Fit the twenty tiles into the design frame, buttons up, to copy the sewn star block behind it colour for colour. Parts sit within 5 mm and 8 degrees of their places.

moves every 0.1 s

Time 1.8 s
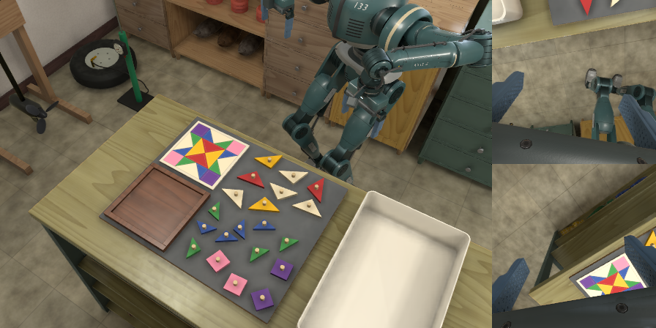C552 R520713552500600500558500418110e509672625 L578736468500600501443499582110e650685487

hold
B500500502
B501498507
B503496514
B505494522
B506493529
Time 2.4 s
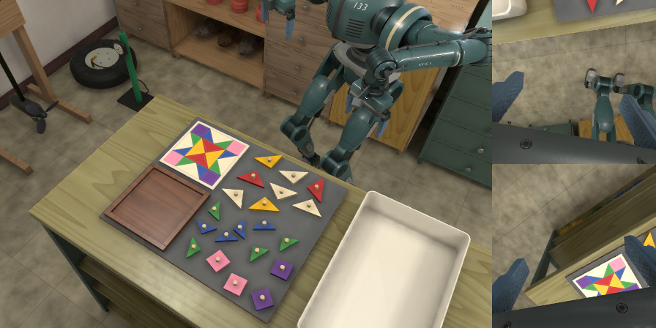C552 R520713549500600500561500420110e507672622 L581736468500600501440499580110e653685489

B507491536
B508490542
B509488548
B511486555
B512485561
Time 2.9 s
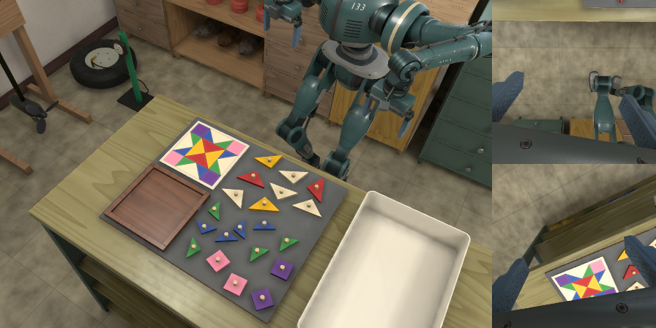C552 R524713538500600500572500431110e499672607 L596736467500600501428499570110e664685499

B514484567
B514483570
B515482575
B516482577
B517481581
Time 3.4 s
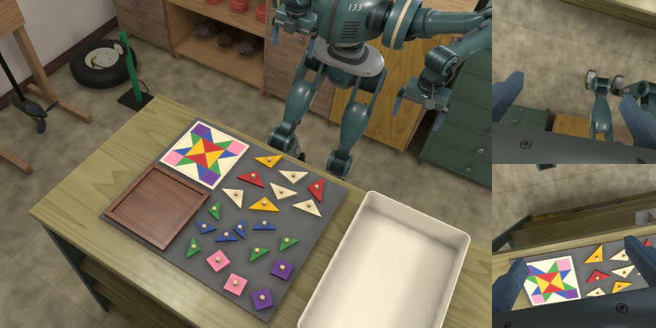C552 R533713521500600500588500452110e491672582 L621736471500600500413499549110e679685520

B517480585
B517479586
B518479587
B519479588
B519479589
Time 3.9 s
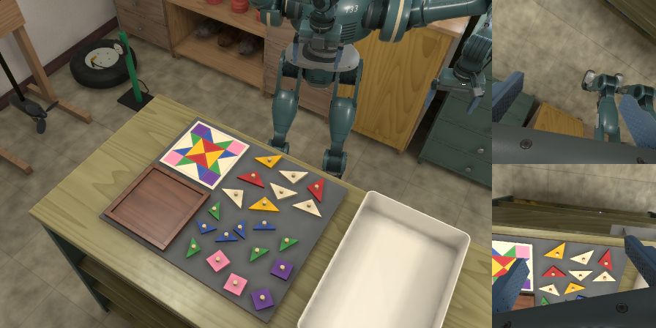C552 R549713504500600500598500481110e490672549 L649736484499600500402499519110e688685548

B518479587
B517479586
B517480584
B517480582
B516481579
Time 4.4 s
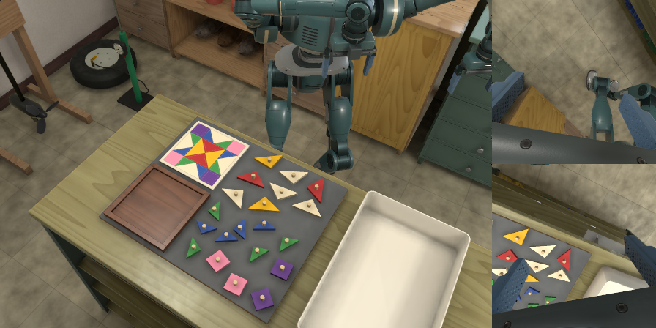C552 R569713494500600500599500512110e500672518 L670736505499600500401499489110e688685578

B515482576
B515483572
B514484567
B513485562
B511486556
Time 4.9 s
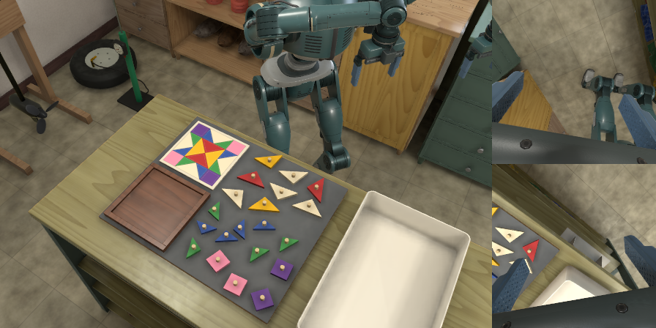C552 R588713490500600500593500537110e514672496 L683736526499600500407499464110e681685602

B510487551
B508489544
B507491538
B506493531
B505494524
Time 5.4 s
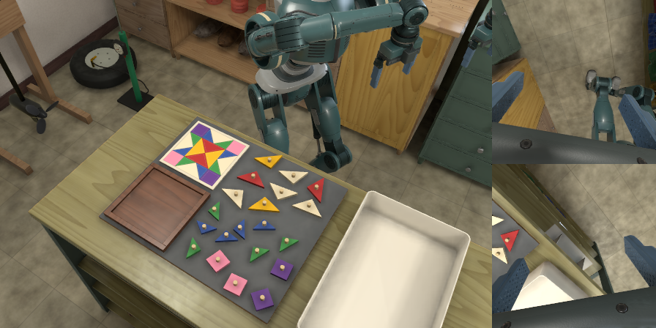C552 R599713490500600500586500551110e526672485 L687736541499600500414499450110e674685615

B503496517
B502497509
hold
B501497500
B502495500
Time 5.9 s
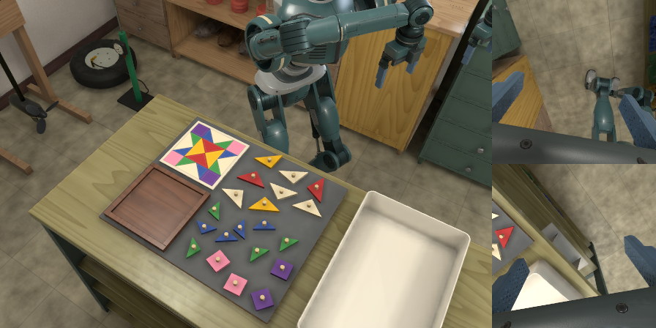C552 R602713490500600500584500554110e528672482 L688736544499600500415499447110e672685617

B503493500
B503494500
B503496500
hold
hold
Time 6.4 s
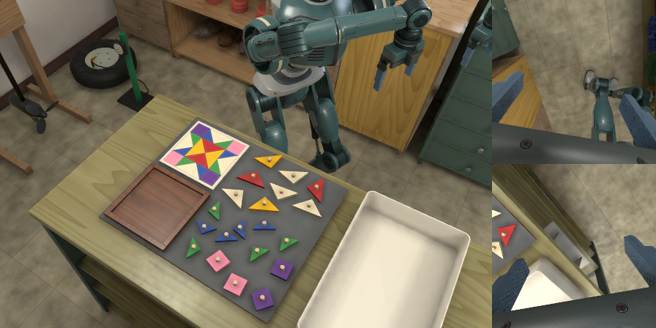C552 R600713487500600500584500554110e527672480 L686736541499600500415499447110e671685615

B500499500
B500498500
B501497500
B502497500
B502496500
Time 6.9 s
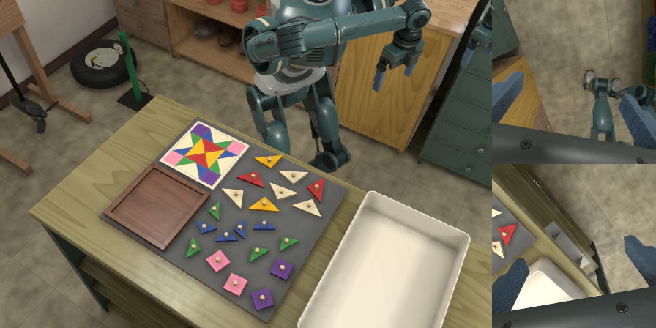C552 R599713487500600500584500554110e526672479 L686736540499600500415499447110e670685614

B502496500
B502496500
B502496500
B502495500
B502495500
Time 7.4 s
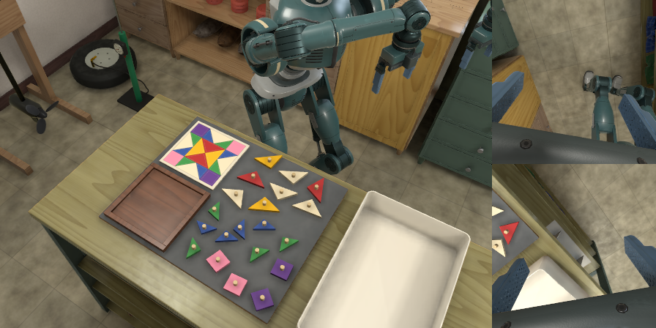C552 R598713485500600500584500554110e525672477 L684736538499600500415499447110e669685612

B503495500
B503495500
B502495500
B502496500
B502496500
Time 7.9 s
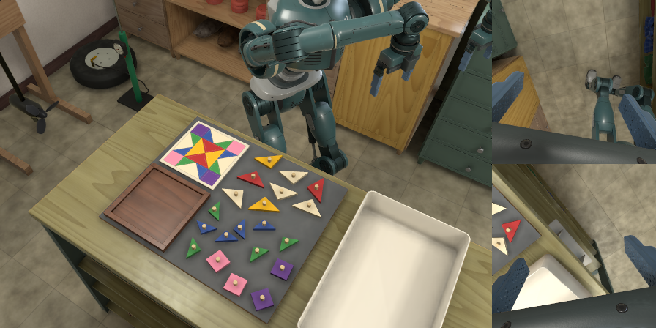C552 R597713482500600500584500554110e523672475 L683736536499600500415499447110e668685609

B502496500
B501497500
B501497500
hold
B501498500
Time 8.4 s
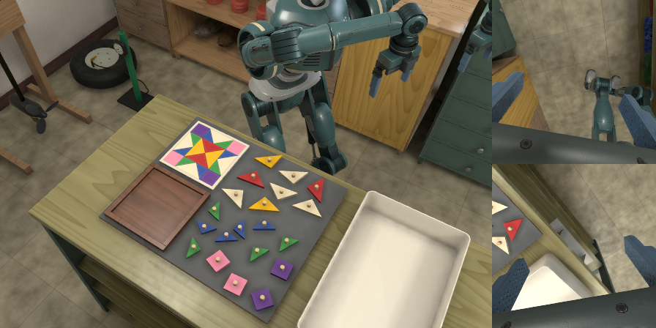C552 R596713481500600500584500554110e522672473 L682736534499600500415499447110e667685608

hold
hold
hold
hold
R497500497500503500460
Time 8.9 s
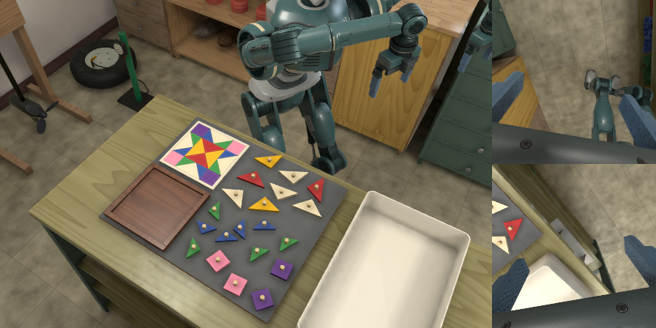C552 R596713481500600500584500553110e522672473 L682736534499600500415499447110e667685608

R492501494500506500460
R484502488499510500460
R477504482499513500460
R470506476499515499460
R464509472500515499460e463505491
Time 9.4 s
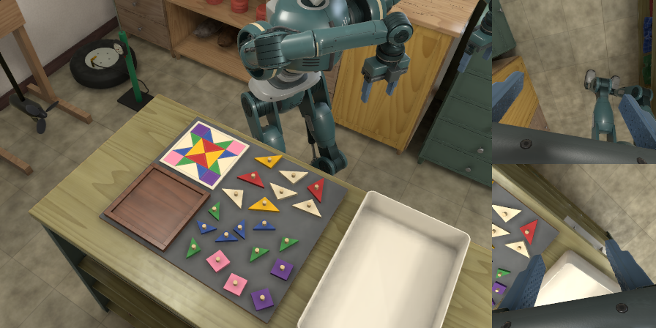C552 R585715472501600499594499534065e512673470 L682736534499600500415499447110e667685608

R461512469500515500460e460507492
R461513469499514501466e462509493
R461515469499514501500e463511494
R461516469499515500500
R461517470499515500500
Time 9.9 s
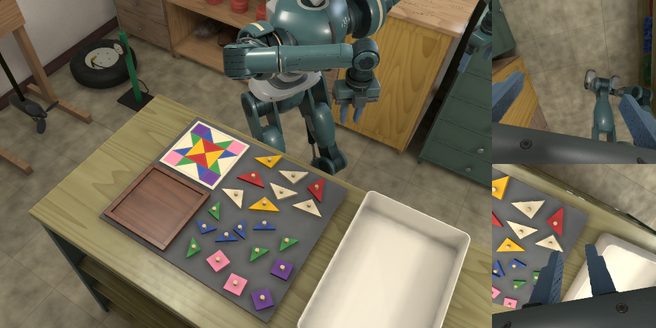C552 R564722456501600497600499508027e492678466 L682736534499600500415499447110e667685608

R461518470499515500500
R461520469500514501500
R461521469500514501500e470516501
R461521469499514501500e471515503
R461521470498515500500e472517503
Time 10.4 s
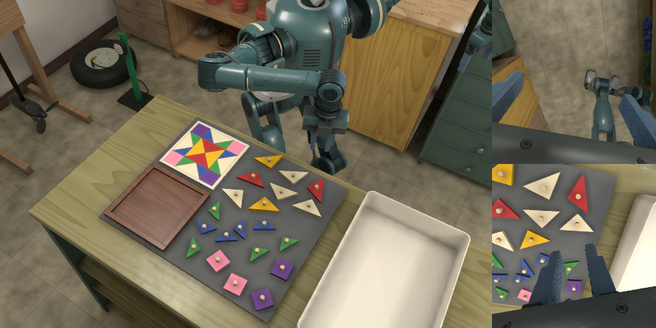C552 R544733440500600496598500483027e475687466 L682736534499600500415499447110e667685608

R461523470499515500500e474519503
R461525469499515500500e477519503
R461525469499514501500e479518504
R460525470499515501500e482517504
R460526470499515501500e484516504
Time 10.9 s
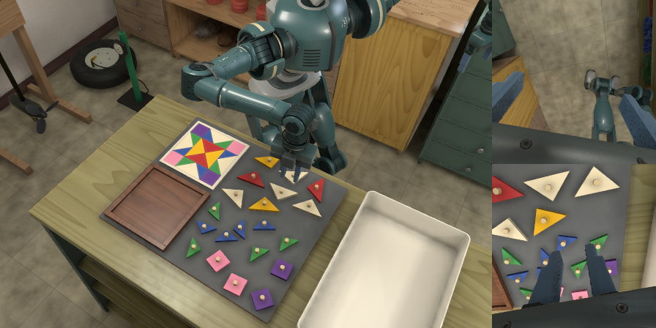C552 R524746424498600496590500457027e463697468 L682737534499600500415499447110e667685608

R461527470499515501500
R461528470499514501500
R461529469499514501500
R461530469499514501500e494519499
R461530470499515501500e496516499
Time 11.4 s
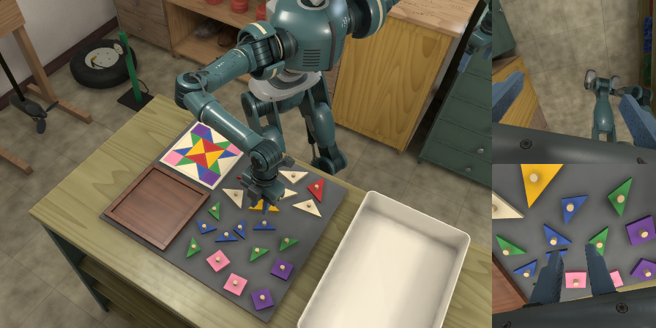C552 R503761408496600495576500435027e458705468 L682736534499600500415499447110e667685608

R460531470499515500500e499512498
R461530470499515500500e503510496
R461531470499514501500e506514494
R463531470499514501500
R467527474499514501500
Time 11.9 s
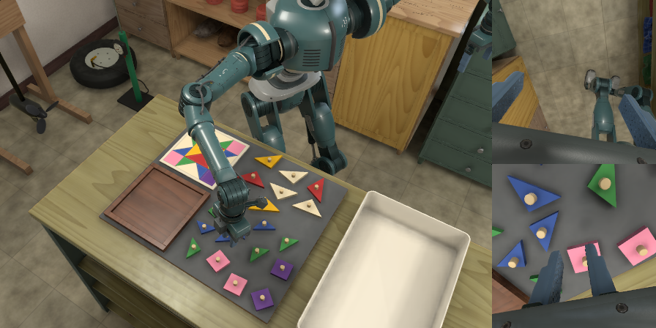C552 R483777392494600496556500417027e461712465 L682736534499600500415499447110e667685608

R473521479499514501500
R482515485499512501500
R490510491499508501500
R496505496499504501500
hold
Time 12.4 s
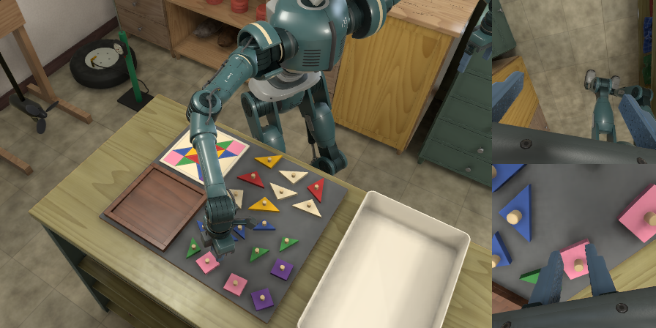C552 R476783387492600497542500409027e466716461 L682736534499600500415499447110e667685608

hold
hold
R494500496498495501500
R487501493497491503500
R483502492497489504500
R484503493497489505500
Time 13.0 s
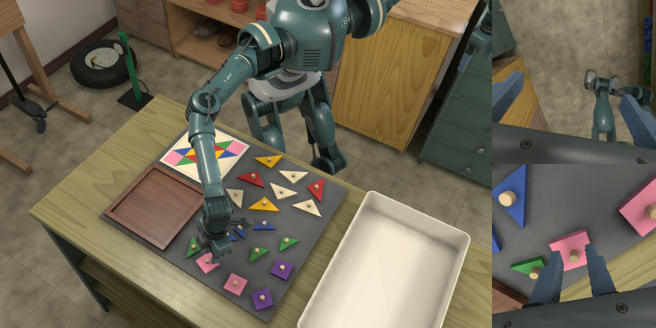C552 R472784384489599492552499414027e466716462 L682736534499600500415499447110e667685608

R490505496498492503500
R496508499
R499509499
R500508500500500500473
R501505500
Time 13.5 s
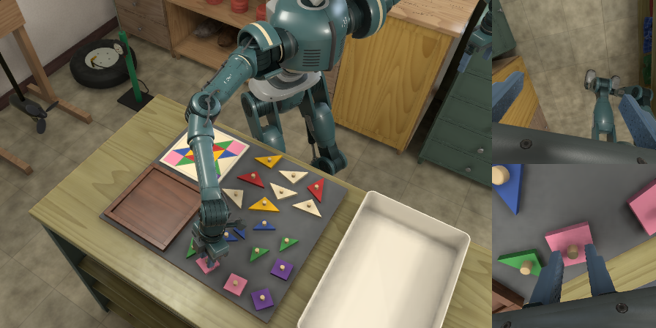C552 R469787383487599490558499418021e465718462 L682736534499600500415499447110e667685608

R500503500
hold
hold
hold
R500494500
R500486500500501500500
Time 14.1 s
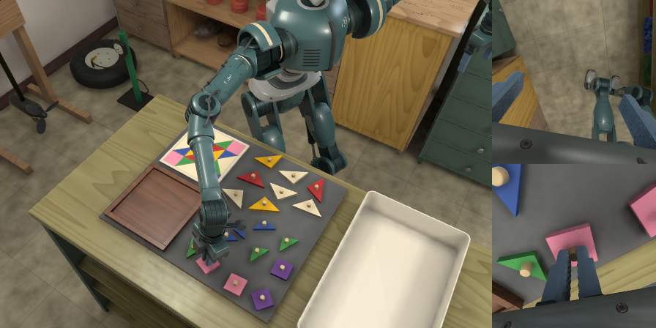C552 R469787383487599490558499418009e465718462 L682736534499600500415499447110e667685608

R499477503500504500500
R498474507500508500500
R496479513500513500500
R494487520500517500500
R492494527500519500500
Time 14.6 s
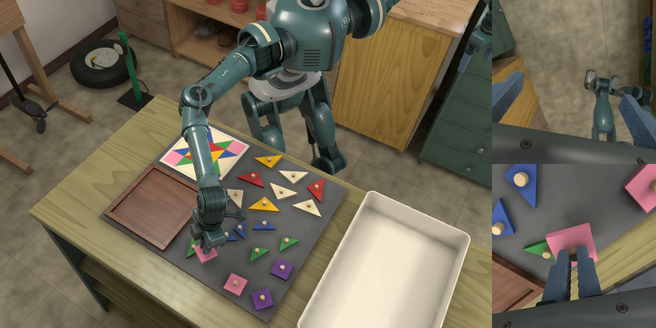C552 R468777388486599492543499410009e459714466 L682736534499600500415499447110e667685608

R491497532501519500500
R491499534501519500500
R491499534500519500500
R490500534500519500500
R490500534501519500500
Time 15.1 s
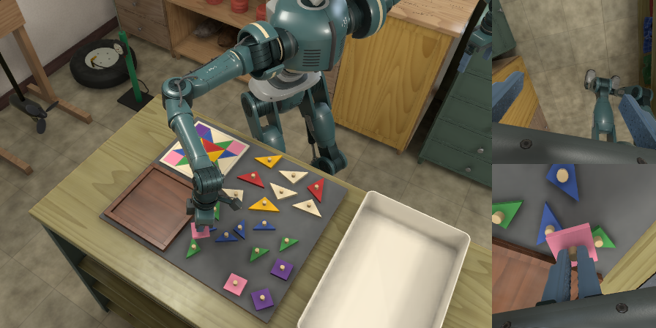C552 R463776405483599497510498400009e446718478 L682736534499600500415499447110e667685608

R491500533501519499500
R491500533501519500500
R491500534500519500500
R491501534500518500500
R491502533501518499500
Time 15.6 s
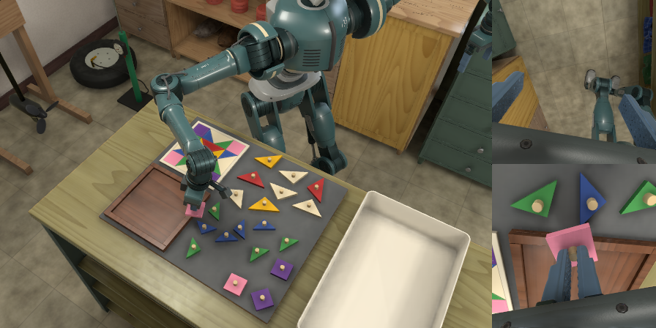C552 R458776423484599503476499403009e436725490 L682736534499600500415499447110e667685608

R491503533501519500500
R492505529501519500500
R494507524500518500500e493512518
R496508517500515500500e496510512
R498508510500511500500e498507507
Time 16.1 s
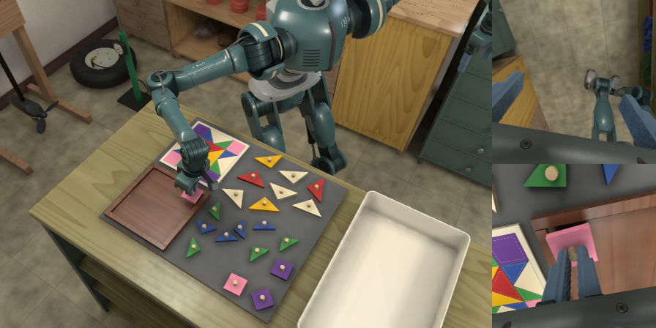C552 R454778437486599508447499415009e431731501 L682736534499600500415499447110e667685608

R499505504501506500500
hold
R500500500
hold
hold
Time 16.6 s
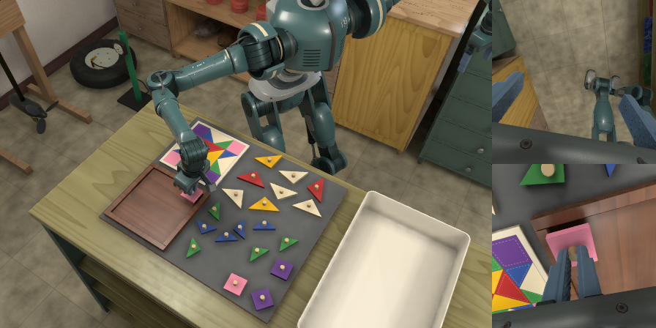C552 R454780438487599509442500418009e431732501 L682736534499600500415499447110e667685608

R499505500
R498510501
R498512502
R500511501
R501508500
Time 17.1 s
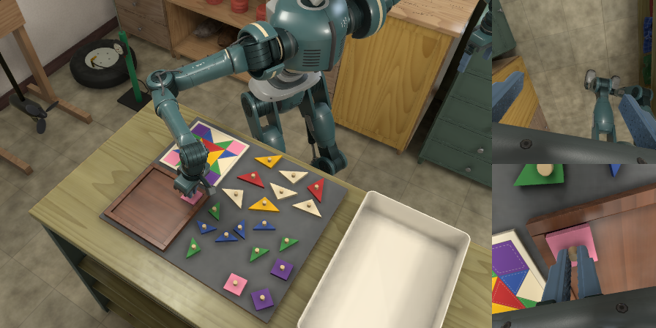C552 R453785438487599510442500418009e431732502 L682736534499600500415499447110e667685608

R501506500
R501504500
R501503500499500500518
hold
hold
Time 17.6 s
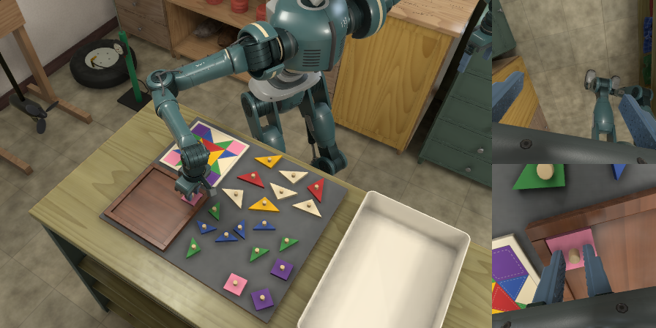C552 R454786438487599509442499418026e431732502 L682736534499600500415499447110e667685608

hold
hold
hold
R500492500
R500486499500501500500
R503484496499503498500
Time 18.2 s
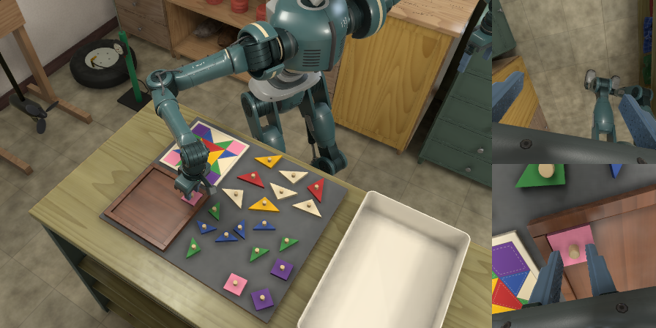C552 R454783438487599509442499419027e431731502 L682736534499600500415499447110e667685608

R507488490498506496500
R514492480496509494500
R521496471494511494500
R527498461493513493500
R531499454492514493500
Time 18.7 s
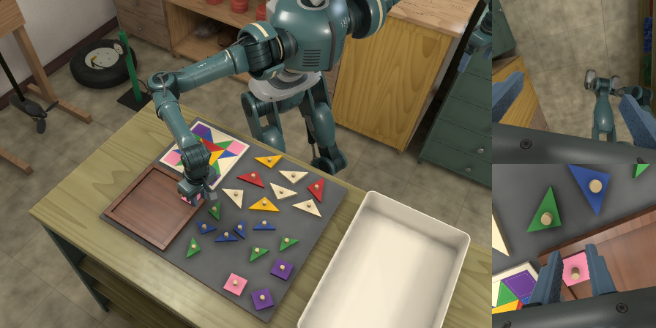C552 R462779426498600502429500429027e434727494 L682736534499600500415499447110e667685608

R533499450491513493500
R534500450491513493500
R533499449491513494500
R533500449490513494500
R533500449490513495500e531485469
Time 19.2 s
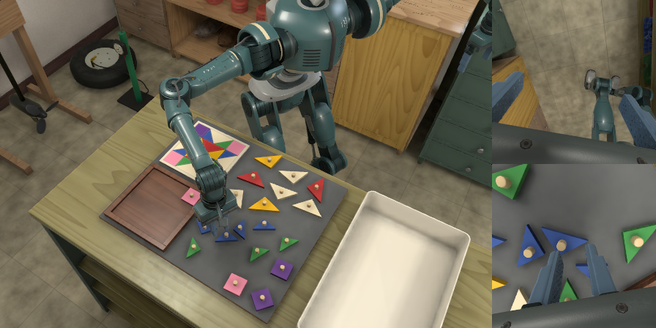C552 R479779401508599487415500448027e446718477 L682736534499600500415499447110e667685608

R533499449490514495500
R532498448489513496500
R532500449489513496500
R532501449489513496500
R531502450489513497500
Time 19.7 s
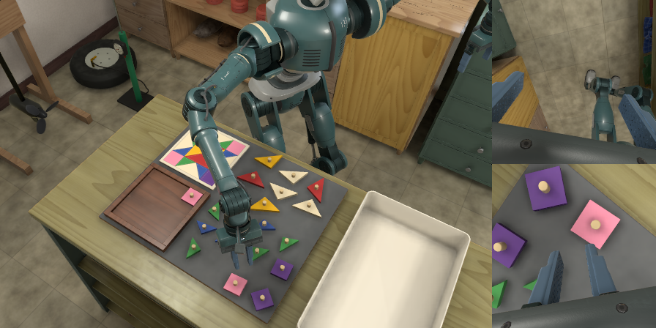C552 R496779374511594468405501470027e466715462 L682736534499600500415500447110e667685608

R527505455488513498500
R522506463489513498500
R514507475491511499500
R508507484493508499500
R503505492496504500500
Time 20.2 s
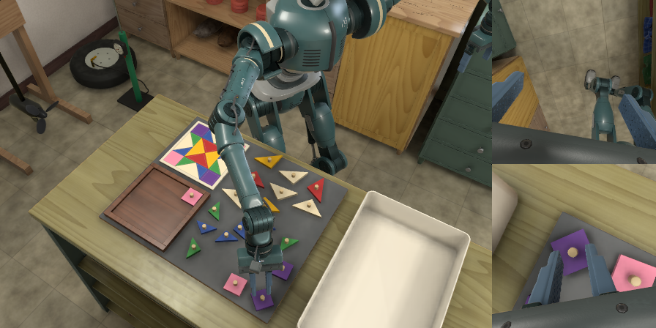C552 R507782358506587451400501490027e482719455 L682736534499600500415499447110e667685608

R500502497498501500500
hold
hold
R501506500
R502512500
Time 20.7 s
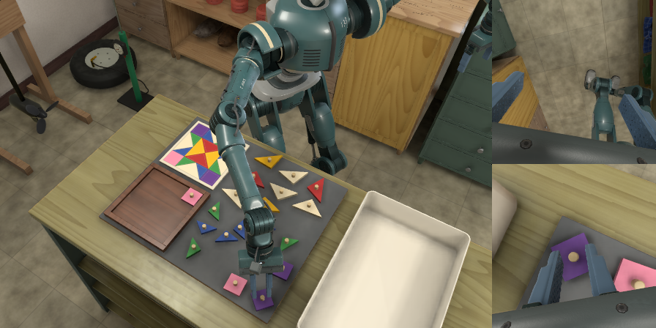C552 R507783357505586450400501491027e483720455 L682736534499600500415499447110e667685608

R502514500
R501510500500500500473
R500505501
R500503501
hold
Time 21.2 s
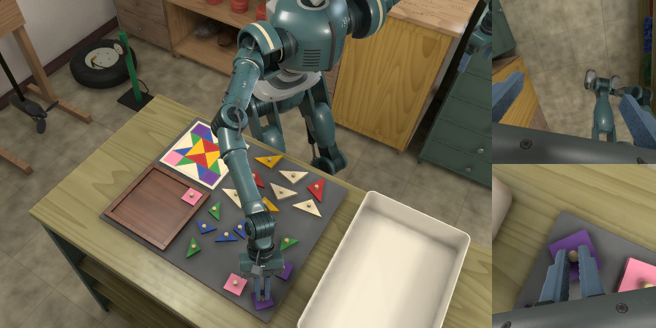C552 R507788357505586450400501491011e484722454 L682736534499600500415499447110e667685608

hold
hold
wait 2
R499494500
R499486500
R497476502500498500500
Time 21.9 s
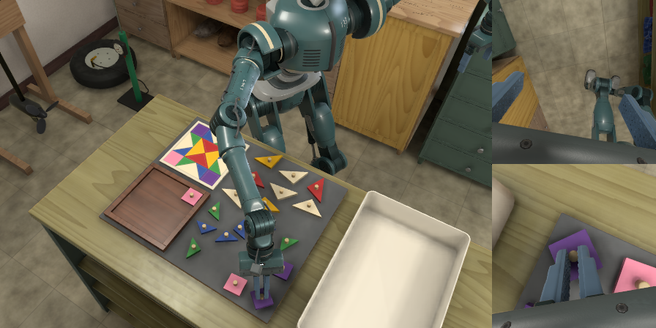C552 R507784357505586450400501491011e483721455 L682736534499600500415499447110e667685608

R493472506500496500500e484481505
R483477511500493500500e472484510
R474486517501490500500
R463494524501489500500
R457496529500489499500
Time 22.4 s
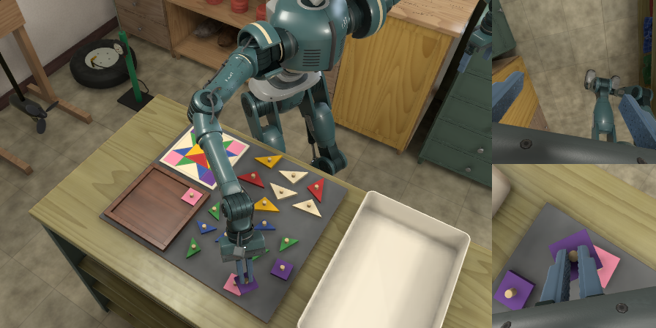C552 R494775365512586451403500476011e467715461 L682736534499600500415499447110e667685608

R455498531500489499500
R455499530500489500500
R455500530501490500500
R454500531501490500500
R454500531501489500500
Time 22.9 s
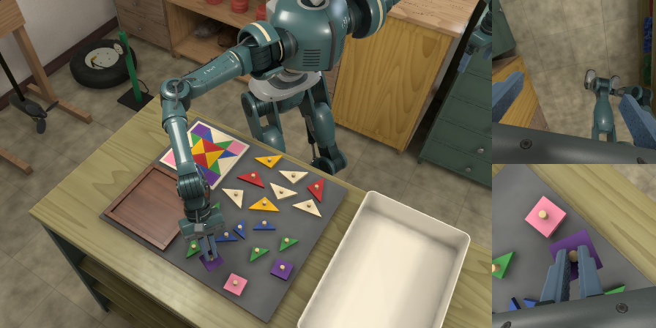C552 R470775381521586454409500458011e445719478 L682736534499600500415499447110e667685608

R455500530500489500500
R455501530500489500500
R455501531500489500500e483514529
R455502531500490500500e485514526
R455504530501490500500e489512522
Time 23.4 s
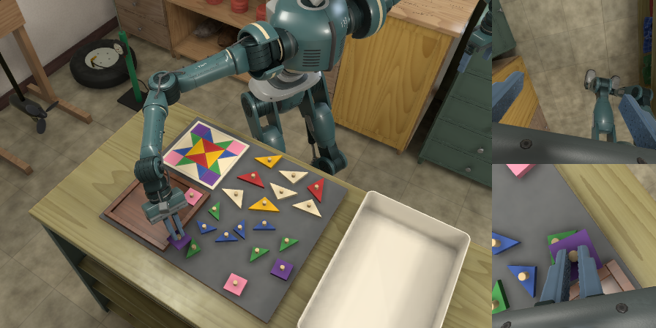C552 R447775397530586459419500442011e434726494 L682736534499600500415499447110e667685608

R460505526501489500500e494510516
R468506522500489500500e496507510
R479507515500491500500
R487508509500494500500
R494505504500497500500
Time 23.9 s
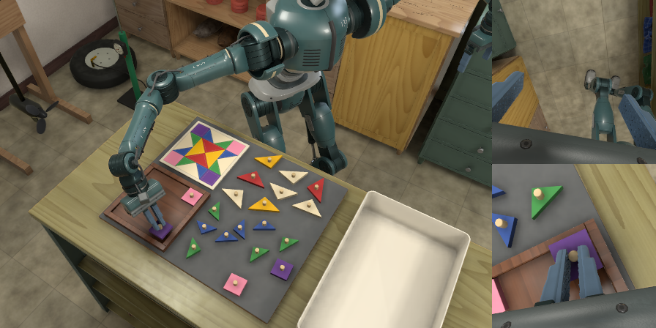C552 R434779406536586464429500430011e432729499 L682736534499600500415499447110e667685608

hold
hold
hold
R500505499
R500511499
R499513499
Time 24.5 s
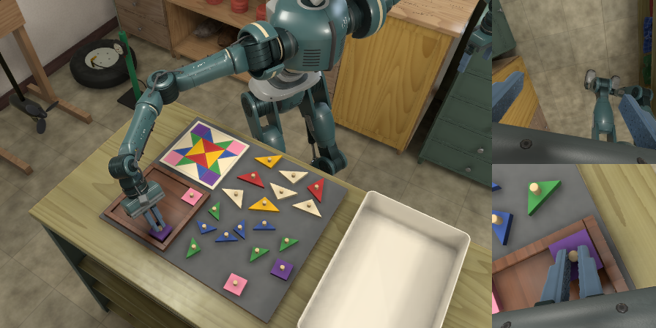C552 R434782406536586464429500430011e432729498 L682736534499600500415499447110e667685608

R499511500
R500508500
R501506499
R501504499
R500502499500500501516
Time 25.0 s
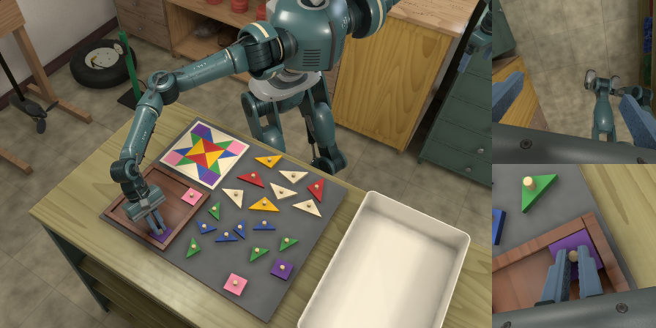C552 R434785406536586464429500430011e433729498 L682736534499600500415499447110e667685608

hold
hold
hold
hold
hold
R500493500
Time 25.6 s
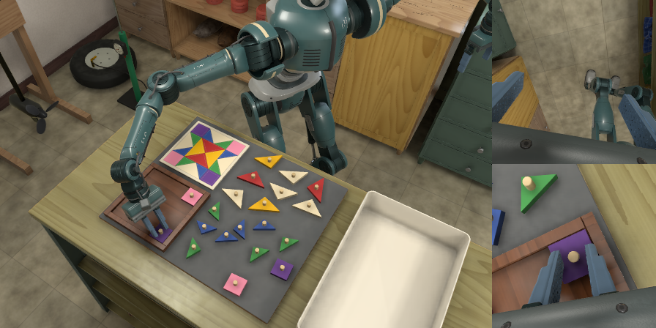C552 R434785405535586464429500430027e433729498 L682736534499600500415499447110e667685608

R501487500
R504486499
R510489497502501501500
R521493493503502502500
R532496490504502504500
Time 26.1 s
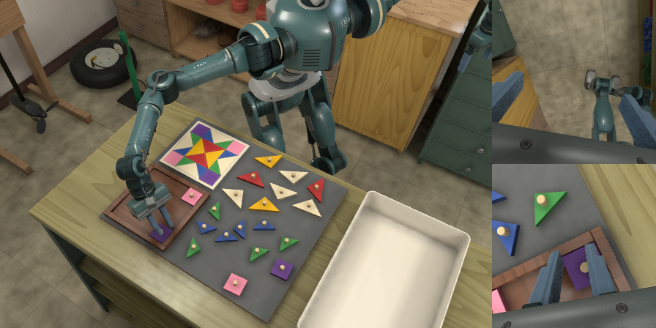C552 R440779404533588466428500431027e433728497 L682736534499600500415499447110e667685608

R543498487504502504500
R551499484504503504500
R554500483504503503500
R554500483504503503500
R554500483504502504500
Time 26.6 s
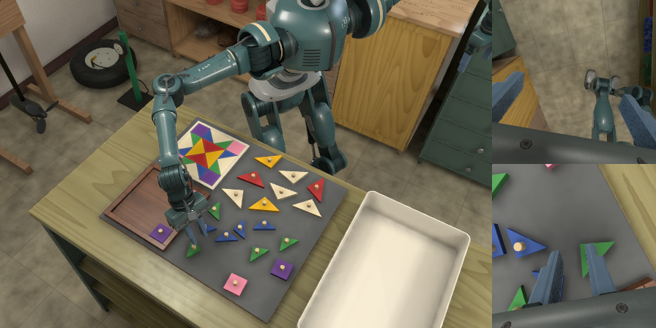C552 R466779395525592471424500435027e438723487 L682736534499600500415499447110e667685608

R555500483503502504500
R555500483503503503500e529487468
R554500483504503503500e533484468
R555499482504503503500
R554500483504502503500
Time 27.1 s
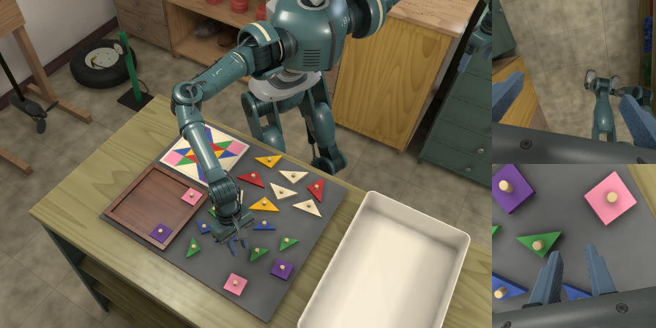C552 R495779387518596477421500438027e454716470 L682736534499600500415499447110e667685608

R555502483504502503500
R553503483504503503500
R547506486504503504500
R539508489504502503500
R525508492503502502500
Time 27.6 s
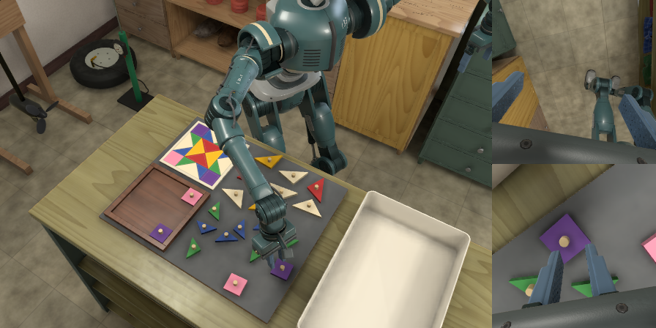C552 R519782380512598484419501442027e479715456 L682736534499600500415499447110e667685608

R515508495502502502500
R506505498
hold
hold
hold
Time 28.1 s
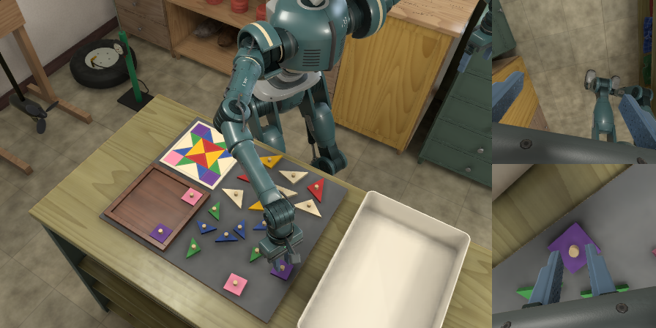C552 R521784379510598485418500443027e486716454 L682736534499600500415499447110e667685608

hold
R500505500
R500509500
R500511500
R500509500500500500473
R500505500
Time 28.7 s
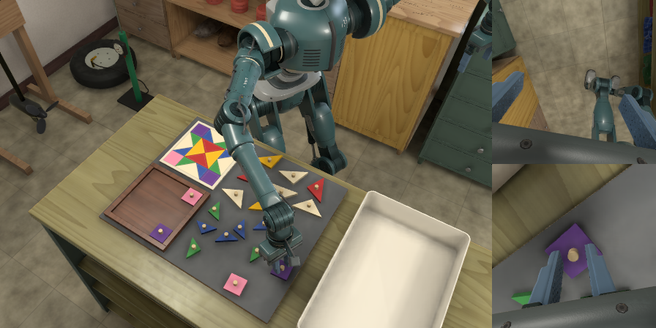C552 R521788379510598485418500443023e486718454 L682736534499600500415499447110e667685608

R500503500
hold
hold
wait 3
R500494500
R499486500
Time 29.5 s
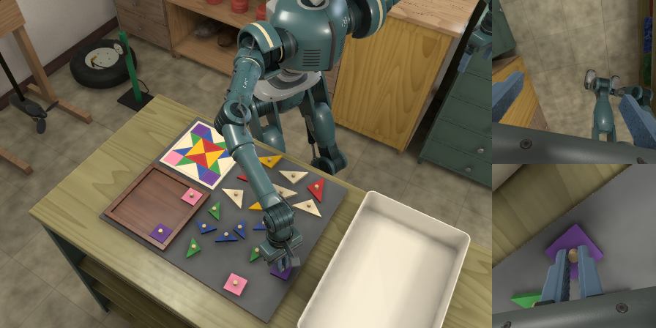C552 R521788379510598485418500443011e486718454 L682736534499600500415499447110e667685608

R496476503
R492472507
R483477514500501500500
R474486520
R464493528501501500500
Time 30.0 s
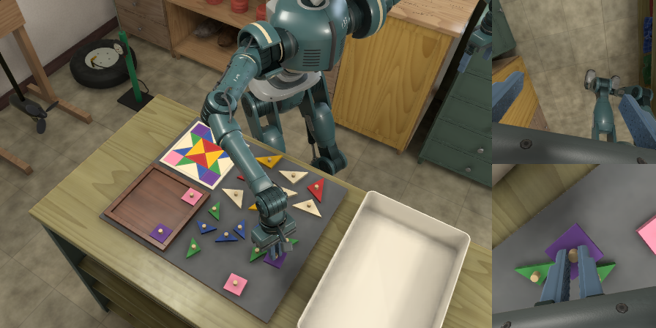C552 R515777384510598485417500444011e474712458 L682736534499600500415499447110e667685608

R458496533501501500500e448496528
R456499536
R457500536501501500500
R456500535501501500500
R456500535500502500500
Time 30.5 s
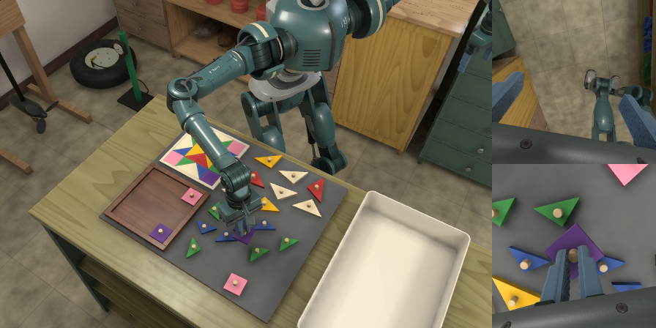C552 R492775402510598485416500445011e449715474 L682736534499600500415499447110e667685608

R455500536
R455500536501501500500
R456500535501501500500
R456500535501501500500e480530542
R456500535501501500500e484530543
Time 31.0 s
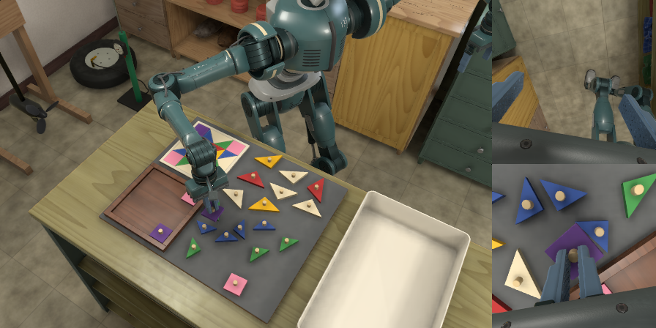C552 R469775420509598484415500447011e433730497 L682736534499600500415499447110e667685608

R456501535e488527542
R456501535501501500500e491522541
R455500536e494519540
R456499535500501500500e496515540
R456501535e498512538
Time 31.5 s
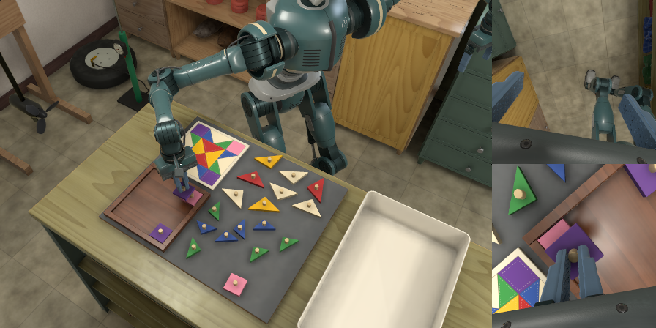C552 R446775439510598484414500449011e429742519 L682736534499600500415499447110e667685608

R455502535501502501500e497501539
R456503534
R461505530500501500500
R469507525500501500500
R479508517
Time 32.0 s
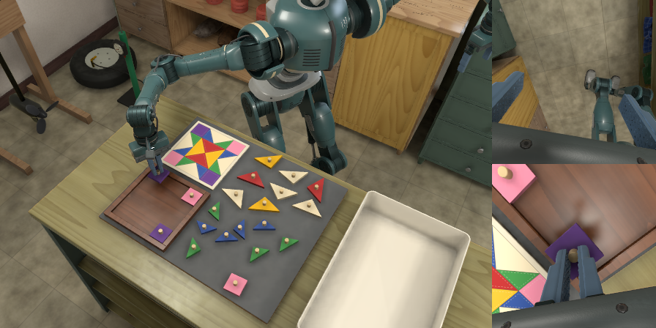C552 R425777455509598484413500451011e428742536 L682736534499600500415499447110e667685608

R487507510e502505509
R494505505500501500500
hold
hold
hold
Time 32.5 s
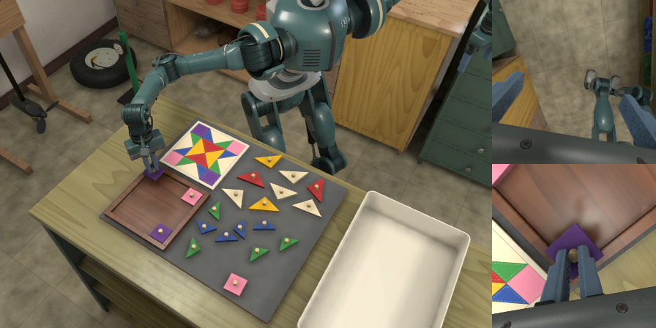C552 R422779458508598484412500452011e429744538 L682736534499600500415499447110e667685608

R500506500
R500511500
R500512500
R500510500
R500508501
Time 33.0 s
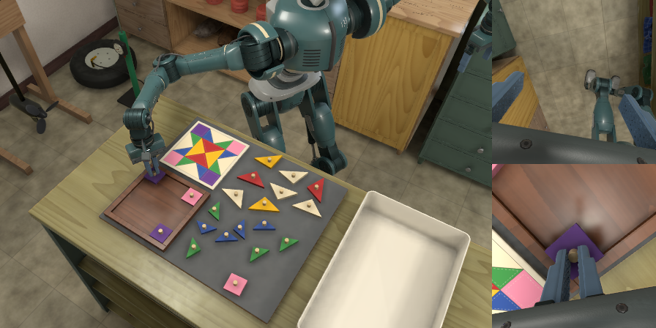C552 R422784458508598484412500452011e429744539 L682736534499600500415499447110e667685608

R499507501
R499504501
R500502500500500500516
R500501500
hold
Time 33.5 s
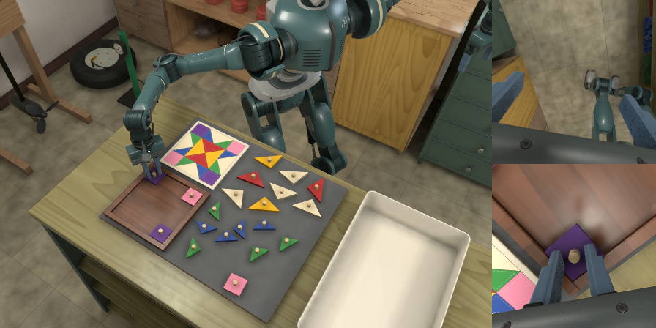C552 R422786458508598484412500452027e430745540 L682736534499600500415499447110e667685608

hold
hold
hold
R500493500
R501486499e499498497
R503484496499500500500e499499495
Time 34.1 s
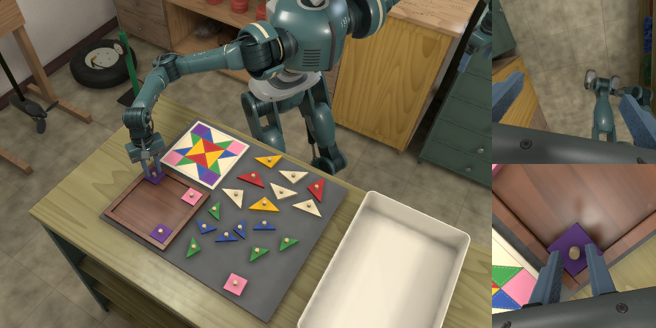C552 R422782458508598484412500452027e429744539 L682736534499600500415499447110e667685608

R507488491499501500500e499500493
R513493483498502499500e499500487
R520496473498503499500e498498480
R526498464498503499500e498496472
R531499458498503499500e499496465
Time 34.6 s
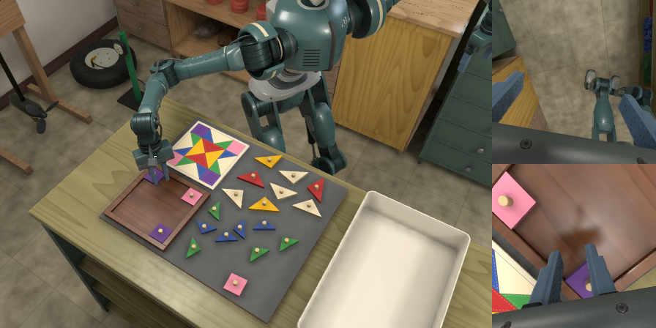C552 R431779445509598481411499455027e428743531 L682736534499600500415499447110e667685608

R533499455497503499500e500493463
R533499456497503499500e501490462
R533499456497503499500e503488461
R533500456497503499500e505486461
R532500456497503499500e507482461
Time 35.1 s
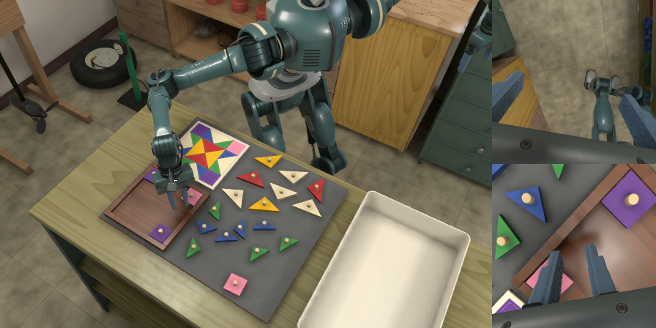C552 R449779422510597476408499460027e429738511 L682736534499600500415499447110e667685608

R533500455497504499500e510479459
R533499454497503499500e513476459
R533499455497503499500
R532499455497503499500
R532500455497503499500
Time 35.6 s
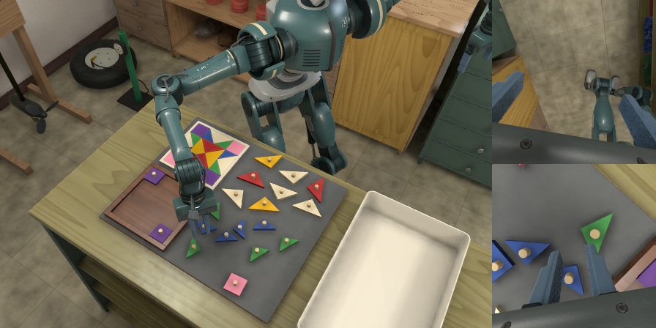C552 R466779399510595471406500466027e437725488 L682736534499600500415499447110e667685608

R532499455497503499500
R533500455497503499500e535483460
R533501455497503499500e540490462
R533504456497503499500e544495464
R529505461496503499500e542497469
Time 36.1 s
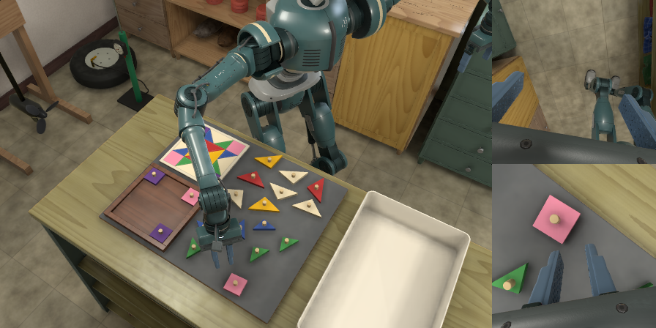C552 R483780375510594466404500471027e457716467 L682736534499600500415499447110e667685608

R523507469497503499500e536504477
R515508478497502499500e526505485
R509509487e517506490
R503505494499501500500
hold
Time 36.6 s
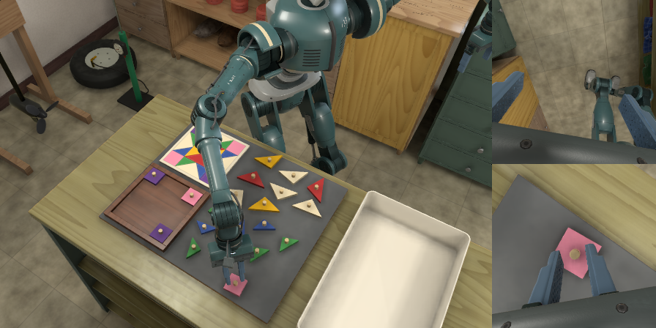C552 R489783367510593464403501474027e470718460 L682736534499600500415499447110e667685608

R500500500
hold
R500501500
R500505500
R500509500
R500511500
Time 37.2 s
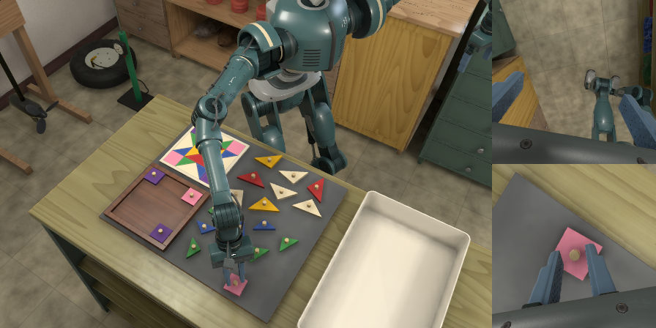C552 R489786367510593463403500474027e470719459 L682736534499600500415499447110e667685608

R500509500500500500473
R500505500
R500503500
hold
hold
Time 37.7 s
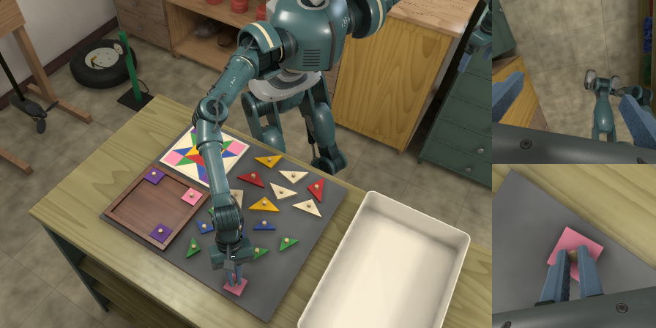C552 R489788367510592463403500474011e470720459 L682736534499600500415499447110e667685608

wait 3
R500494500
R500486500
R496476503
R491472506
R481477513500501500500
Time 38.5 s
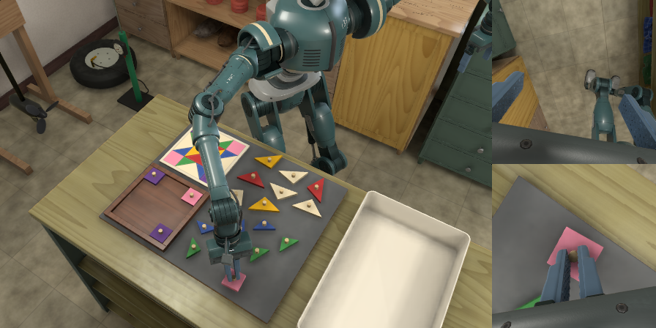C552 R487779368510592463403500474011e467716461 L682736534499600500415499447110e667685608

R472487519500502500500
R461494525
R455497530500501500500
R452498533500502500500
R452499533
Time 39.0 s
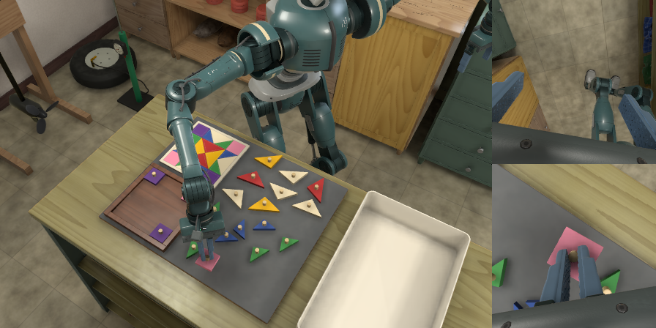C552 R468775382509592462403500477011e447718476 L682736534499600500415499447110e667685608

R453500532501501499500
R452500532501501500500
R452500532501502500500
R453500532e482519534
R453501533500501500500e485522532
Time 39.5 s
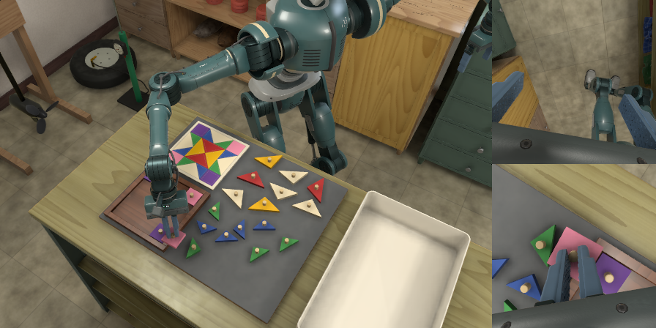C552 R442775398508592462402500480011e434727494 L682736534499600500415499447110e667685608

R453501532500501500500
R453501532501502500500
R451501533501502500500
R451502533500502500500e494513526
R453503531e496512522
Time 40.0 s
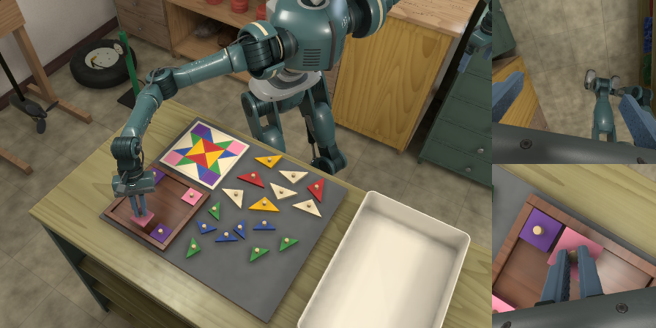C552 R417775415507592462402500482011e429735509 L682737534499600500415499447110e667685608

R459505527500502500500e497508516
R467506522e498504512
R477508516
R486507509500501501500
R494505504
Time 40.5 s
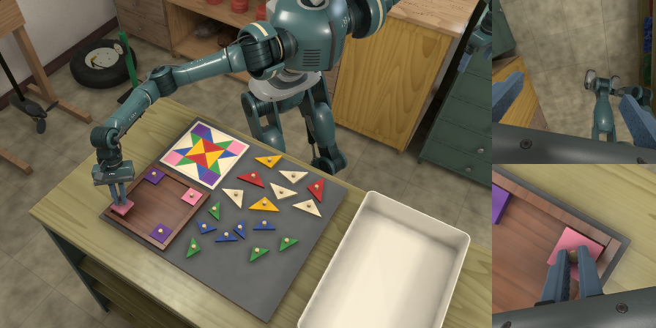C552 R402778426506592462401500484011e428737515 L682736534499600500415499447110e667685608

R498502501
R500500500
hold
R501501500
R500506500
R500511500
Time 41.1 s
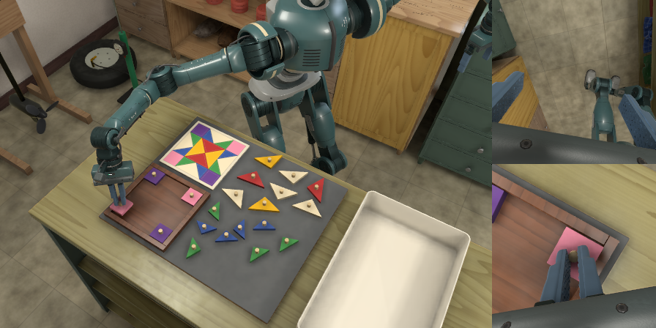C552 R401780426505592462401500485011e428738515 L682736534499600500415499447110e667685608

R500512500
R500510500
R499508500
R499506500
R499504500
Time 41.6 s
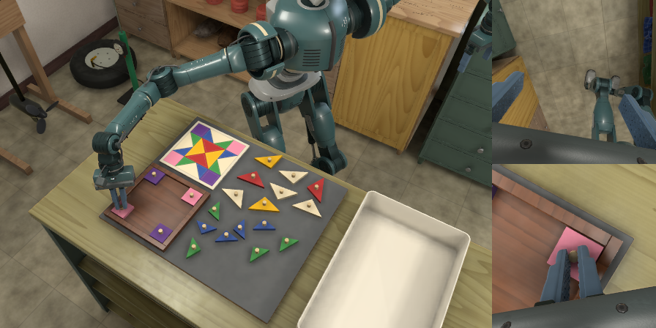C552 R401785426506592462401500485011e429738516 L682736534499600500415499447110e667685608

R499502499500500500516
hold
hold
hold
hold
hold
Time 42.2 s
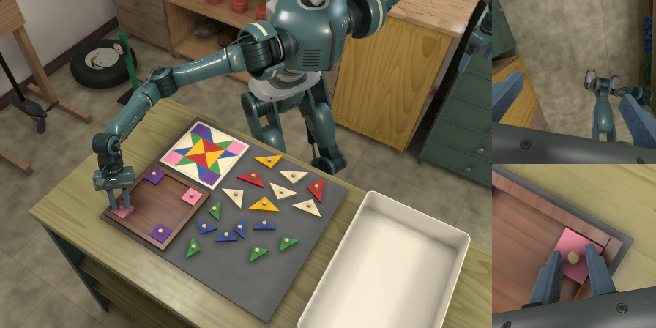C552 R401785426506592462401500485027e429738515 L682736534499600500415499447110e667685608

R500493500
R501486501
R505485501501500500500e500500500
R510489502502500500500
R521493503503501500500
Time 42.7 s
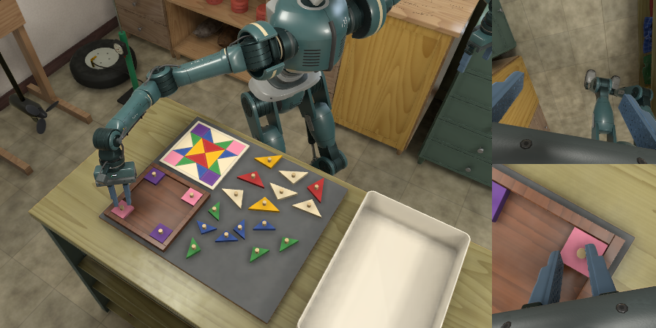C552 R404780426506593463401500485027e428738515 L682736534499600500415499447110e667685608

R531496505504501501500
R543498506505501501500
R551499507505500500500e499501508
R554500508505500500500e500503506
R554500508504501500500e500501502
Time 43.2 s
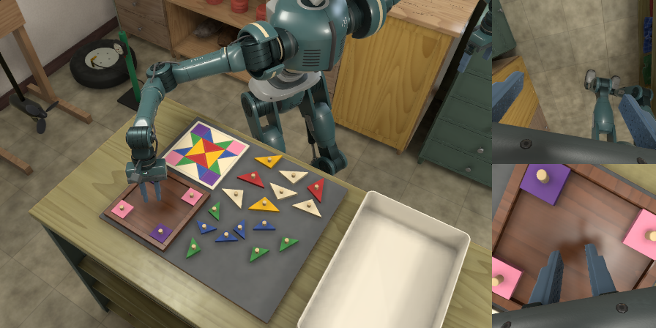C552 R428779430504596471401500486027e428738520 L682736534499600500415499447110e667685608

R555500508504501500500e500498498
R556501508505501500500e500496493
R556500508505500500500e501495487
R554500507505500500500e501494485
R554500507504501500500e502493482
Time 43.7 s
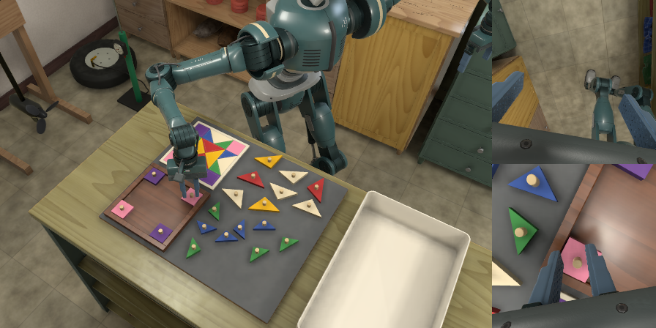C552 R457779434502598479401500488027e428736516 L682736534499600500415499447110e667685608

R555501508505501500500e504491476
R556500508505501500500e506489471
R555499507505501500500
R553500508504501500500
R555500508504500500500
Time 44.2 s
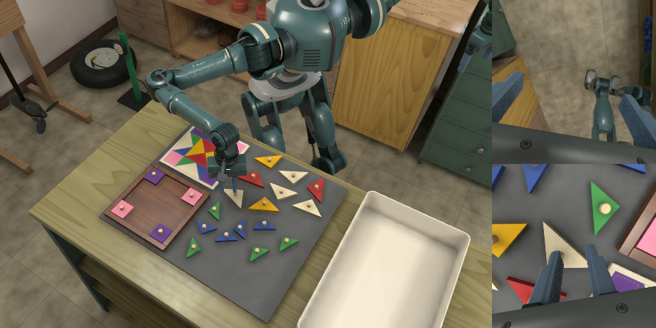C552 R485779438501599486401500489027e431729501 L682736534499600500415499447110e667685608

R555501508504500500500
R555500507505501500500
R555501507505501500500
R554503507504501500500
R547506507504501500500e532482465
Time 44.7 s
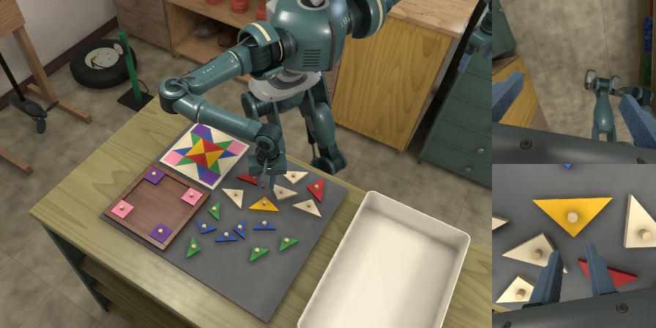C552 R514780442500600495400500490027e444720479 L682736534499600500415500447110e667685608

R538508506504501500500
R526508504503501500500
R516508503503500500500
R507505501
hold
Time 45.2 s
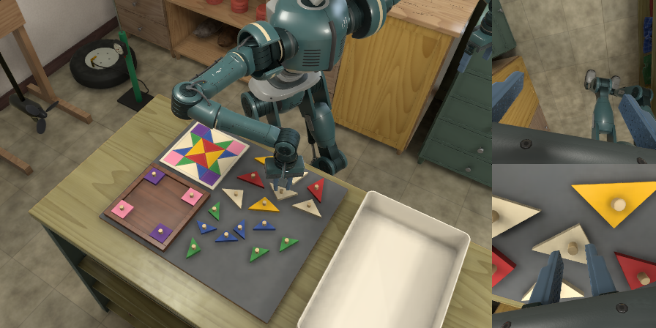C552 R524784444500600500400500491027e454715469 L682736534499600500415499447110e667685608

hold
hold
hold
R500505500
R500509500
R500511500
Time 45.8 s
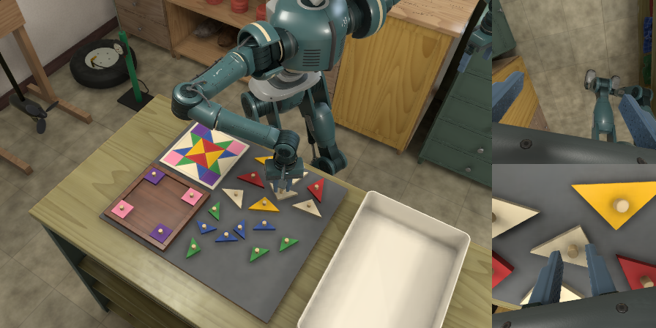C552 R524786444500600500400500491027e455716469 L682736534499600500415499447110e667685608

R501509499500500499473
R501505499
R500503500
hold
hold
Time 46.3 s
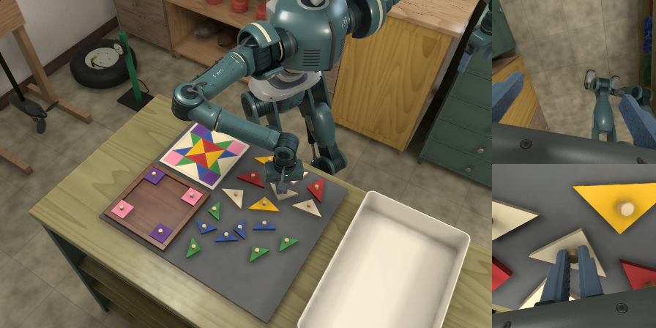C552 R524788444501600500400501491011e455716469 L682736534499600500415499447110e667685608

R500494500
R499486500
R496476500500501500500
R490473501
R480478501500501500500
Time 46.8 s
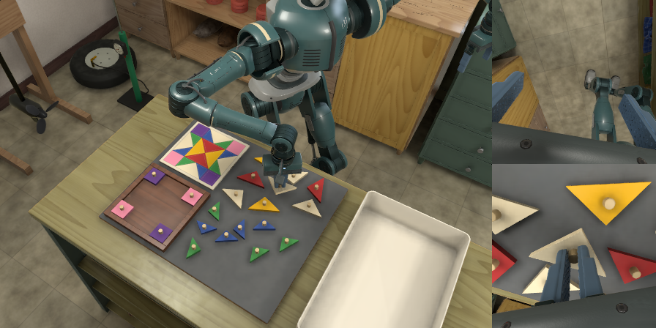C552 R521779444501600499400501492011e452716471 L682736534499600500415499447110e667685608

R469487502500502500500
R458494503
R451496503500502500500
R447498504500502501500
R446499504500502501500e476524541
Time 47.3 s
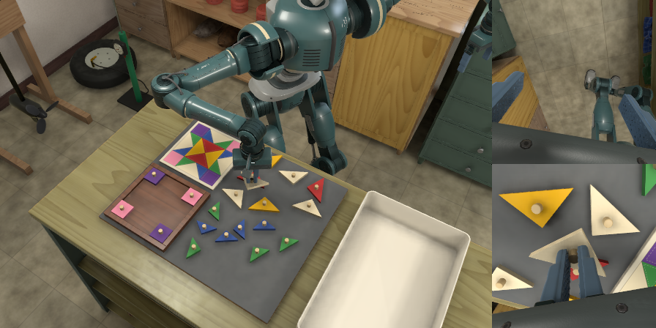C552 R497776445501600499400501495011e438723488 L682736534499600500415499447110e667685608

R446500504500502500500e480523540
R447500503500502500500e483521540
R446500504501502501500e488518536
R447500503500502500500
R447501503500502500500
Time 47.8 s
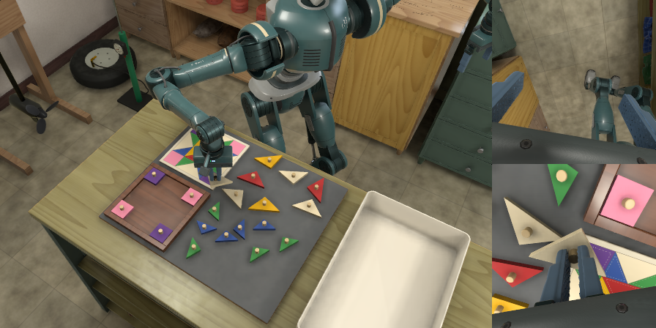C552 R470776447501600499400501499011e429734508 L682736534499600500415499447110e667685608

R447501503500502501500e493502529
R447501503500502501500e493493527
R448503503500502501500e495492522
R454505503500502500500e497495517
R462506502500502500500e498499514
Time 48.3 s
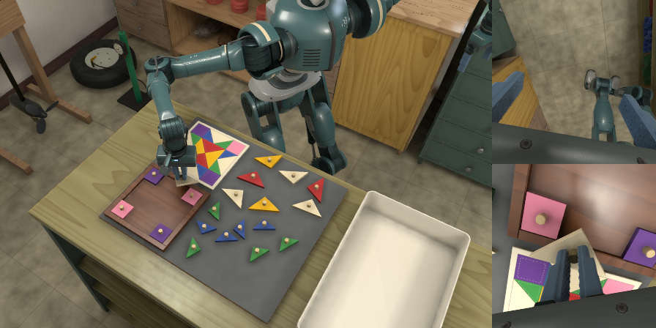C552 R444777449501600499400501503011e427733521 L682736534499600500415499447110e667685608

R474508502
R485507501500501501500
R493505501
hold
hold
hold
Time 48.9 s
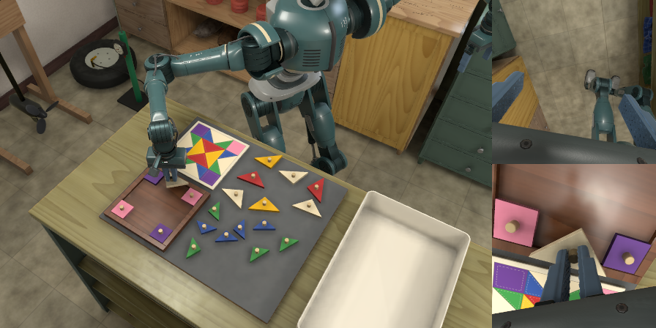C552 R438780449500600499400500504011e426733523 L682736534499600500415499447110e667685608

R501506499
R501512499499500500500
R501513500
R500510500
R501508500
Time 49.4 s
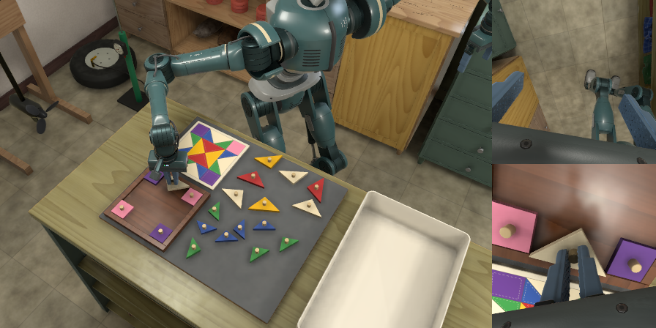C552 R438784449500600499400500504011e426733524 L682736534499600500415499447110e667685608

R501506500
R501504501
R500502500500500500516
R500501500
hold
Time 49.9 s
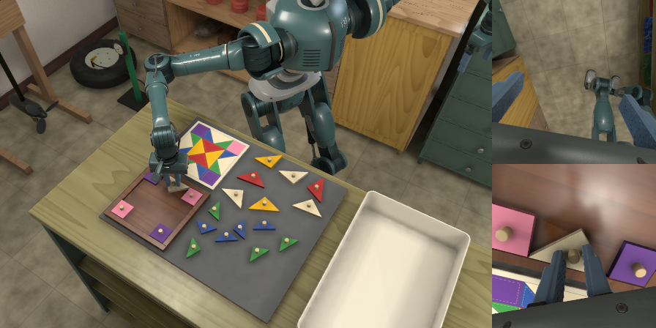C552 R438786449500600499400500504025e426733524 L682736534499600500415499447110e667685608

hold
hold
hold
R500493500e501504498
R501486500
R505484500
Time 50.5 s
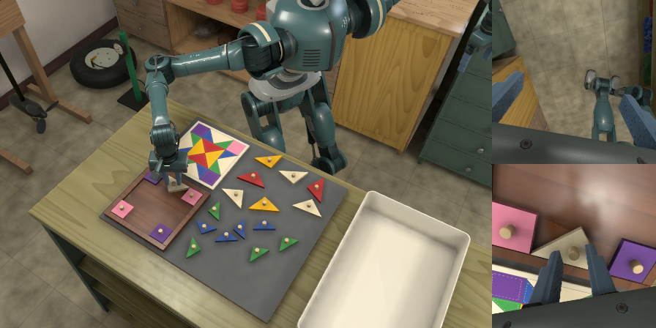C552 R438784449500600498400500504027e426734524 L682736534499600500415499447110e667685608

R510487501
R520491502
R531495504
R542497505500501500500e501501492
R549498505e502500486
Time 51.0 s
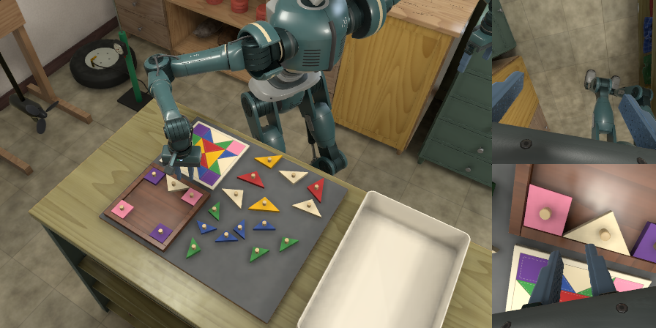C552 R451779451500600498400500504027e426733522 L682736534499600500415499447110e667685608

R553499505e502499483
R553500506501501500500e503494477
R552500506e504494474
R553500506e506492470
R553499505500501499500e509490466
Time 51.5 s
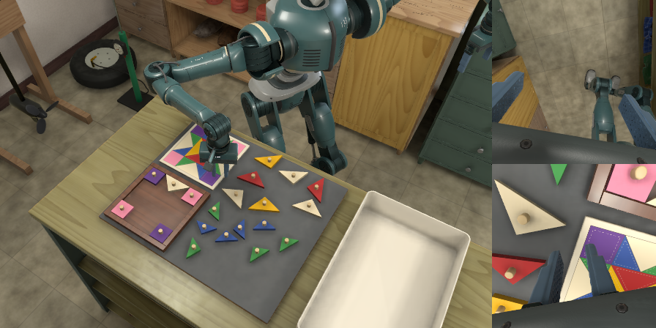C552 R478779454500600499400500506027e428730510 L682736534499600500415499447110e667685608

R553500505e511488463
R553501506e515487460
R552500506e520486457
R553499505500501500500
R553500505
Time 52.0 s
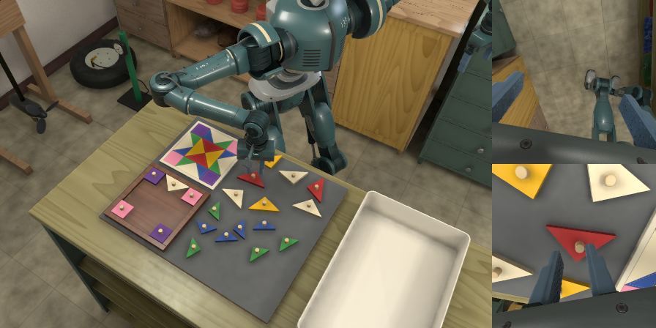C552 R506779457500600499400500507027e438723488 L682736534499600500415500447110e667685608

R553502505
R551504505500501499500e539485459
R545506505e537486466
R538507504
R526508503
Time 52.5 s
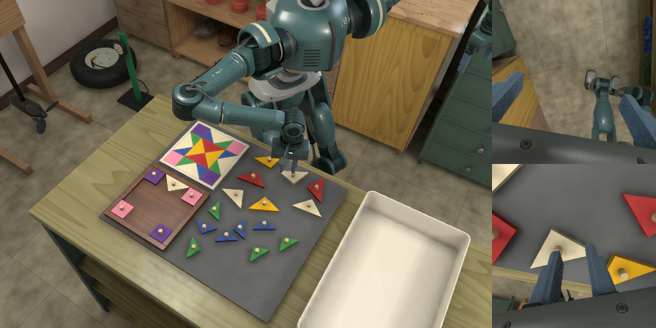C552 R530781459500600500400500508027e456716468 L682737534499600500415499447110e667685608

R515508502
R506505500
R501502500500501500500
R500500500
hold
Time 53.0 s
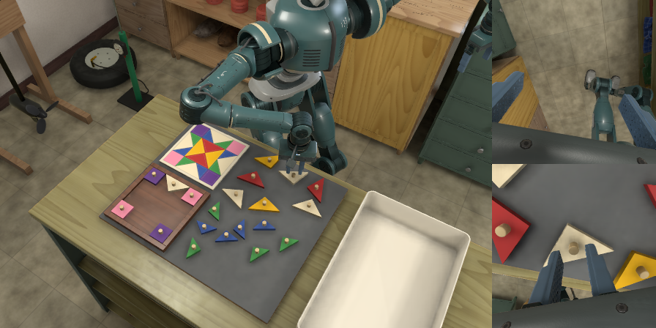C552 R534784460500600500400500509027e461716465 L682736534499600500415499447110e667685608

R500501500
R500506500
R500510500
R500511500
R500509500500500500473
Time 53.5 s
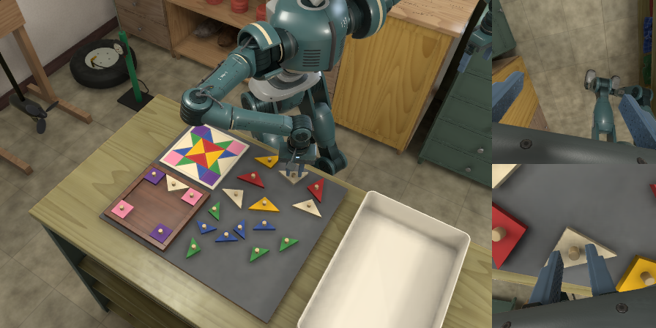C552 R534787460500600500400500509027e461717465 L682736534499600500415499447110e667685608

R500506500
R500503500
hold
hold
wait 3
R500493500
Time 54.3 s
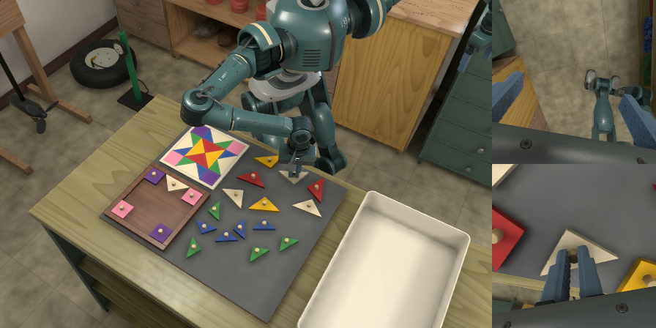C552 R535788460500600500400500509010e461717464 L682736534499600500415499447110e667685608

R499485500
R496477499500498500500
R490474499500495500500
R479479497500491500500
R467486496500489500500
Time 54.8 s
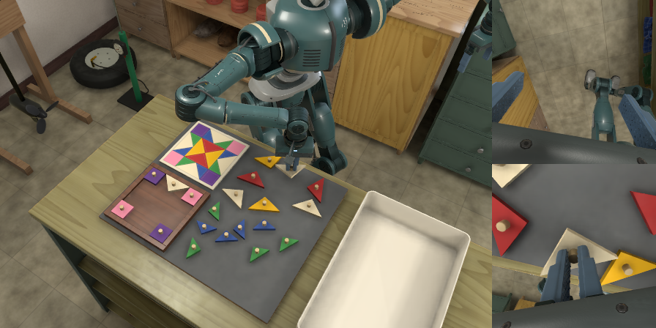C552 R530778459500600500400500502010e456716468 L682736534499600500415499447110e667685608

R456493494500488500500
R449496493500488500500
R445498493500488501500
R445499493500487501500
R445500493501487501500
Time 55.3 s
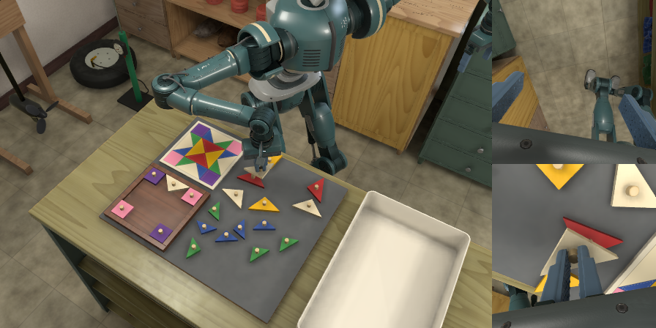C552 R504776456500600499402500480010e437723489 L682736534499600500415499447110e667685608

R444500493501488501500e479518543
R444500493500488500500e484518541
R445500492500487500500e487516538
R445500492500487501500e491511532
R446500492500487501500e494510527
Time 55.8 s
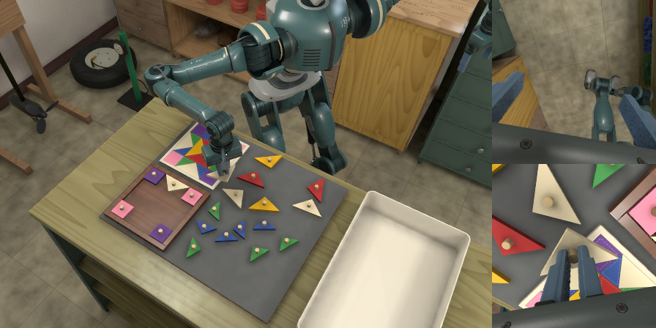C552 R475776452500600500409500459010e429731510 L682736534499600500415499447110e667685608

R445500493500487500500
R445500492499488500500
R445500492499488501500
R445500492500487501500e498501512
R445500492500487501500e499501507
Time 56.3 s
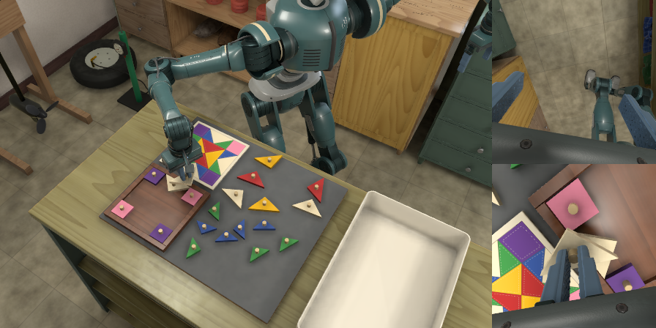C552 R446776448500600499420499440010e427733520 L682736534499600500415499447110e667685608

R445500492500488500500e500501502
R445501493500488500500e500498499
R446503493499487501500e500497496
R453506493499487501500e500496494
R462507494500488501500e501497493
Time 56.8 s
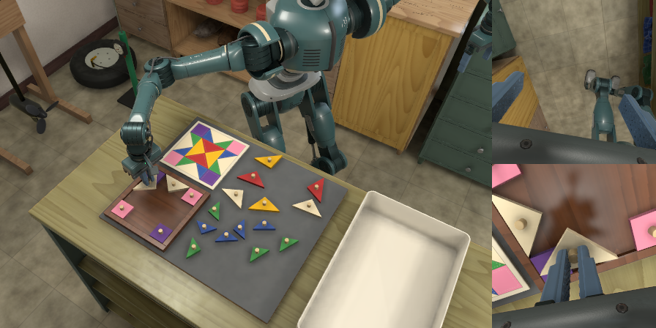C552 R419777444500600499435499424010e427732519 L682736534499600500415499447110e667685608

R474507496500490501500
R484506497499492501500
R493505499
R498502499500498500500
hold
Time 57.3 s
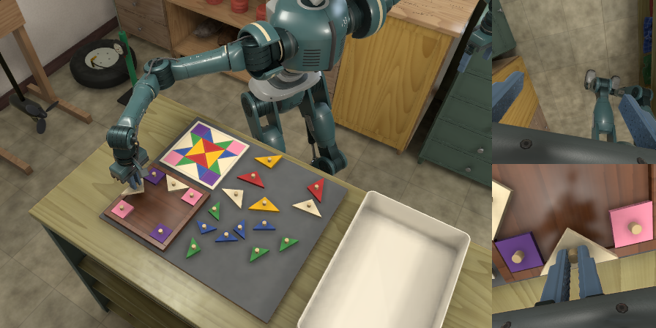C552 R411780443499600498444498417010e427732517 L682736534499600500415499447110e667685608

hold
hold
hold
R500506499
R500511499
R500513500
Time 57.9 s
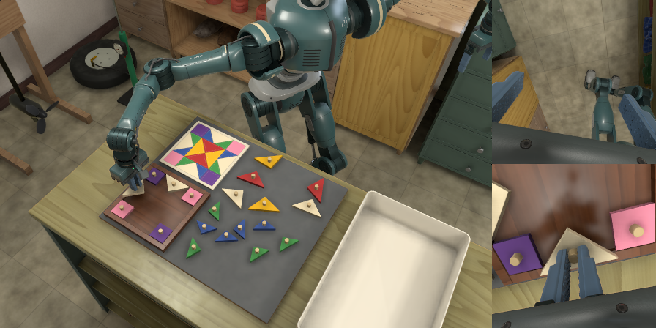C552 R411782443499600499444499417010e427732517 L682736534499600500415499447110e667685608

R500510500
R500508500
R500506501
R500504501
R500503501500501500516
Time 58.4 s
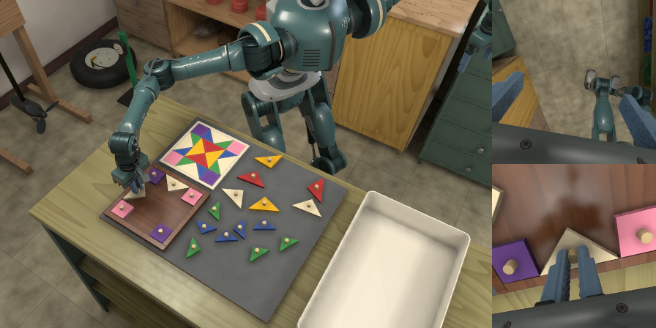C552 R411786443500600499444499417010e427732517 L682736534499600500415499447110e667685608

hold
R500500500500500500500
hold
hold
hold
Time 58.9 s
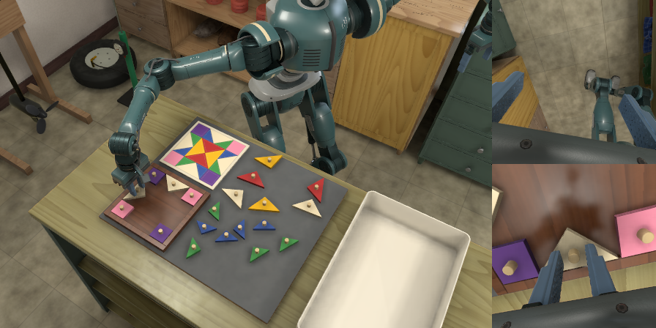C552 R411786443500600499444499417026e427732517 L682736534499600500415499447110e667685608

R500493500
R500486500
R505484499e500500499
R511487499e500501500
R521492499e500502502
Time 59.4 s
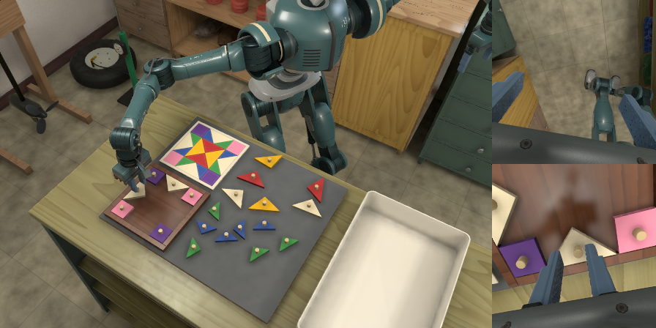C552 R414780443499600499444498417026e427732517 L682736534499600500415499447110e667685608

R532495500e500503503
R544497499
R551499499
R555500499
R555500499500501499500e501499492
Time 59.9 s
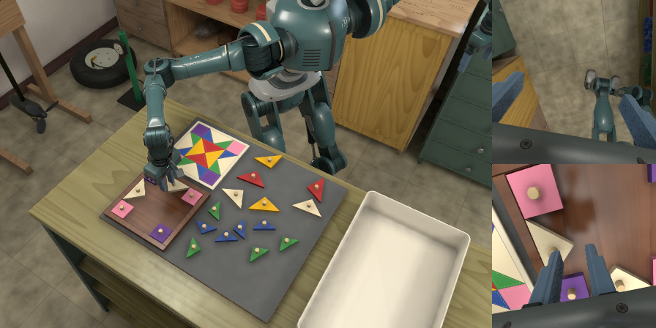C552 R438779442499600499444498417026e427732517 L682736534499600500415499447110e667685608

R556500498e502500488
R555500498e503498484
R556499498e505496478
R556500499e506496476
R555501498
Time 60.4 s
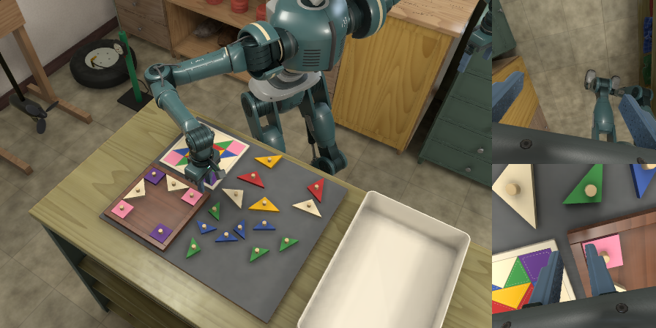C552 R467779442500600499443499418026e429731508 L682736534499600500415499447110e667685608

R553503498
R548507499
R539508500
R526509500501501499500
R516508500
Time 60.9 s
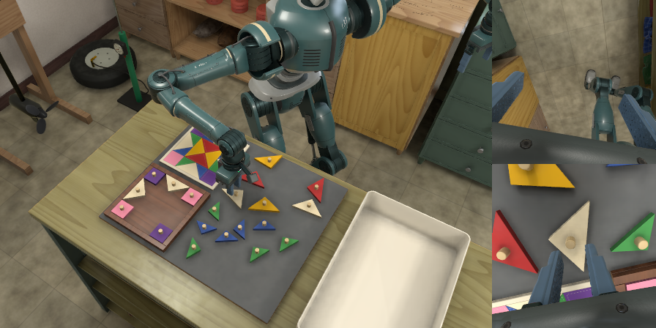C552 R487783441500600500442500418026e433725495 L682736534499600500415499447110e667685608

R507505499
hold
R500500500
hold
R500501500
R499505500
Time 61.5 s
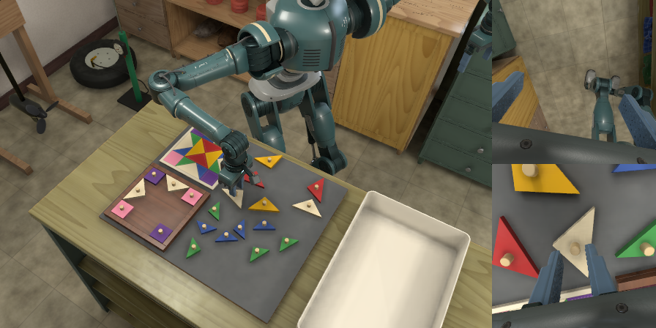C552 R488784441501600500442500418026e434725494 L682736534499600500415499447110e667685608

R499510500
R499511499
R500509499499500500473
R500506500
hold
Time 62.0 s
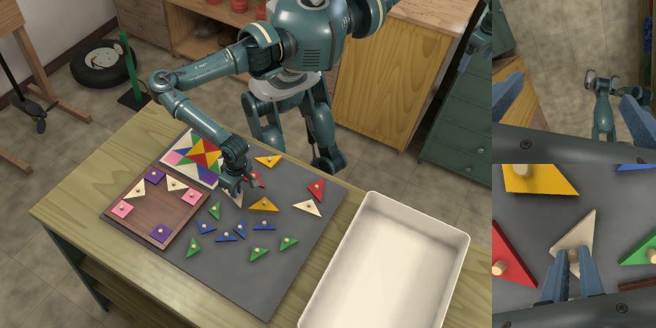C552 R488788441501600499442499418012e434725494 L682736534499600500415499447110e667685608

R500501500
hold
hold
R500494500
R499485500
R496476498500499500500
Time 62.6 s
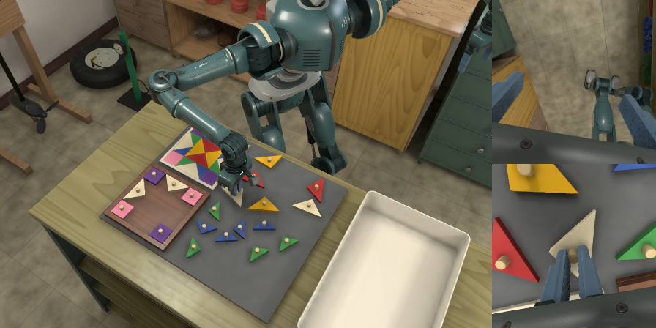C552 R488784441501600499442500418010e434725494 L682736534499600500415499447110e667685608

R491473496500497500500
R481479493500496500500
R471487489501495500500e497507508
R460494486500495500500
R453497483500495501500
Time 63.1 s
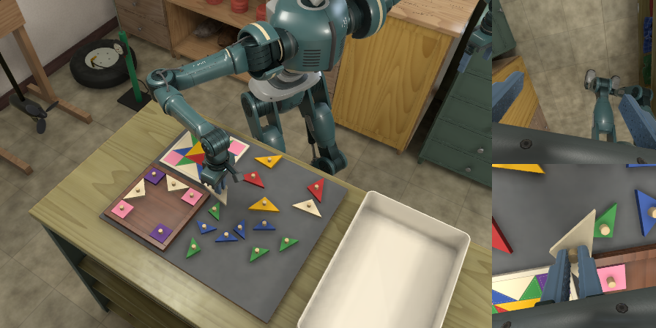C552 R473776436501600499449500414010e432727498 L682736534499600500415499447110e667685608

R449498482500495501500
R450499482500495500500
R450500482499495500500e499502503
R449500482499494501500e501502498
R450499481500494501500e503499493
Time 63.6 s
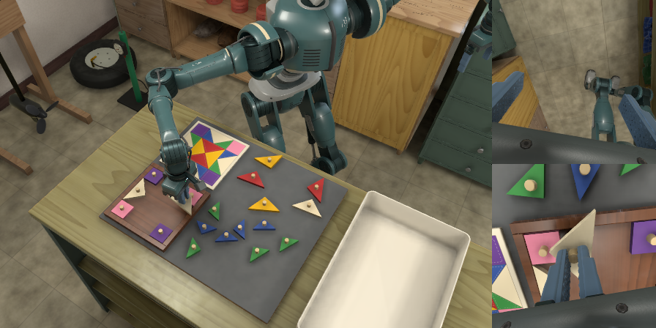C552 R447776426501600499458499409010e431728501 L682736534499600500415499447110e667685608

R450500481500494501500
R449501481499495500500
R451503482499495501500
R456505484499495501500
R464506487500494501500
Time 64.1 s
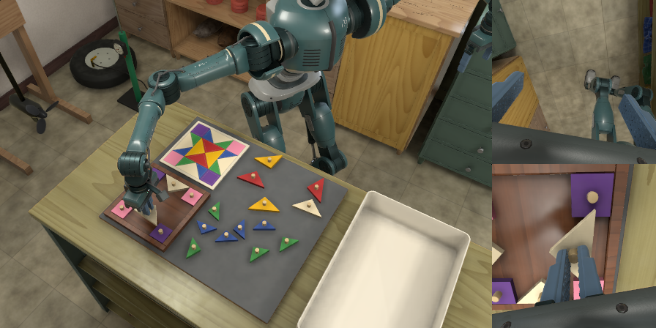C552 R422777418501600499466499406010e434725493 L682736534499600500415499447110e667685608

R476507490500495501500
R486507493499497501500
R494505497
hold
R500500500
hold
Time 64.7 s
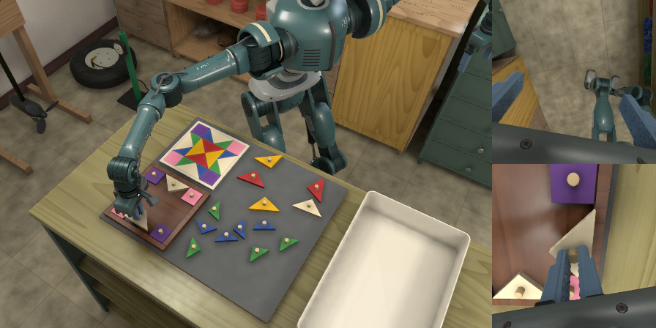C552 R417780415500600498470498405010e437723489 L682736534499600500415499447110e667685608

R500501500
R500506500
R500511500
R500512500
R500510500
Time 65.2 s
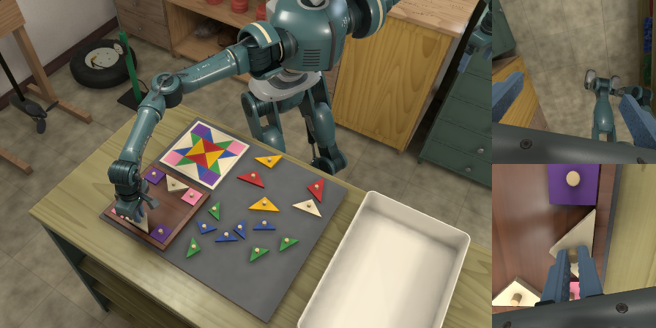C552 R417784415501600498470499405010e437723488 L682736534499600500415499447110e667685608

R500507499
R500506499
R500504499
R499503500500500500516
hold
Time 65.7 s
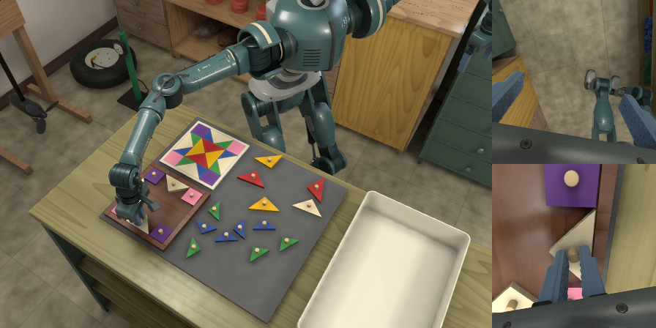C552 R417786415501600498470499405018e438723488 L682736534499600500415499447110e667685608

R500500500
hold
hold
hold
R500493500
R501486500
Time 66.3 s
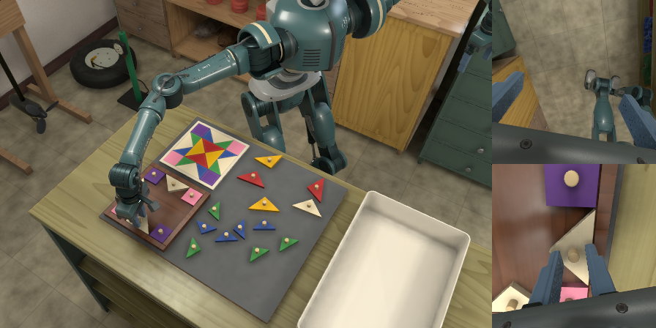C552 R417785415501600498470499405026e438723488 L682736534499600500415499447110e667685608

R505484501
R511488501
R522492502501501500500
R533496504
R545498506500502500500e495508512
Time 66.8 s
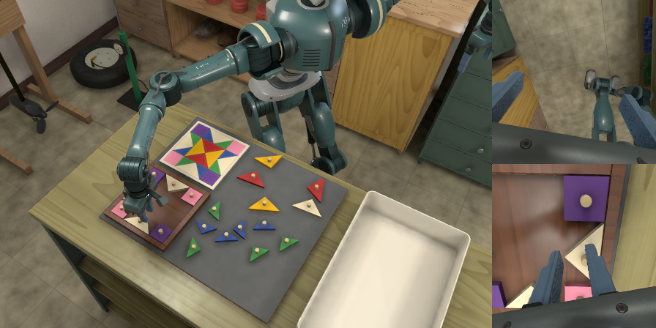C552 R426780416500600499469499405026e436723491 L682736534499600500415499447110e667685608

R553499507
R558499507500501499500
R557500507501501499500
R557500506501502499500
R558501507
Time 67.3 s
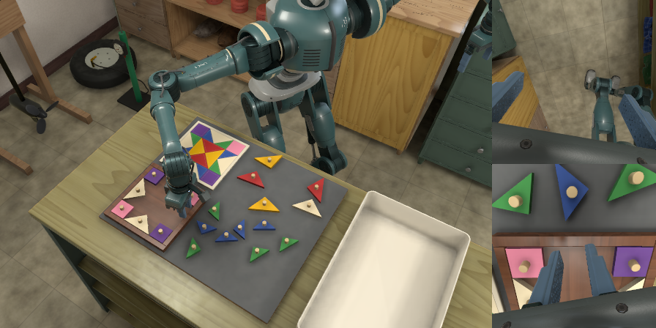C552 R454779420501600499466499406026e435725493 L682736534499600500415499447110e667685608

R557500507500502500500
R557500507
R557500507
R557500507500502499500
R557500507
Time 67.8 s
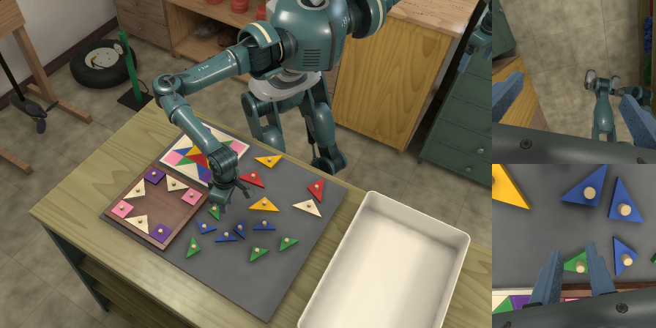C552 R484779424500600499464499407026e440722485 L682736534499600500415500447110e667685608

R557500507500502500500
R557500506e525489473
R557500506501501500500e528487472
R557500507500502499500e530488473
R557500507
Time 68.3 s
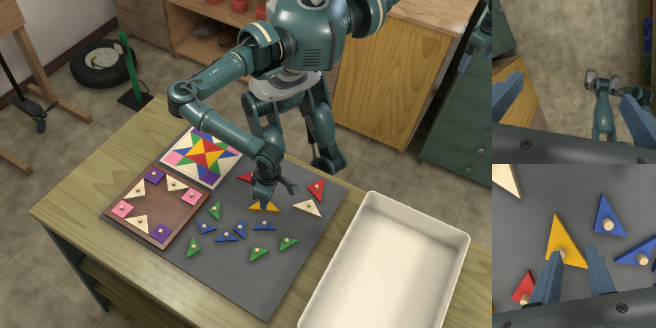C552 R514779427500600499461500408026e453716471 L682737534499600500415499447110e667685608

R557501507500501500500
R556504507500501500500
R550506506500502499500
R540508505500502499500
R527509503e523498490
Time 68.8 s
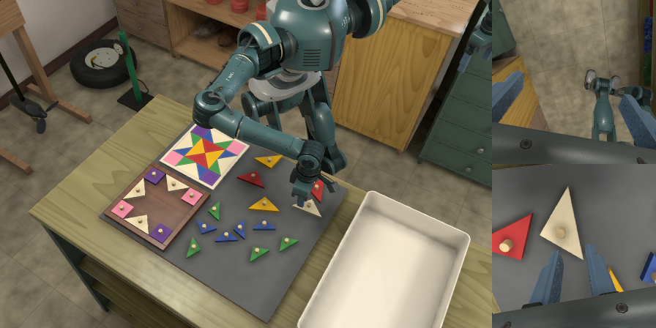C552 R540782431501600500458500409026e472714459 L682736534499600500415499447110e667685608

R516508501
R507504501
hold
R500500500
hold
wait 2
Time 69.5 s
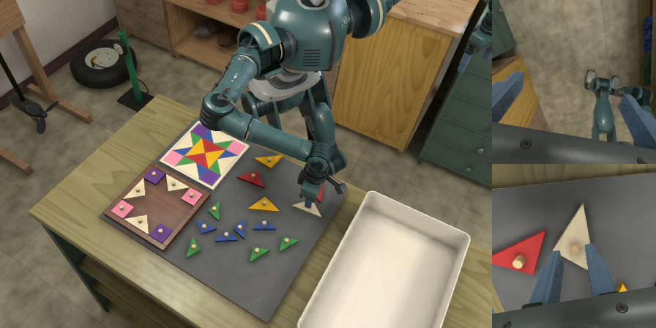C552 R545784431501600500458500409026e476714457 L682736534499600500415499447110e667685608

R500505500
R500510500
R500512500
R500509500500500500473
R500505500
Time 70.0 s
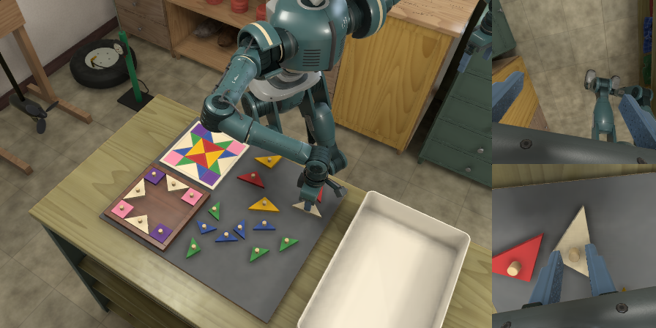C552 R545788431501600500458500409024e476715457 L682736534499600500415499447110e667685608

R500503500
hold
hold
hold
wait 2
R500494500
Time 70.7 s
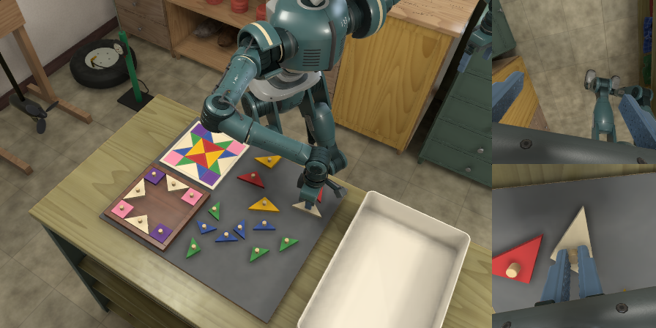C552 R545788431501600500458500409010e476716457 L682736534499600500415499447110e667685608

R499486500
R496476499500496500500
R490472499500492500500
R479478498500487500500
R468487497501482500500
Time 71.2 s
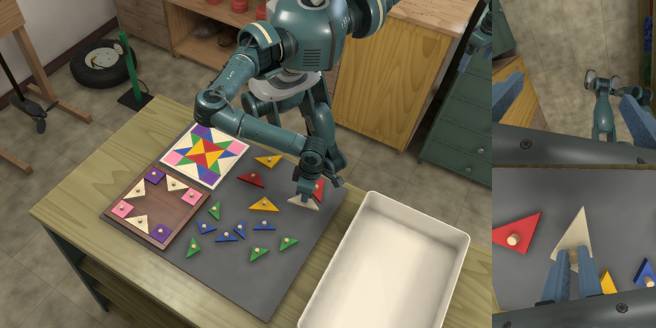C552 R539777431501600500472500404010e471713459 L682736534499600500415499447110e667685608

R456493496501480501500
R449496496500480500500
R445498496500480500500
R444499495500480501500
R445499495500480501500
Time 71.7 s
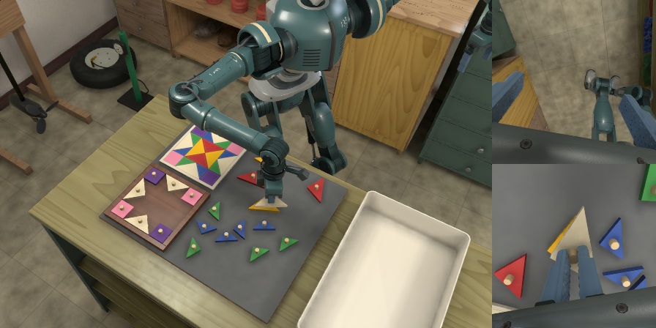C552 R512776428501600500507500400010e452717471 L682736534499600500415499447110e667685608

R445500495500479500500
R446500495501479500500
R445500495501480501500
R445500495500480500500
R445500495500480500500
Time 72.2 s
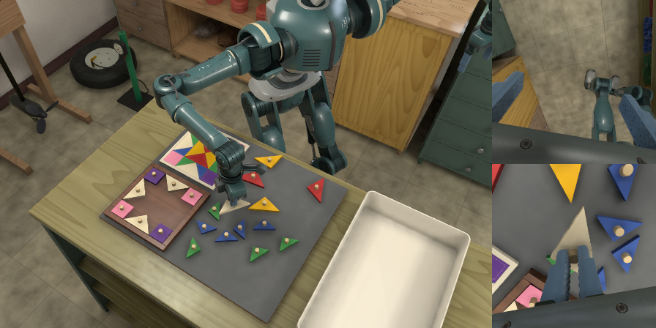C552 R483775425501600500542499409010e439721485 L682736534499600500415499447110e667685608

R445500495500479500500
R446500495500479500500e490509519
R446502495500480500500e492509516
R446504495500480501500e494509513
R453505496499479501500
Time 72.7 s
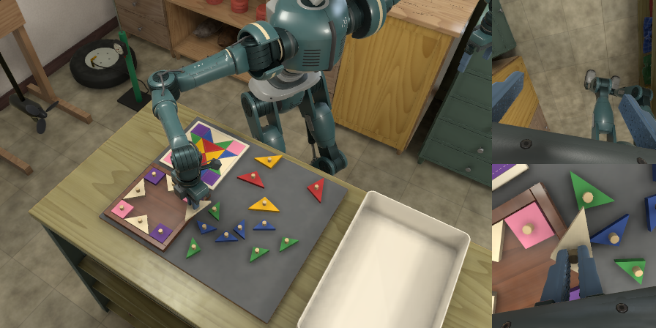C552 R455776423501600500572499430010e434726494 L682736534499600500415499447110e667685608

R462507497499480500500
R474507498500483500500
R485507498500488500500
R493504498
R498501500500498501500
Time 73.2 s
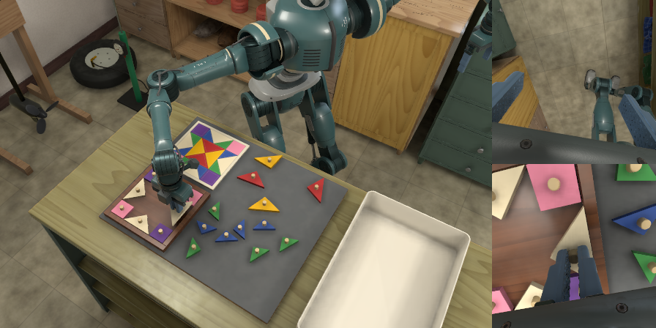C552 R445779422501600499585499447010e433726496 L682736534499600500415499447110e667685608

R500500500
hold
R500501500
R500506500
R500511500
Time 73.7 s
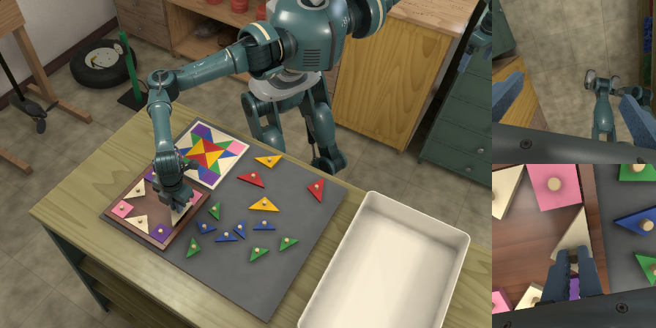C552 R445781422500600500585500448010e433726496 L682736534499600500415499447110e667685608

R500512500
R500510500
R500508500
R501506499
R501504499
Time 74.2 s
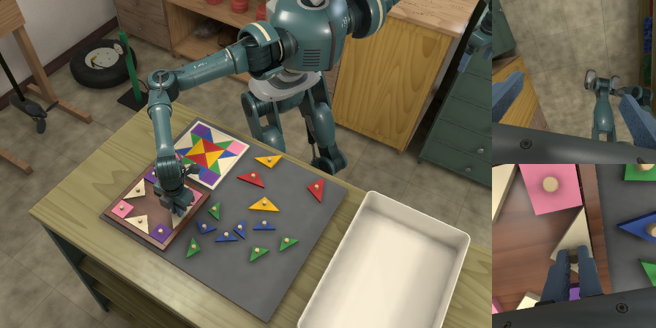C552 R445786422500600500585500448010e433726496 L682736534499600500415499447110e667685608

R500502500500500500516
hold
hold
hold
hold
hold
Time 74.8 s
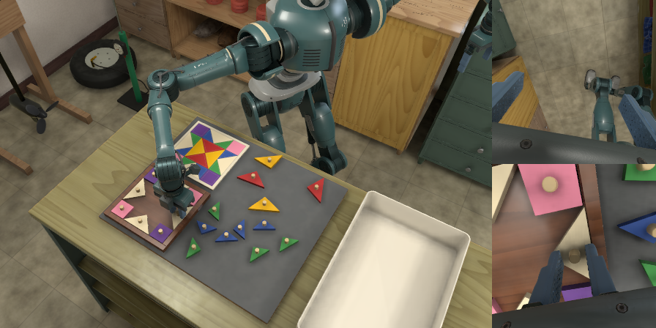C552 R445786422500600500585500448026e433726496 L682736534499600500415499447110e667685608

R500493500
R501486500
R505485498
R510489497
R520492494
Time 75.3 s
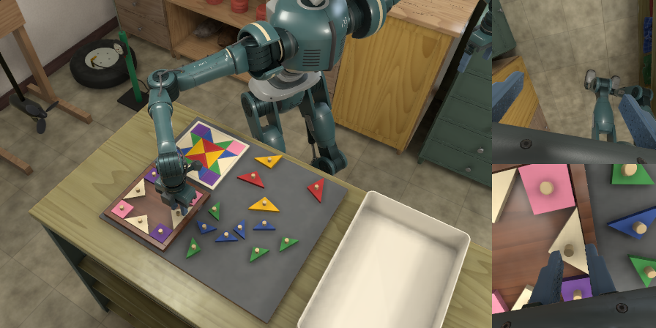C552 R448780421500600500585500448026e433726495 L682736534499600500415499447110e667685608

R529495492500501500500
R540498489
R546499488500501500500
R550499487
R551500486500501500500
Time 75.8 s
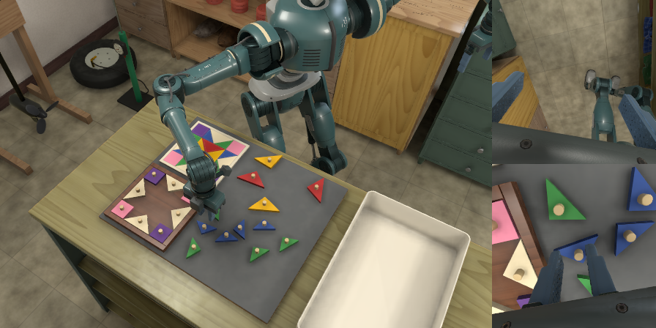C552 R470779415500600500585500447026e439722485 L682736534499600500415499447110e667685608

R550500487
R550500487500501499500
R550500486e527490473
R551500486500501500500e530488473
R551499486499501500500
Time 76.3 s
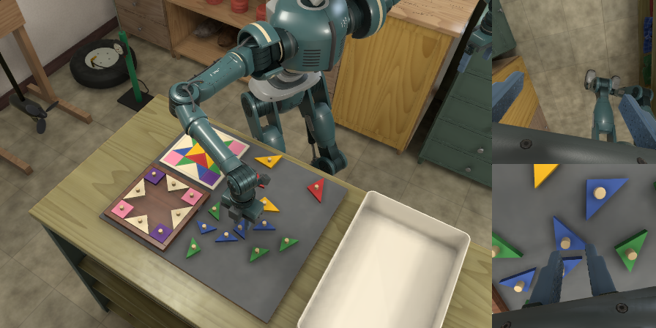C552 R496779408500600500584500445026e452717471 L682736534499600500415500447110e667685608

R550500486
R549502487500501500500
R549503487500501500500
R544506488
R535508490499501499500
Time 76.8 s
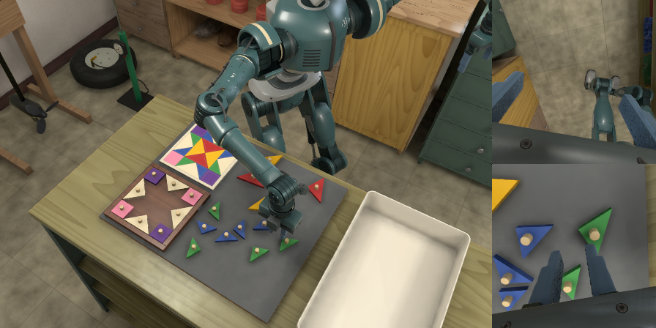C552 R520781402500600500583500444026e471715459 L682736534499600500415499447110e666685608

R523508494
R515508496
R506505498500501500500
hold
R500500500500500500500
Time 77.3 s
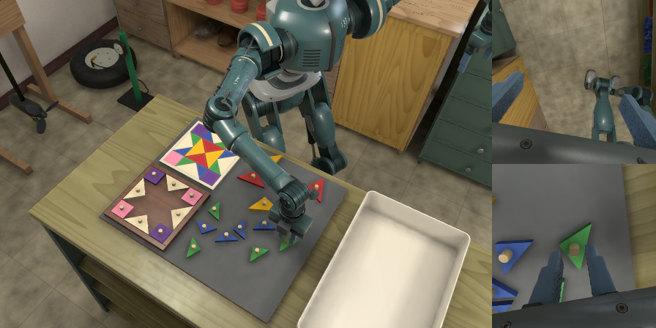C552 R526784400501600500582499443026e478716457 L682736534499600500415499447110e666685608

R500499500
R500500500
R499505499
R499510499
R499511499
R500509500500500500473
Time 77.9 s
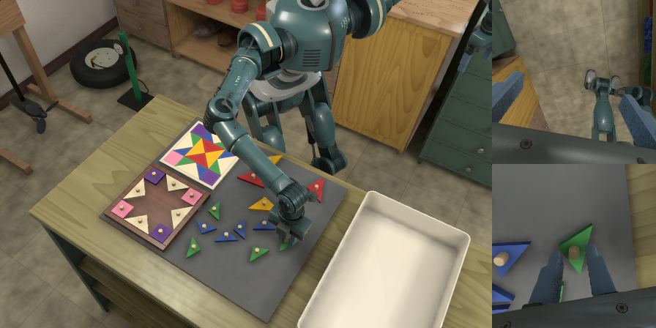C552 R526787400501600500582499443026e478717456 L682736534499600500415499447110e667685608

R500506500
R500503500
hold
hold
hold
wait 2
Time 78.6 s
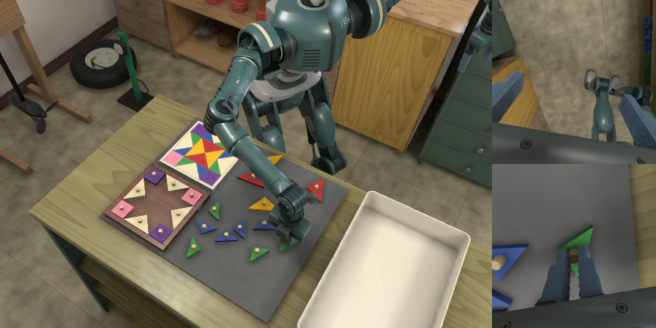C552 R526788400501600500582499443010e478718456 L682736534499600500415499447110e667685608

R500493500
R500485501500501500500
R497476502500504500500e494489503
R492474504500508500500e490486505
R483479507500514500500
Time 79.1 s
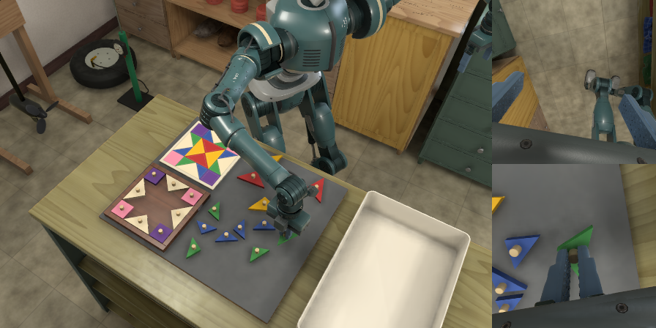C552 R524779401501600500577499437010e476714457 L682737534499600500415499447110e667685608

R474487511500518500500
R465493516500520500500
R460496518501520500500
R456498520501521500500
R456499520500521500500
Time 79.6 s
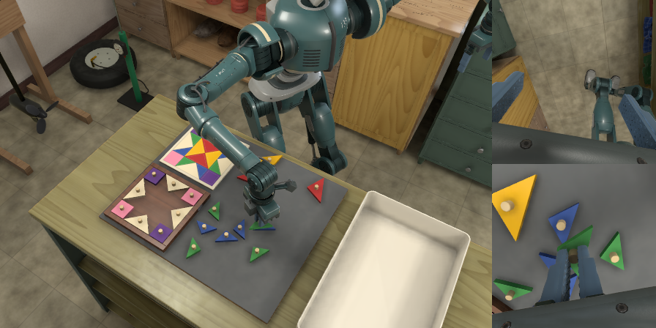C552 R504776410501600500550499413010e458714467 L682736534499600500415499447110e666685608

R456500520500520500500
R456500520501520500500
R456500519501520500500
R457500520500520500500
R457500520500520501500
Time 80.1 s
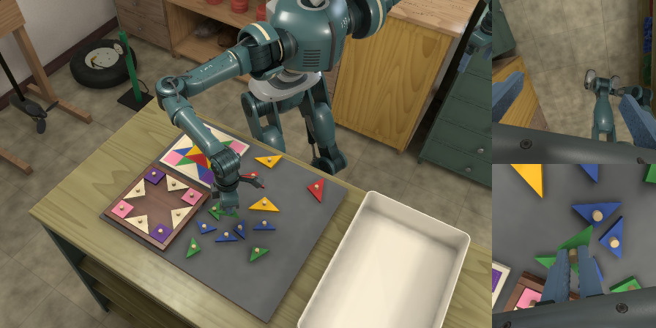C552 R481776420501600499515499401010e442721482 L682736534499600500415499447110e666685608

R457500520500520501500
R457500519501520500500
R456500519501520500500
R456500520500520500500e486517532
R456500520500520500500
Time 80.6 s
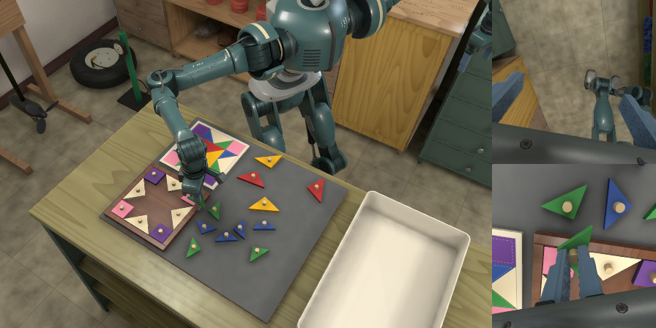C552 R458776430501600499479499402010e432728499 L682736534499600500415499447110e667685608

R457500520500520500500
R456501520501520501500
R457500519500520501500
R457500519500520500500
R456502519500520500500
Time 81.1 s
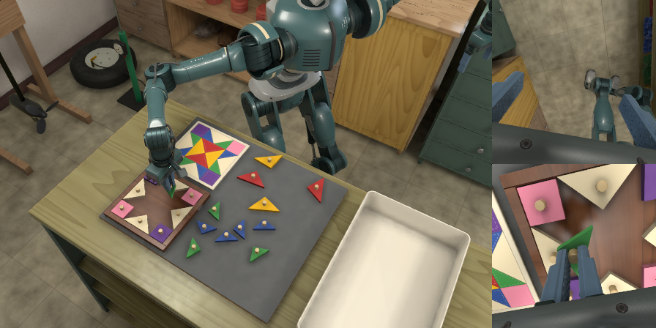C552 R435776440501600499445500416010e428733513 L682736534499600500415499447110e667685608

R458503519500520500500
R463505517500520501500
R469507514500519501500
R479508509500516501500
R488507505500512500500
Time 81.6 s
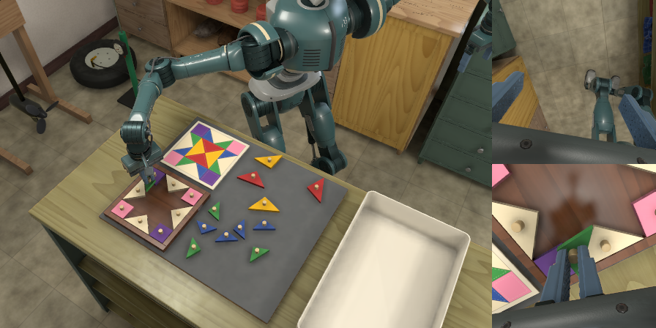C552 R420779447500600499421499439010e427735522 L682736534499600500415499447110e667685608

R495504502
R498502501500502500500
hold
hold
R501506500
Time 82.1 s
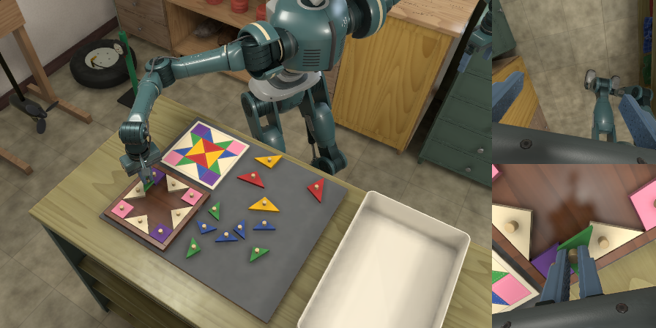C552 R419780448500600499419499441010e427735523 L682736534499600500415499447110e667685608

R501511500
R501513500500501500500
R500510500
R499508501
R499506502
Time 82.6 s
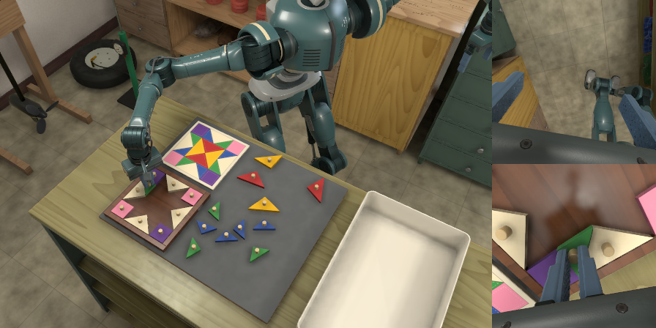C552 R419785448500600499418499442010e427735523 L682736534499600500415499447110e667685608

R499504502
R499503501500500500516
hold
hold
hold
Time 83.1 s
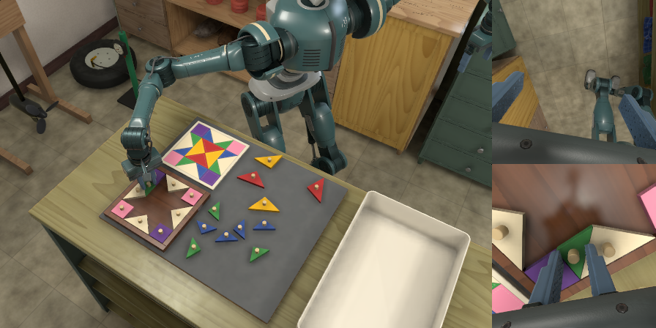C552 R418786448500600499418499442026e427735524 L682736534499600500415499447110e667685608

hold
hold
R501493500e500501498
R501486500e500501498
R505484498
R510487495
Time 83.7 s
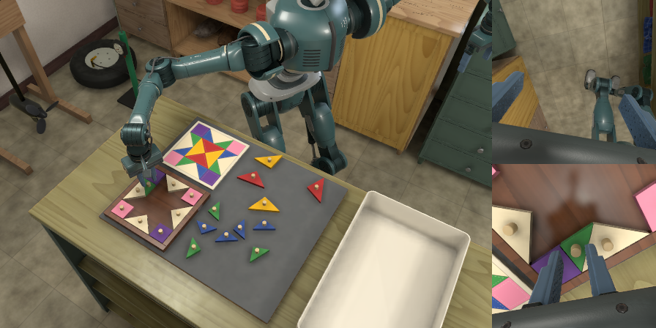C552 R420781448500600498418499442026e427735523 L682736534499600500415499447110e667685608

R520491489
R530495484
R541498479e503497478
R548499475e505497471
R551499473e506493468
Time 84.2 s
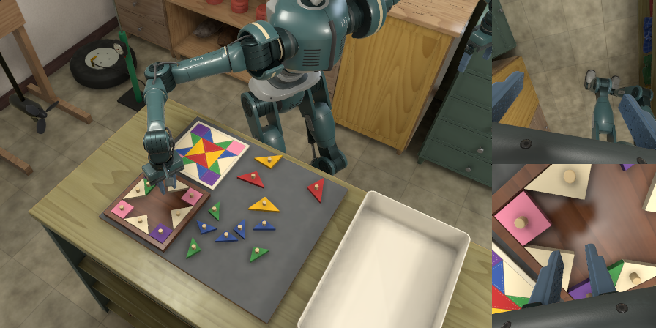C552 R439779438500600499418499442026e428733514 L682736534499600500415500447110e667685608

R552499473e508490465
R552500474500500500500
R552500473
R551500473
R551499473
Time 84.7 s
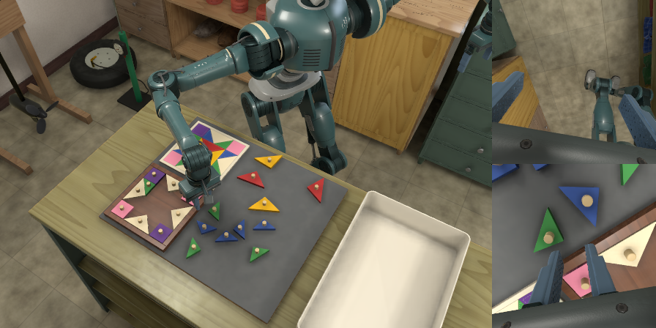C552 R466779424500600499418500442026e434726495 L682736534499600500415500447110e667685608

R551502474
R550504474
R544506477
R537507481
R525508487
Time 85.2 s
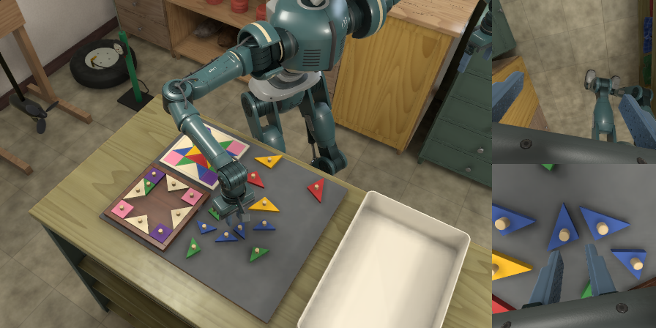C552 R489782412500600500419500442026e447719476 L682736534499600500415499447110e667685608

R515508492
R506505496
hold
hold
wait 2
R500505500
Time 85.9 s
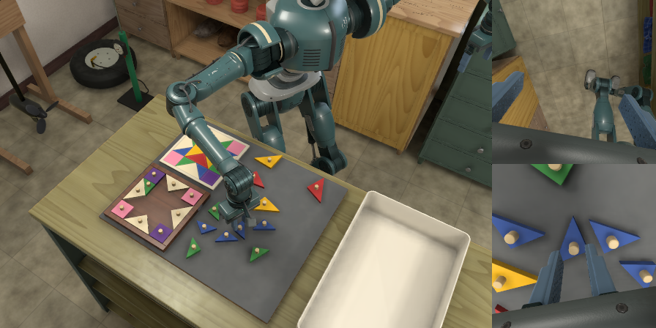C552 R491784411501600499418500442026e450718473 L682736534499600500415499447110e667685608

R500510500
R499511500
R499509500500501500473
R500506500
R500503500500500500500
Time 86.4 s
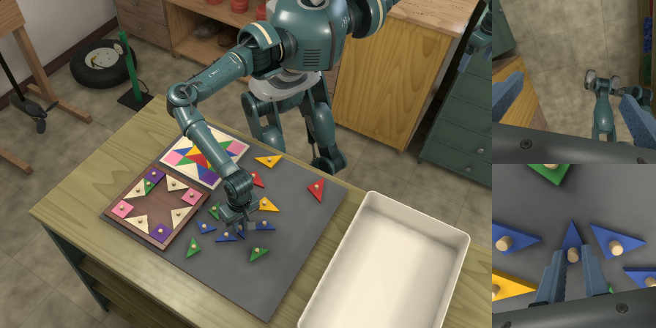C552 R491788411501600499418500443014e450719473 L682736534499600500415499447110e667685608

hold
hold
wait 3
R500493500
R500485500
R497477502
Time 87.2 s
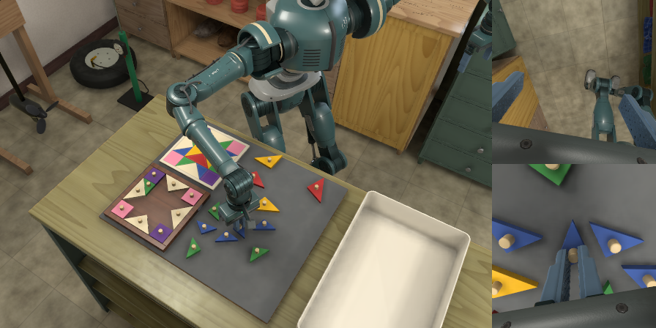C552 R491785411501600499418500442011e450719473 L682736534499600500415499447110e667685608

R492474506500499500500
R483479511500497500500
R474486516500497500500
R465493522501497500500
R459496526501497500500
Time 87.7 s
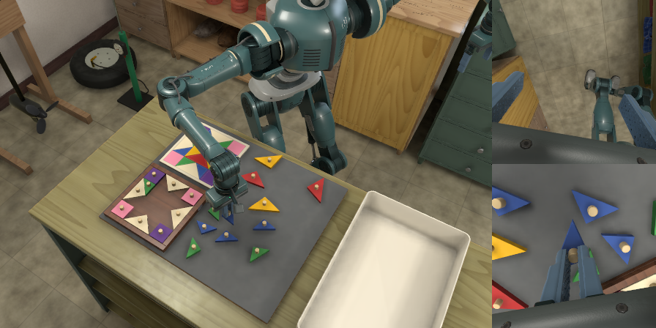C552 R481776417501600499421500439011e442721482 L682736534499600500415499447110e667685608

R455498529500496500500e475518539
R455499529500496500500e478520540
R455500529501497500500e482521539
R456500528501497501500e486518537
R456501528500497501500e488517538
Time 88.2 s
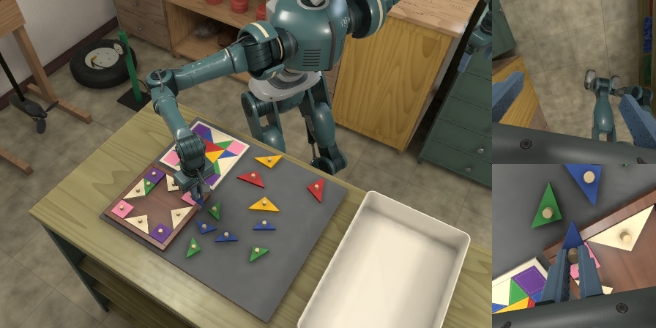C552 R457776432501600499424500435011e431730502 L682736534499600500415499447110e667685608

R456500528500496500500e491515536
R455502529501497500500e492508536
R456503528501497500500e493500535
R461505524500497501500e495499530
R469506519500497501500e497501524
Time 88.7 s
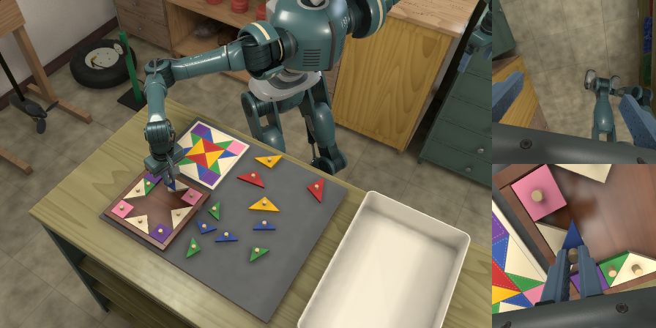C552 R435777446501600499428500430011e427734521 L682736534499600500415499447110e667685608

R478508513500497500500e499503516
R487507508500498500500
R494505504
hold
hold
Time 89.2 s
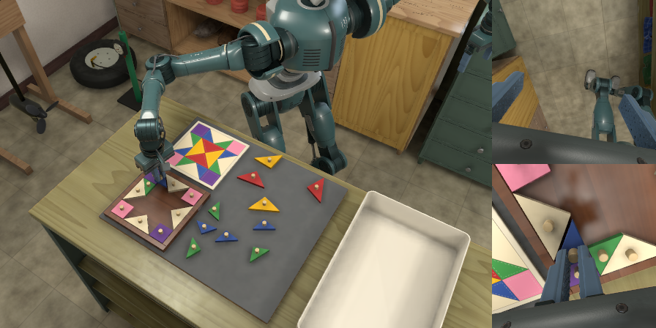C552 R428780451500600499430499428011e427735526 L682736534499600500415499447110e667685608

hold
R500503500497500496500
R500506500494500492500
R500510501494500492500
R500511500
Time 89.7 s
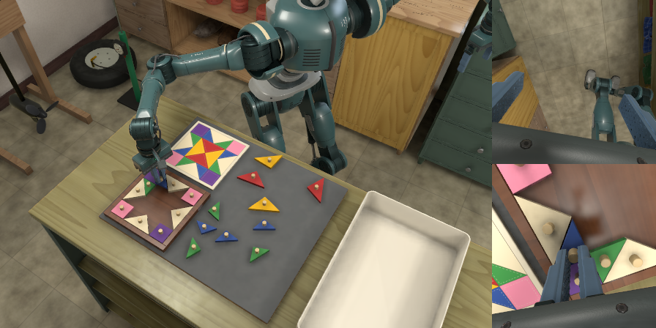C552 R428783451509599492431500428011e427737529 L682736534499600500415499447110e667685608

R500511500
R500510500
R500508501e501505501
R500506502
R500505502
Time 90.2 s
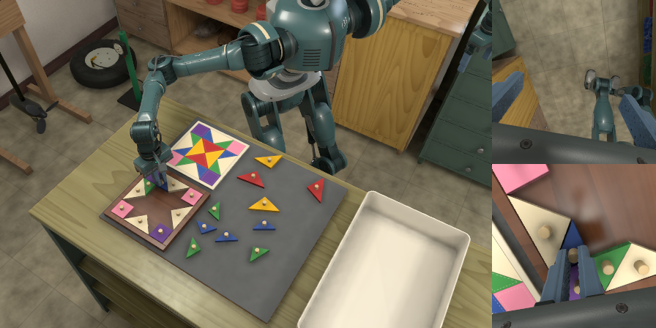C552 R428786451509599492431500428011e427739530 L682736534499600500415499447110e667685608

R500505502501500500516
R500505503
hold
hold
hold
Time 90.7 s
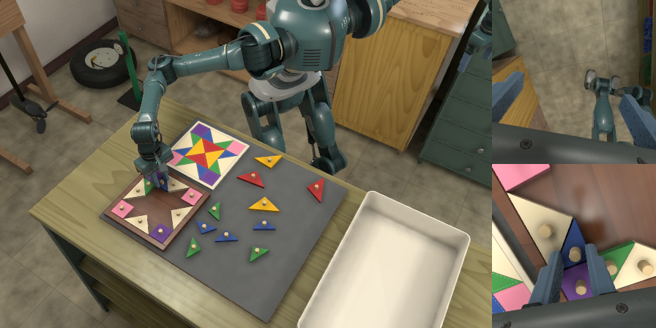C552 R429787451509599493431501428027e427739530 L682736534499600500415499447110e667685608

hold
hold
R500494499
R500487499
R504483497
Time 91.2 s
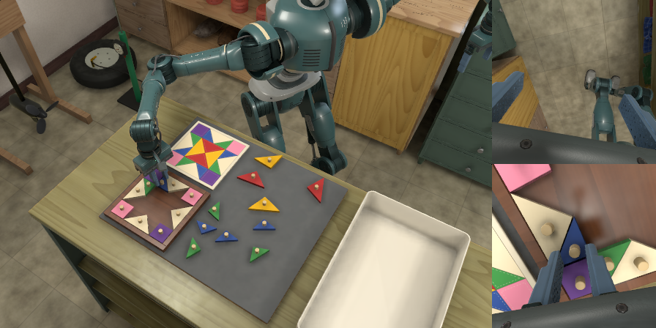C552 R428784451509599493431501428027e427738530 L682736534499600500415499447110e667685608

R509484495
R517489490501501501500e500498488
R525494486502501502500e500497482
R535497480502500502500e501495474
R541498477502500502500e502492469
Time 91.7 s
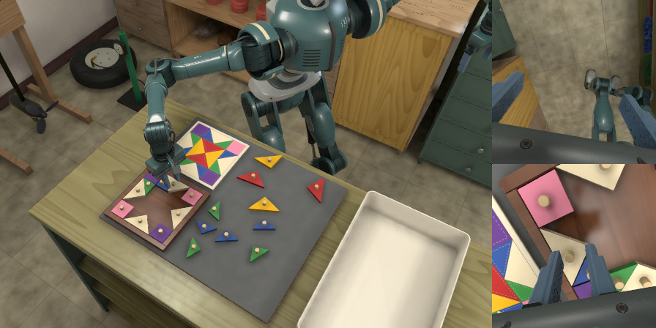C552 R441779444506600495430501428027e427736522 L682736534499600500415499447110e667685608

R544498474501500502500e504490465
R543500475501500502500e506487463
R544501475501500502500e508487463
R543504476501501502500e511486461
R537506478501501502500e512488465
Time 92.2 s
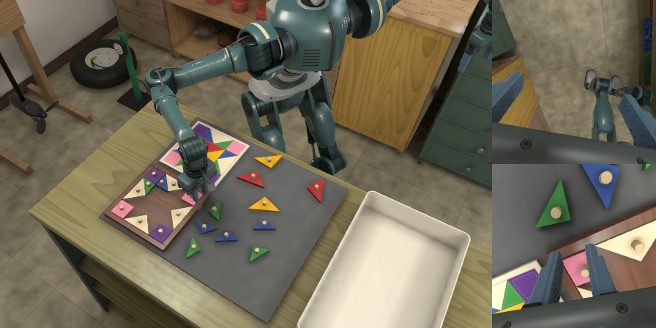C552 R464780431502600497430500429027e431729503 L682736534499600500415499447110e667685608

R531508482501500502500
R520508488501500501500
R512508494
R505505497
R502502499500500500500
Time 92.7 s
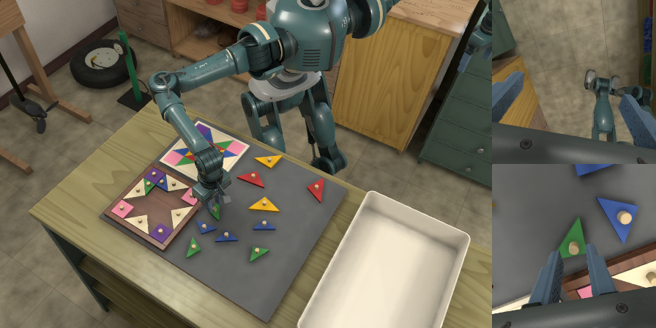C552 R472784427501600499429500429027e435725493 L682736534499600500415499447110e667685608

R500500500
hold
R500501500
R500505500
R500510500
R500511500
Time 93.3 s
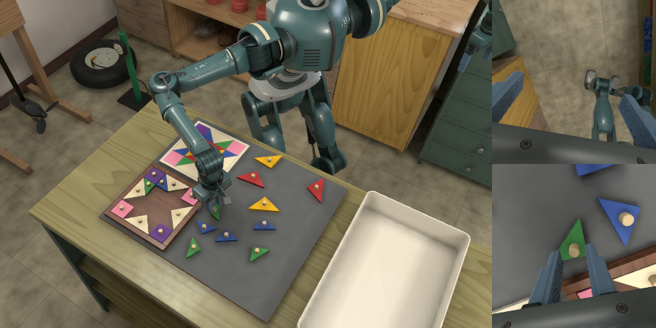C552 R472786427501600499429500429027e435725493 L682736534499600500415499447110e667685608

R500509500500500500473
R500505500
R500503500
hold
hold
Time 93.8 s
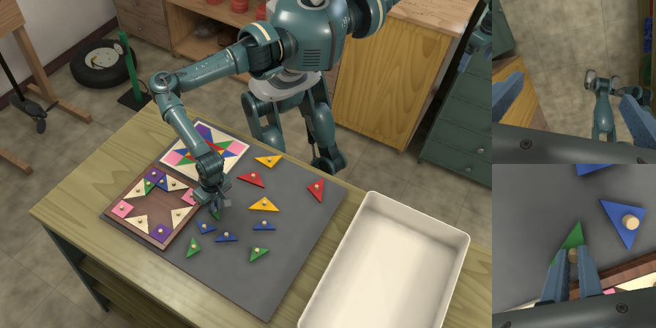C552 R472788427501600499429500429011e435725492 L682736534499600500415499447110e667685608

hold
R500494500
R500486500
R497477499500499500500
R492473497500497500500
R482479494500496500500
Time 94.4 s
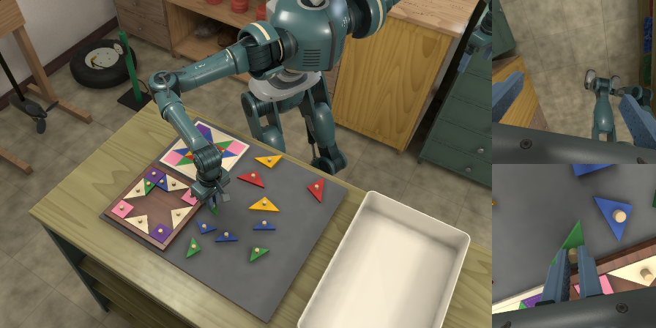C552 R470780426501600499431500428010e435725493 L682736534499600500415499447110e667685608

R473487492500495500500
R464493489500494500500
R458496487500494500500
R455500486500494501500
R455502487500494501500
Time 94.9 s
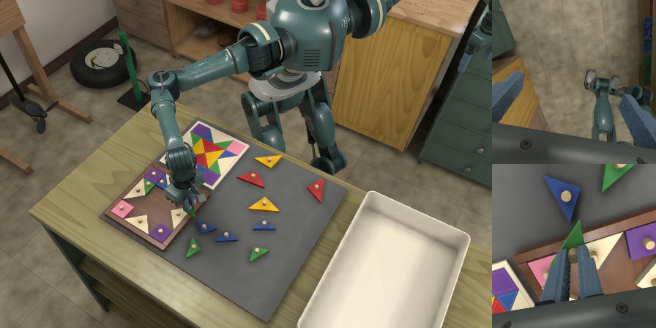C552 R452776421501600499438500421010e434725494 L682736534499600500415499447110e667685608

R462505488500494501500
R469506490500494500500
R478508493500495500500
R486507496499496500500
R494504498
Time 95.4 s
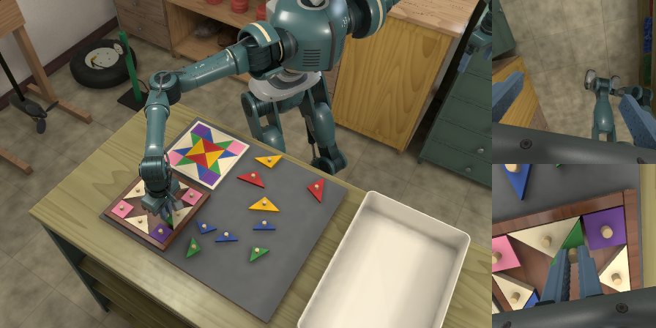C552 R437779416501600499446500416010e435724492 L682736534499600500415499447110e667685608

R498502500
hold
hold
R500506500
R500511501
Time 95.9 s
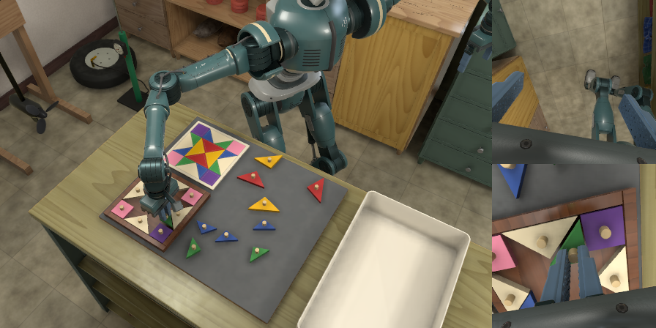C552 R437781416501600499447499415010e435724492 L682736534499600500415499447110e667685608

R500513501
R501510500
R501508499
R500506499
R500504499
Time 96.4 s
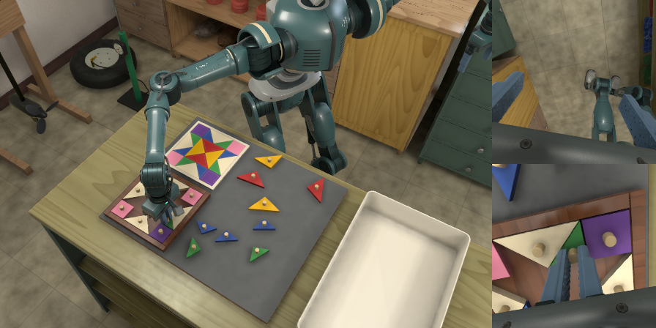C552 R437786416501600499447500415010e436724491 L682736534499600500415499447110e667685608

R500502500500500500516
R500501500
hold
hold
hold
hold
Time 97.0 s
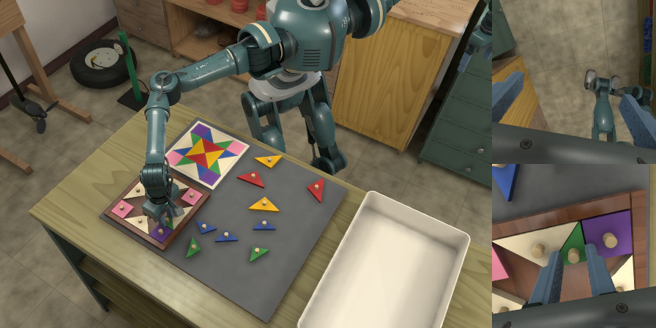C552 R437786416501600499447500415026e436724491 L682736534499600500415499447110e667685608

R500493500e501503500
R501486499e500503502
R504484499e500502500
R509488498
R518492496
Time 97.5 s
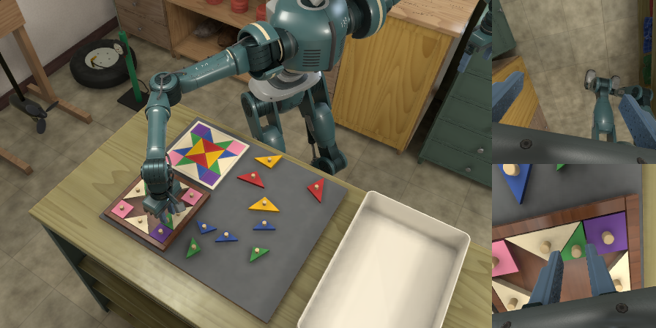C552 R439780415501600499446499416026e436725491 L682736534499600500415499447110e667685608

R527495493500501500500
R536497491
R543498489500501500500
R545499489500501500500
R545500489
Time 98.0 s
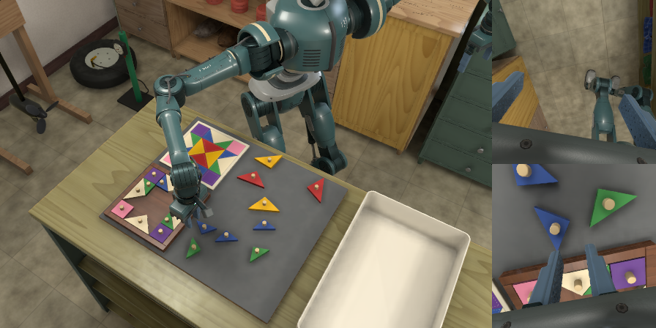C552 R460779410501600499445499416026e440722484 L682736534499600500415499447110e667685608

R545502489500501500500
R544504488500502500500
R540506490
R532508492500501500500e517492484
R522508495e512494488
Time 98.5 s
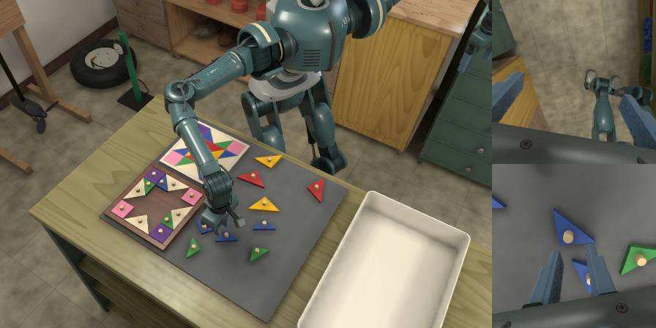C552 R480782405500600499443500418026e448718474 L682736534499600500415499447110e667685608

R513507496
R505505499
hold
R500500500
hold
R500501500
R499505500
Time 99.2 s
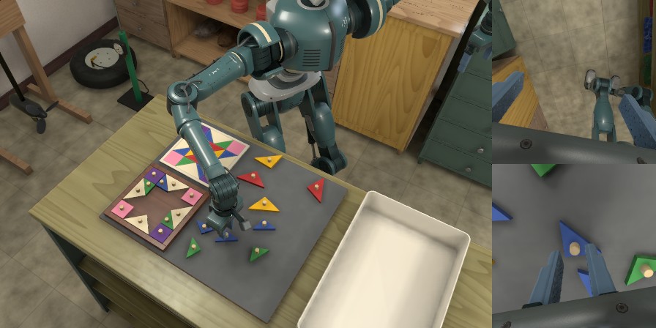C552 R482784405501600499443500418026e450718473 L682736534499600500415499447110e667685608

R499510500
R500511499
R500509499500500500473
R500505500
R500503500
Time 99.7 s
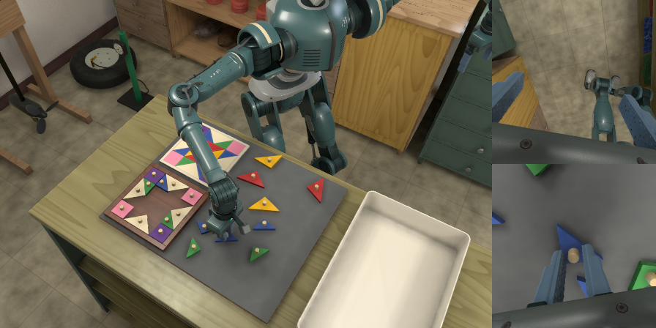C552 R482788405501600499443500418016e451719472 L682736534499600500415499447110e667685608

hold
hold
hold
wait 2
R500494500
R500486501
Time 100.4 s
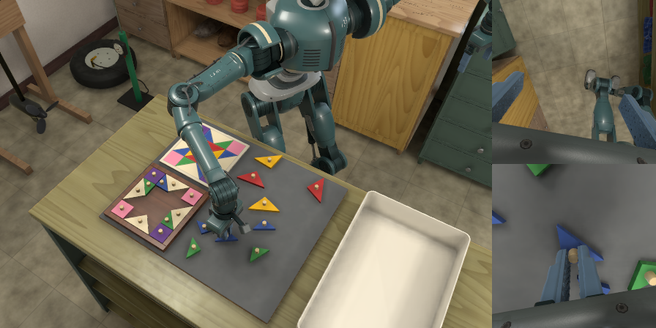C552 R482787404501600499443500418011e451718472 L682736534499600500415499447110e667685608

R497476503
R491473507500499500500
R482479513500497500500
R473487519500496500500
R464494527501496500500
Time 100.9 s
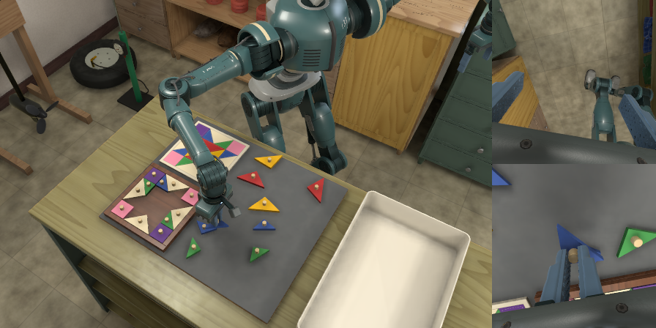C552 R473777411501600498447499415011e444719479 L682736534499600500415499447110e667685608

R458496532501496500500
R454500535501495500500
R455502533500495500500e478519541
R460505530500496500500e484519534
R468507524501496500500e489514528
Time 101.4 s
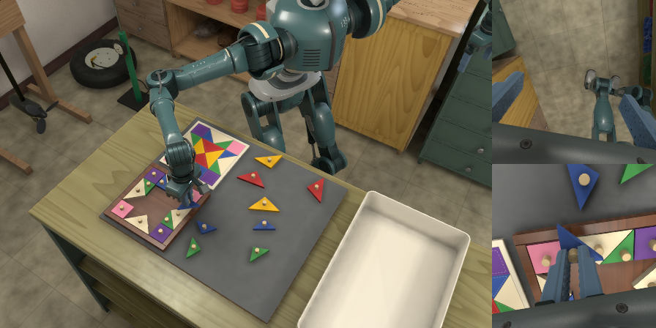C552 R451777427501600499453499412011e432728499 L682736534499600500415499447110e667685608

R478508516501497501500e494510518
R487507510500498501500e496504512
R495504504e498501506
R498502502500499500500e499500503
Re500500500
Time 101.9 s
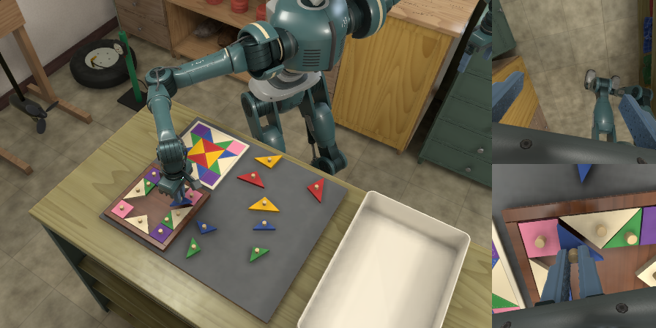C552 R446780431500600499456499410011e430731505 L682736534499600500415499447110e667685608

hold
R500501500
R500506500
R500511500
R500512500
R500510499
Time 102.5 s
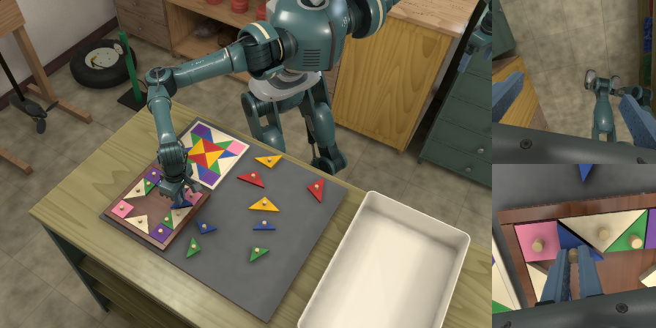C552 R446783431500600499456499410011e430731505 L682736534499600500415499447110e667685608

R501508499
R502507499
R502504500
R501502500500500500516
hold
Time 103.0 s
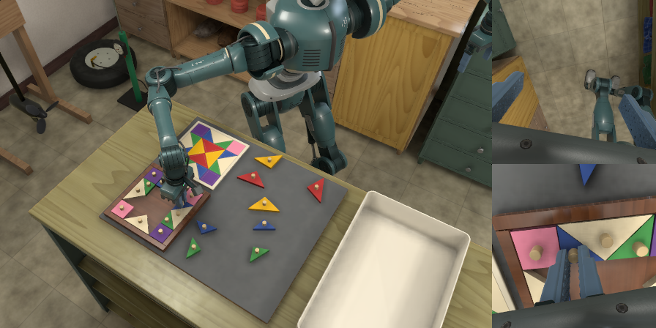C552 R446786431500600499456499410015e430730505 L682736534499600500415499447110e667685608

hold
hold
hold
hold
R500493500
R501486500
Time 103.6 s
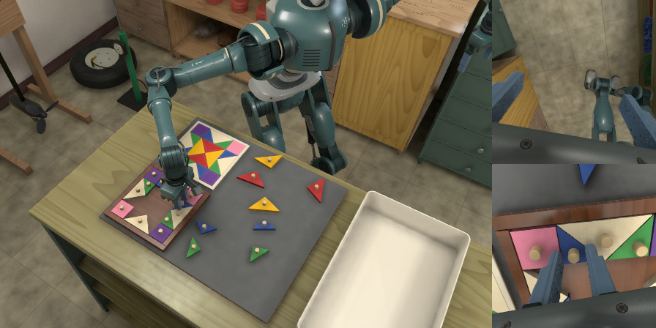C552 R446785431500600499456499410027e430730505 L682736534499600500415499447110e667685608

R504484499
R510488497e502501495
R520492494e504499489
R531495492500499500500e506495483
R542497490e508492479
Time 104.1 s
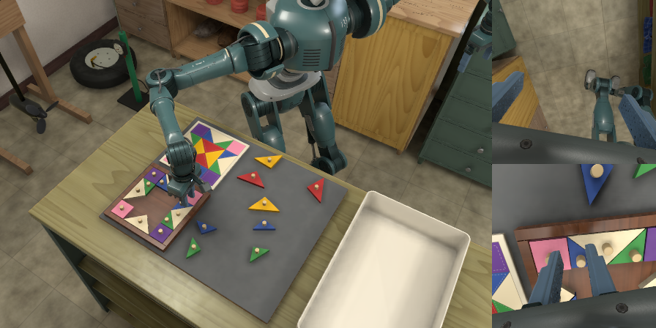C552 R454780429500600499457499410027e431729501 L682736534499600500415500447110e667685608

R549499488
R552499486
R553500486
R553500486
R552500486
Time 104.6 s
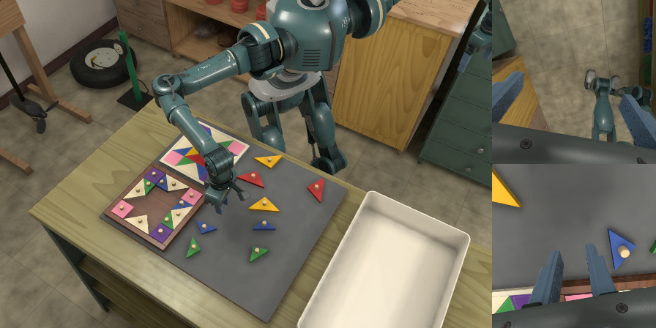C552 R481779422500600499457499410027e439722485 L682736534499600500415499447110e667685608

R553501486
R552503486
R545506488500499499500
R537508490
R526509494
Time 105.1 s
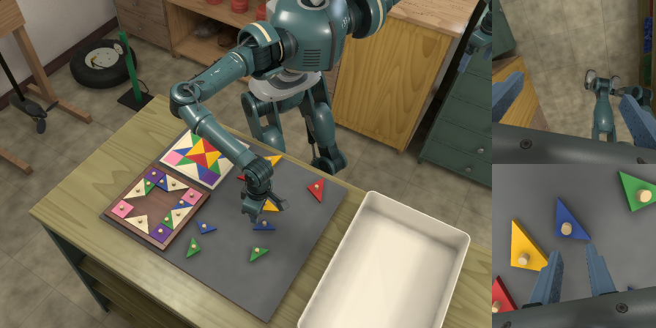C552 R506782416501600500458500409027e454716470 L682736534499600500415499447110e667685608

R515508496
R506504498e505495497
Re503496498
hold
hold
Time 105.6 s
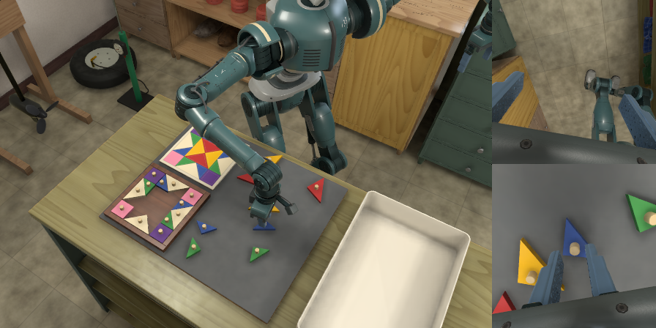C552 R510784415501600500458500409027e457715467 L682736534499600500415499447110e667685608

hold
hold
R500506500
R499511500
R499512500
R500509500500500500473
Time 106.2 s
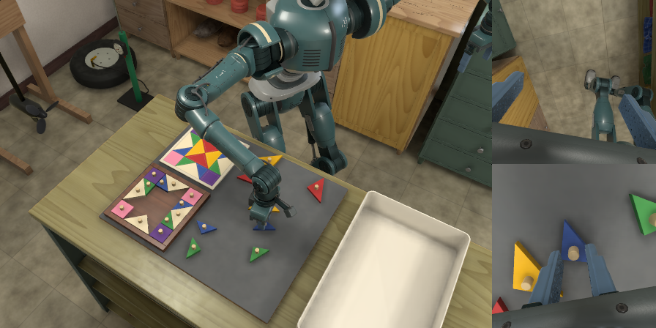C552 R510787415501600500458500409025e458716467 L682736534499600500415499447110e667685608

R500505500
R500502500
R500501500
hold
hold
R500494500
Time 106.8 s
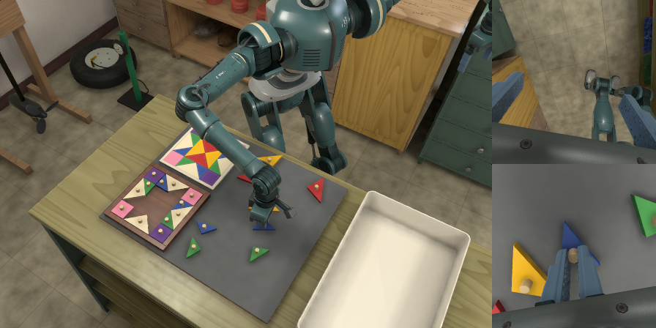C552 R510788415501600500458500409011e458716467 L682736534499600500415499447110e667685608

R500486500
R497477500500504500500
R491473500500508500500
R482479500500513500500
R474487500500516500500
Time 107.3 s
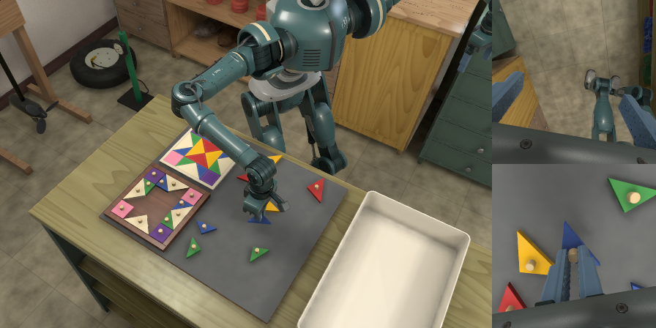C552 R505778415501600499446500416011e454715469 L682736534499600500415499447110e667685608

R464494500500519501500
R457496500500519501500
R454498500500519500500
R454499500500518500500
R454499499500518500500
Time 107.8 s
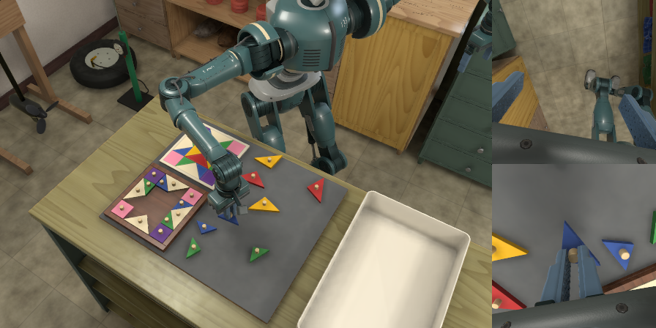C552 R482776414501600499421500438011e444719479 L682736534499600500415499447110e667685608

R455500499500518500500
R454500500500519500500
R454500500500519501500
R454500500500519501500
R455500500500518500500
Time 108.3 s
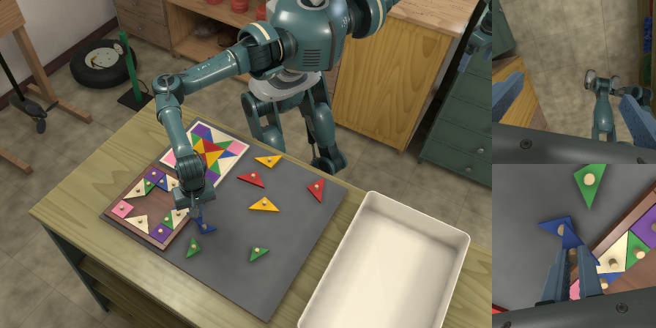C552 R458776414501600499405500468011e438722487 L682736534499600500415499447110e667685608

R455500500500518500500
R454500500500519500500
R454501500500519501500
R456503500500518501500
R461505499500518500500
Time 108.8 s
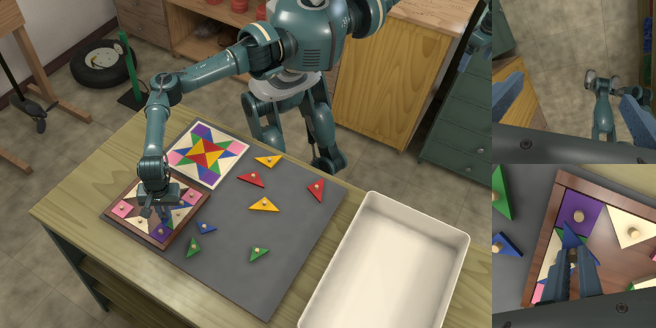C552 R435777414501600499400501501011e436723490 L682736534499600500415499447110e667685608

R468507499500518500500
R478508500500515501500
R487507500500511501500
R494504500
R498501500499502500500
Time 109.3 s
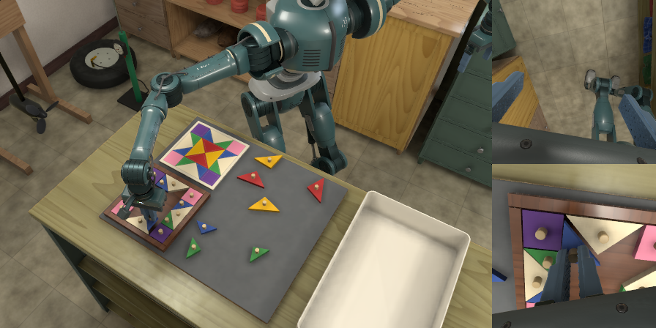C552 R426780414500600499402501521011e437723489 L682736534499600500415499447110e667685608

R500500500
hold
R500501500
R500506500
R501511500
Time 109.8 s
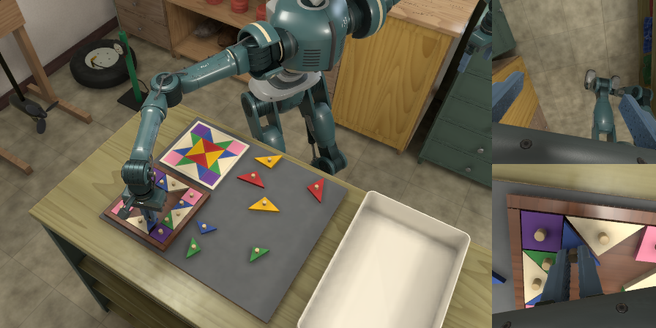C552 R426781414500600498402501522011e437723489 L682736534499600500415499447110e667685608

R501512500
R500510500
R500508499
R500507498
hold
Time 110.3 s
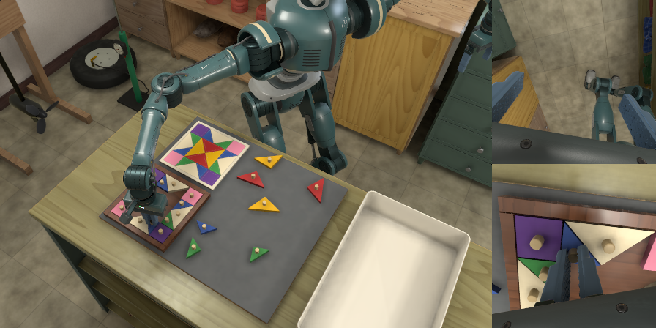C552 R426786413500600499402501522011e437723488 L682736534499600500415499447110e667685608

R500502499500500500516
hold
hold
hold
hold
hold
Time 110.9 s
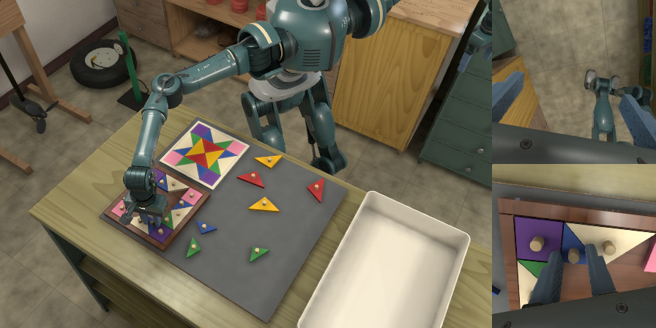C552 R426786413501600499402501522027e437723488 L682736534499600500415499447110e667685608

R500493500
R500486500
R504484500
R509487500
R519492499500501500500
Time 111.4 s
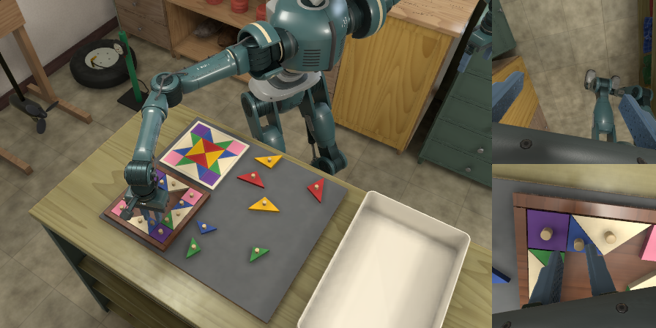C552 R429780413500600498402501522027e437723489 L682736534499600500415499447110e667685608

R529495498
R539498498501501500500
R546499498501502500500
R549501497
R549503497500501500500
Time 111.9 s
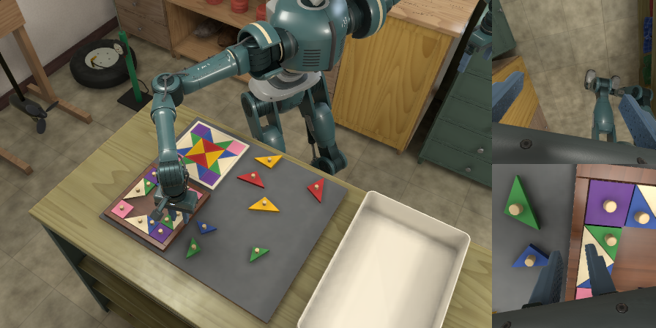C552 R451780412500600499403500524027e438722487 L682736534499600500415499447110e667685608

R543506498
R535508499500501500500
R523509499
R514508499
R506505499
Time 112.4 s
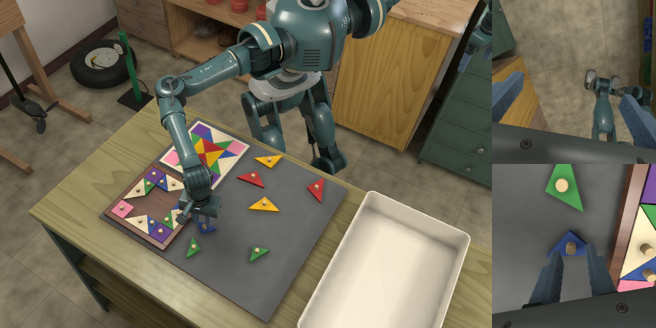C552 R465783412500600499403500525027e441722483 L682736534499600500415499447110e667685608

R502502500
hold
hold
R500505500
R501510499
R501511499
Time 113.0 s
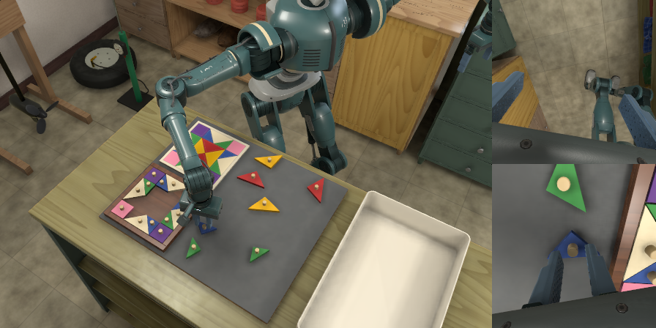C552 R465786411500600499403500525027e441722483 L682736534499600500415499447110e667685608

R500509500500501500473
R500506500
hold
hold
hold
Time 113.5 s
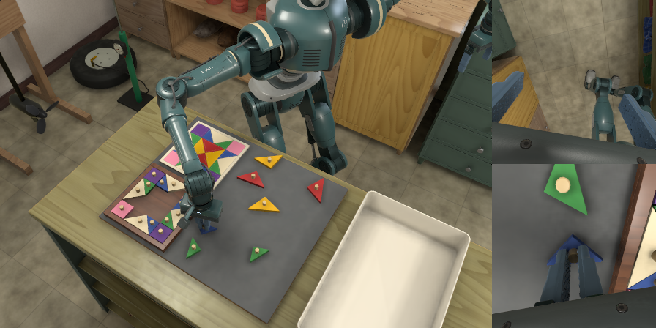C552 R465788411500600499403500526011e441722482 L682736534499600500415499447110e667685608

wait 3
R500493500
R499485500500499500500
R496477501500497500500
R491474504500495500500
R482479507501492500500
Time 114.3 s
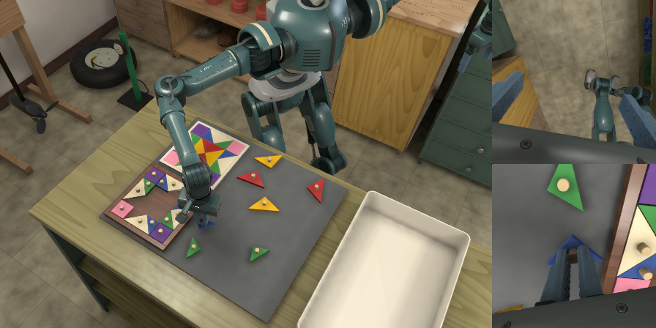C552 R463780412500600499403500522011e440722484 L682736534499600500415499447110e667685608

R473487511501489500500
R463493515500487500500
R456496517500487500500e486510524 Le500500500
R453498519500488500500
R453500518500488500500
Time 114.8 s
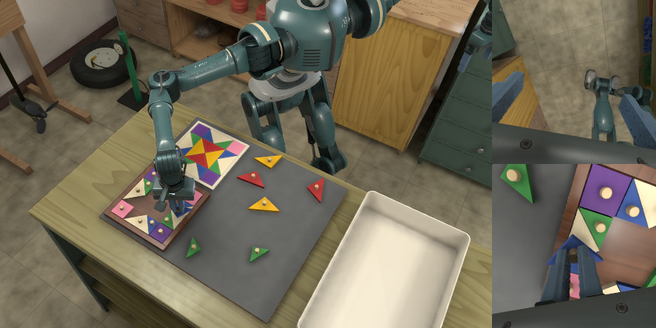C552 R444776419500600499400501501011e434725494 L682736534499600500415499447110e667685608

R453500519500487501500
R453500519500487501500
R453501519500487500500
R455503517500488500500e496507514
R460505515500488500500
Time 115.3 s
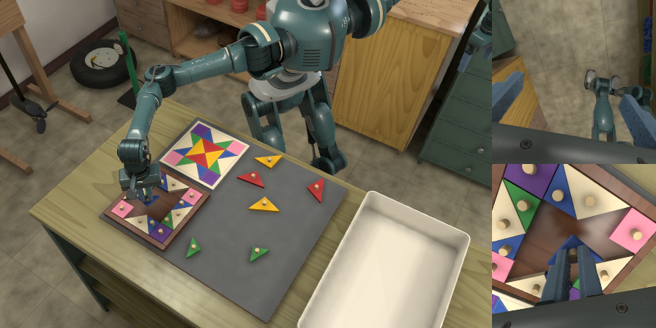C552 R420776429500600498402500479011e430728504 L682736534499600500415499447110e667685608

R467507513500488500500
R477508509500490501500
R486507505500492501500
R494505502
hold
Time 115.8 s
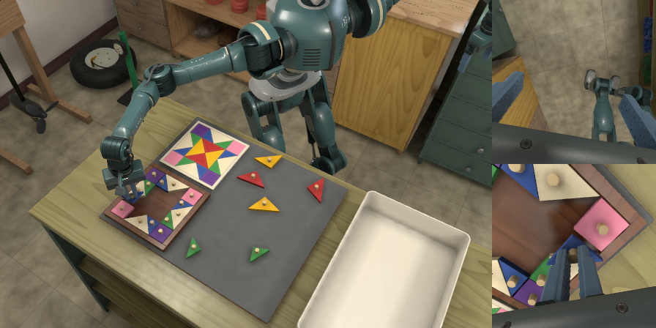C552 R409780433500600499407499464011e429729506 L682736534499600500415499447110e667685608

hold
hold
R501505501
R501511501
R500513501
R500511500
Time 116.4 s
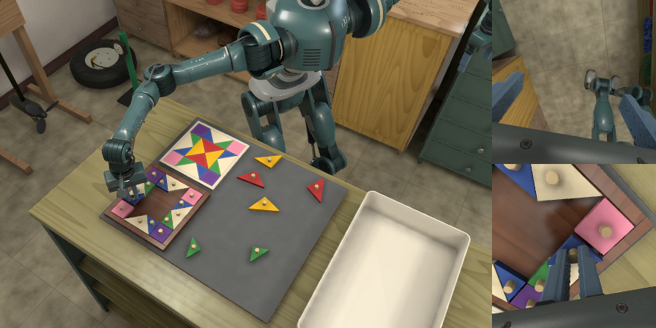C552 R409783434500600499407499464011e429729507 L682736534499600500415499447110e667685608

R499508500
R499506500
R499504500
R500502500500500500516
hold
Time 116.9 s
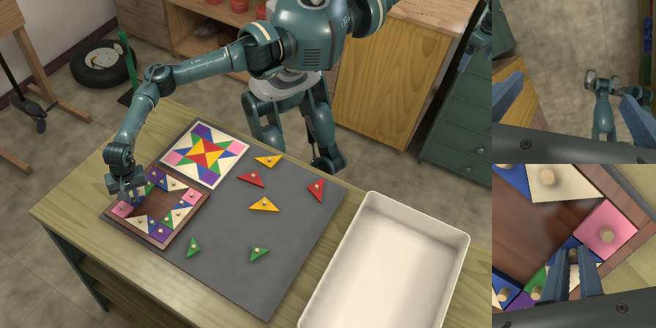C552 R409786434500600499407499464016e429729507 L682736534499600500415499447110e667685608

R500500500
hold
hold
hold
R500493500
R501486499
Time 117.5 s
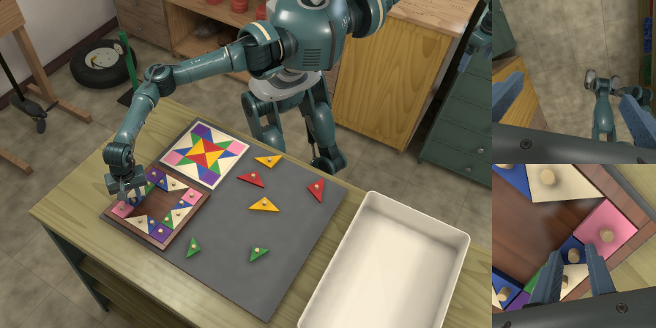C552 R409785433500600499407499464027e429729507 L682736534499600500415499447110e667685608

R504484498
R510487496500499500500
R520492491e501500495
R531495486e503502493
R542498482500499500500
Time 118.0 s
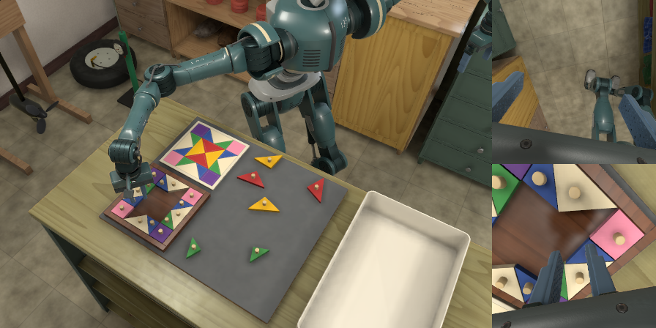C552 R417780430500600499407499463027e430729505 L682737534499600500415499447110e667685608

R549498478
R552500477
R553499476500499499500
R553500477
R551500478500499500500
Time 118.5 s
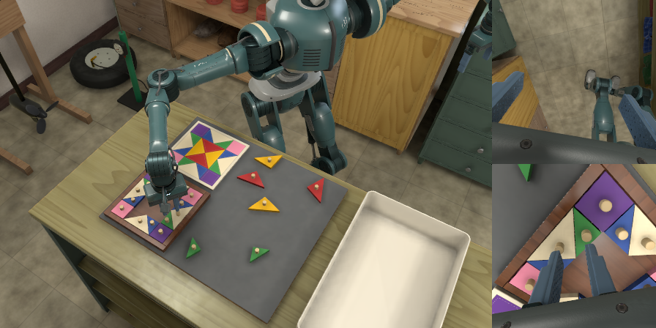C552 R443779418500600499408500461027e434724494 L682736534499600500415499447110e667685608

R552500477500499500500
R553500477
R553500477500499500500
R552500477
R552500476500499500500
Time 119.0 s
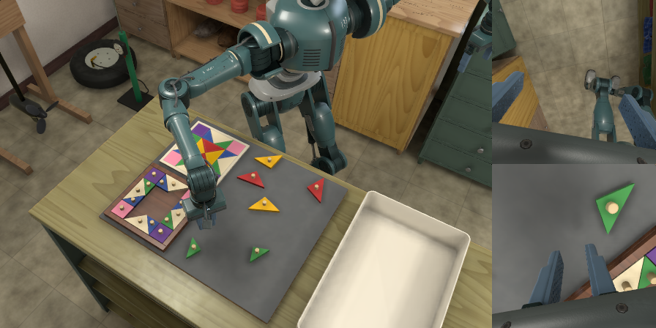C552 R470779407500600499408500460027e445720478 L682736534499600500415499447110e667685608

R552500477500499499500e533490470
R552501477
R550502477499499500500
R545506480
R537508484500499500500
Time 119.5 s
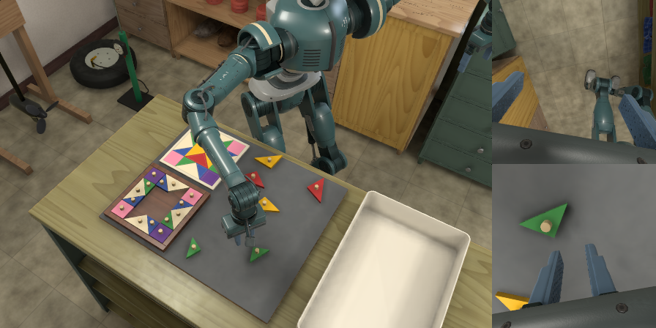C552 R497781395500600499409500458027e464717463 L682736534499600500415499447110e667685608

R525509489
R515508493
R506505497
hold
hold
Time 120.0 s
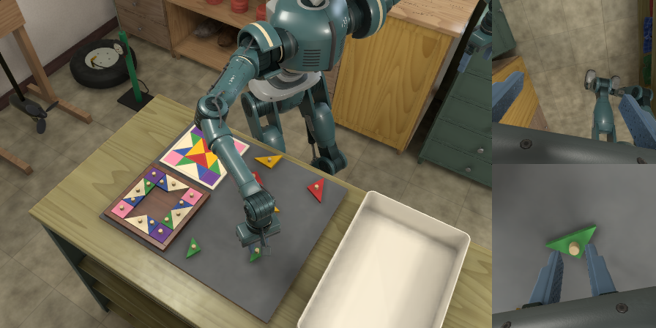C552 R504784392501600500409500458027e471718459 L682736534499600500415499447110e667685608

hold
R500505500
R500510500
R500511500500499500500
R500509500500499500473
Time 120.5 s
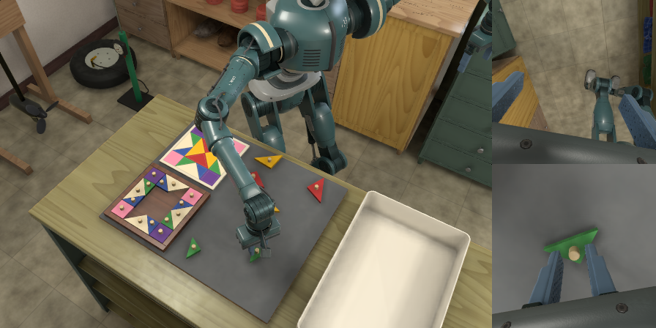C552 R504787392501600500410500457027e472719459 L682736534499600500415499447110e667685608

R500506500
hold
hold
R500500500
hold
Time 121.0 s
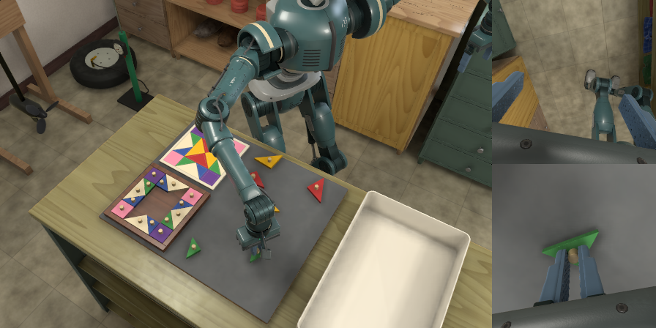C552 R504789392501600500410500457011e472720459 L682736534499600500415499447110e667685608

hold
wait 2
R500493500
R499485500
R496476501500501500500
R490474503500503500500
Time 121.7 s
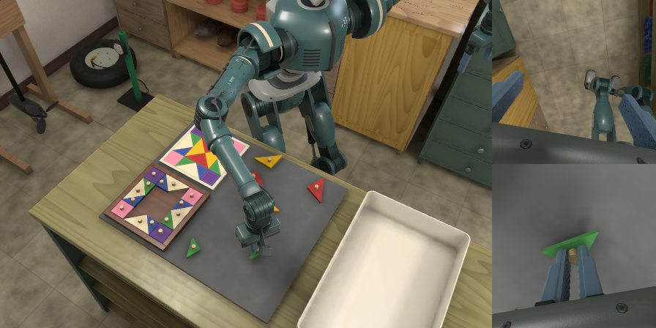C552 R504783392501600500409500458011e471718459 L682736534499600500415499447110e667685608

R480479507500504500500
R470487511500505500500
R460494514500505500500
R453497516500505500500
R449499517501505500500
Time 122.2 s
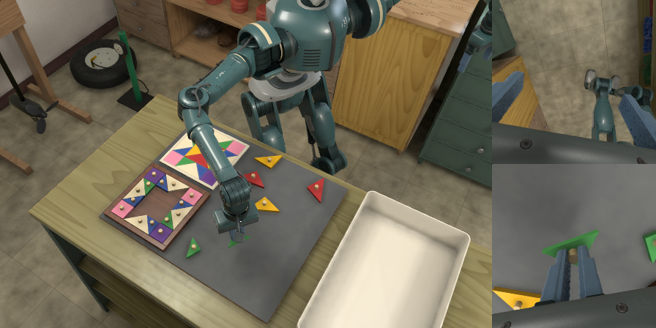C552 R487776398501600499406500465011e457717467 L682736534499600500415499447110e667685608

R449499517501505500500
R449499517500505500500
R449499518500505500500
R449500518500505500500
R449501518500505500500
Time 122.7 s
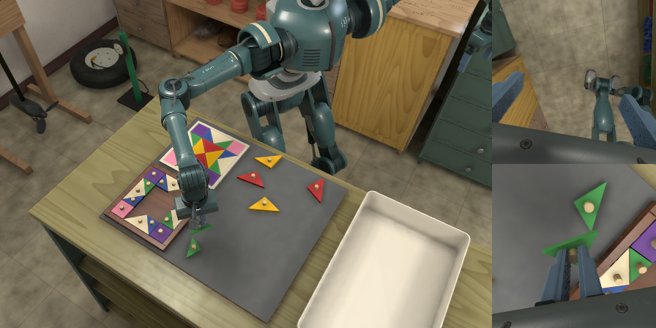C552 R460776407501600499403501474011e443720480 L682736534499600500415499447110e667685608

R449500517500505500500
R449500517501504501500
R449500517501504501500
R449500517500505500500e491508517
R449501518500506500500e492509516
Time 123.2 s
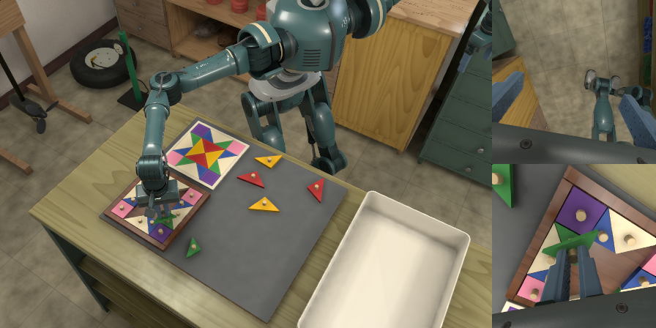C552 R433776416501600499402501482011e436724491 L682737534499600500415499447110e667685608

R451503517500505500500
R457506514500505501500
R464508512500505501500
R476507508500504501500
R485506505
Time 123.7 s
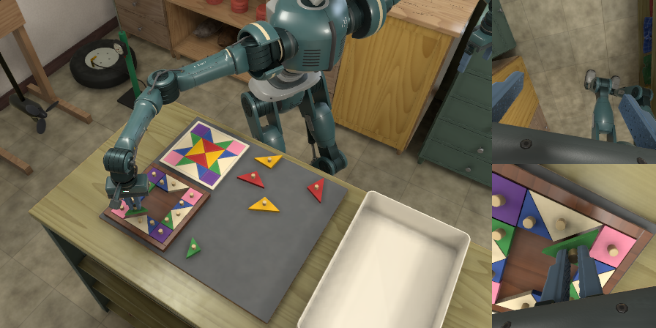C552 R413779423500600499400500491011e433726495 L682736534499600500415499447110e667685608

R493504503500501500500
hold
hold
hold
R501506499
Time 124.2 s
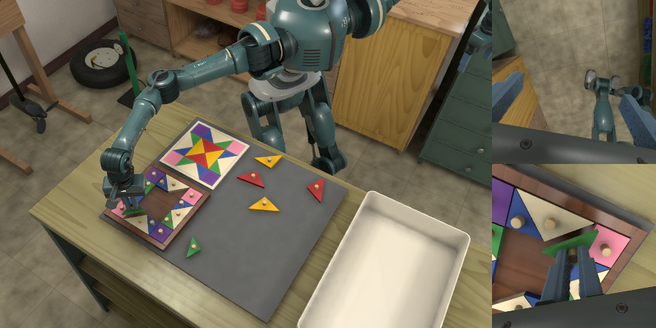C552 R411780423500600499400500492011e433726495 L682736534499600500415499447110e667685608

R501512500
R500513500
R500510500
R500508499
R499506499
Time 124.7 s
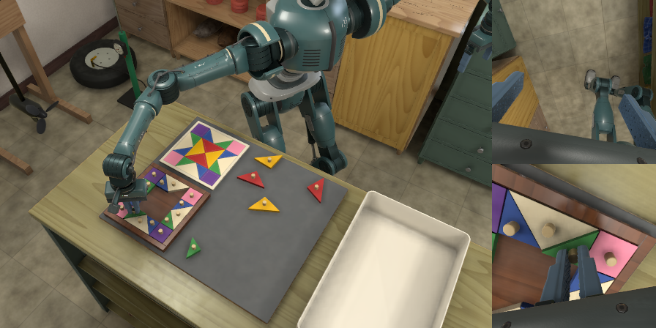C552 R411786423500600499400500492011e434726495 L682736534499600500415499447110e667685608

R499504499
R500502500500500500516
R500501500
hold
hold
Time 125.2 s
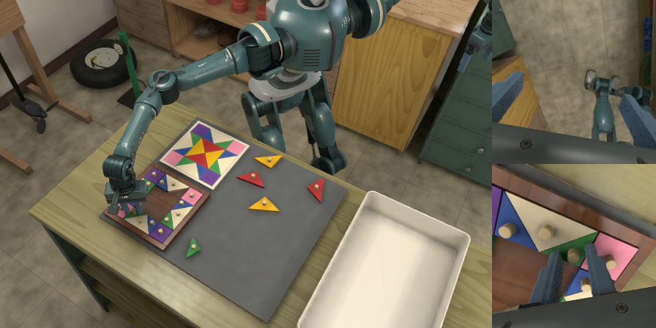C552 R411787423500600499400500492027e434726495 L682736534499600500415499447110e667685608

hold
hold
R500493500
R501486499
R504484497
R509487494
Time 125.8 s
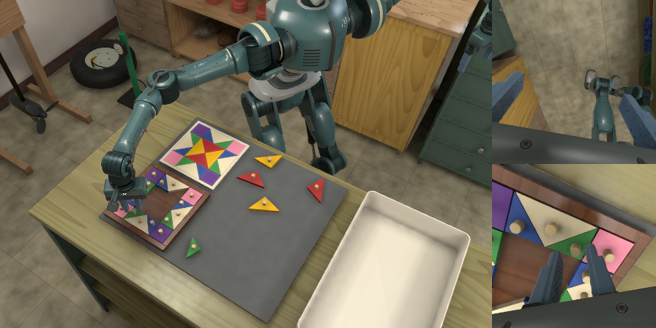C552 R412781422500600499400500492027e434725495 L682736534499600500415499447110e667685608

R519491489
R528495483
R538497478
R545499473
R548499471
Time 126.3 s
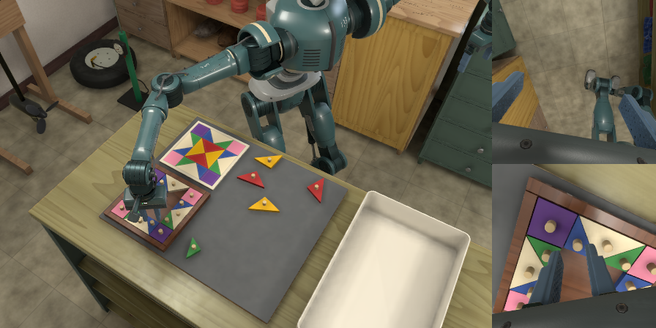C552 R430779412500600499400500492027e438723488 L682736534499600500415499447110e667685608

R548500471
R547501472
R546503472499499500500e524491473
R542506475e525492475
R534508480
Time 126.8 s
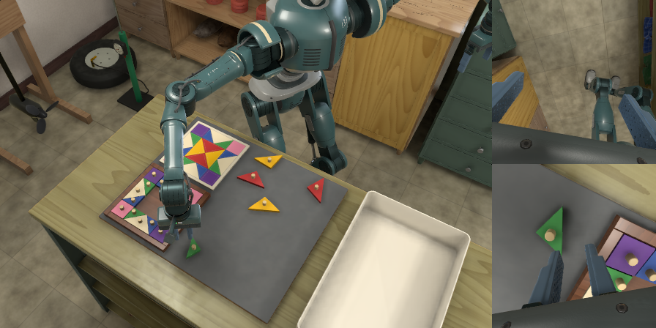C552 R453781398500600499400500491027e449718474 L682737534499600500415499447110e667685608

R523508486
R514507491
R505505496
hold
hold
hold
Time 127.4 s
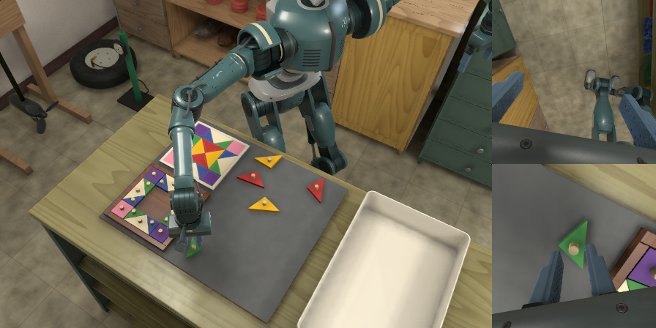C552 R459784395500600499400500491027e454719469 L682736534499600500415499447110e667685608

R500505500
R500510500
R500512500
R500509500500500500473
R500505500
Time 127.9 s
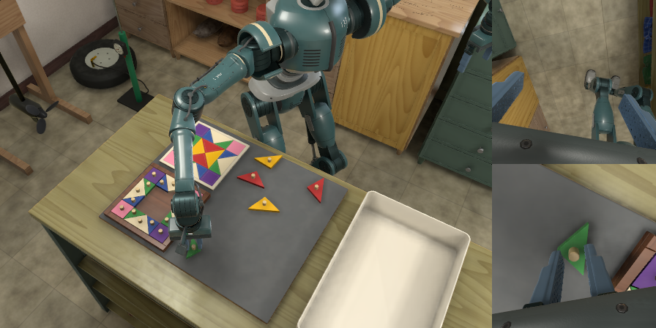C552 R459788395500600499400500491020e455720469 L682736534499600500415499447110e667685608

R500503500
hold
hold
R500494500
R500486500500501500500
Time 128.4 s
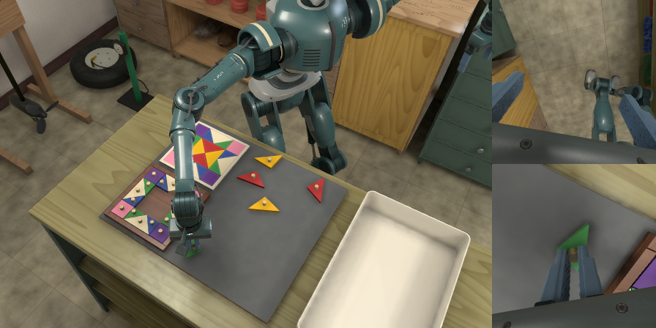C552 R459788395500600499400500491011e455720469 L682736534499600500415499447110e667685608

R500477503500504500500
R498473506500508500500
R496478513500514500500
R494486519500518500500
R491493526500520500500
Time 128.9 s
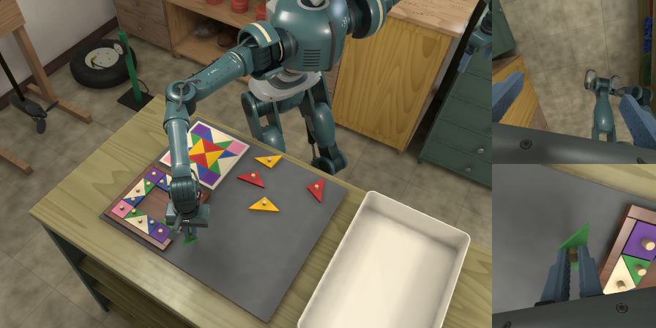C552 R457777399500600499400500509011e448718475 L682736534499600500415499447110e667685608

R489496531501520499500
R489499534501520499500
R489500533501520500500
R489500533501520500500
R489500533500520500500
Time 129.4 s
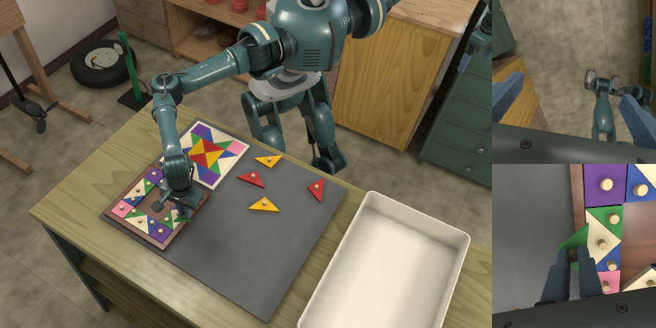C552 R451776416500600499410501544011e436724490 L682736534499600500415499447110e667685608

R489500533500520500500e485517531
R489500534501520500500e487517531
R489502533501520500500e490517529
R489503532501520500500
R491506528500520500500
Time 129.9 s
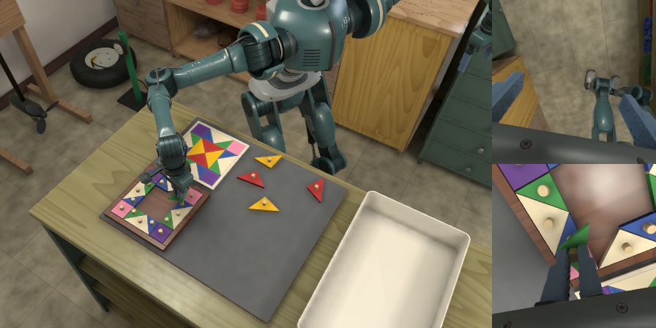C552 R445776433500600499432501573011e430732506 L682736534499600500415499447110e667685608

R492507523500519500500
R495508516500515500500
R497507510501511500500
R499505504501506500500
hold
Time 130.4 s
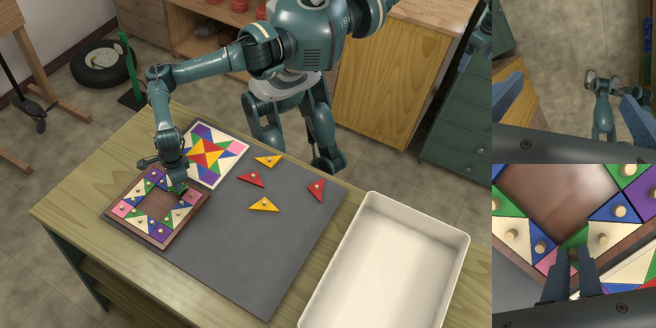C552 R443779441500600500452500588011e428735514 L682736534499600500415499447110e667685608

hold
hold
R500506500
R500511499
R500513499
R500510500e500503502
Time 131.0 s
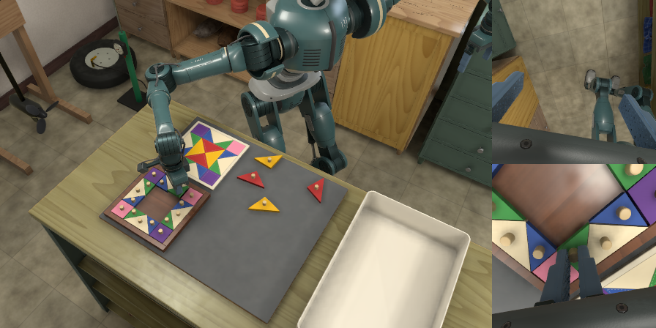C552 R443783441500600500452500588011e428735514 L682736534499600500415499447110e667685608

R502508502e500504503
R503506503e500504503
R503504501
R501503500500501500516
hold
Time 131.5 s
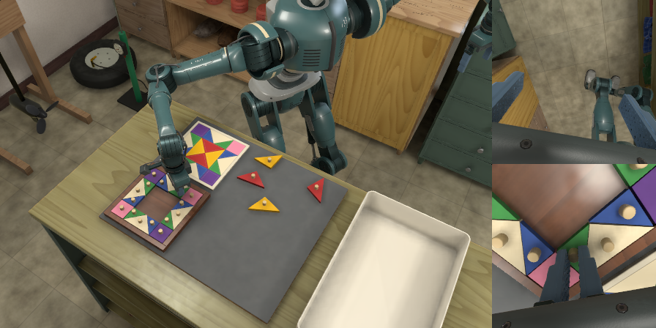C552 R444786441500600500452500588016e428736515 L682736534499600500415499447110e667685608

R500501500500500500500
hold
hold
hold
R500492500
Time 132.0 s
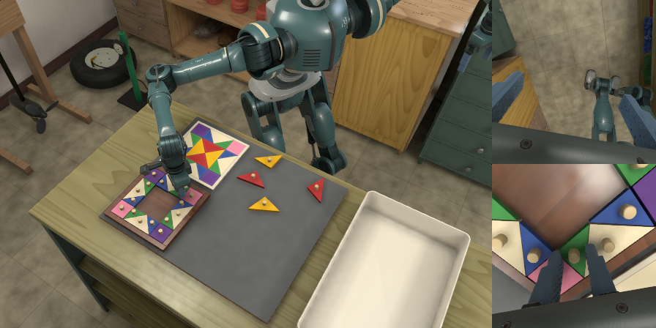C552 R444786441500600500452500588027e428736515 L682736534499600500415499447110e667685608

R501486500
R505484499
R511488499
R521492497500501500500
R532495496
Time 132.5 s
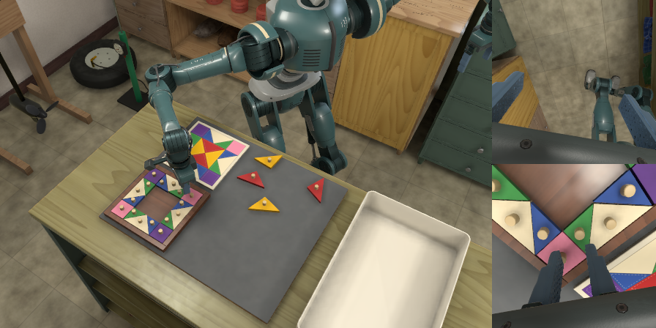C552 R450780441500600499453500588027e428734513 L682736534499600500415499447110e667685608

R544497494500501500500e505496479
R551498493500501500500
R554499492500501500500
R555500493500501500500
R555500493500502499500
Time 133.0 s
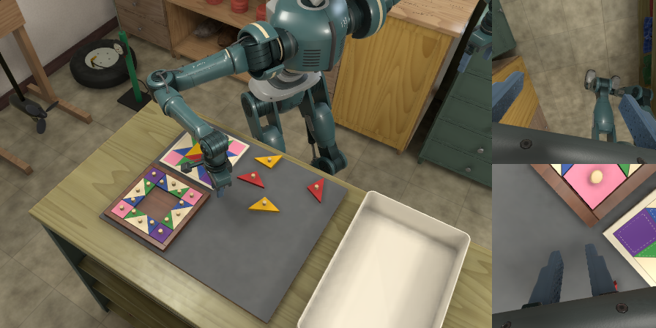C552 R477779437499600500455500589027e432729499 L682736534499600500415499447110e667685608

R556500493
R555501492500501500500
R554504493500501500500
R548506494
R539508495500501499500
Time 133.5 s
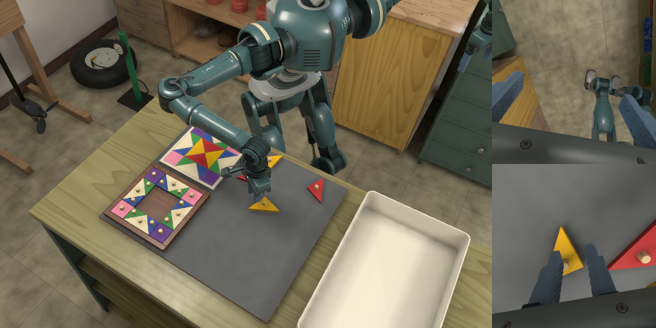C552 R504781434500600500456500590027e443720480 L682736534499600500415500447110e667685608

R526508496e518490482
R515508498499501500500
R507504499
hold
hold
hold
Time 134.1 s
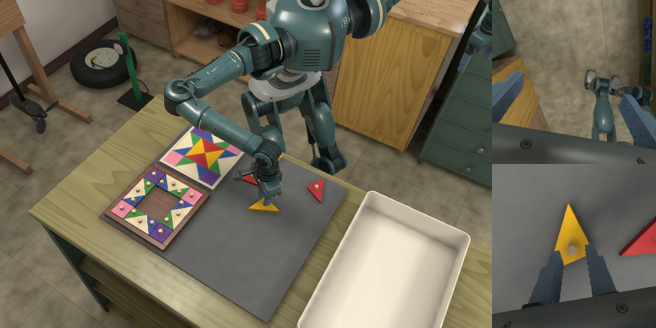C552 R510784433500600499457501590027e448717475 L682736534499600500415499447110e667685608

hold
R500505499
R500510499
R500512499
R500509499500500499473
R500506500
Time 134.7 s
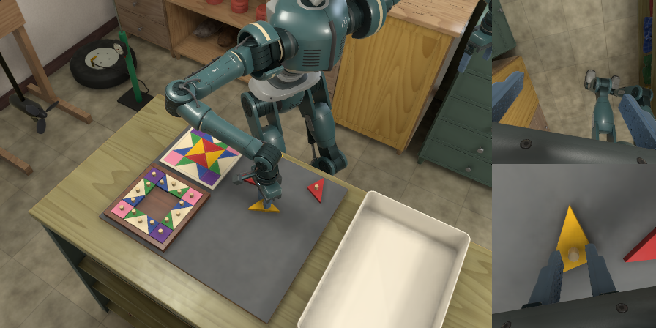C552 R510788433500600500457501590027e449718474 L682736534499600500415499447110e667685608

R500503500500500500500
hold
hold
hold
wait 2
R500493500
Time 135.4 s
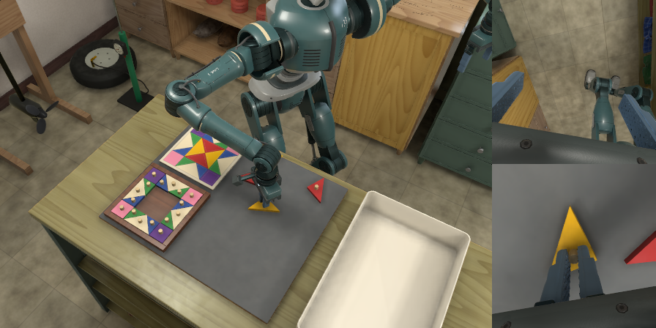C552 R510788433500600500457501590011e449718474 L682736534499600500415499447110e667685608

R499485500
R496477499500496500500
R490474499500492500500
R479479499500487500500
R469487499501483500500
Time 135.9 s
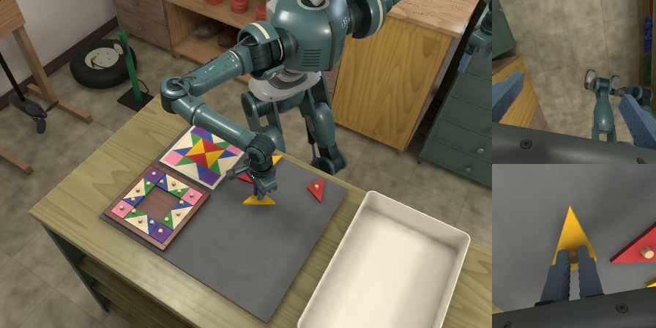C552 R504777432501600499445501584011e445718478 L682736534499600500415499447110e667685608

R458494498501481500500
R450497497500481500500
R445498496500481500500
R445499497500481501500
R446500497500481501500e488517524
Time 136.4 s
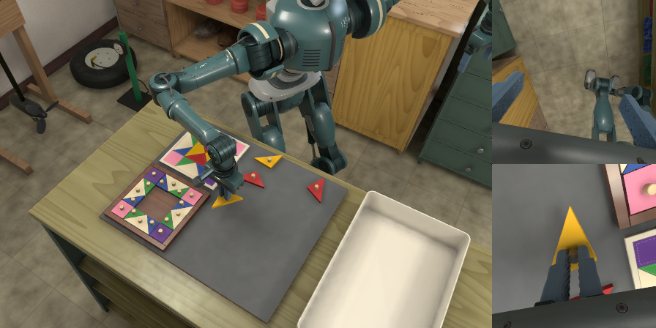C552 R478776431500600500420501561011e436725491 L682736534499600500415499447110e667685608

R446500497500480500500e489515523
R446500496500480500500e492512519
R445501497500480501500e494508515
R447501496499481500500e495507514
R447503497499480500500e496505511
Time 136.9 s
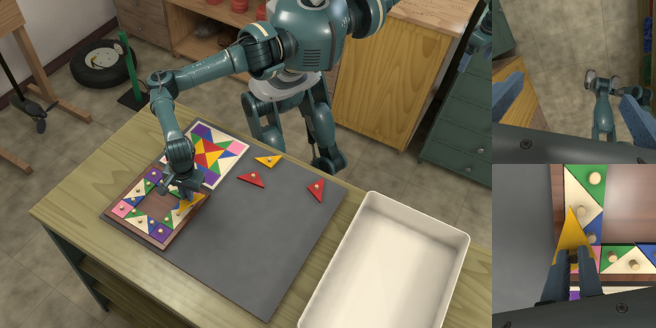C552 R449776429501600499405501530011e431731501 L682736534499600500415499447110e667685608

R453505497500480500500e498503507
R462507498500481501500
R474507498499485501500
R484507499499489501500
R493504499500494500500
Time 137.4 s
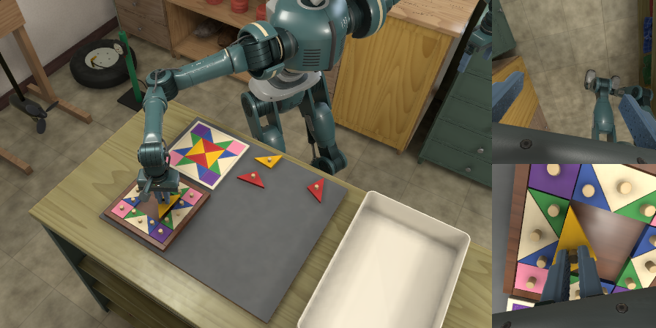C552 R434780428500600499400500503011e431732503 L682736534499600500415499447110e667685608

hold
R501500500500499500500
hold
R500500500
R500501500
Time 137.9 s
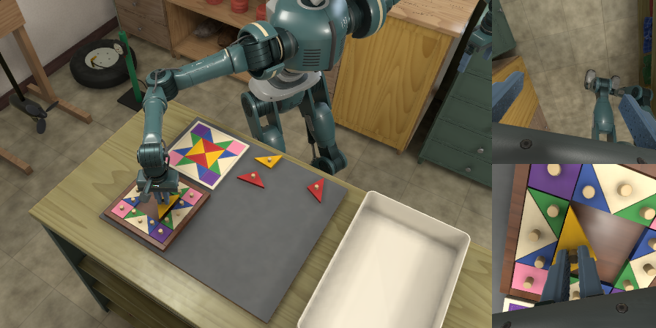C552 R434780428500600499400500502011e431731503 L682736534499600500415499447110e667685608

R500506500
R500511501
R500512501
R500510500
R501508500
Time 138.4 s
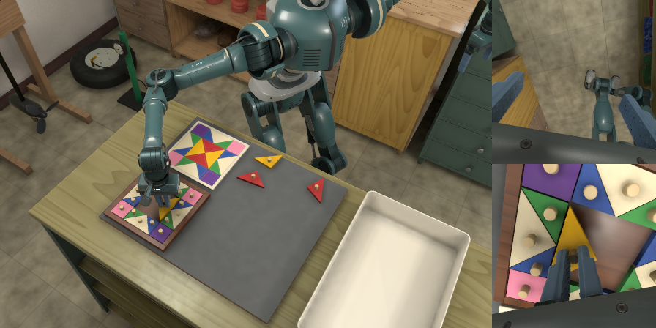C552 R434785428501600499400501502011e430732504 L682736534499600500415499447110e667685608

R501506499
R501504499
R500502499500500500516
R500501500
hold
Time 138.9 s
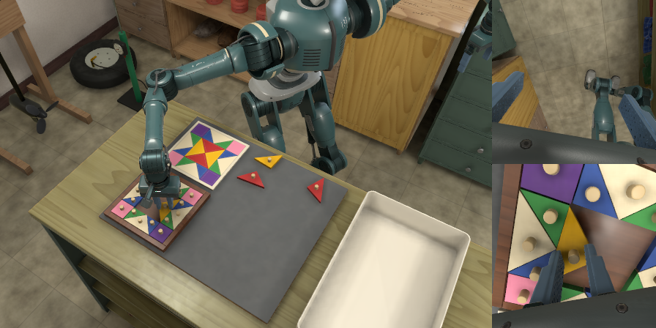C552 R434786428500600499400500502027e431731503 L682736534499600500415499447110e667685608

hold
hold
hold
R500493500
R501486500
R505484501
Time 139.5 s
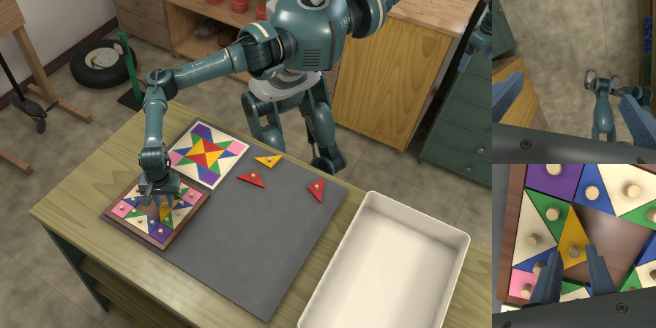C552 R435783428501600499400501502027e431731503 L682736534499600500415499447110e667685608

R511487502e500502501
R522491504e500504501
R533495505500501500500e500503501
R546498508e501500497
R554499509e502498494
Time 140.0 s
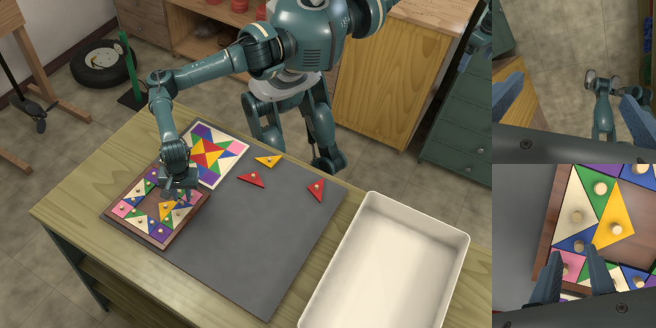C552 R451779431500600499400500503027e431732504 L682736534499600500415499447110e667685608

R558499509500501500500e503496491
R559499510e505494486
R558499510
R557500510501501499500
R558500509
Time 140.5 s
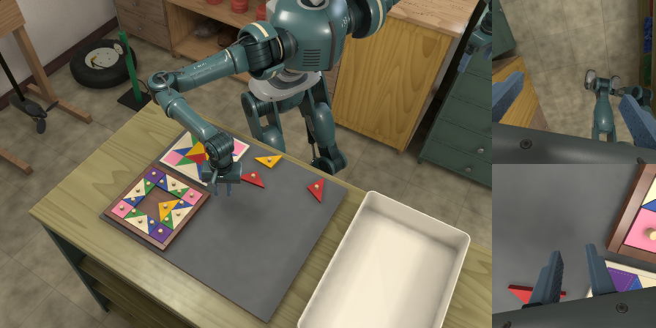C552 R481779436500600499400500504027e433728496 L682736534499600500415499447110e667685608

R557500509500501500500
R558500509500501500500
R558500510
R558500510500501499500
R558500509e533481465
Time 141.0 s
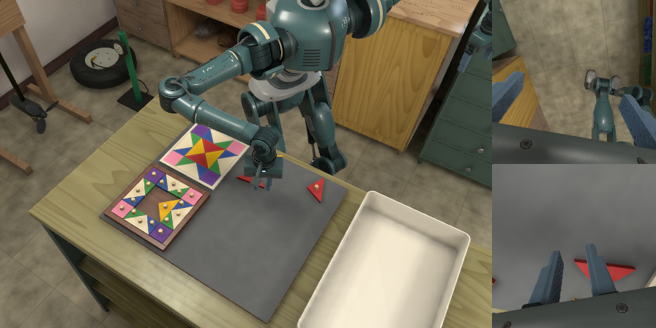C552 R511779441500600499400500506027e444719479 L682736534499600500415500447110e667685608

R558500509500501499500e538479465
R558499509e544479466
R558501510500501500500
R556504509
R550506508500501499500
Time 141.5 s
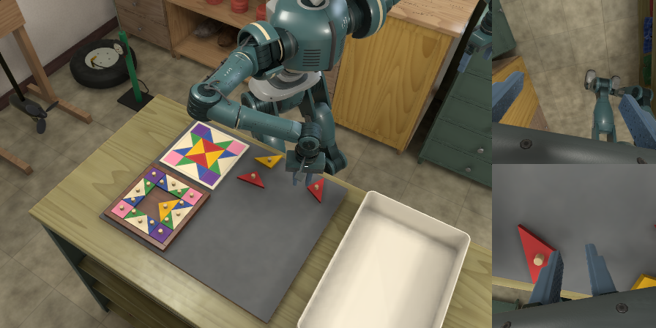C552 R541780446500600500400500507027e467709462 L682736534499600500415500447110e667685608

R541507506
R528508505500501499500
R517508503
R507505501
hold
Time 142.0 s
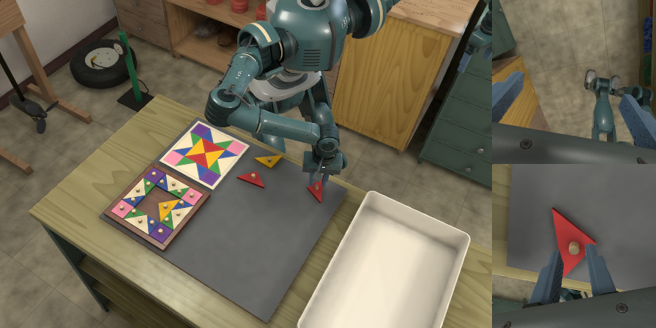C552 R552784448501600500400501509027e480709457 L682736534499600500415499447110e667685608

hold
R500506500e501498500
R500511500
R500511500
R500509500500500500473
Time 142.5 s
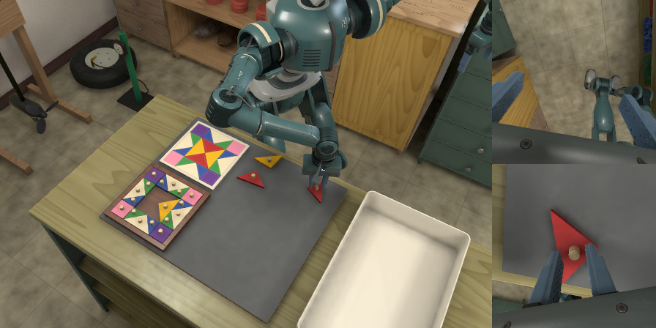C552 R552787448501600500400501508025e480710456 L682736534499600500415499447110e667685608

R500506499
hold
hold
hold
R499493500
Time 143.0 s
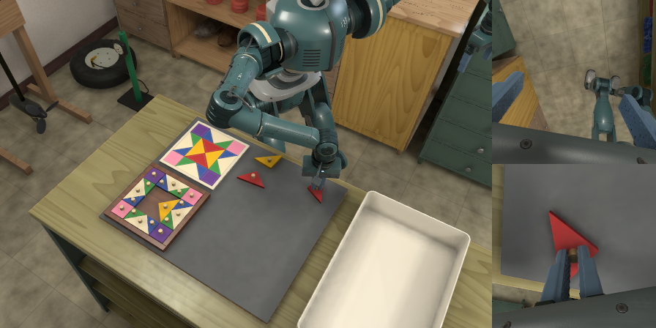C552 R552788448501600500400501508011e481710456 L682736534499600500415499447110e667685608

R499485500
R496477500500497500500
R490474500500494500500
R479479499500490500500
R469486497500488500500
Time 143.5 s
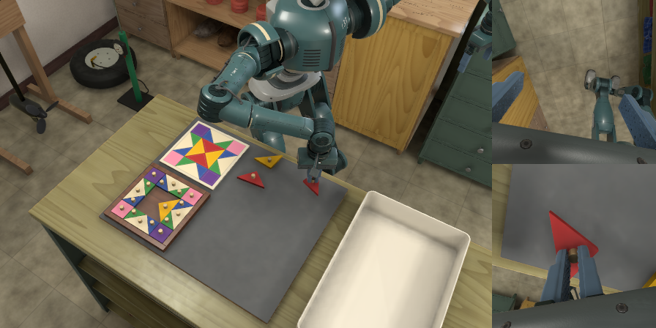C552 R546777448501600499400501498011e474708459 L682736534499600500415499447110e667685608

R457493496500486501500
R450496496500486501500
R447498496501486501500
R446499496501486500500
R445500496500486500500
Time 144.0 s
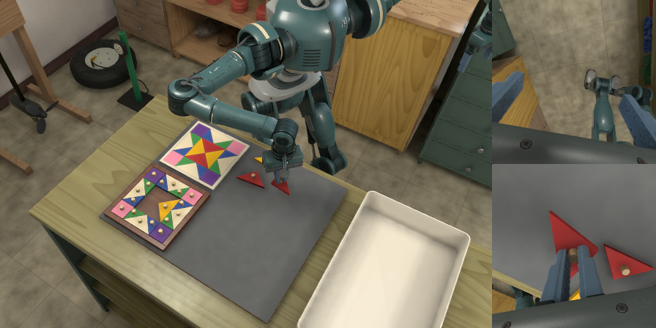C552 R520776445501600500404501473011e452714472 L682736534499600500415499447110e667685608

R446500496500486501500
R446500496500486501500
R446500496500486501500
R447500496500486500500
R446500496501485500500e482521534
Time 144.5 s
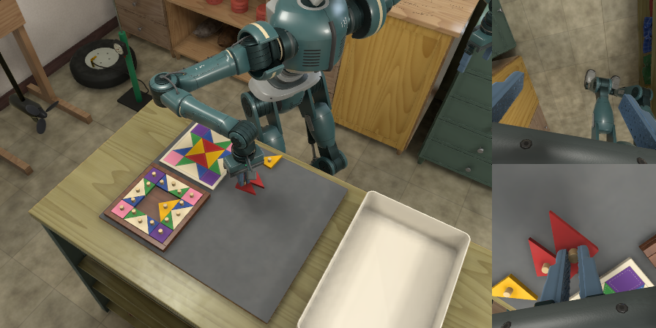C552 R491776443501600499413500450011e436725491 L682736534499600500415499447110e667685608

R446500495500485501500e486520531
R447500496500486501500e489519529
R446500496500486500500e491514527
R447500495500486500500e494512522
R447501496500485501500e495509520
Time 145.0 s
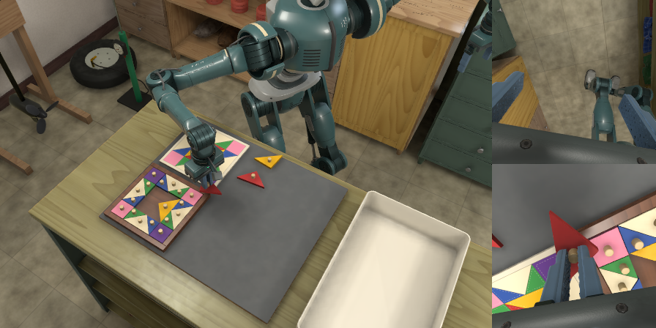C552 R463776441500600499429500430011e430734506 L682736534499600500415499447110e667685608

R446501495500485501500
R446502496500486500500
R447503496500486500500
R453505496499485500500
R462506497499486501500
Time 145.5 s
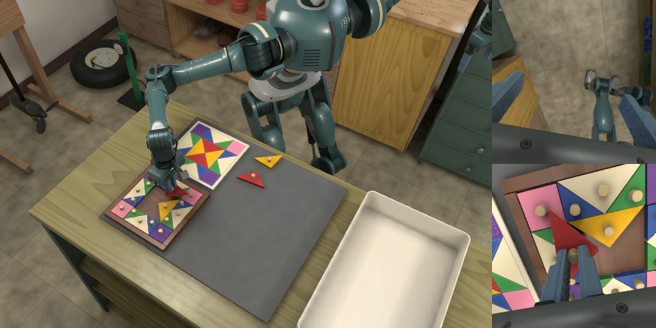C552 R437777439501600499449500414011e428735512 L682736534499600500415499447110e667685608

R475507498500488501500
R485507498500491501500
R494505499
hold
R500500500
hold
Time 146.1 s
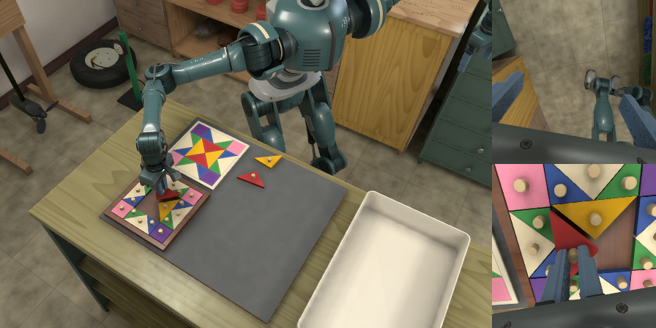C552 R431780438500600499458499409011e428734513 L682736534499600500415499447110e667685608

R500501500
R500506500
R500511500
R500512500
R500510500
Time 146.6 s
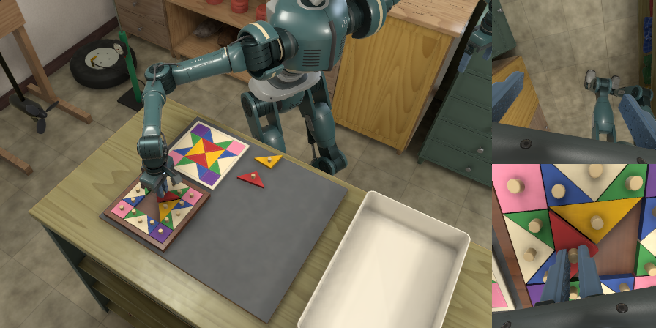C552 R431784438500600499458499409011e428734513 L682736534499600500415499447110e667685608

R501508500
R501506500
R501504501
R500502501500500500516
R500501500
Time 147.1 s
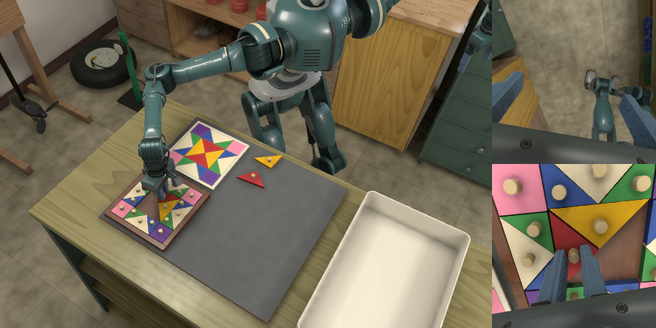C552 R431786438500600499458499409020e428734514 L682736534499600500415499447110e667685608

hold
hold
hold
hold
R500493500
R501486500
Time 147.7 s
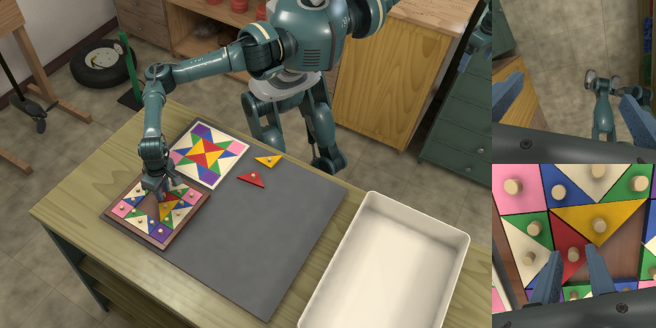C552 R431784438500600499458499409027e428734514 L682736534499600500415499447110e667685608

R504484501
R510487503
R519492506e500504503
R529495508500500499500e500505504
R539497511e500504504
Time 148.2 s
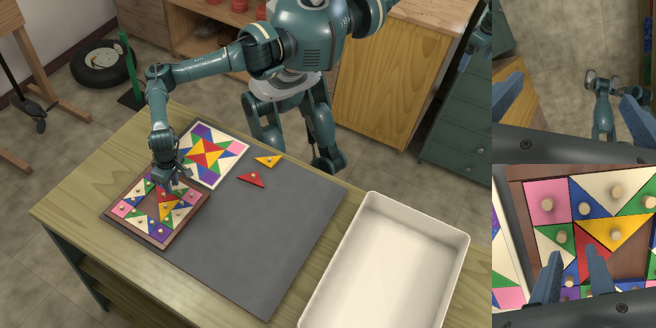C552 R441779441500600499458499409027e428734515 L682736534499600500415499447110e667685608

R546498513e500502502
R549499514e500502500
R551500515e501499495
R550500515e501496492
R550500514e503496486
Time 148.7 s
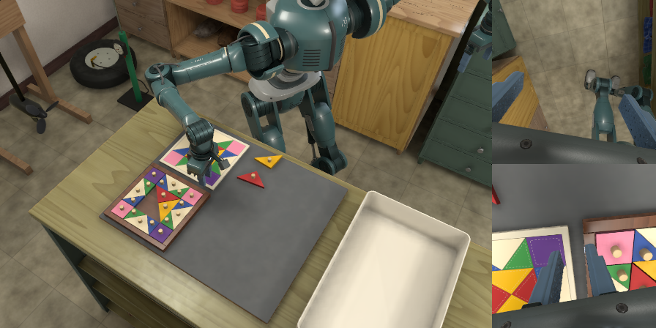C552 R467779449500600499458499409027e428734513 L682736534499600500415499447110e667685608

R550500514e503496484
R551500514e505493479
R550502514e506491476
R548503514
R542506512
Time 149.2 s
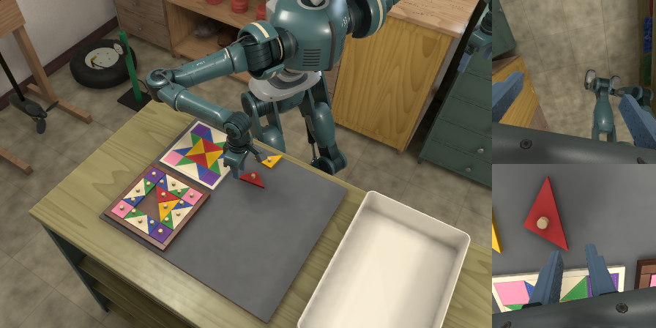C552 R492780456500600499458499409027e431730502 L682736534499600500415499447110e667685608

R535508510
R524508507
R514508505
R506505502
hold
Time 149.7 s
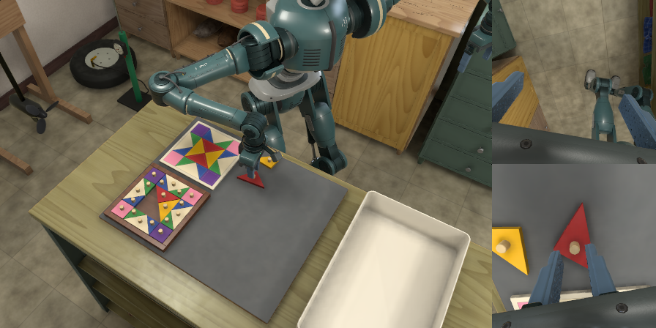C552 R502783459501600499458500409027e434726493 L682736534499600500415499447110e667685608

hold
hold
R500506499
R500511499
R500512500
R500509500500500500473
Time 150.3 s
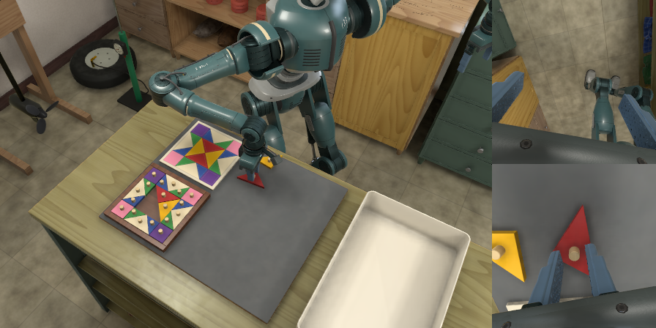C552 R502787459501600499458500409026e435725493 L682736534499600500415499447110e667685608

R500505500
hold
R500501499
hold
hold
hold
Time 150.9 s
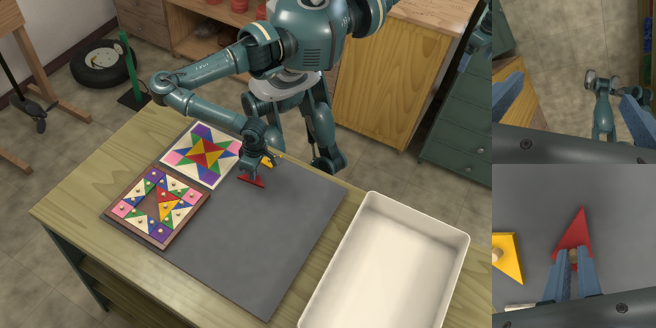C552 R502788458501600500458500409009e435725493 L682736534499600500415499447110e667685608

R500493500
R499485499
R496477498
R491474497500501500500
R482479493e494509513
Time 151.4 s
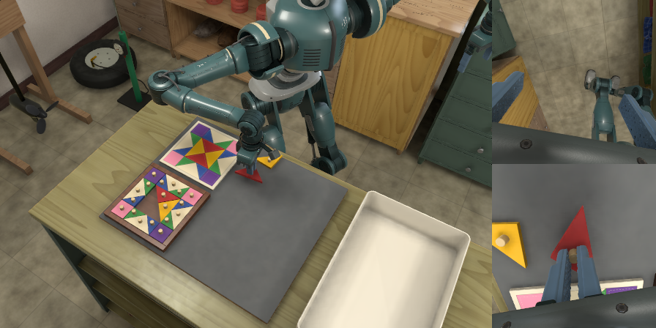C552 R499779457501600499457499410009e434726495 L682736534499600500415499447110e667685608

R472487488500502500500e493511517
R462493484e492514522
R455496481500502500500
R452499480500502500500
R451500480500502501500
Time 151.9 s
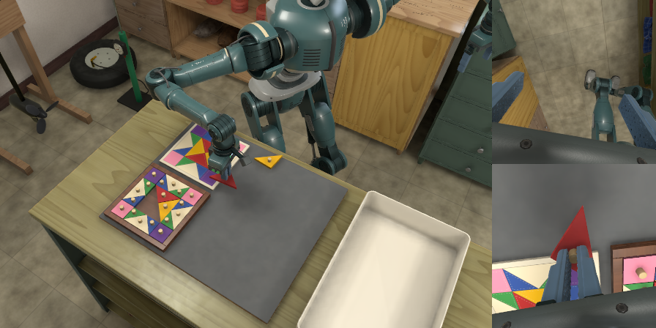C552 R478776448502600499454500411009e430732505 L682736534499600500415499447110e667685608

R452500480500502501500e497507512
R452500480500502501500
R451500480
R452499479499502501500
R452500479e501500496
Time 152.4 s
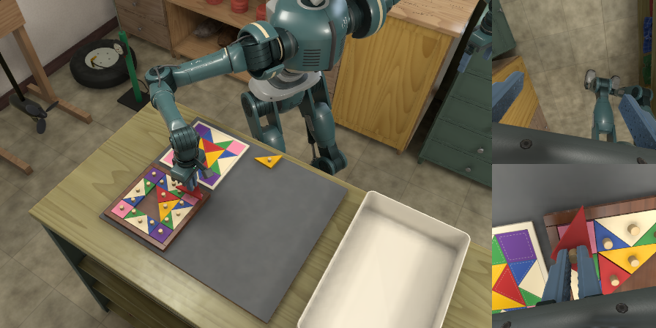C552 R452776438501600499451500413009e429733509 L682736534499600500415499447110e667685608

R452500480500502500500e502500493
R452501480500502500500e502496491
R453503480499502501500e503494487
R458505482499502501500
R466506485
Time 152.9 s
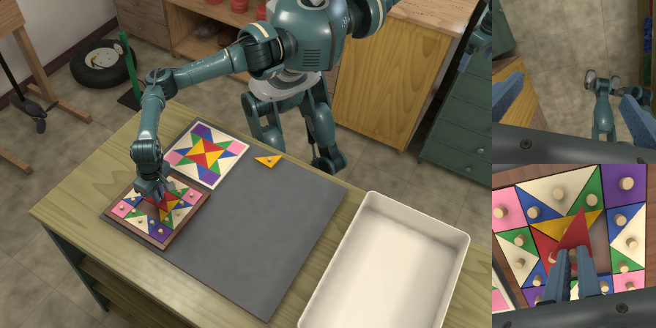C552 R429777428501600499448500415009e430731504 L682736534499600500415499447110e667685608

R477507489500501501500
R486507493500501501500
R494505497
hold
hold
hold
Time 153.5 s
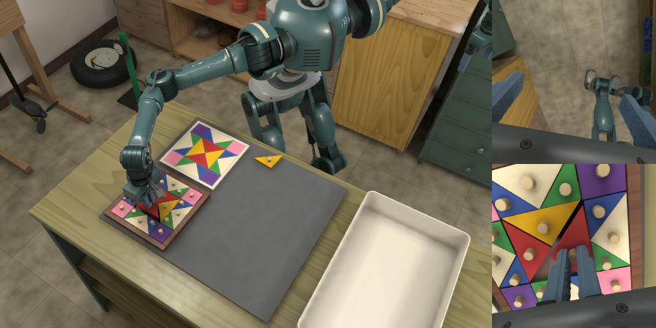C552 R423780426501600499447500415009e431729501 L682736534499600500415499447110e667685608

R501506500
R501511500500501500500
R500513500
R500510500
R500508500
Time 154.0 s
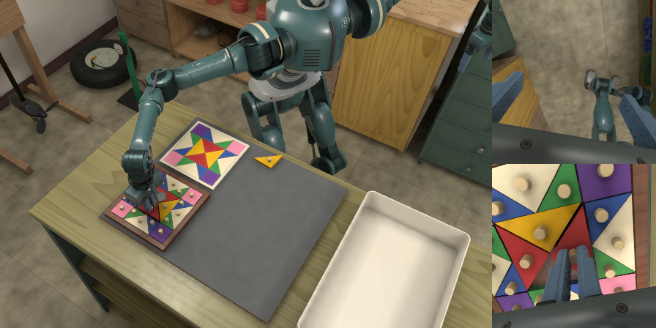C552 R424784426501600499447500415009e431729501 L682736534499600500415499447110e667685608

R500506499
R500504499
R500502499500500500518
hold
hold
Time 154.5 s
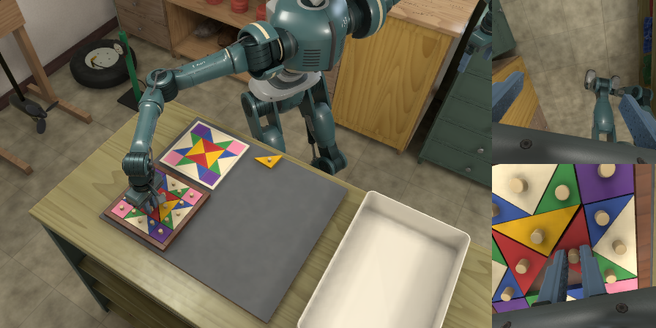C552 R424786425501600499447500415020e431729500 L682736534499600500415499447110e667685608

hold
hold
hold
R500493500
R501486500
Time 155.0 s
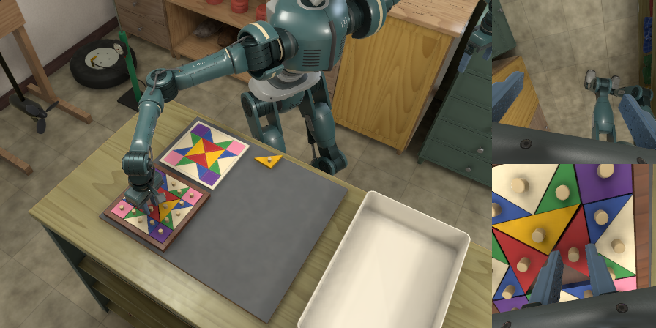C552 R424784425501600499447500415027e431729501 L682736534499600500415499447110e667685608

R504485502
R509488506500500501500e498505505
R519492511501500502500e497507510
R529495516501501502500e496507513
R540497521502501502500e496507515
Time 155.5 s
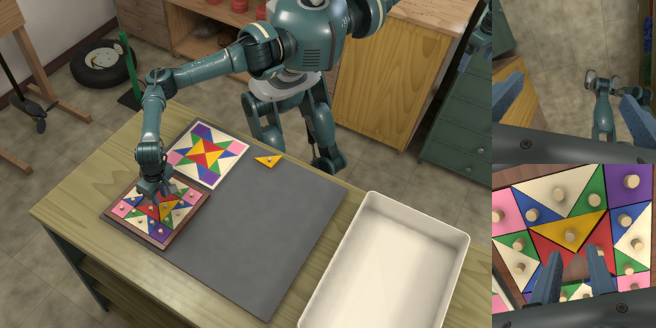C552 R433779431498600500446499416027e430731504 L682736534499600500415499447110e667685608

R547498526
R550499527502500501500
R551500528502501502500e498503508
R551500528502501502500e499502504
R550500527502501501500e500501500
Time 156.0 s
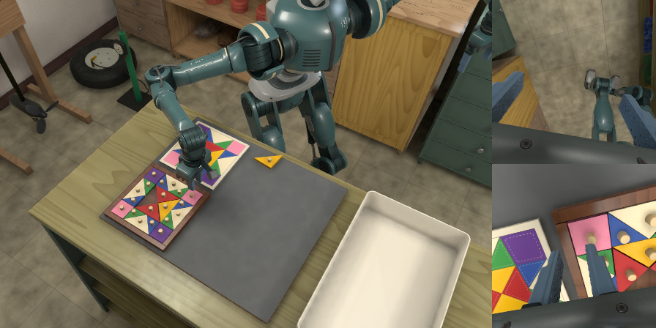C552 R459779445494600502445499416027e429733510 L682736534499600500415499447110e667685608

R550500528502501501500e501497495
R551500528502500502500e503495488
R551500527502500502500e504494483
R552500527502501501500e507493477
R551500527502501501500
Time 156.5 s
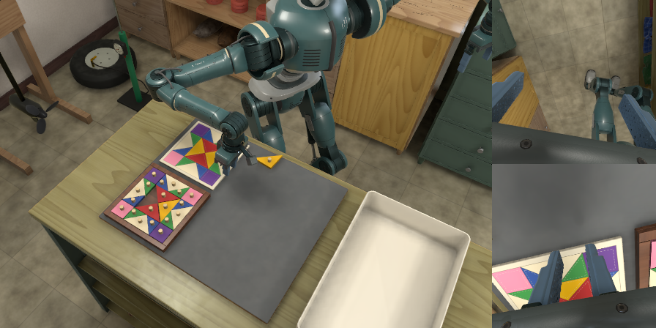C552 R485779459491599505444499417027e430731503 L682736534499600500415499447110e667685608

R551500527501501501500
R551502527502501502500
R551504527
R545506524502500502500
R536508520
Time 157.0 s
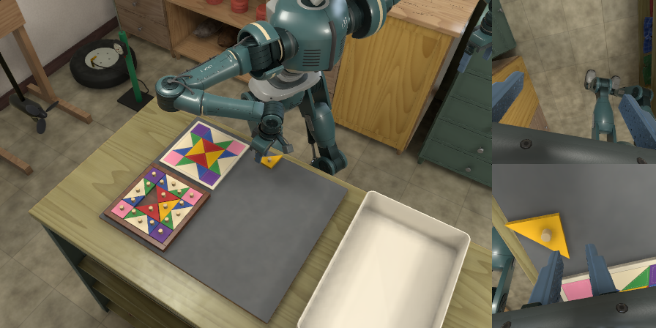C552 R510781473487599507444499417027e441721482 L682736534499600500415500447110e667685608

R524509514502501501500
R515509508
hold
R503502500
hold
R500500500
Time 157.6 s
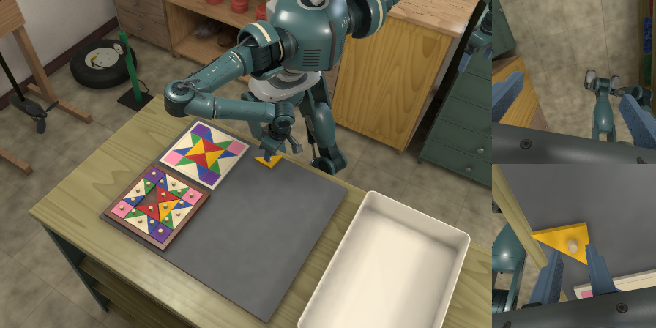C552 R515783476486599509443500418027e448718474 L682736534499600500415499447110e667685608

R500501500
R500505500
R500510500
R500511500
R500509500500500500473
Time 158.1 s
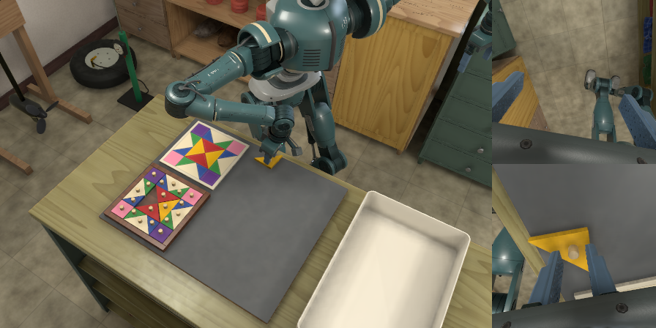C552 R515787476487599509443500418027e449719474 L682736534499600500415499447110e667685608

R500506500
hold
hold
hold
hold
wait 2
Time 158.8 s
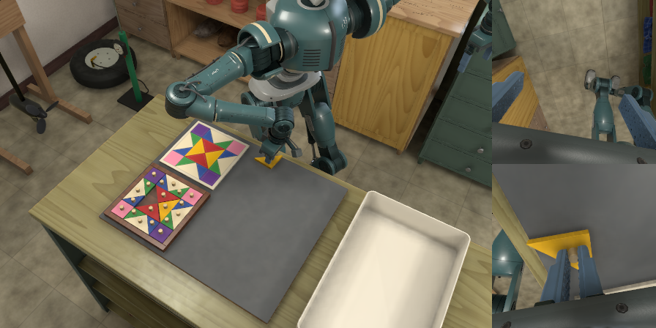C552 R515788476487599509443500418011e449719474 L682736534499600500415499447110e667685608

R500493500
R500485500
R496477498500498500500
R490474496500495500500
R480479492500491500500
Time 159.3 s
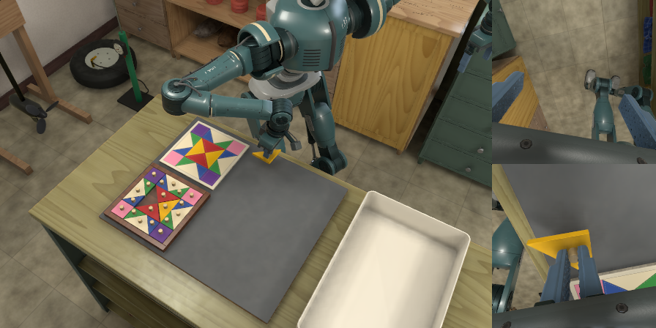C552 R513779474487599508447500415011e446719477 L682736534499600500415499447110e667685608

R470487488500489501500
R459493483500488501500
R452496480500488500500e473522544
R449498479500488500500e475525545
R448500479500488500500
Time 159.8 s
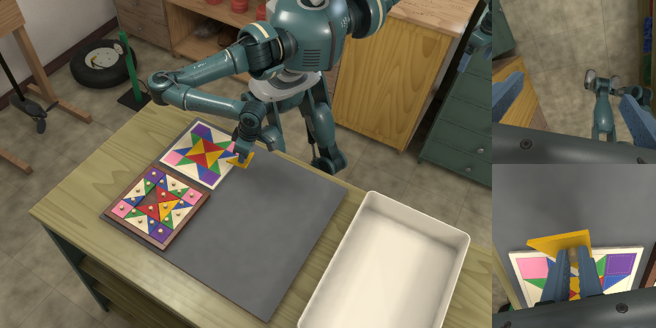C552 R490776465485599505466500406011e433727496 L682736534499600500415499447110e667685608

R447501478501487501500
R448500478500487501500e489498531
R448500478500488501500e491488526
R448500478499488501500
R448500478499488501500
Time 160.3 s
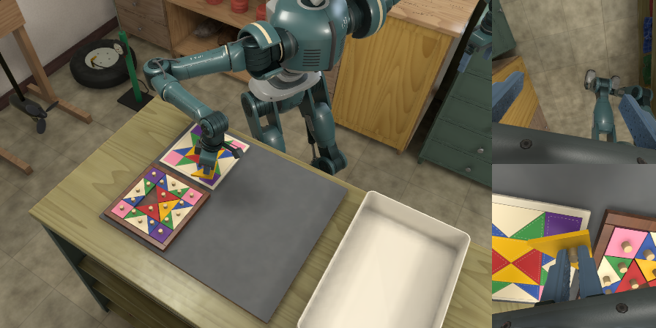C552 R463776454484599501487499401011e428728512 L682736534499600500415499447110e667685608

R449500478499488500500
R448500478500487500500e498501510
R448500478500487501500e499501505
R449502478500488501500
R450503478500488501500e500498498
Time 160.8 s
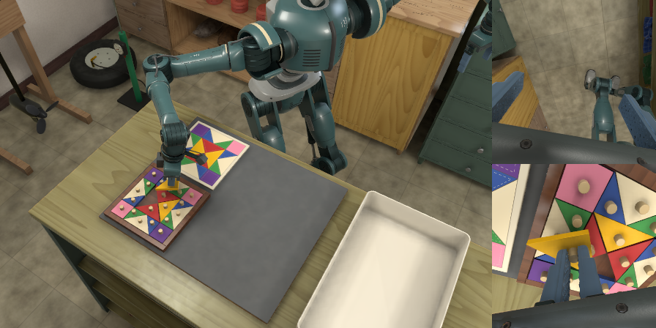C552 R436776442483599498509500400011e427728516 L682736534499600500415499447110e667685608

R456505480499487500500e501500495
R464507483499487500500e501500496
R475508488499490501500e501500496
R486508493500493501500
R494504497
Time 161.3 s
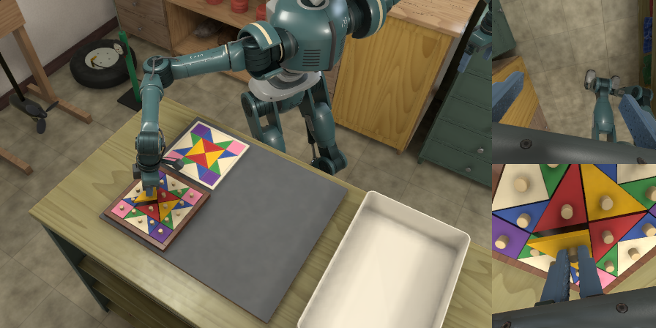C552 R421779436484598495526499403011e427728514 L682736534499600500415499447110e667685608

hold
hold
hold
R501506499
R501512499
R501513500
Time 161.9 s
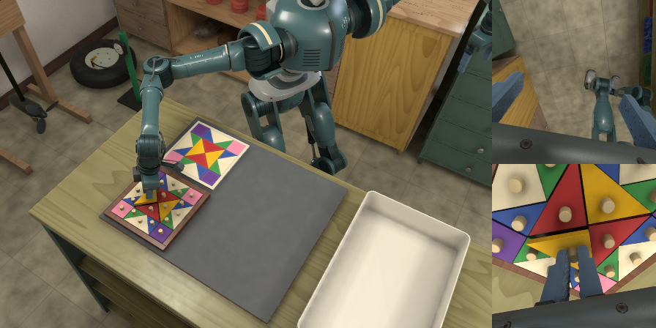C552 R421783436483598495526499403011e427727514 L682736534499600500415499447110e667685608

R500510500
R500508500
R500506500
R500504500
R500502500500499500516
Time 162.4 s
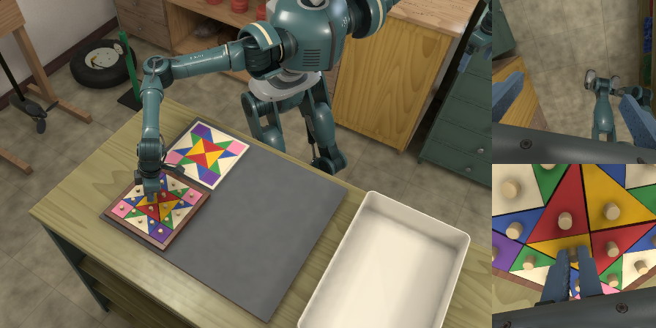C552 R421786436484598495526499403011e427727514 L682736534499600500415499447110e667685608

R500501500
hold
hold
hold
hold
R500493500
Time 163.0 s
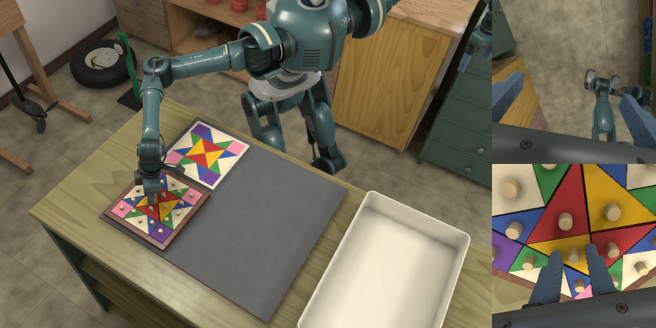C552 R421786436484598495527499404027e427727514 L682736534499600500415499447110e667685608

R500485500500500500528
R500476502
R499472506500500500540e499502506
R498469512500501500540e498502511
R498469517500501499540e498503513
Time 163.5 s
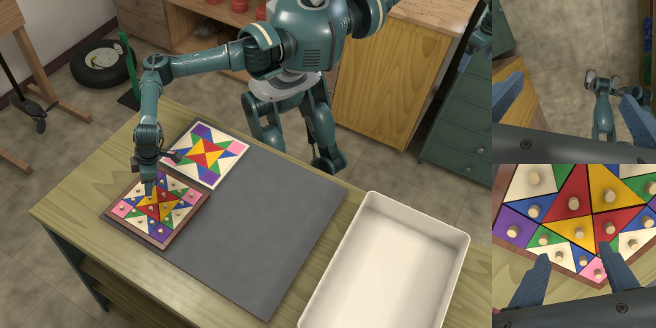C552 R421772439484598494526499404060e427727516 L682737534499600500415499447110e667685608

R498469520500500500540
R498471519500500500540
R498479515501500500537e498492511
R499488509e499491506
R499495503500500500500e499492505
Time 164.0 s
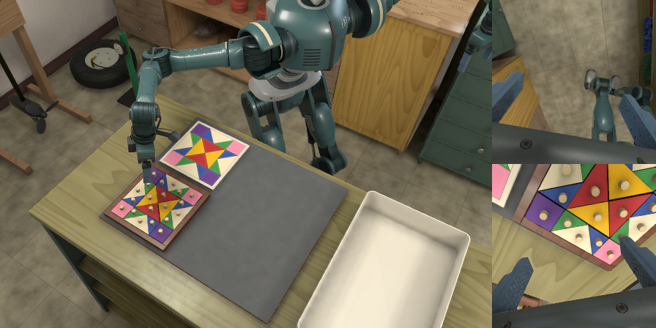C552 R420761447484599495527499404105e426725522 L682736534499600500415499447110e667685608

Re500498501
hold
hold
hold
hold
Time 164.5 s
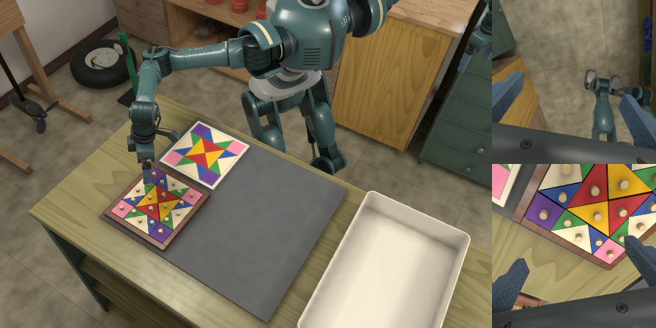C552 R420761447484599494526499404110e426725523 L682736534499600500415499447110e667684608

hold
hold
hold
hold
hold
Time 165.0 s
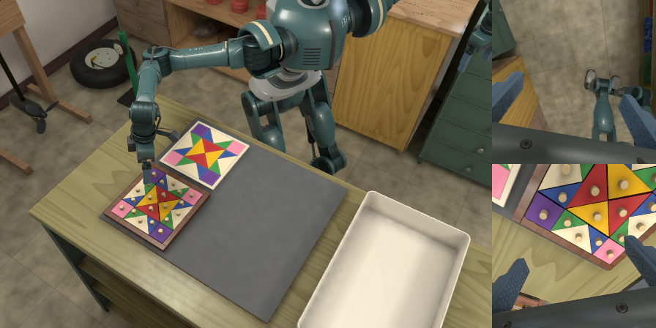C552 R420761447484599494526499404110e426725523 L682736534499600500415499447110e667684608

done
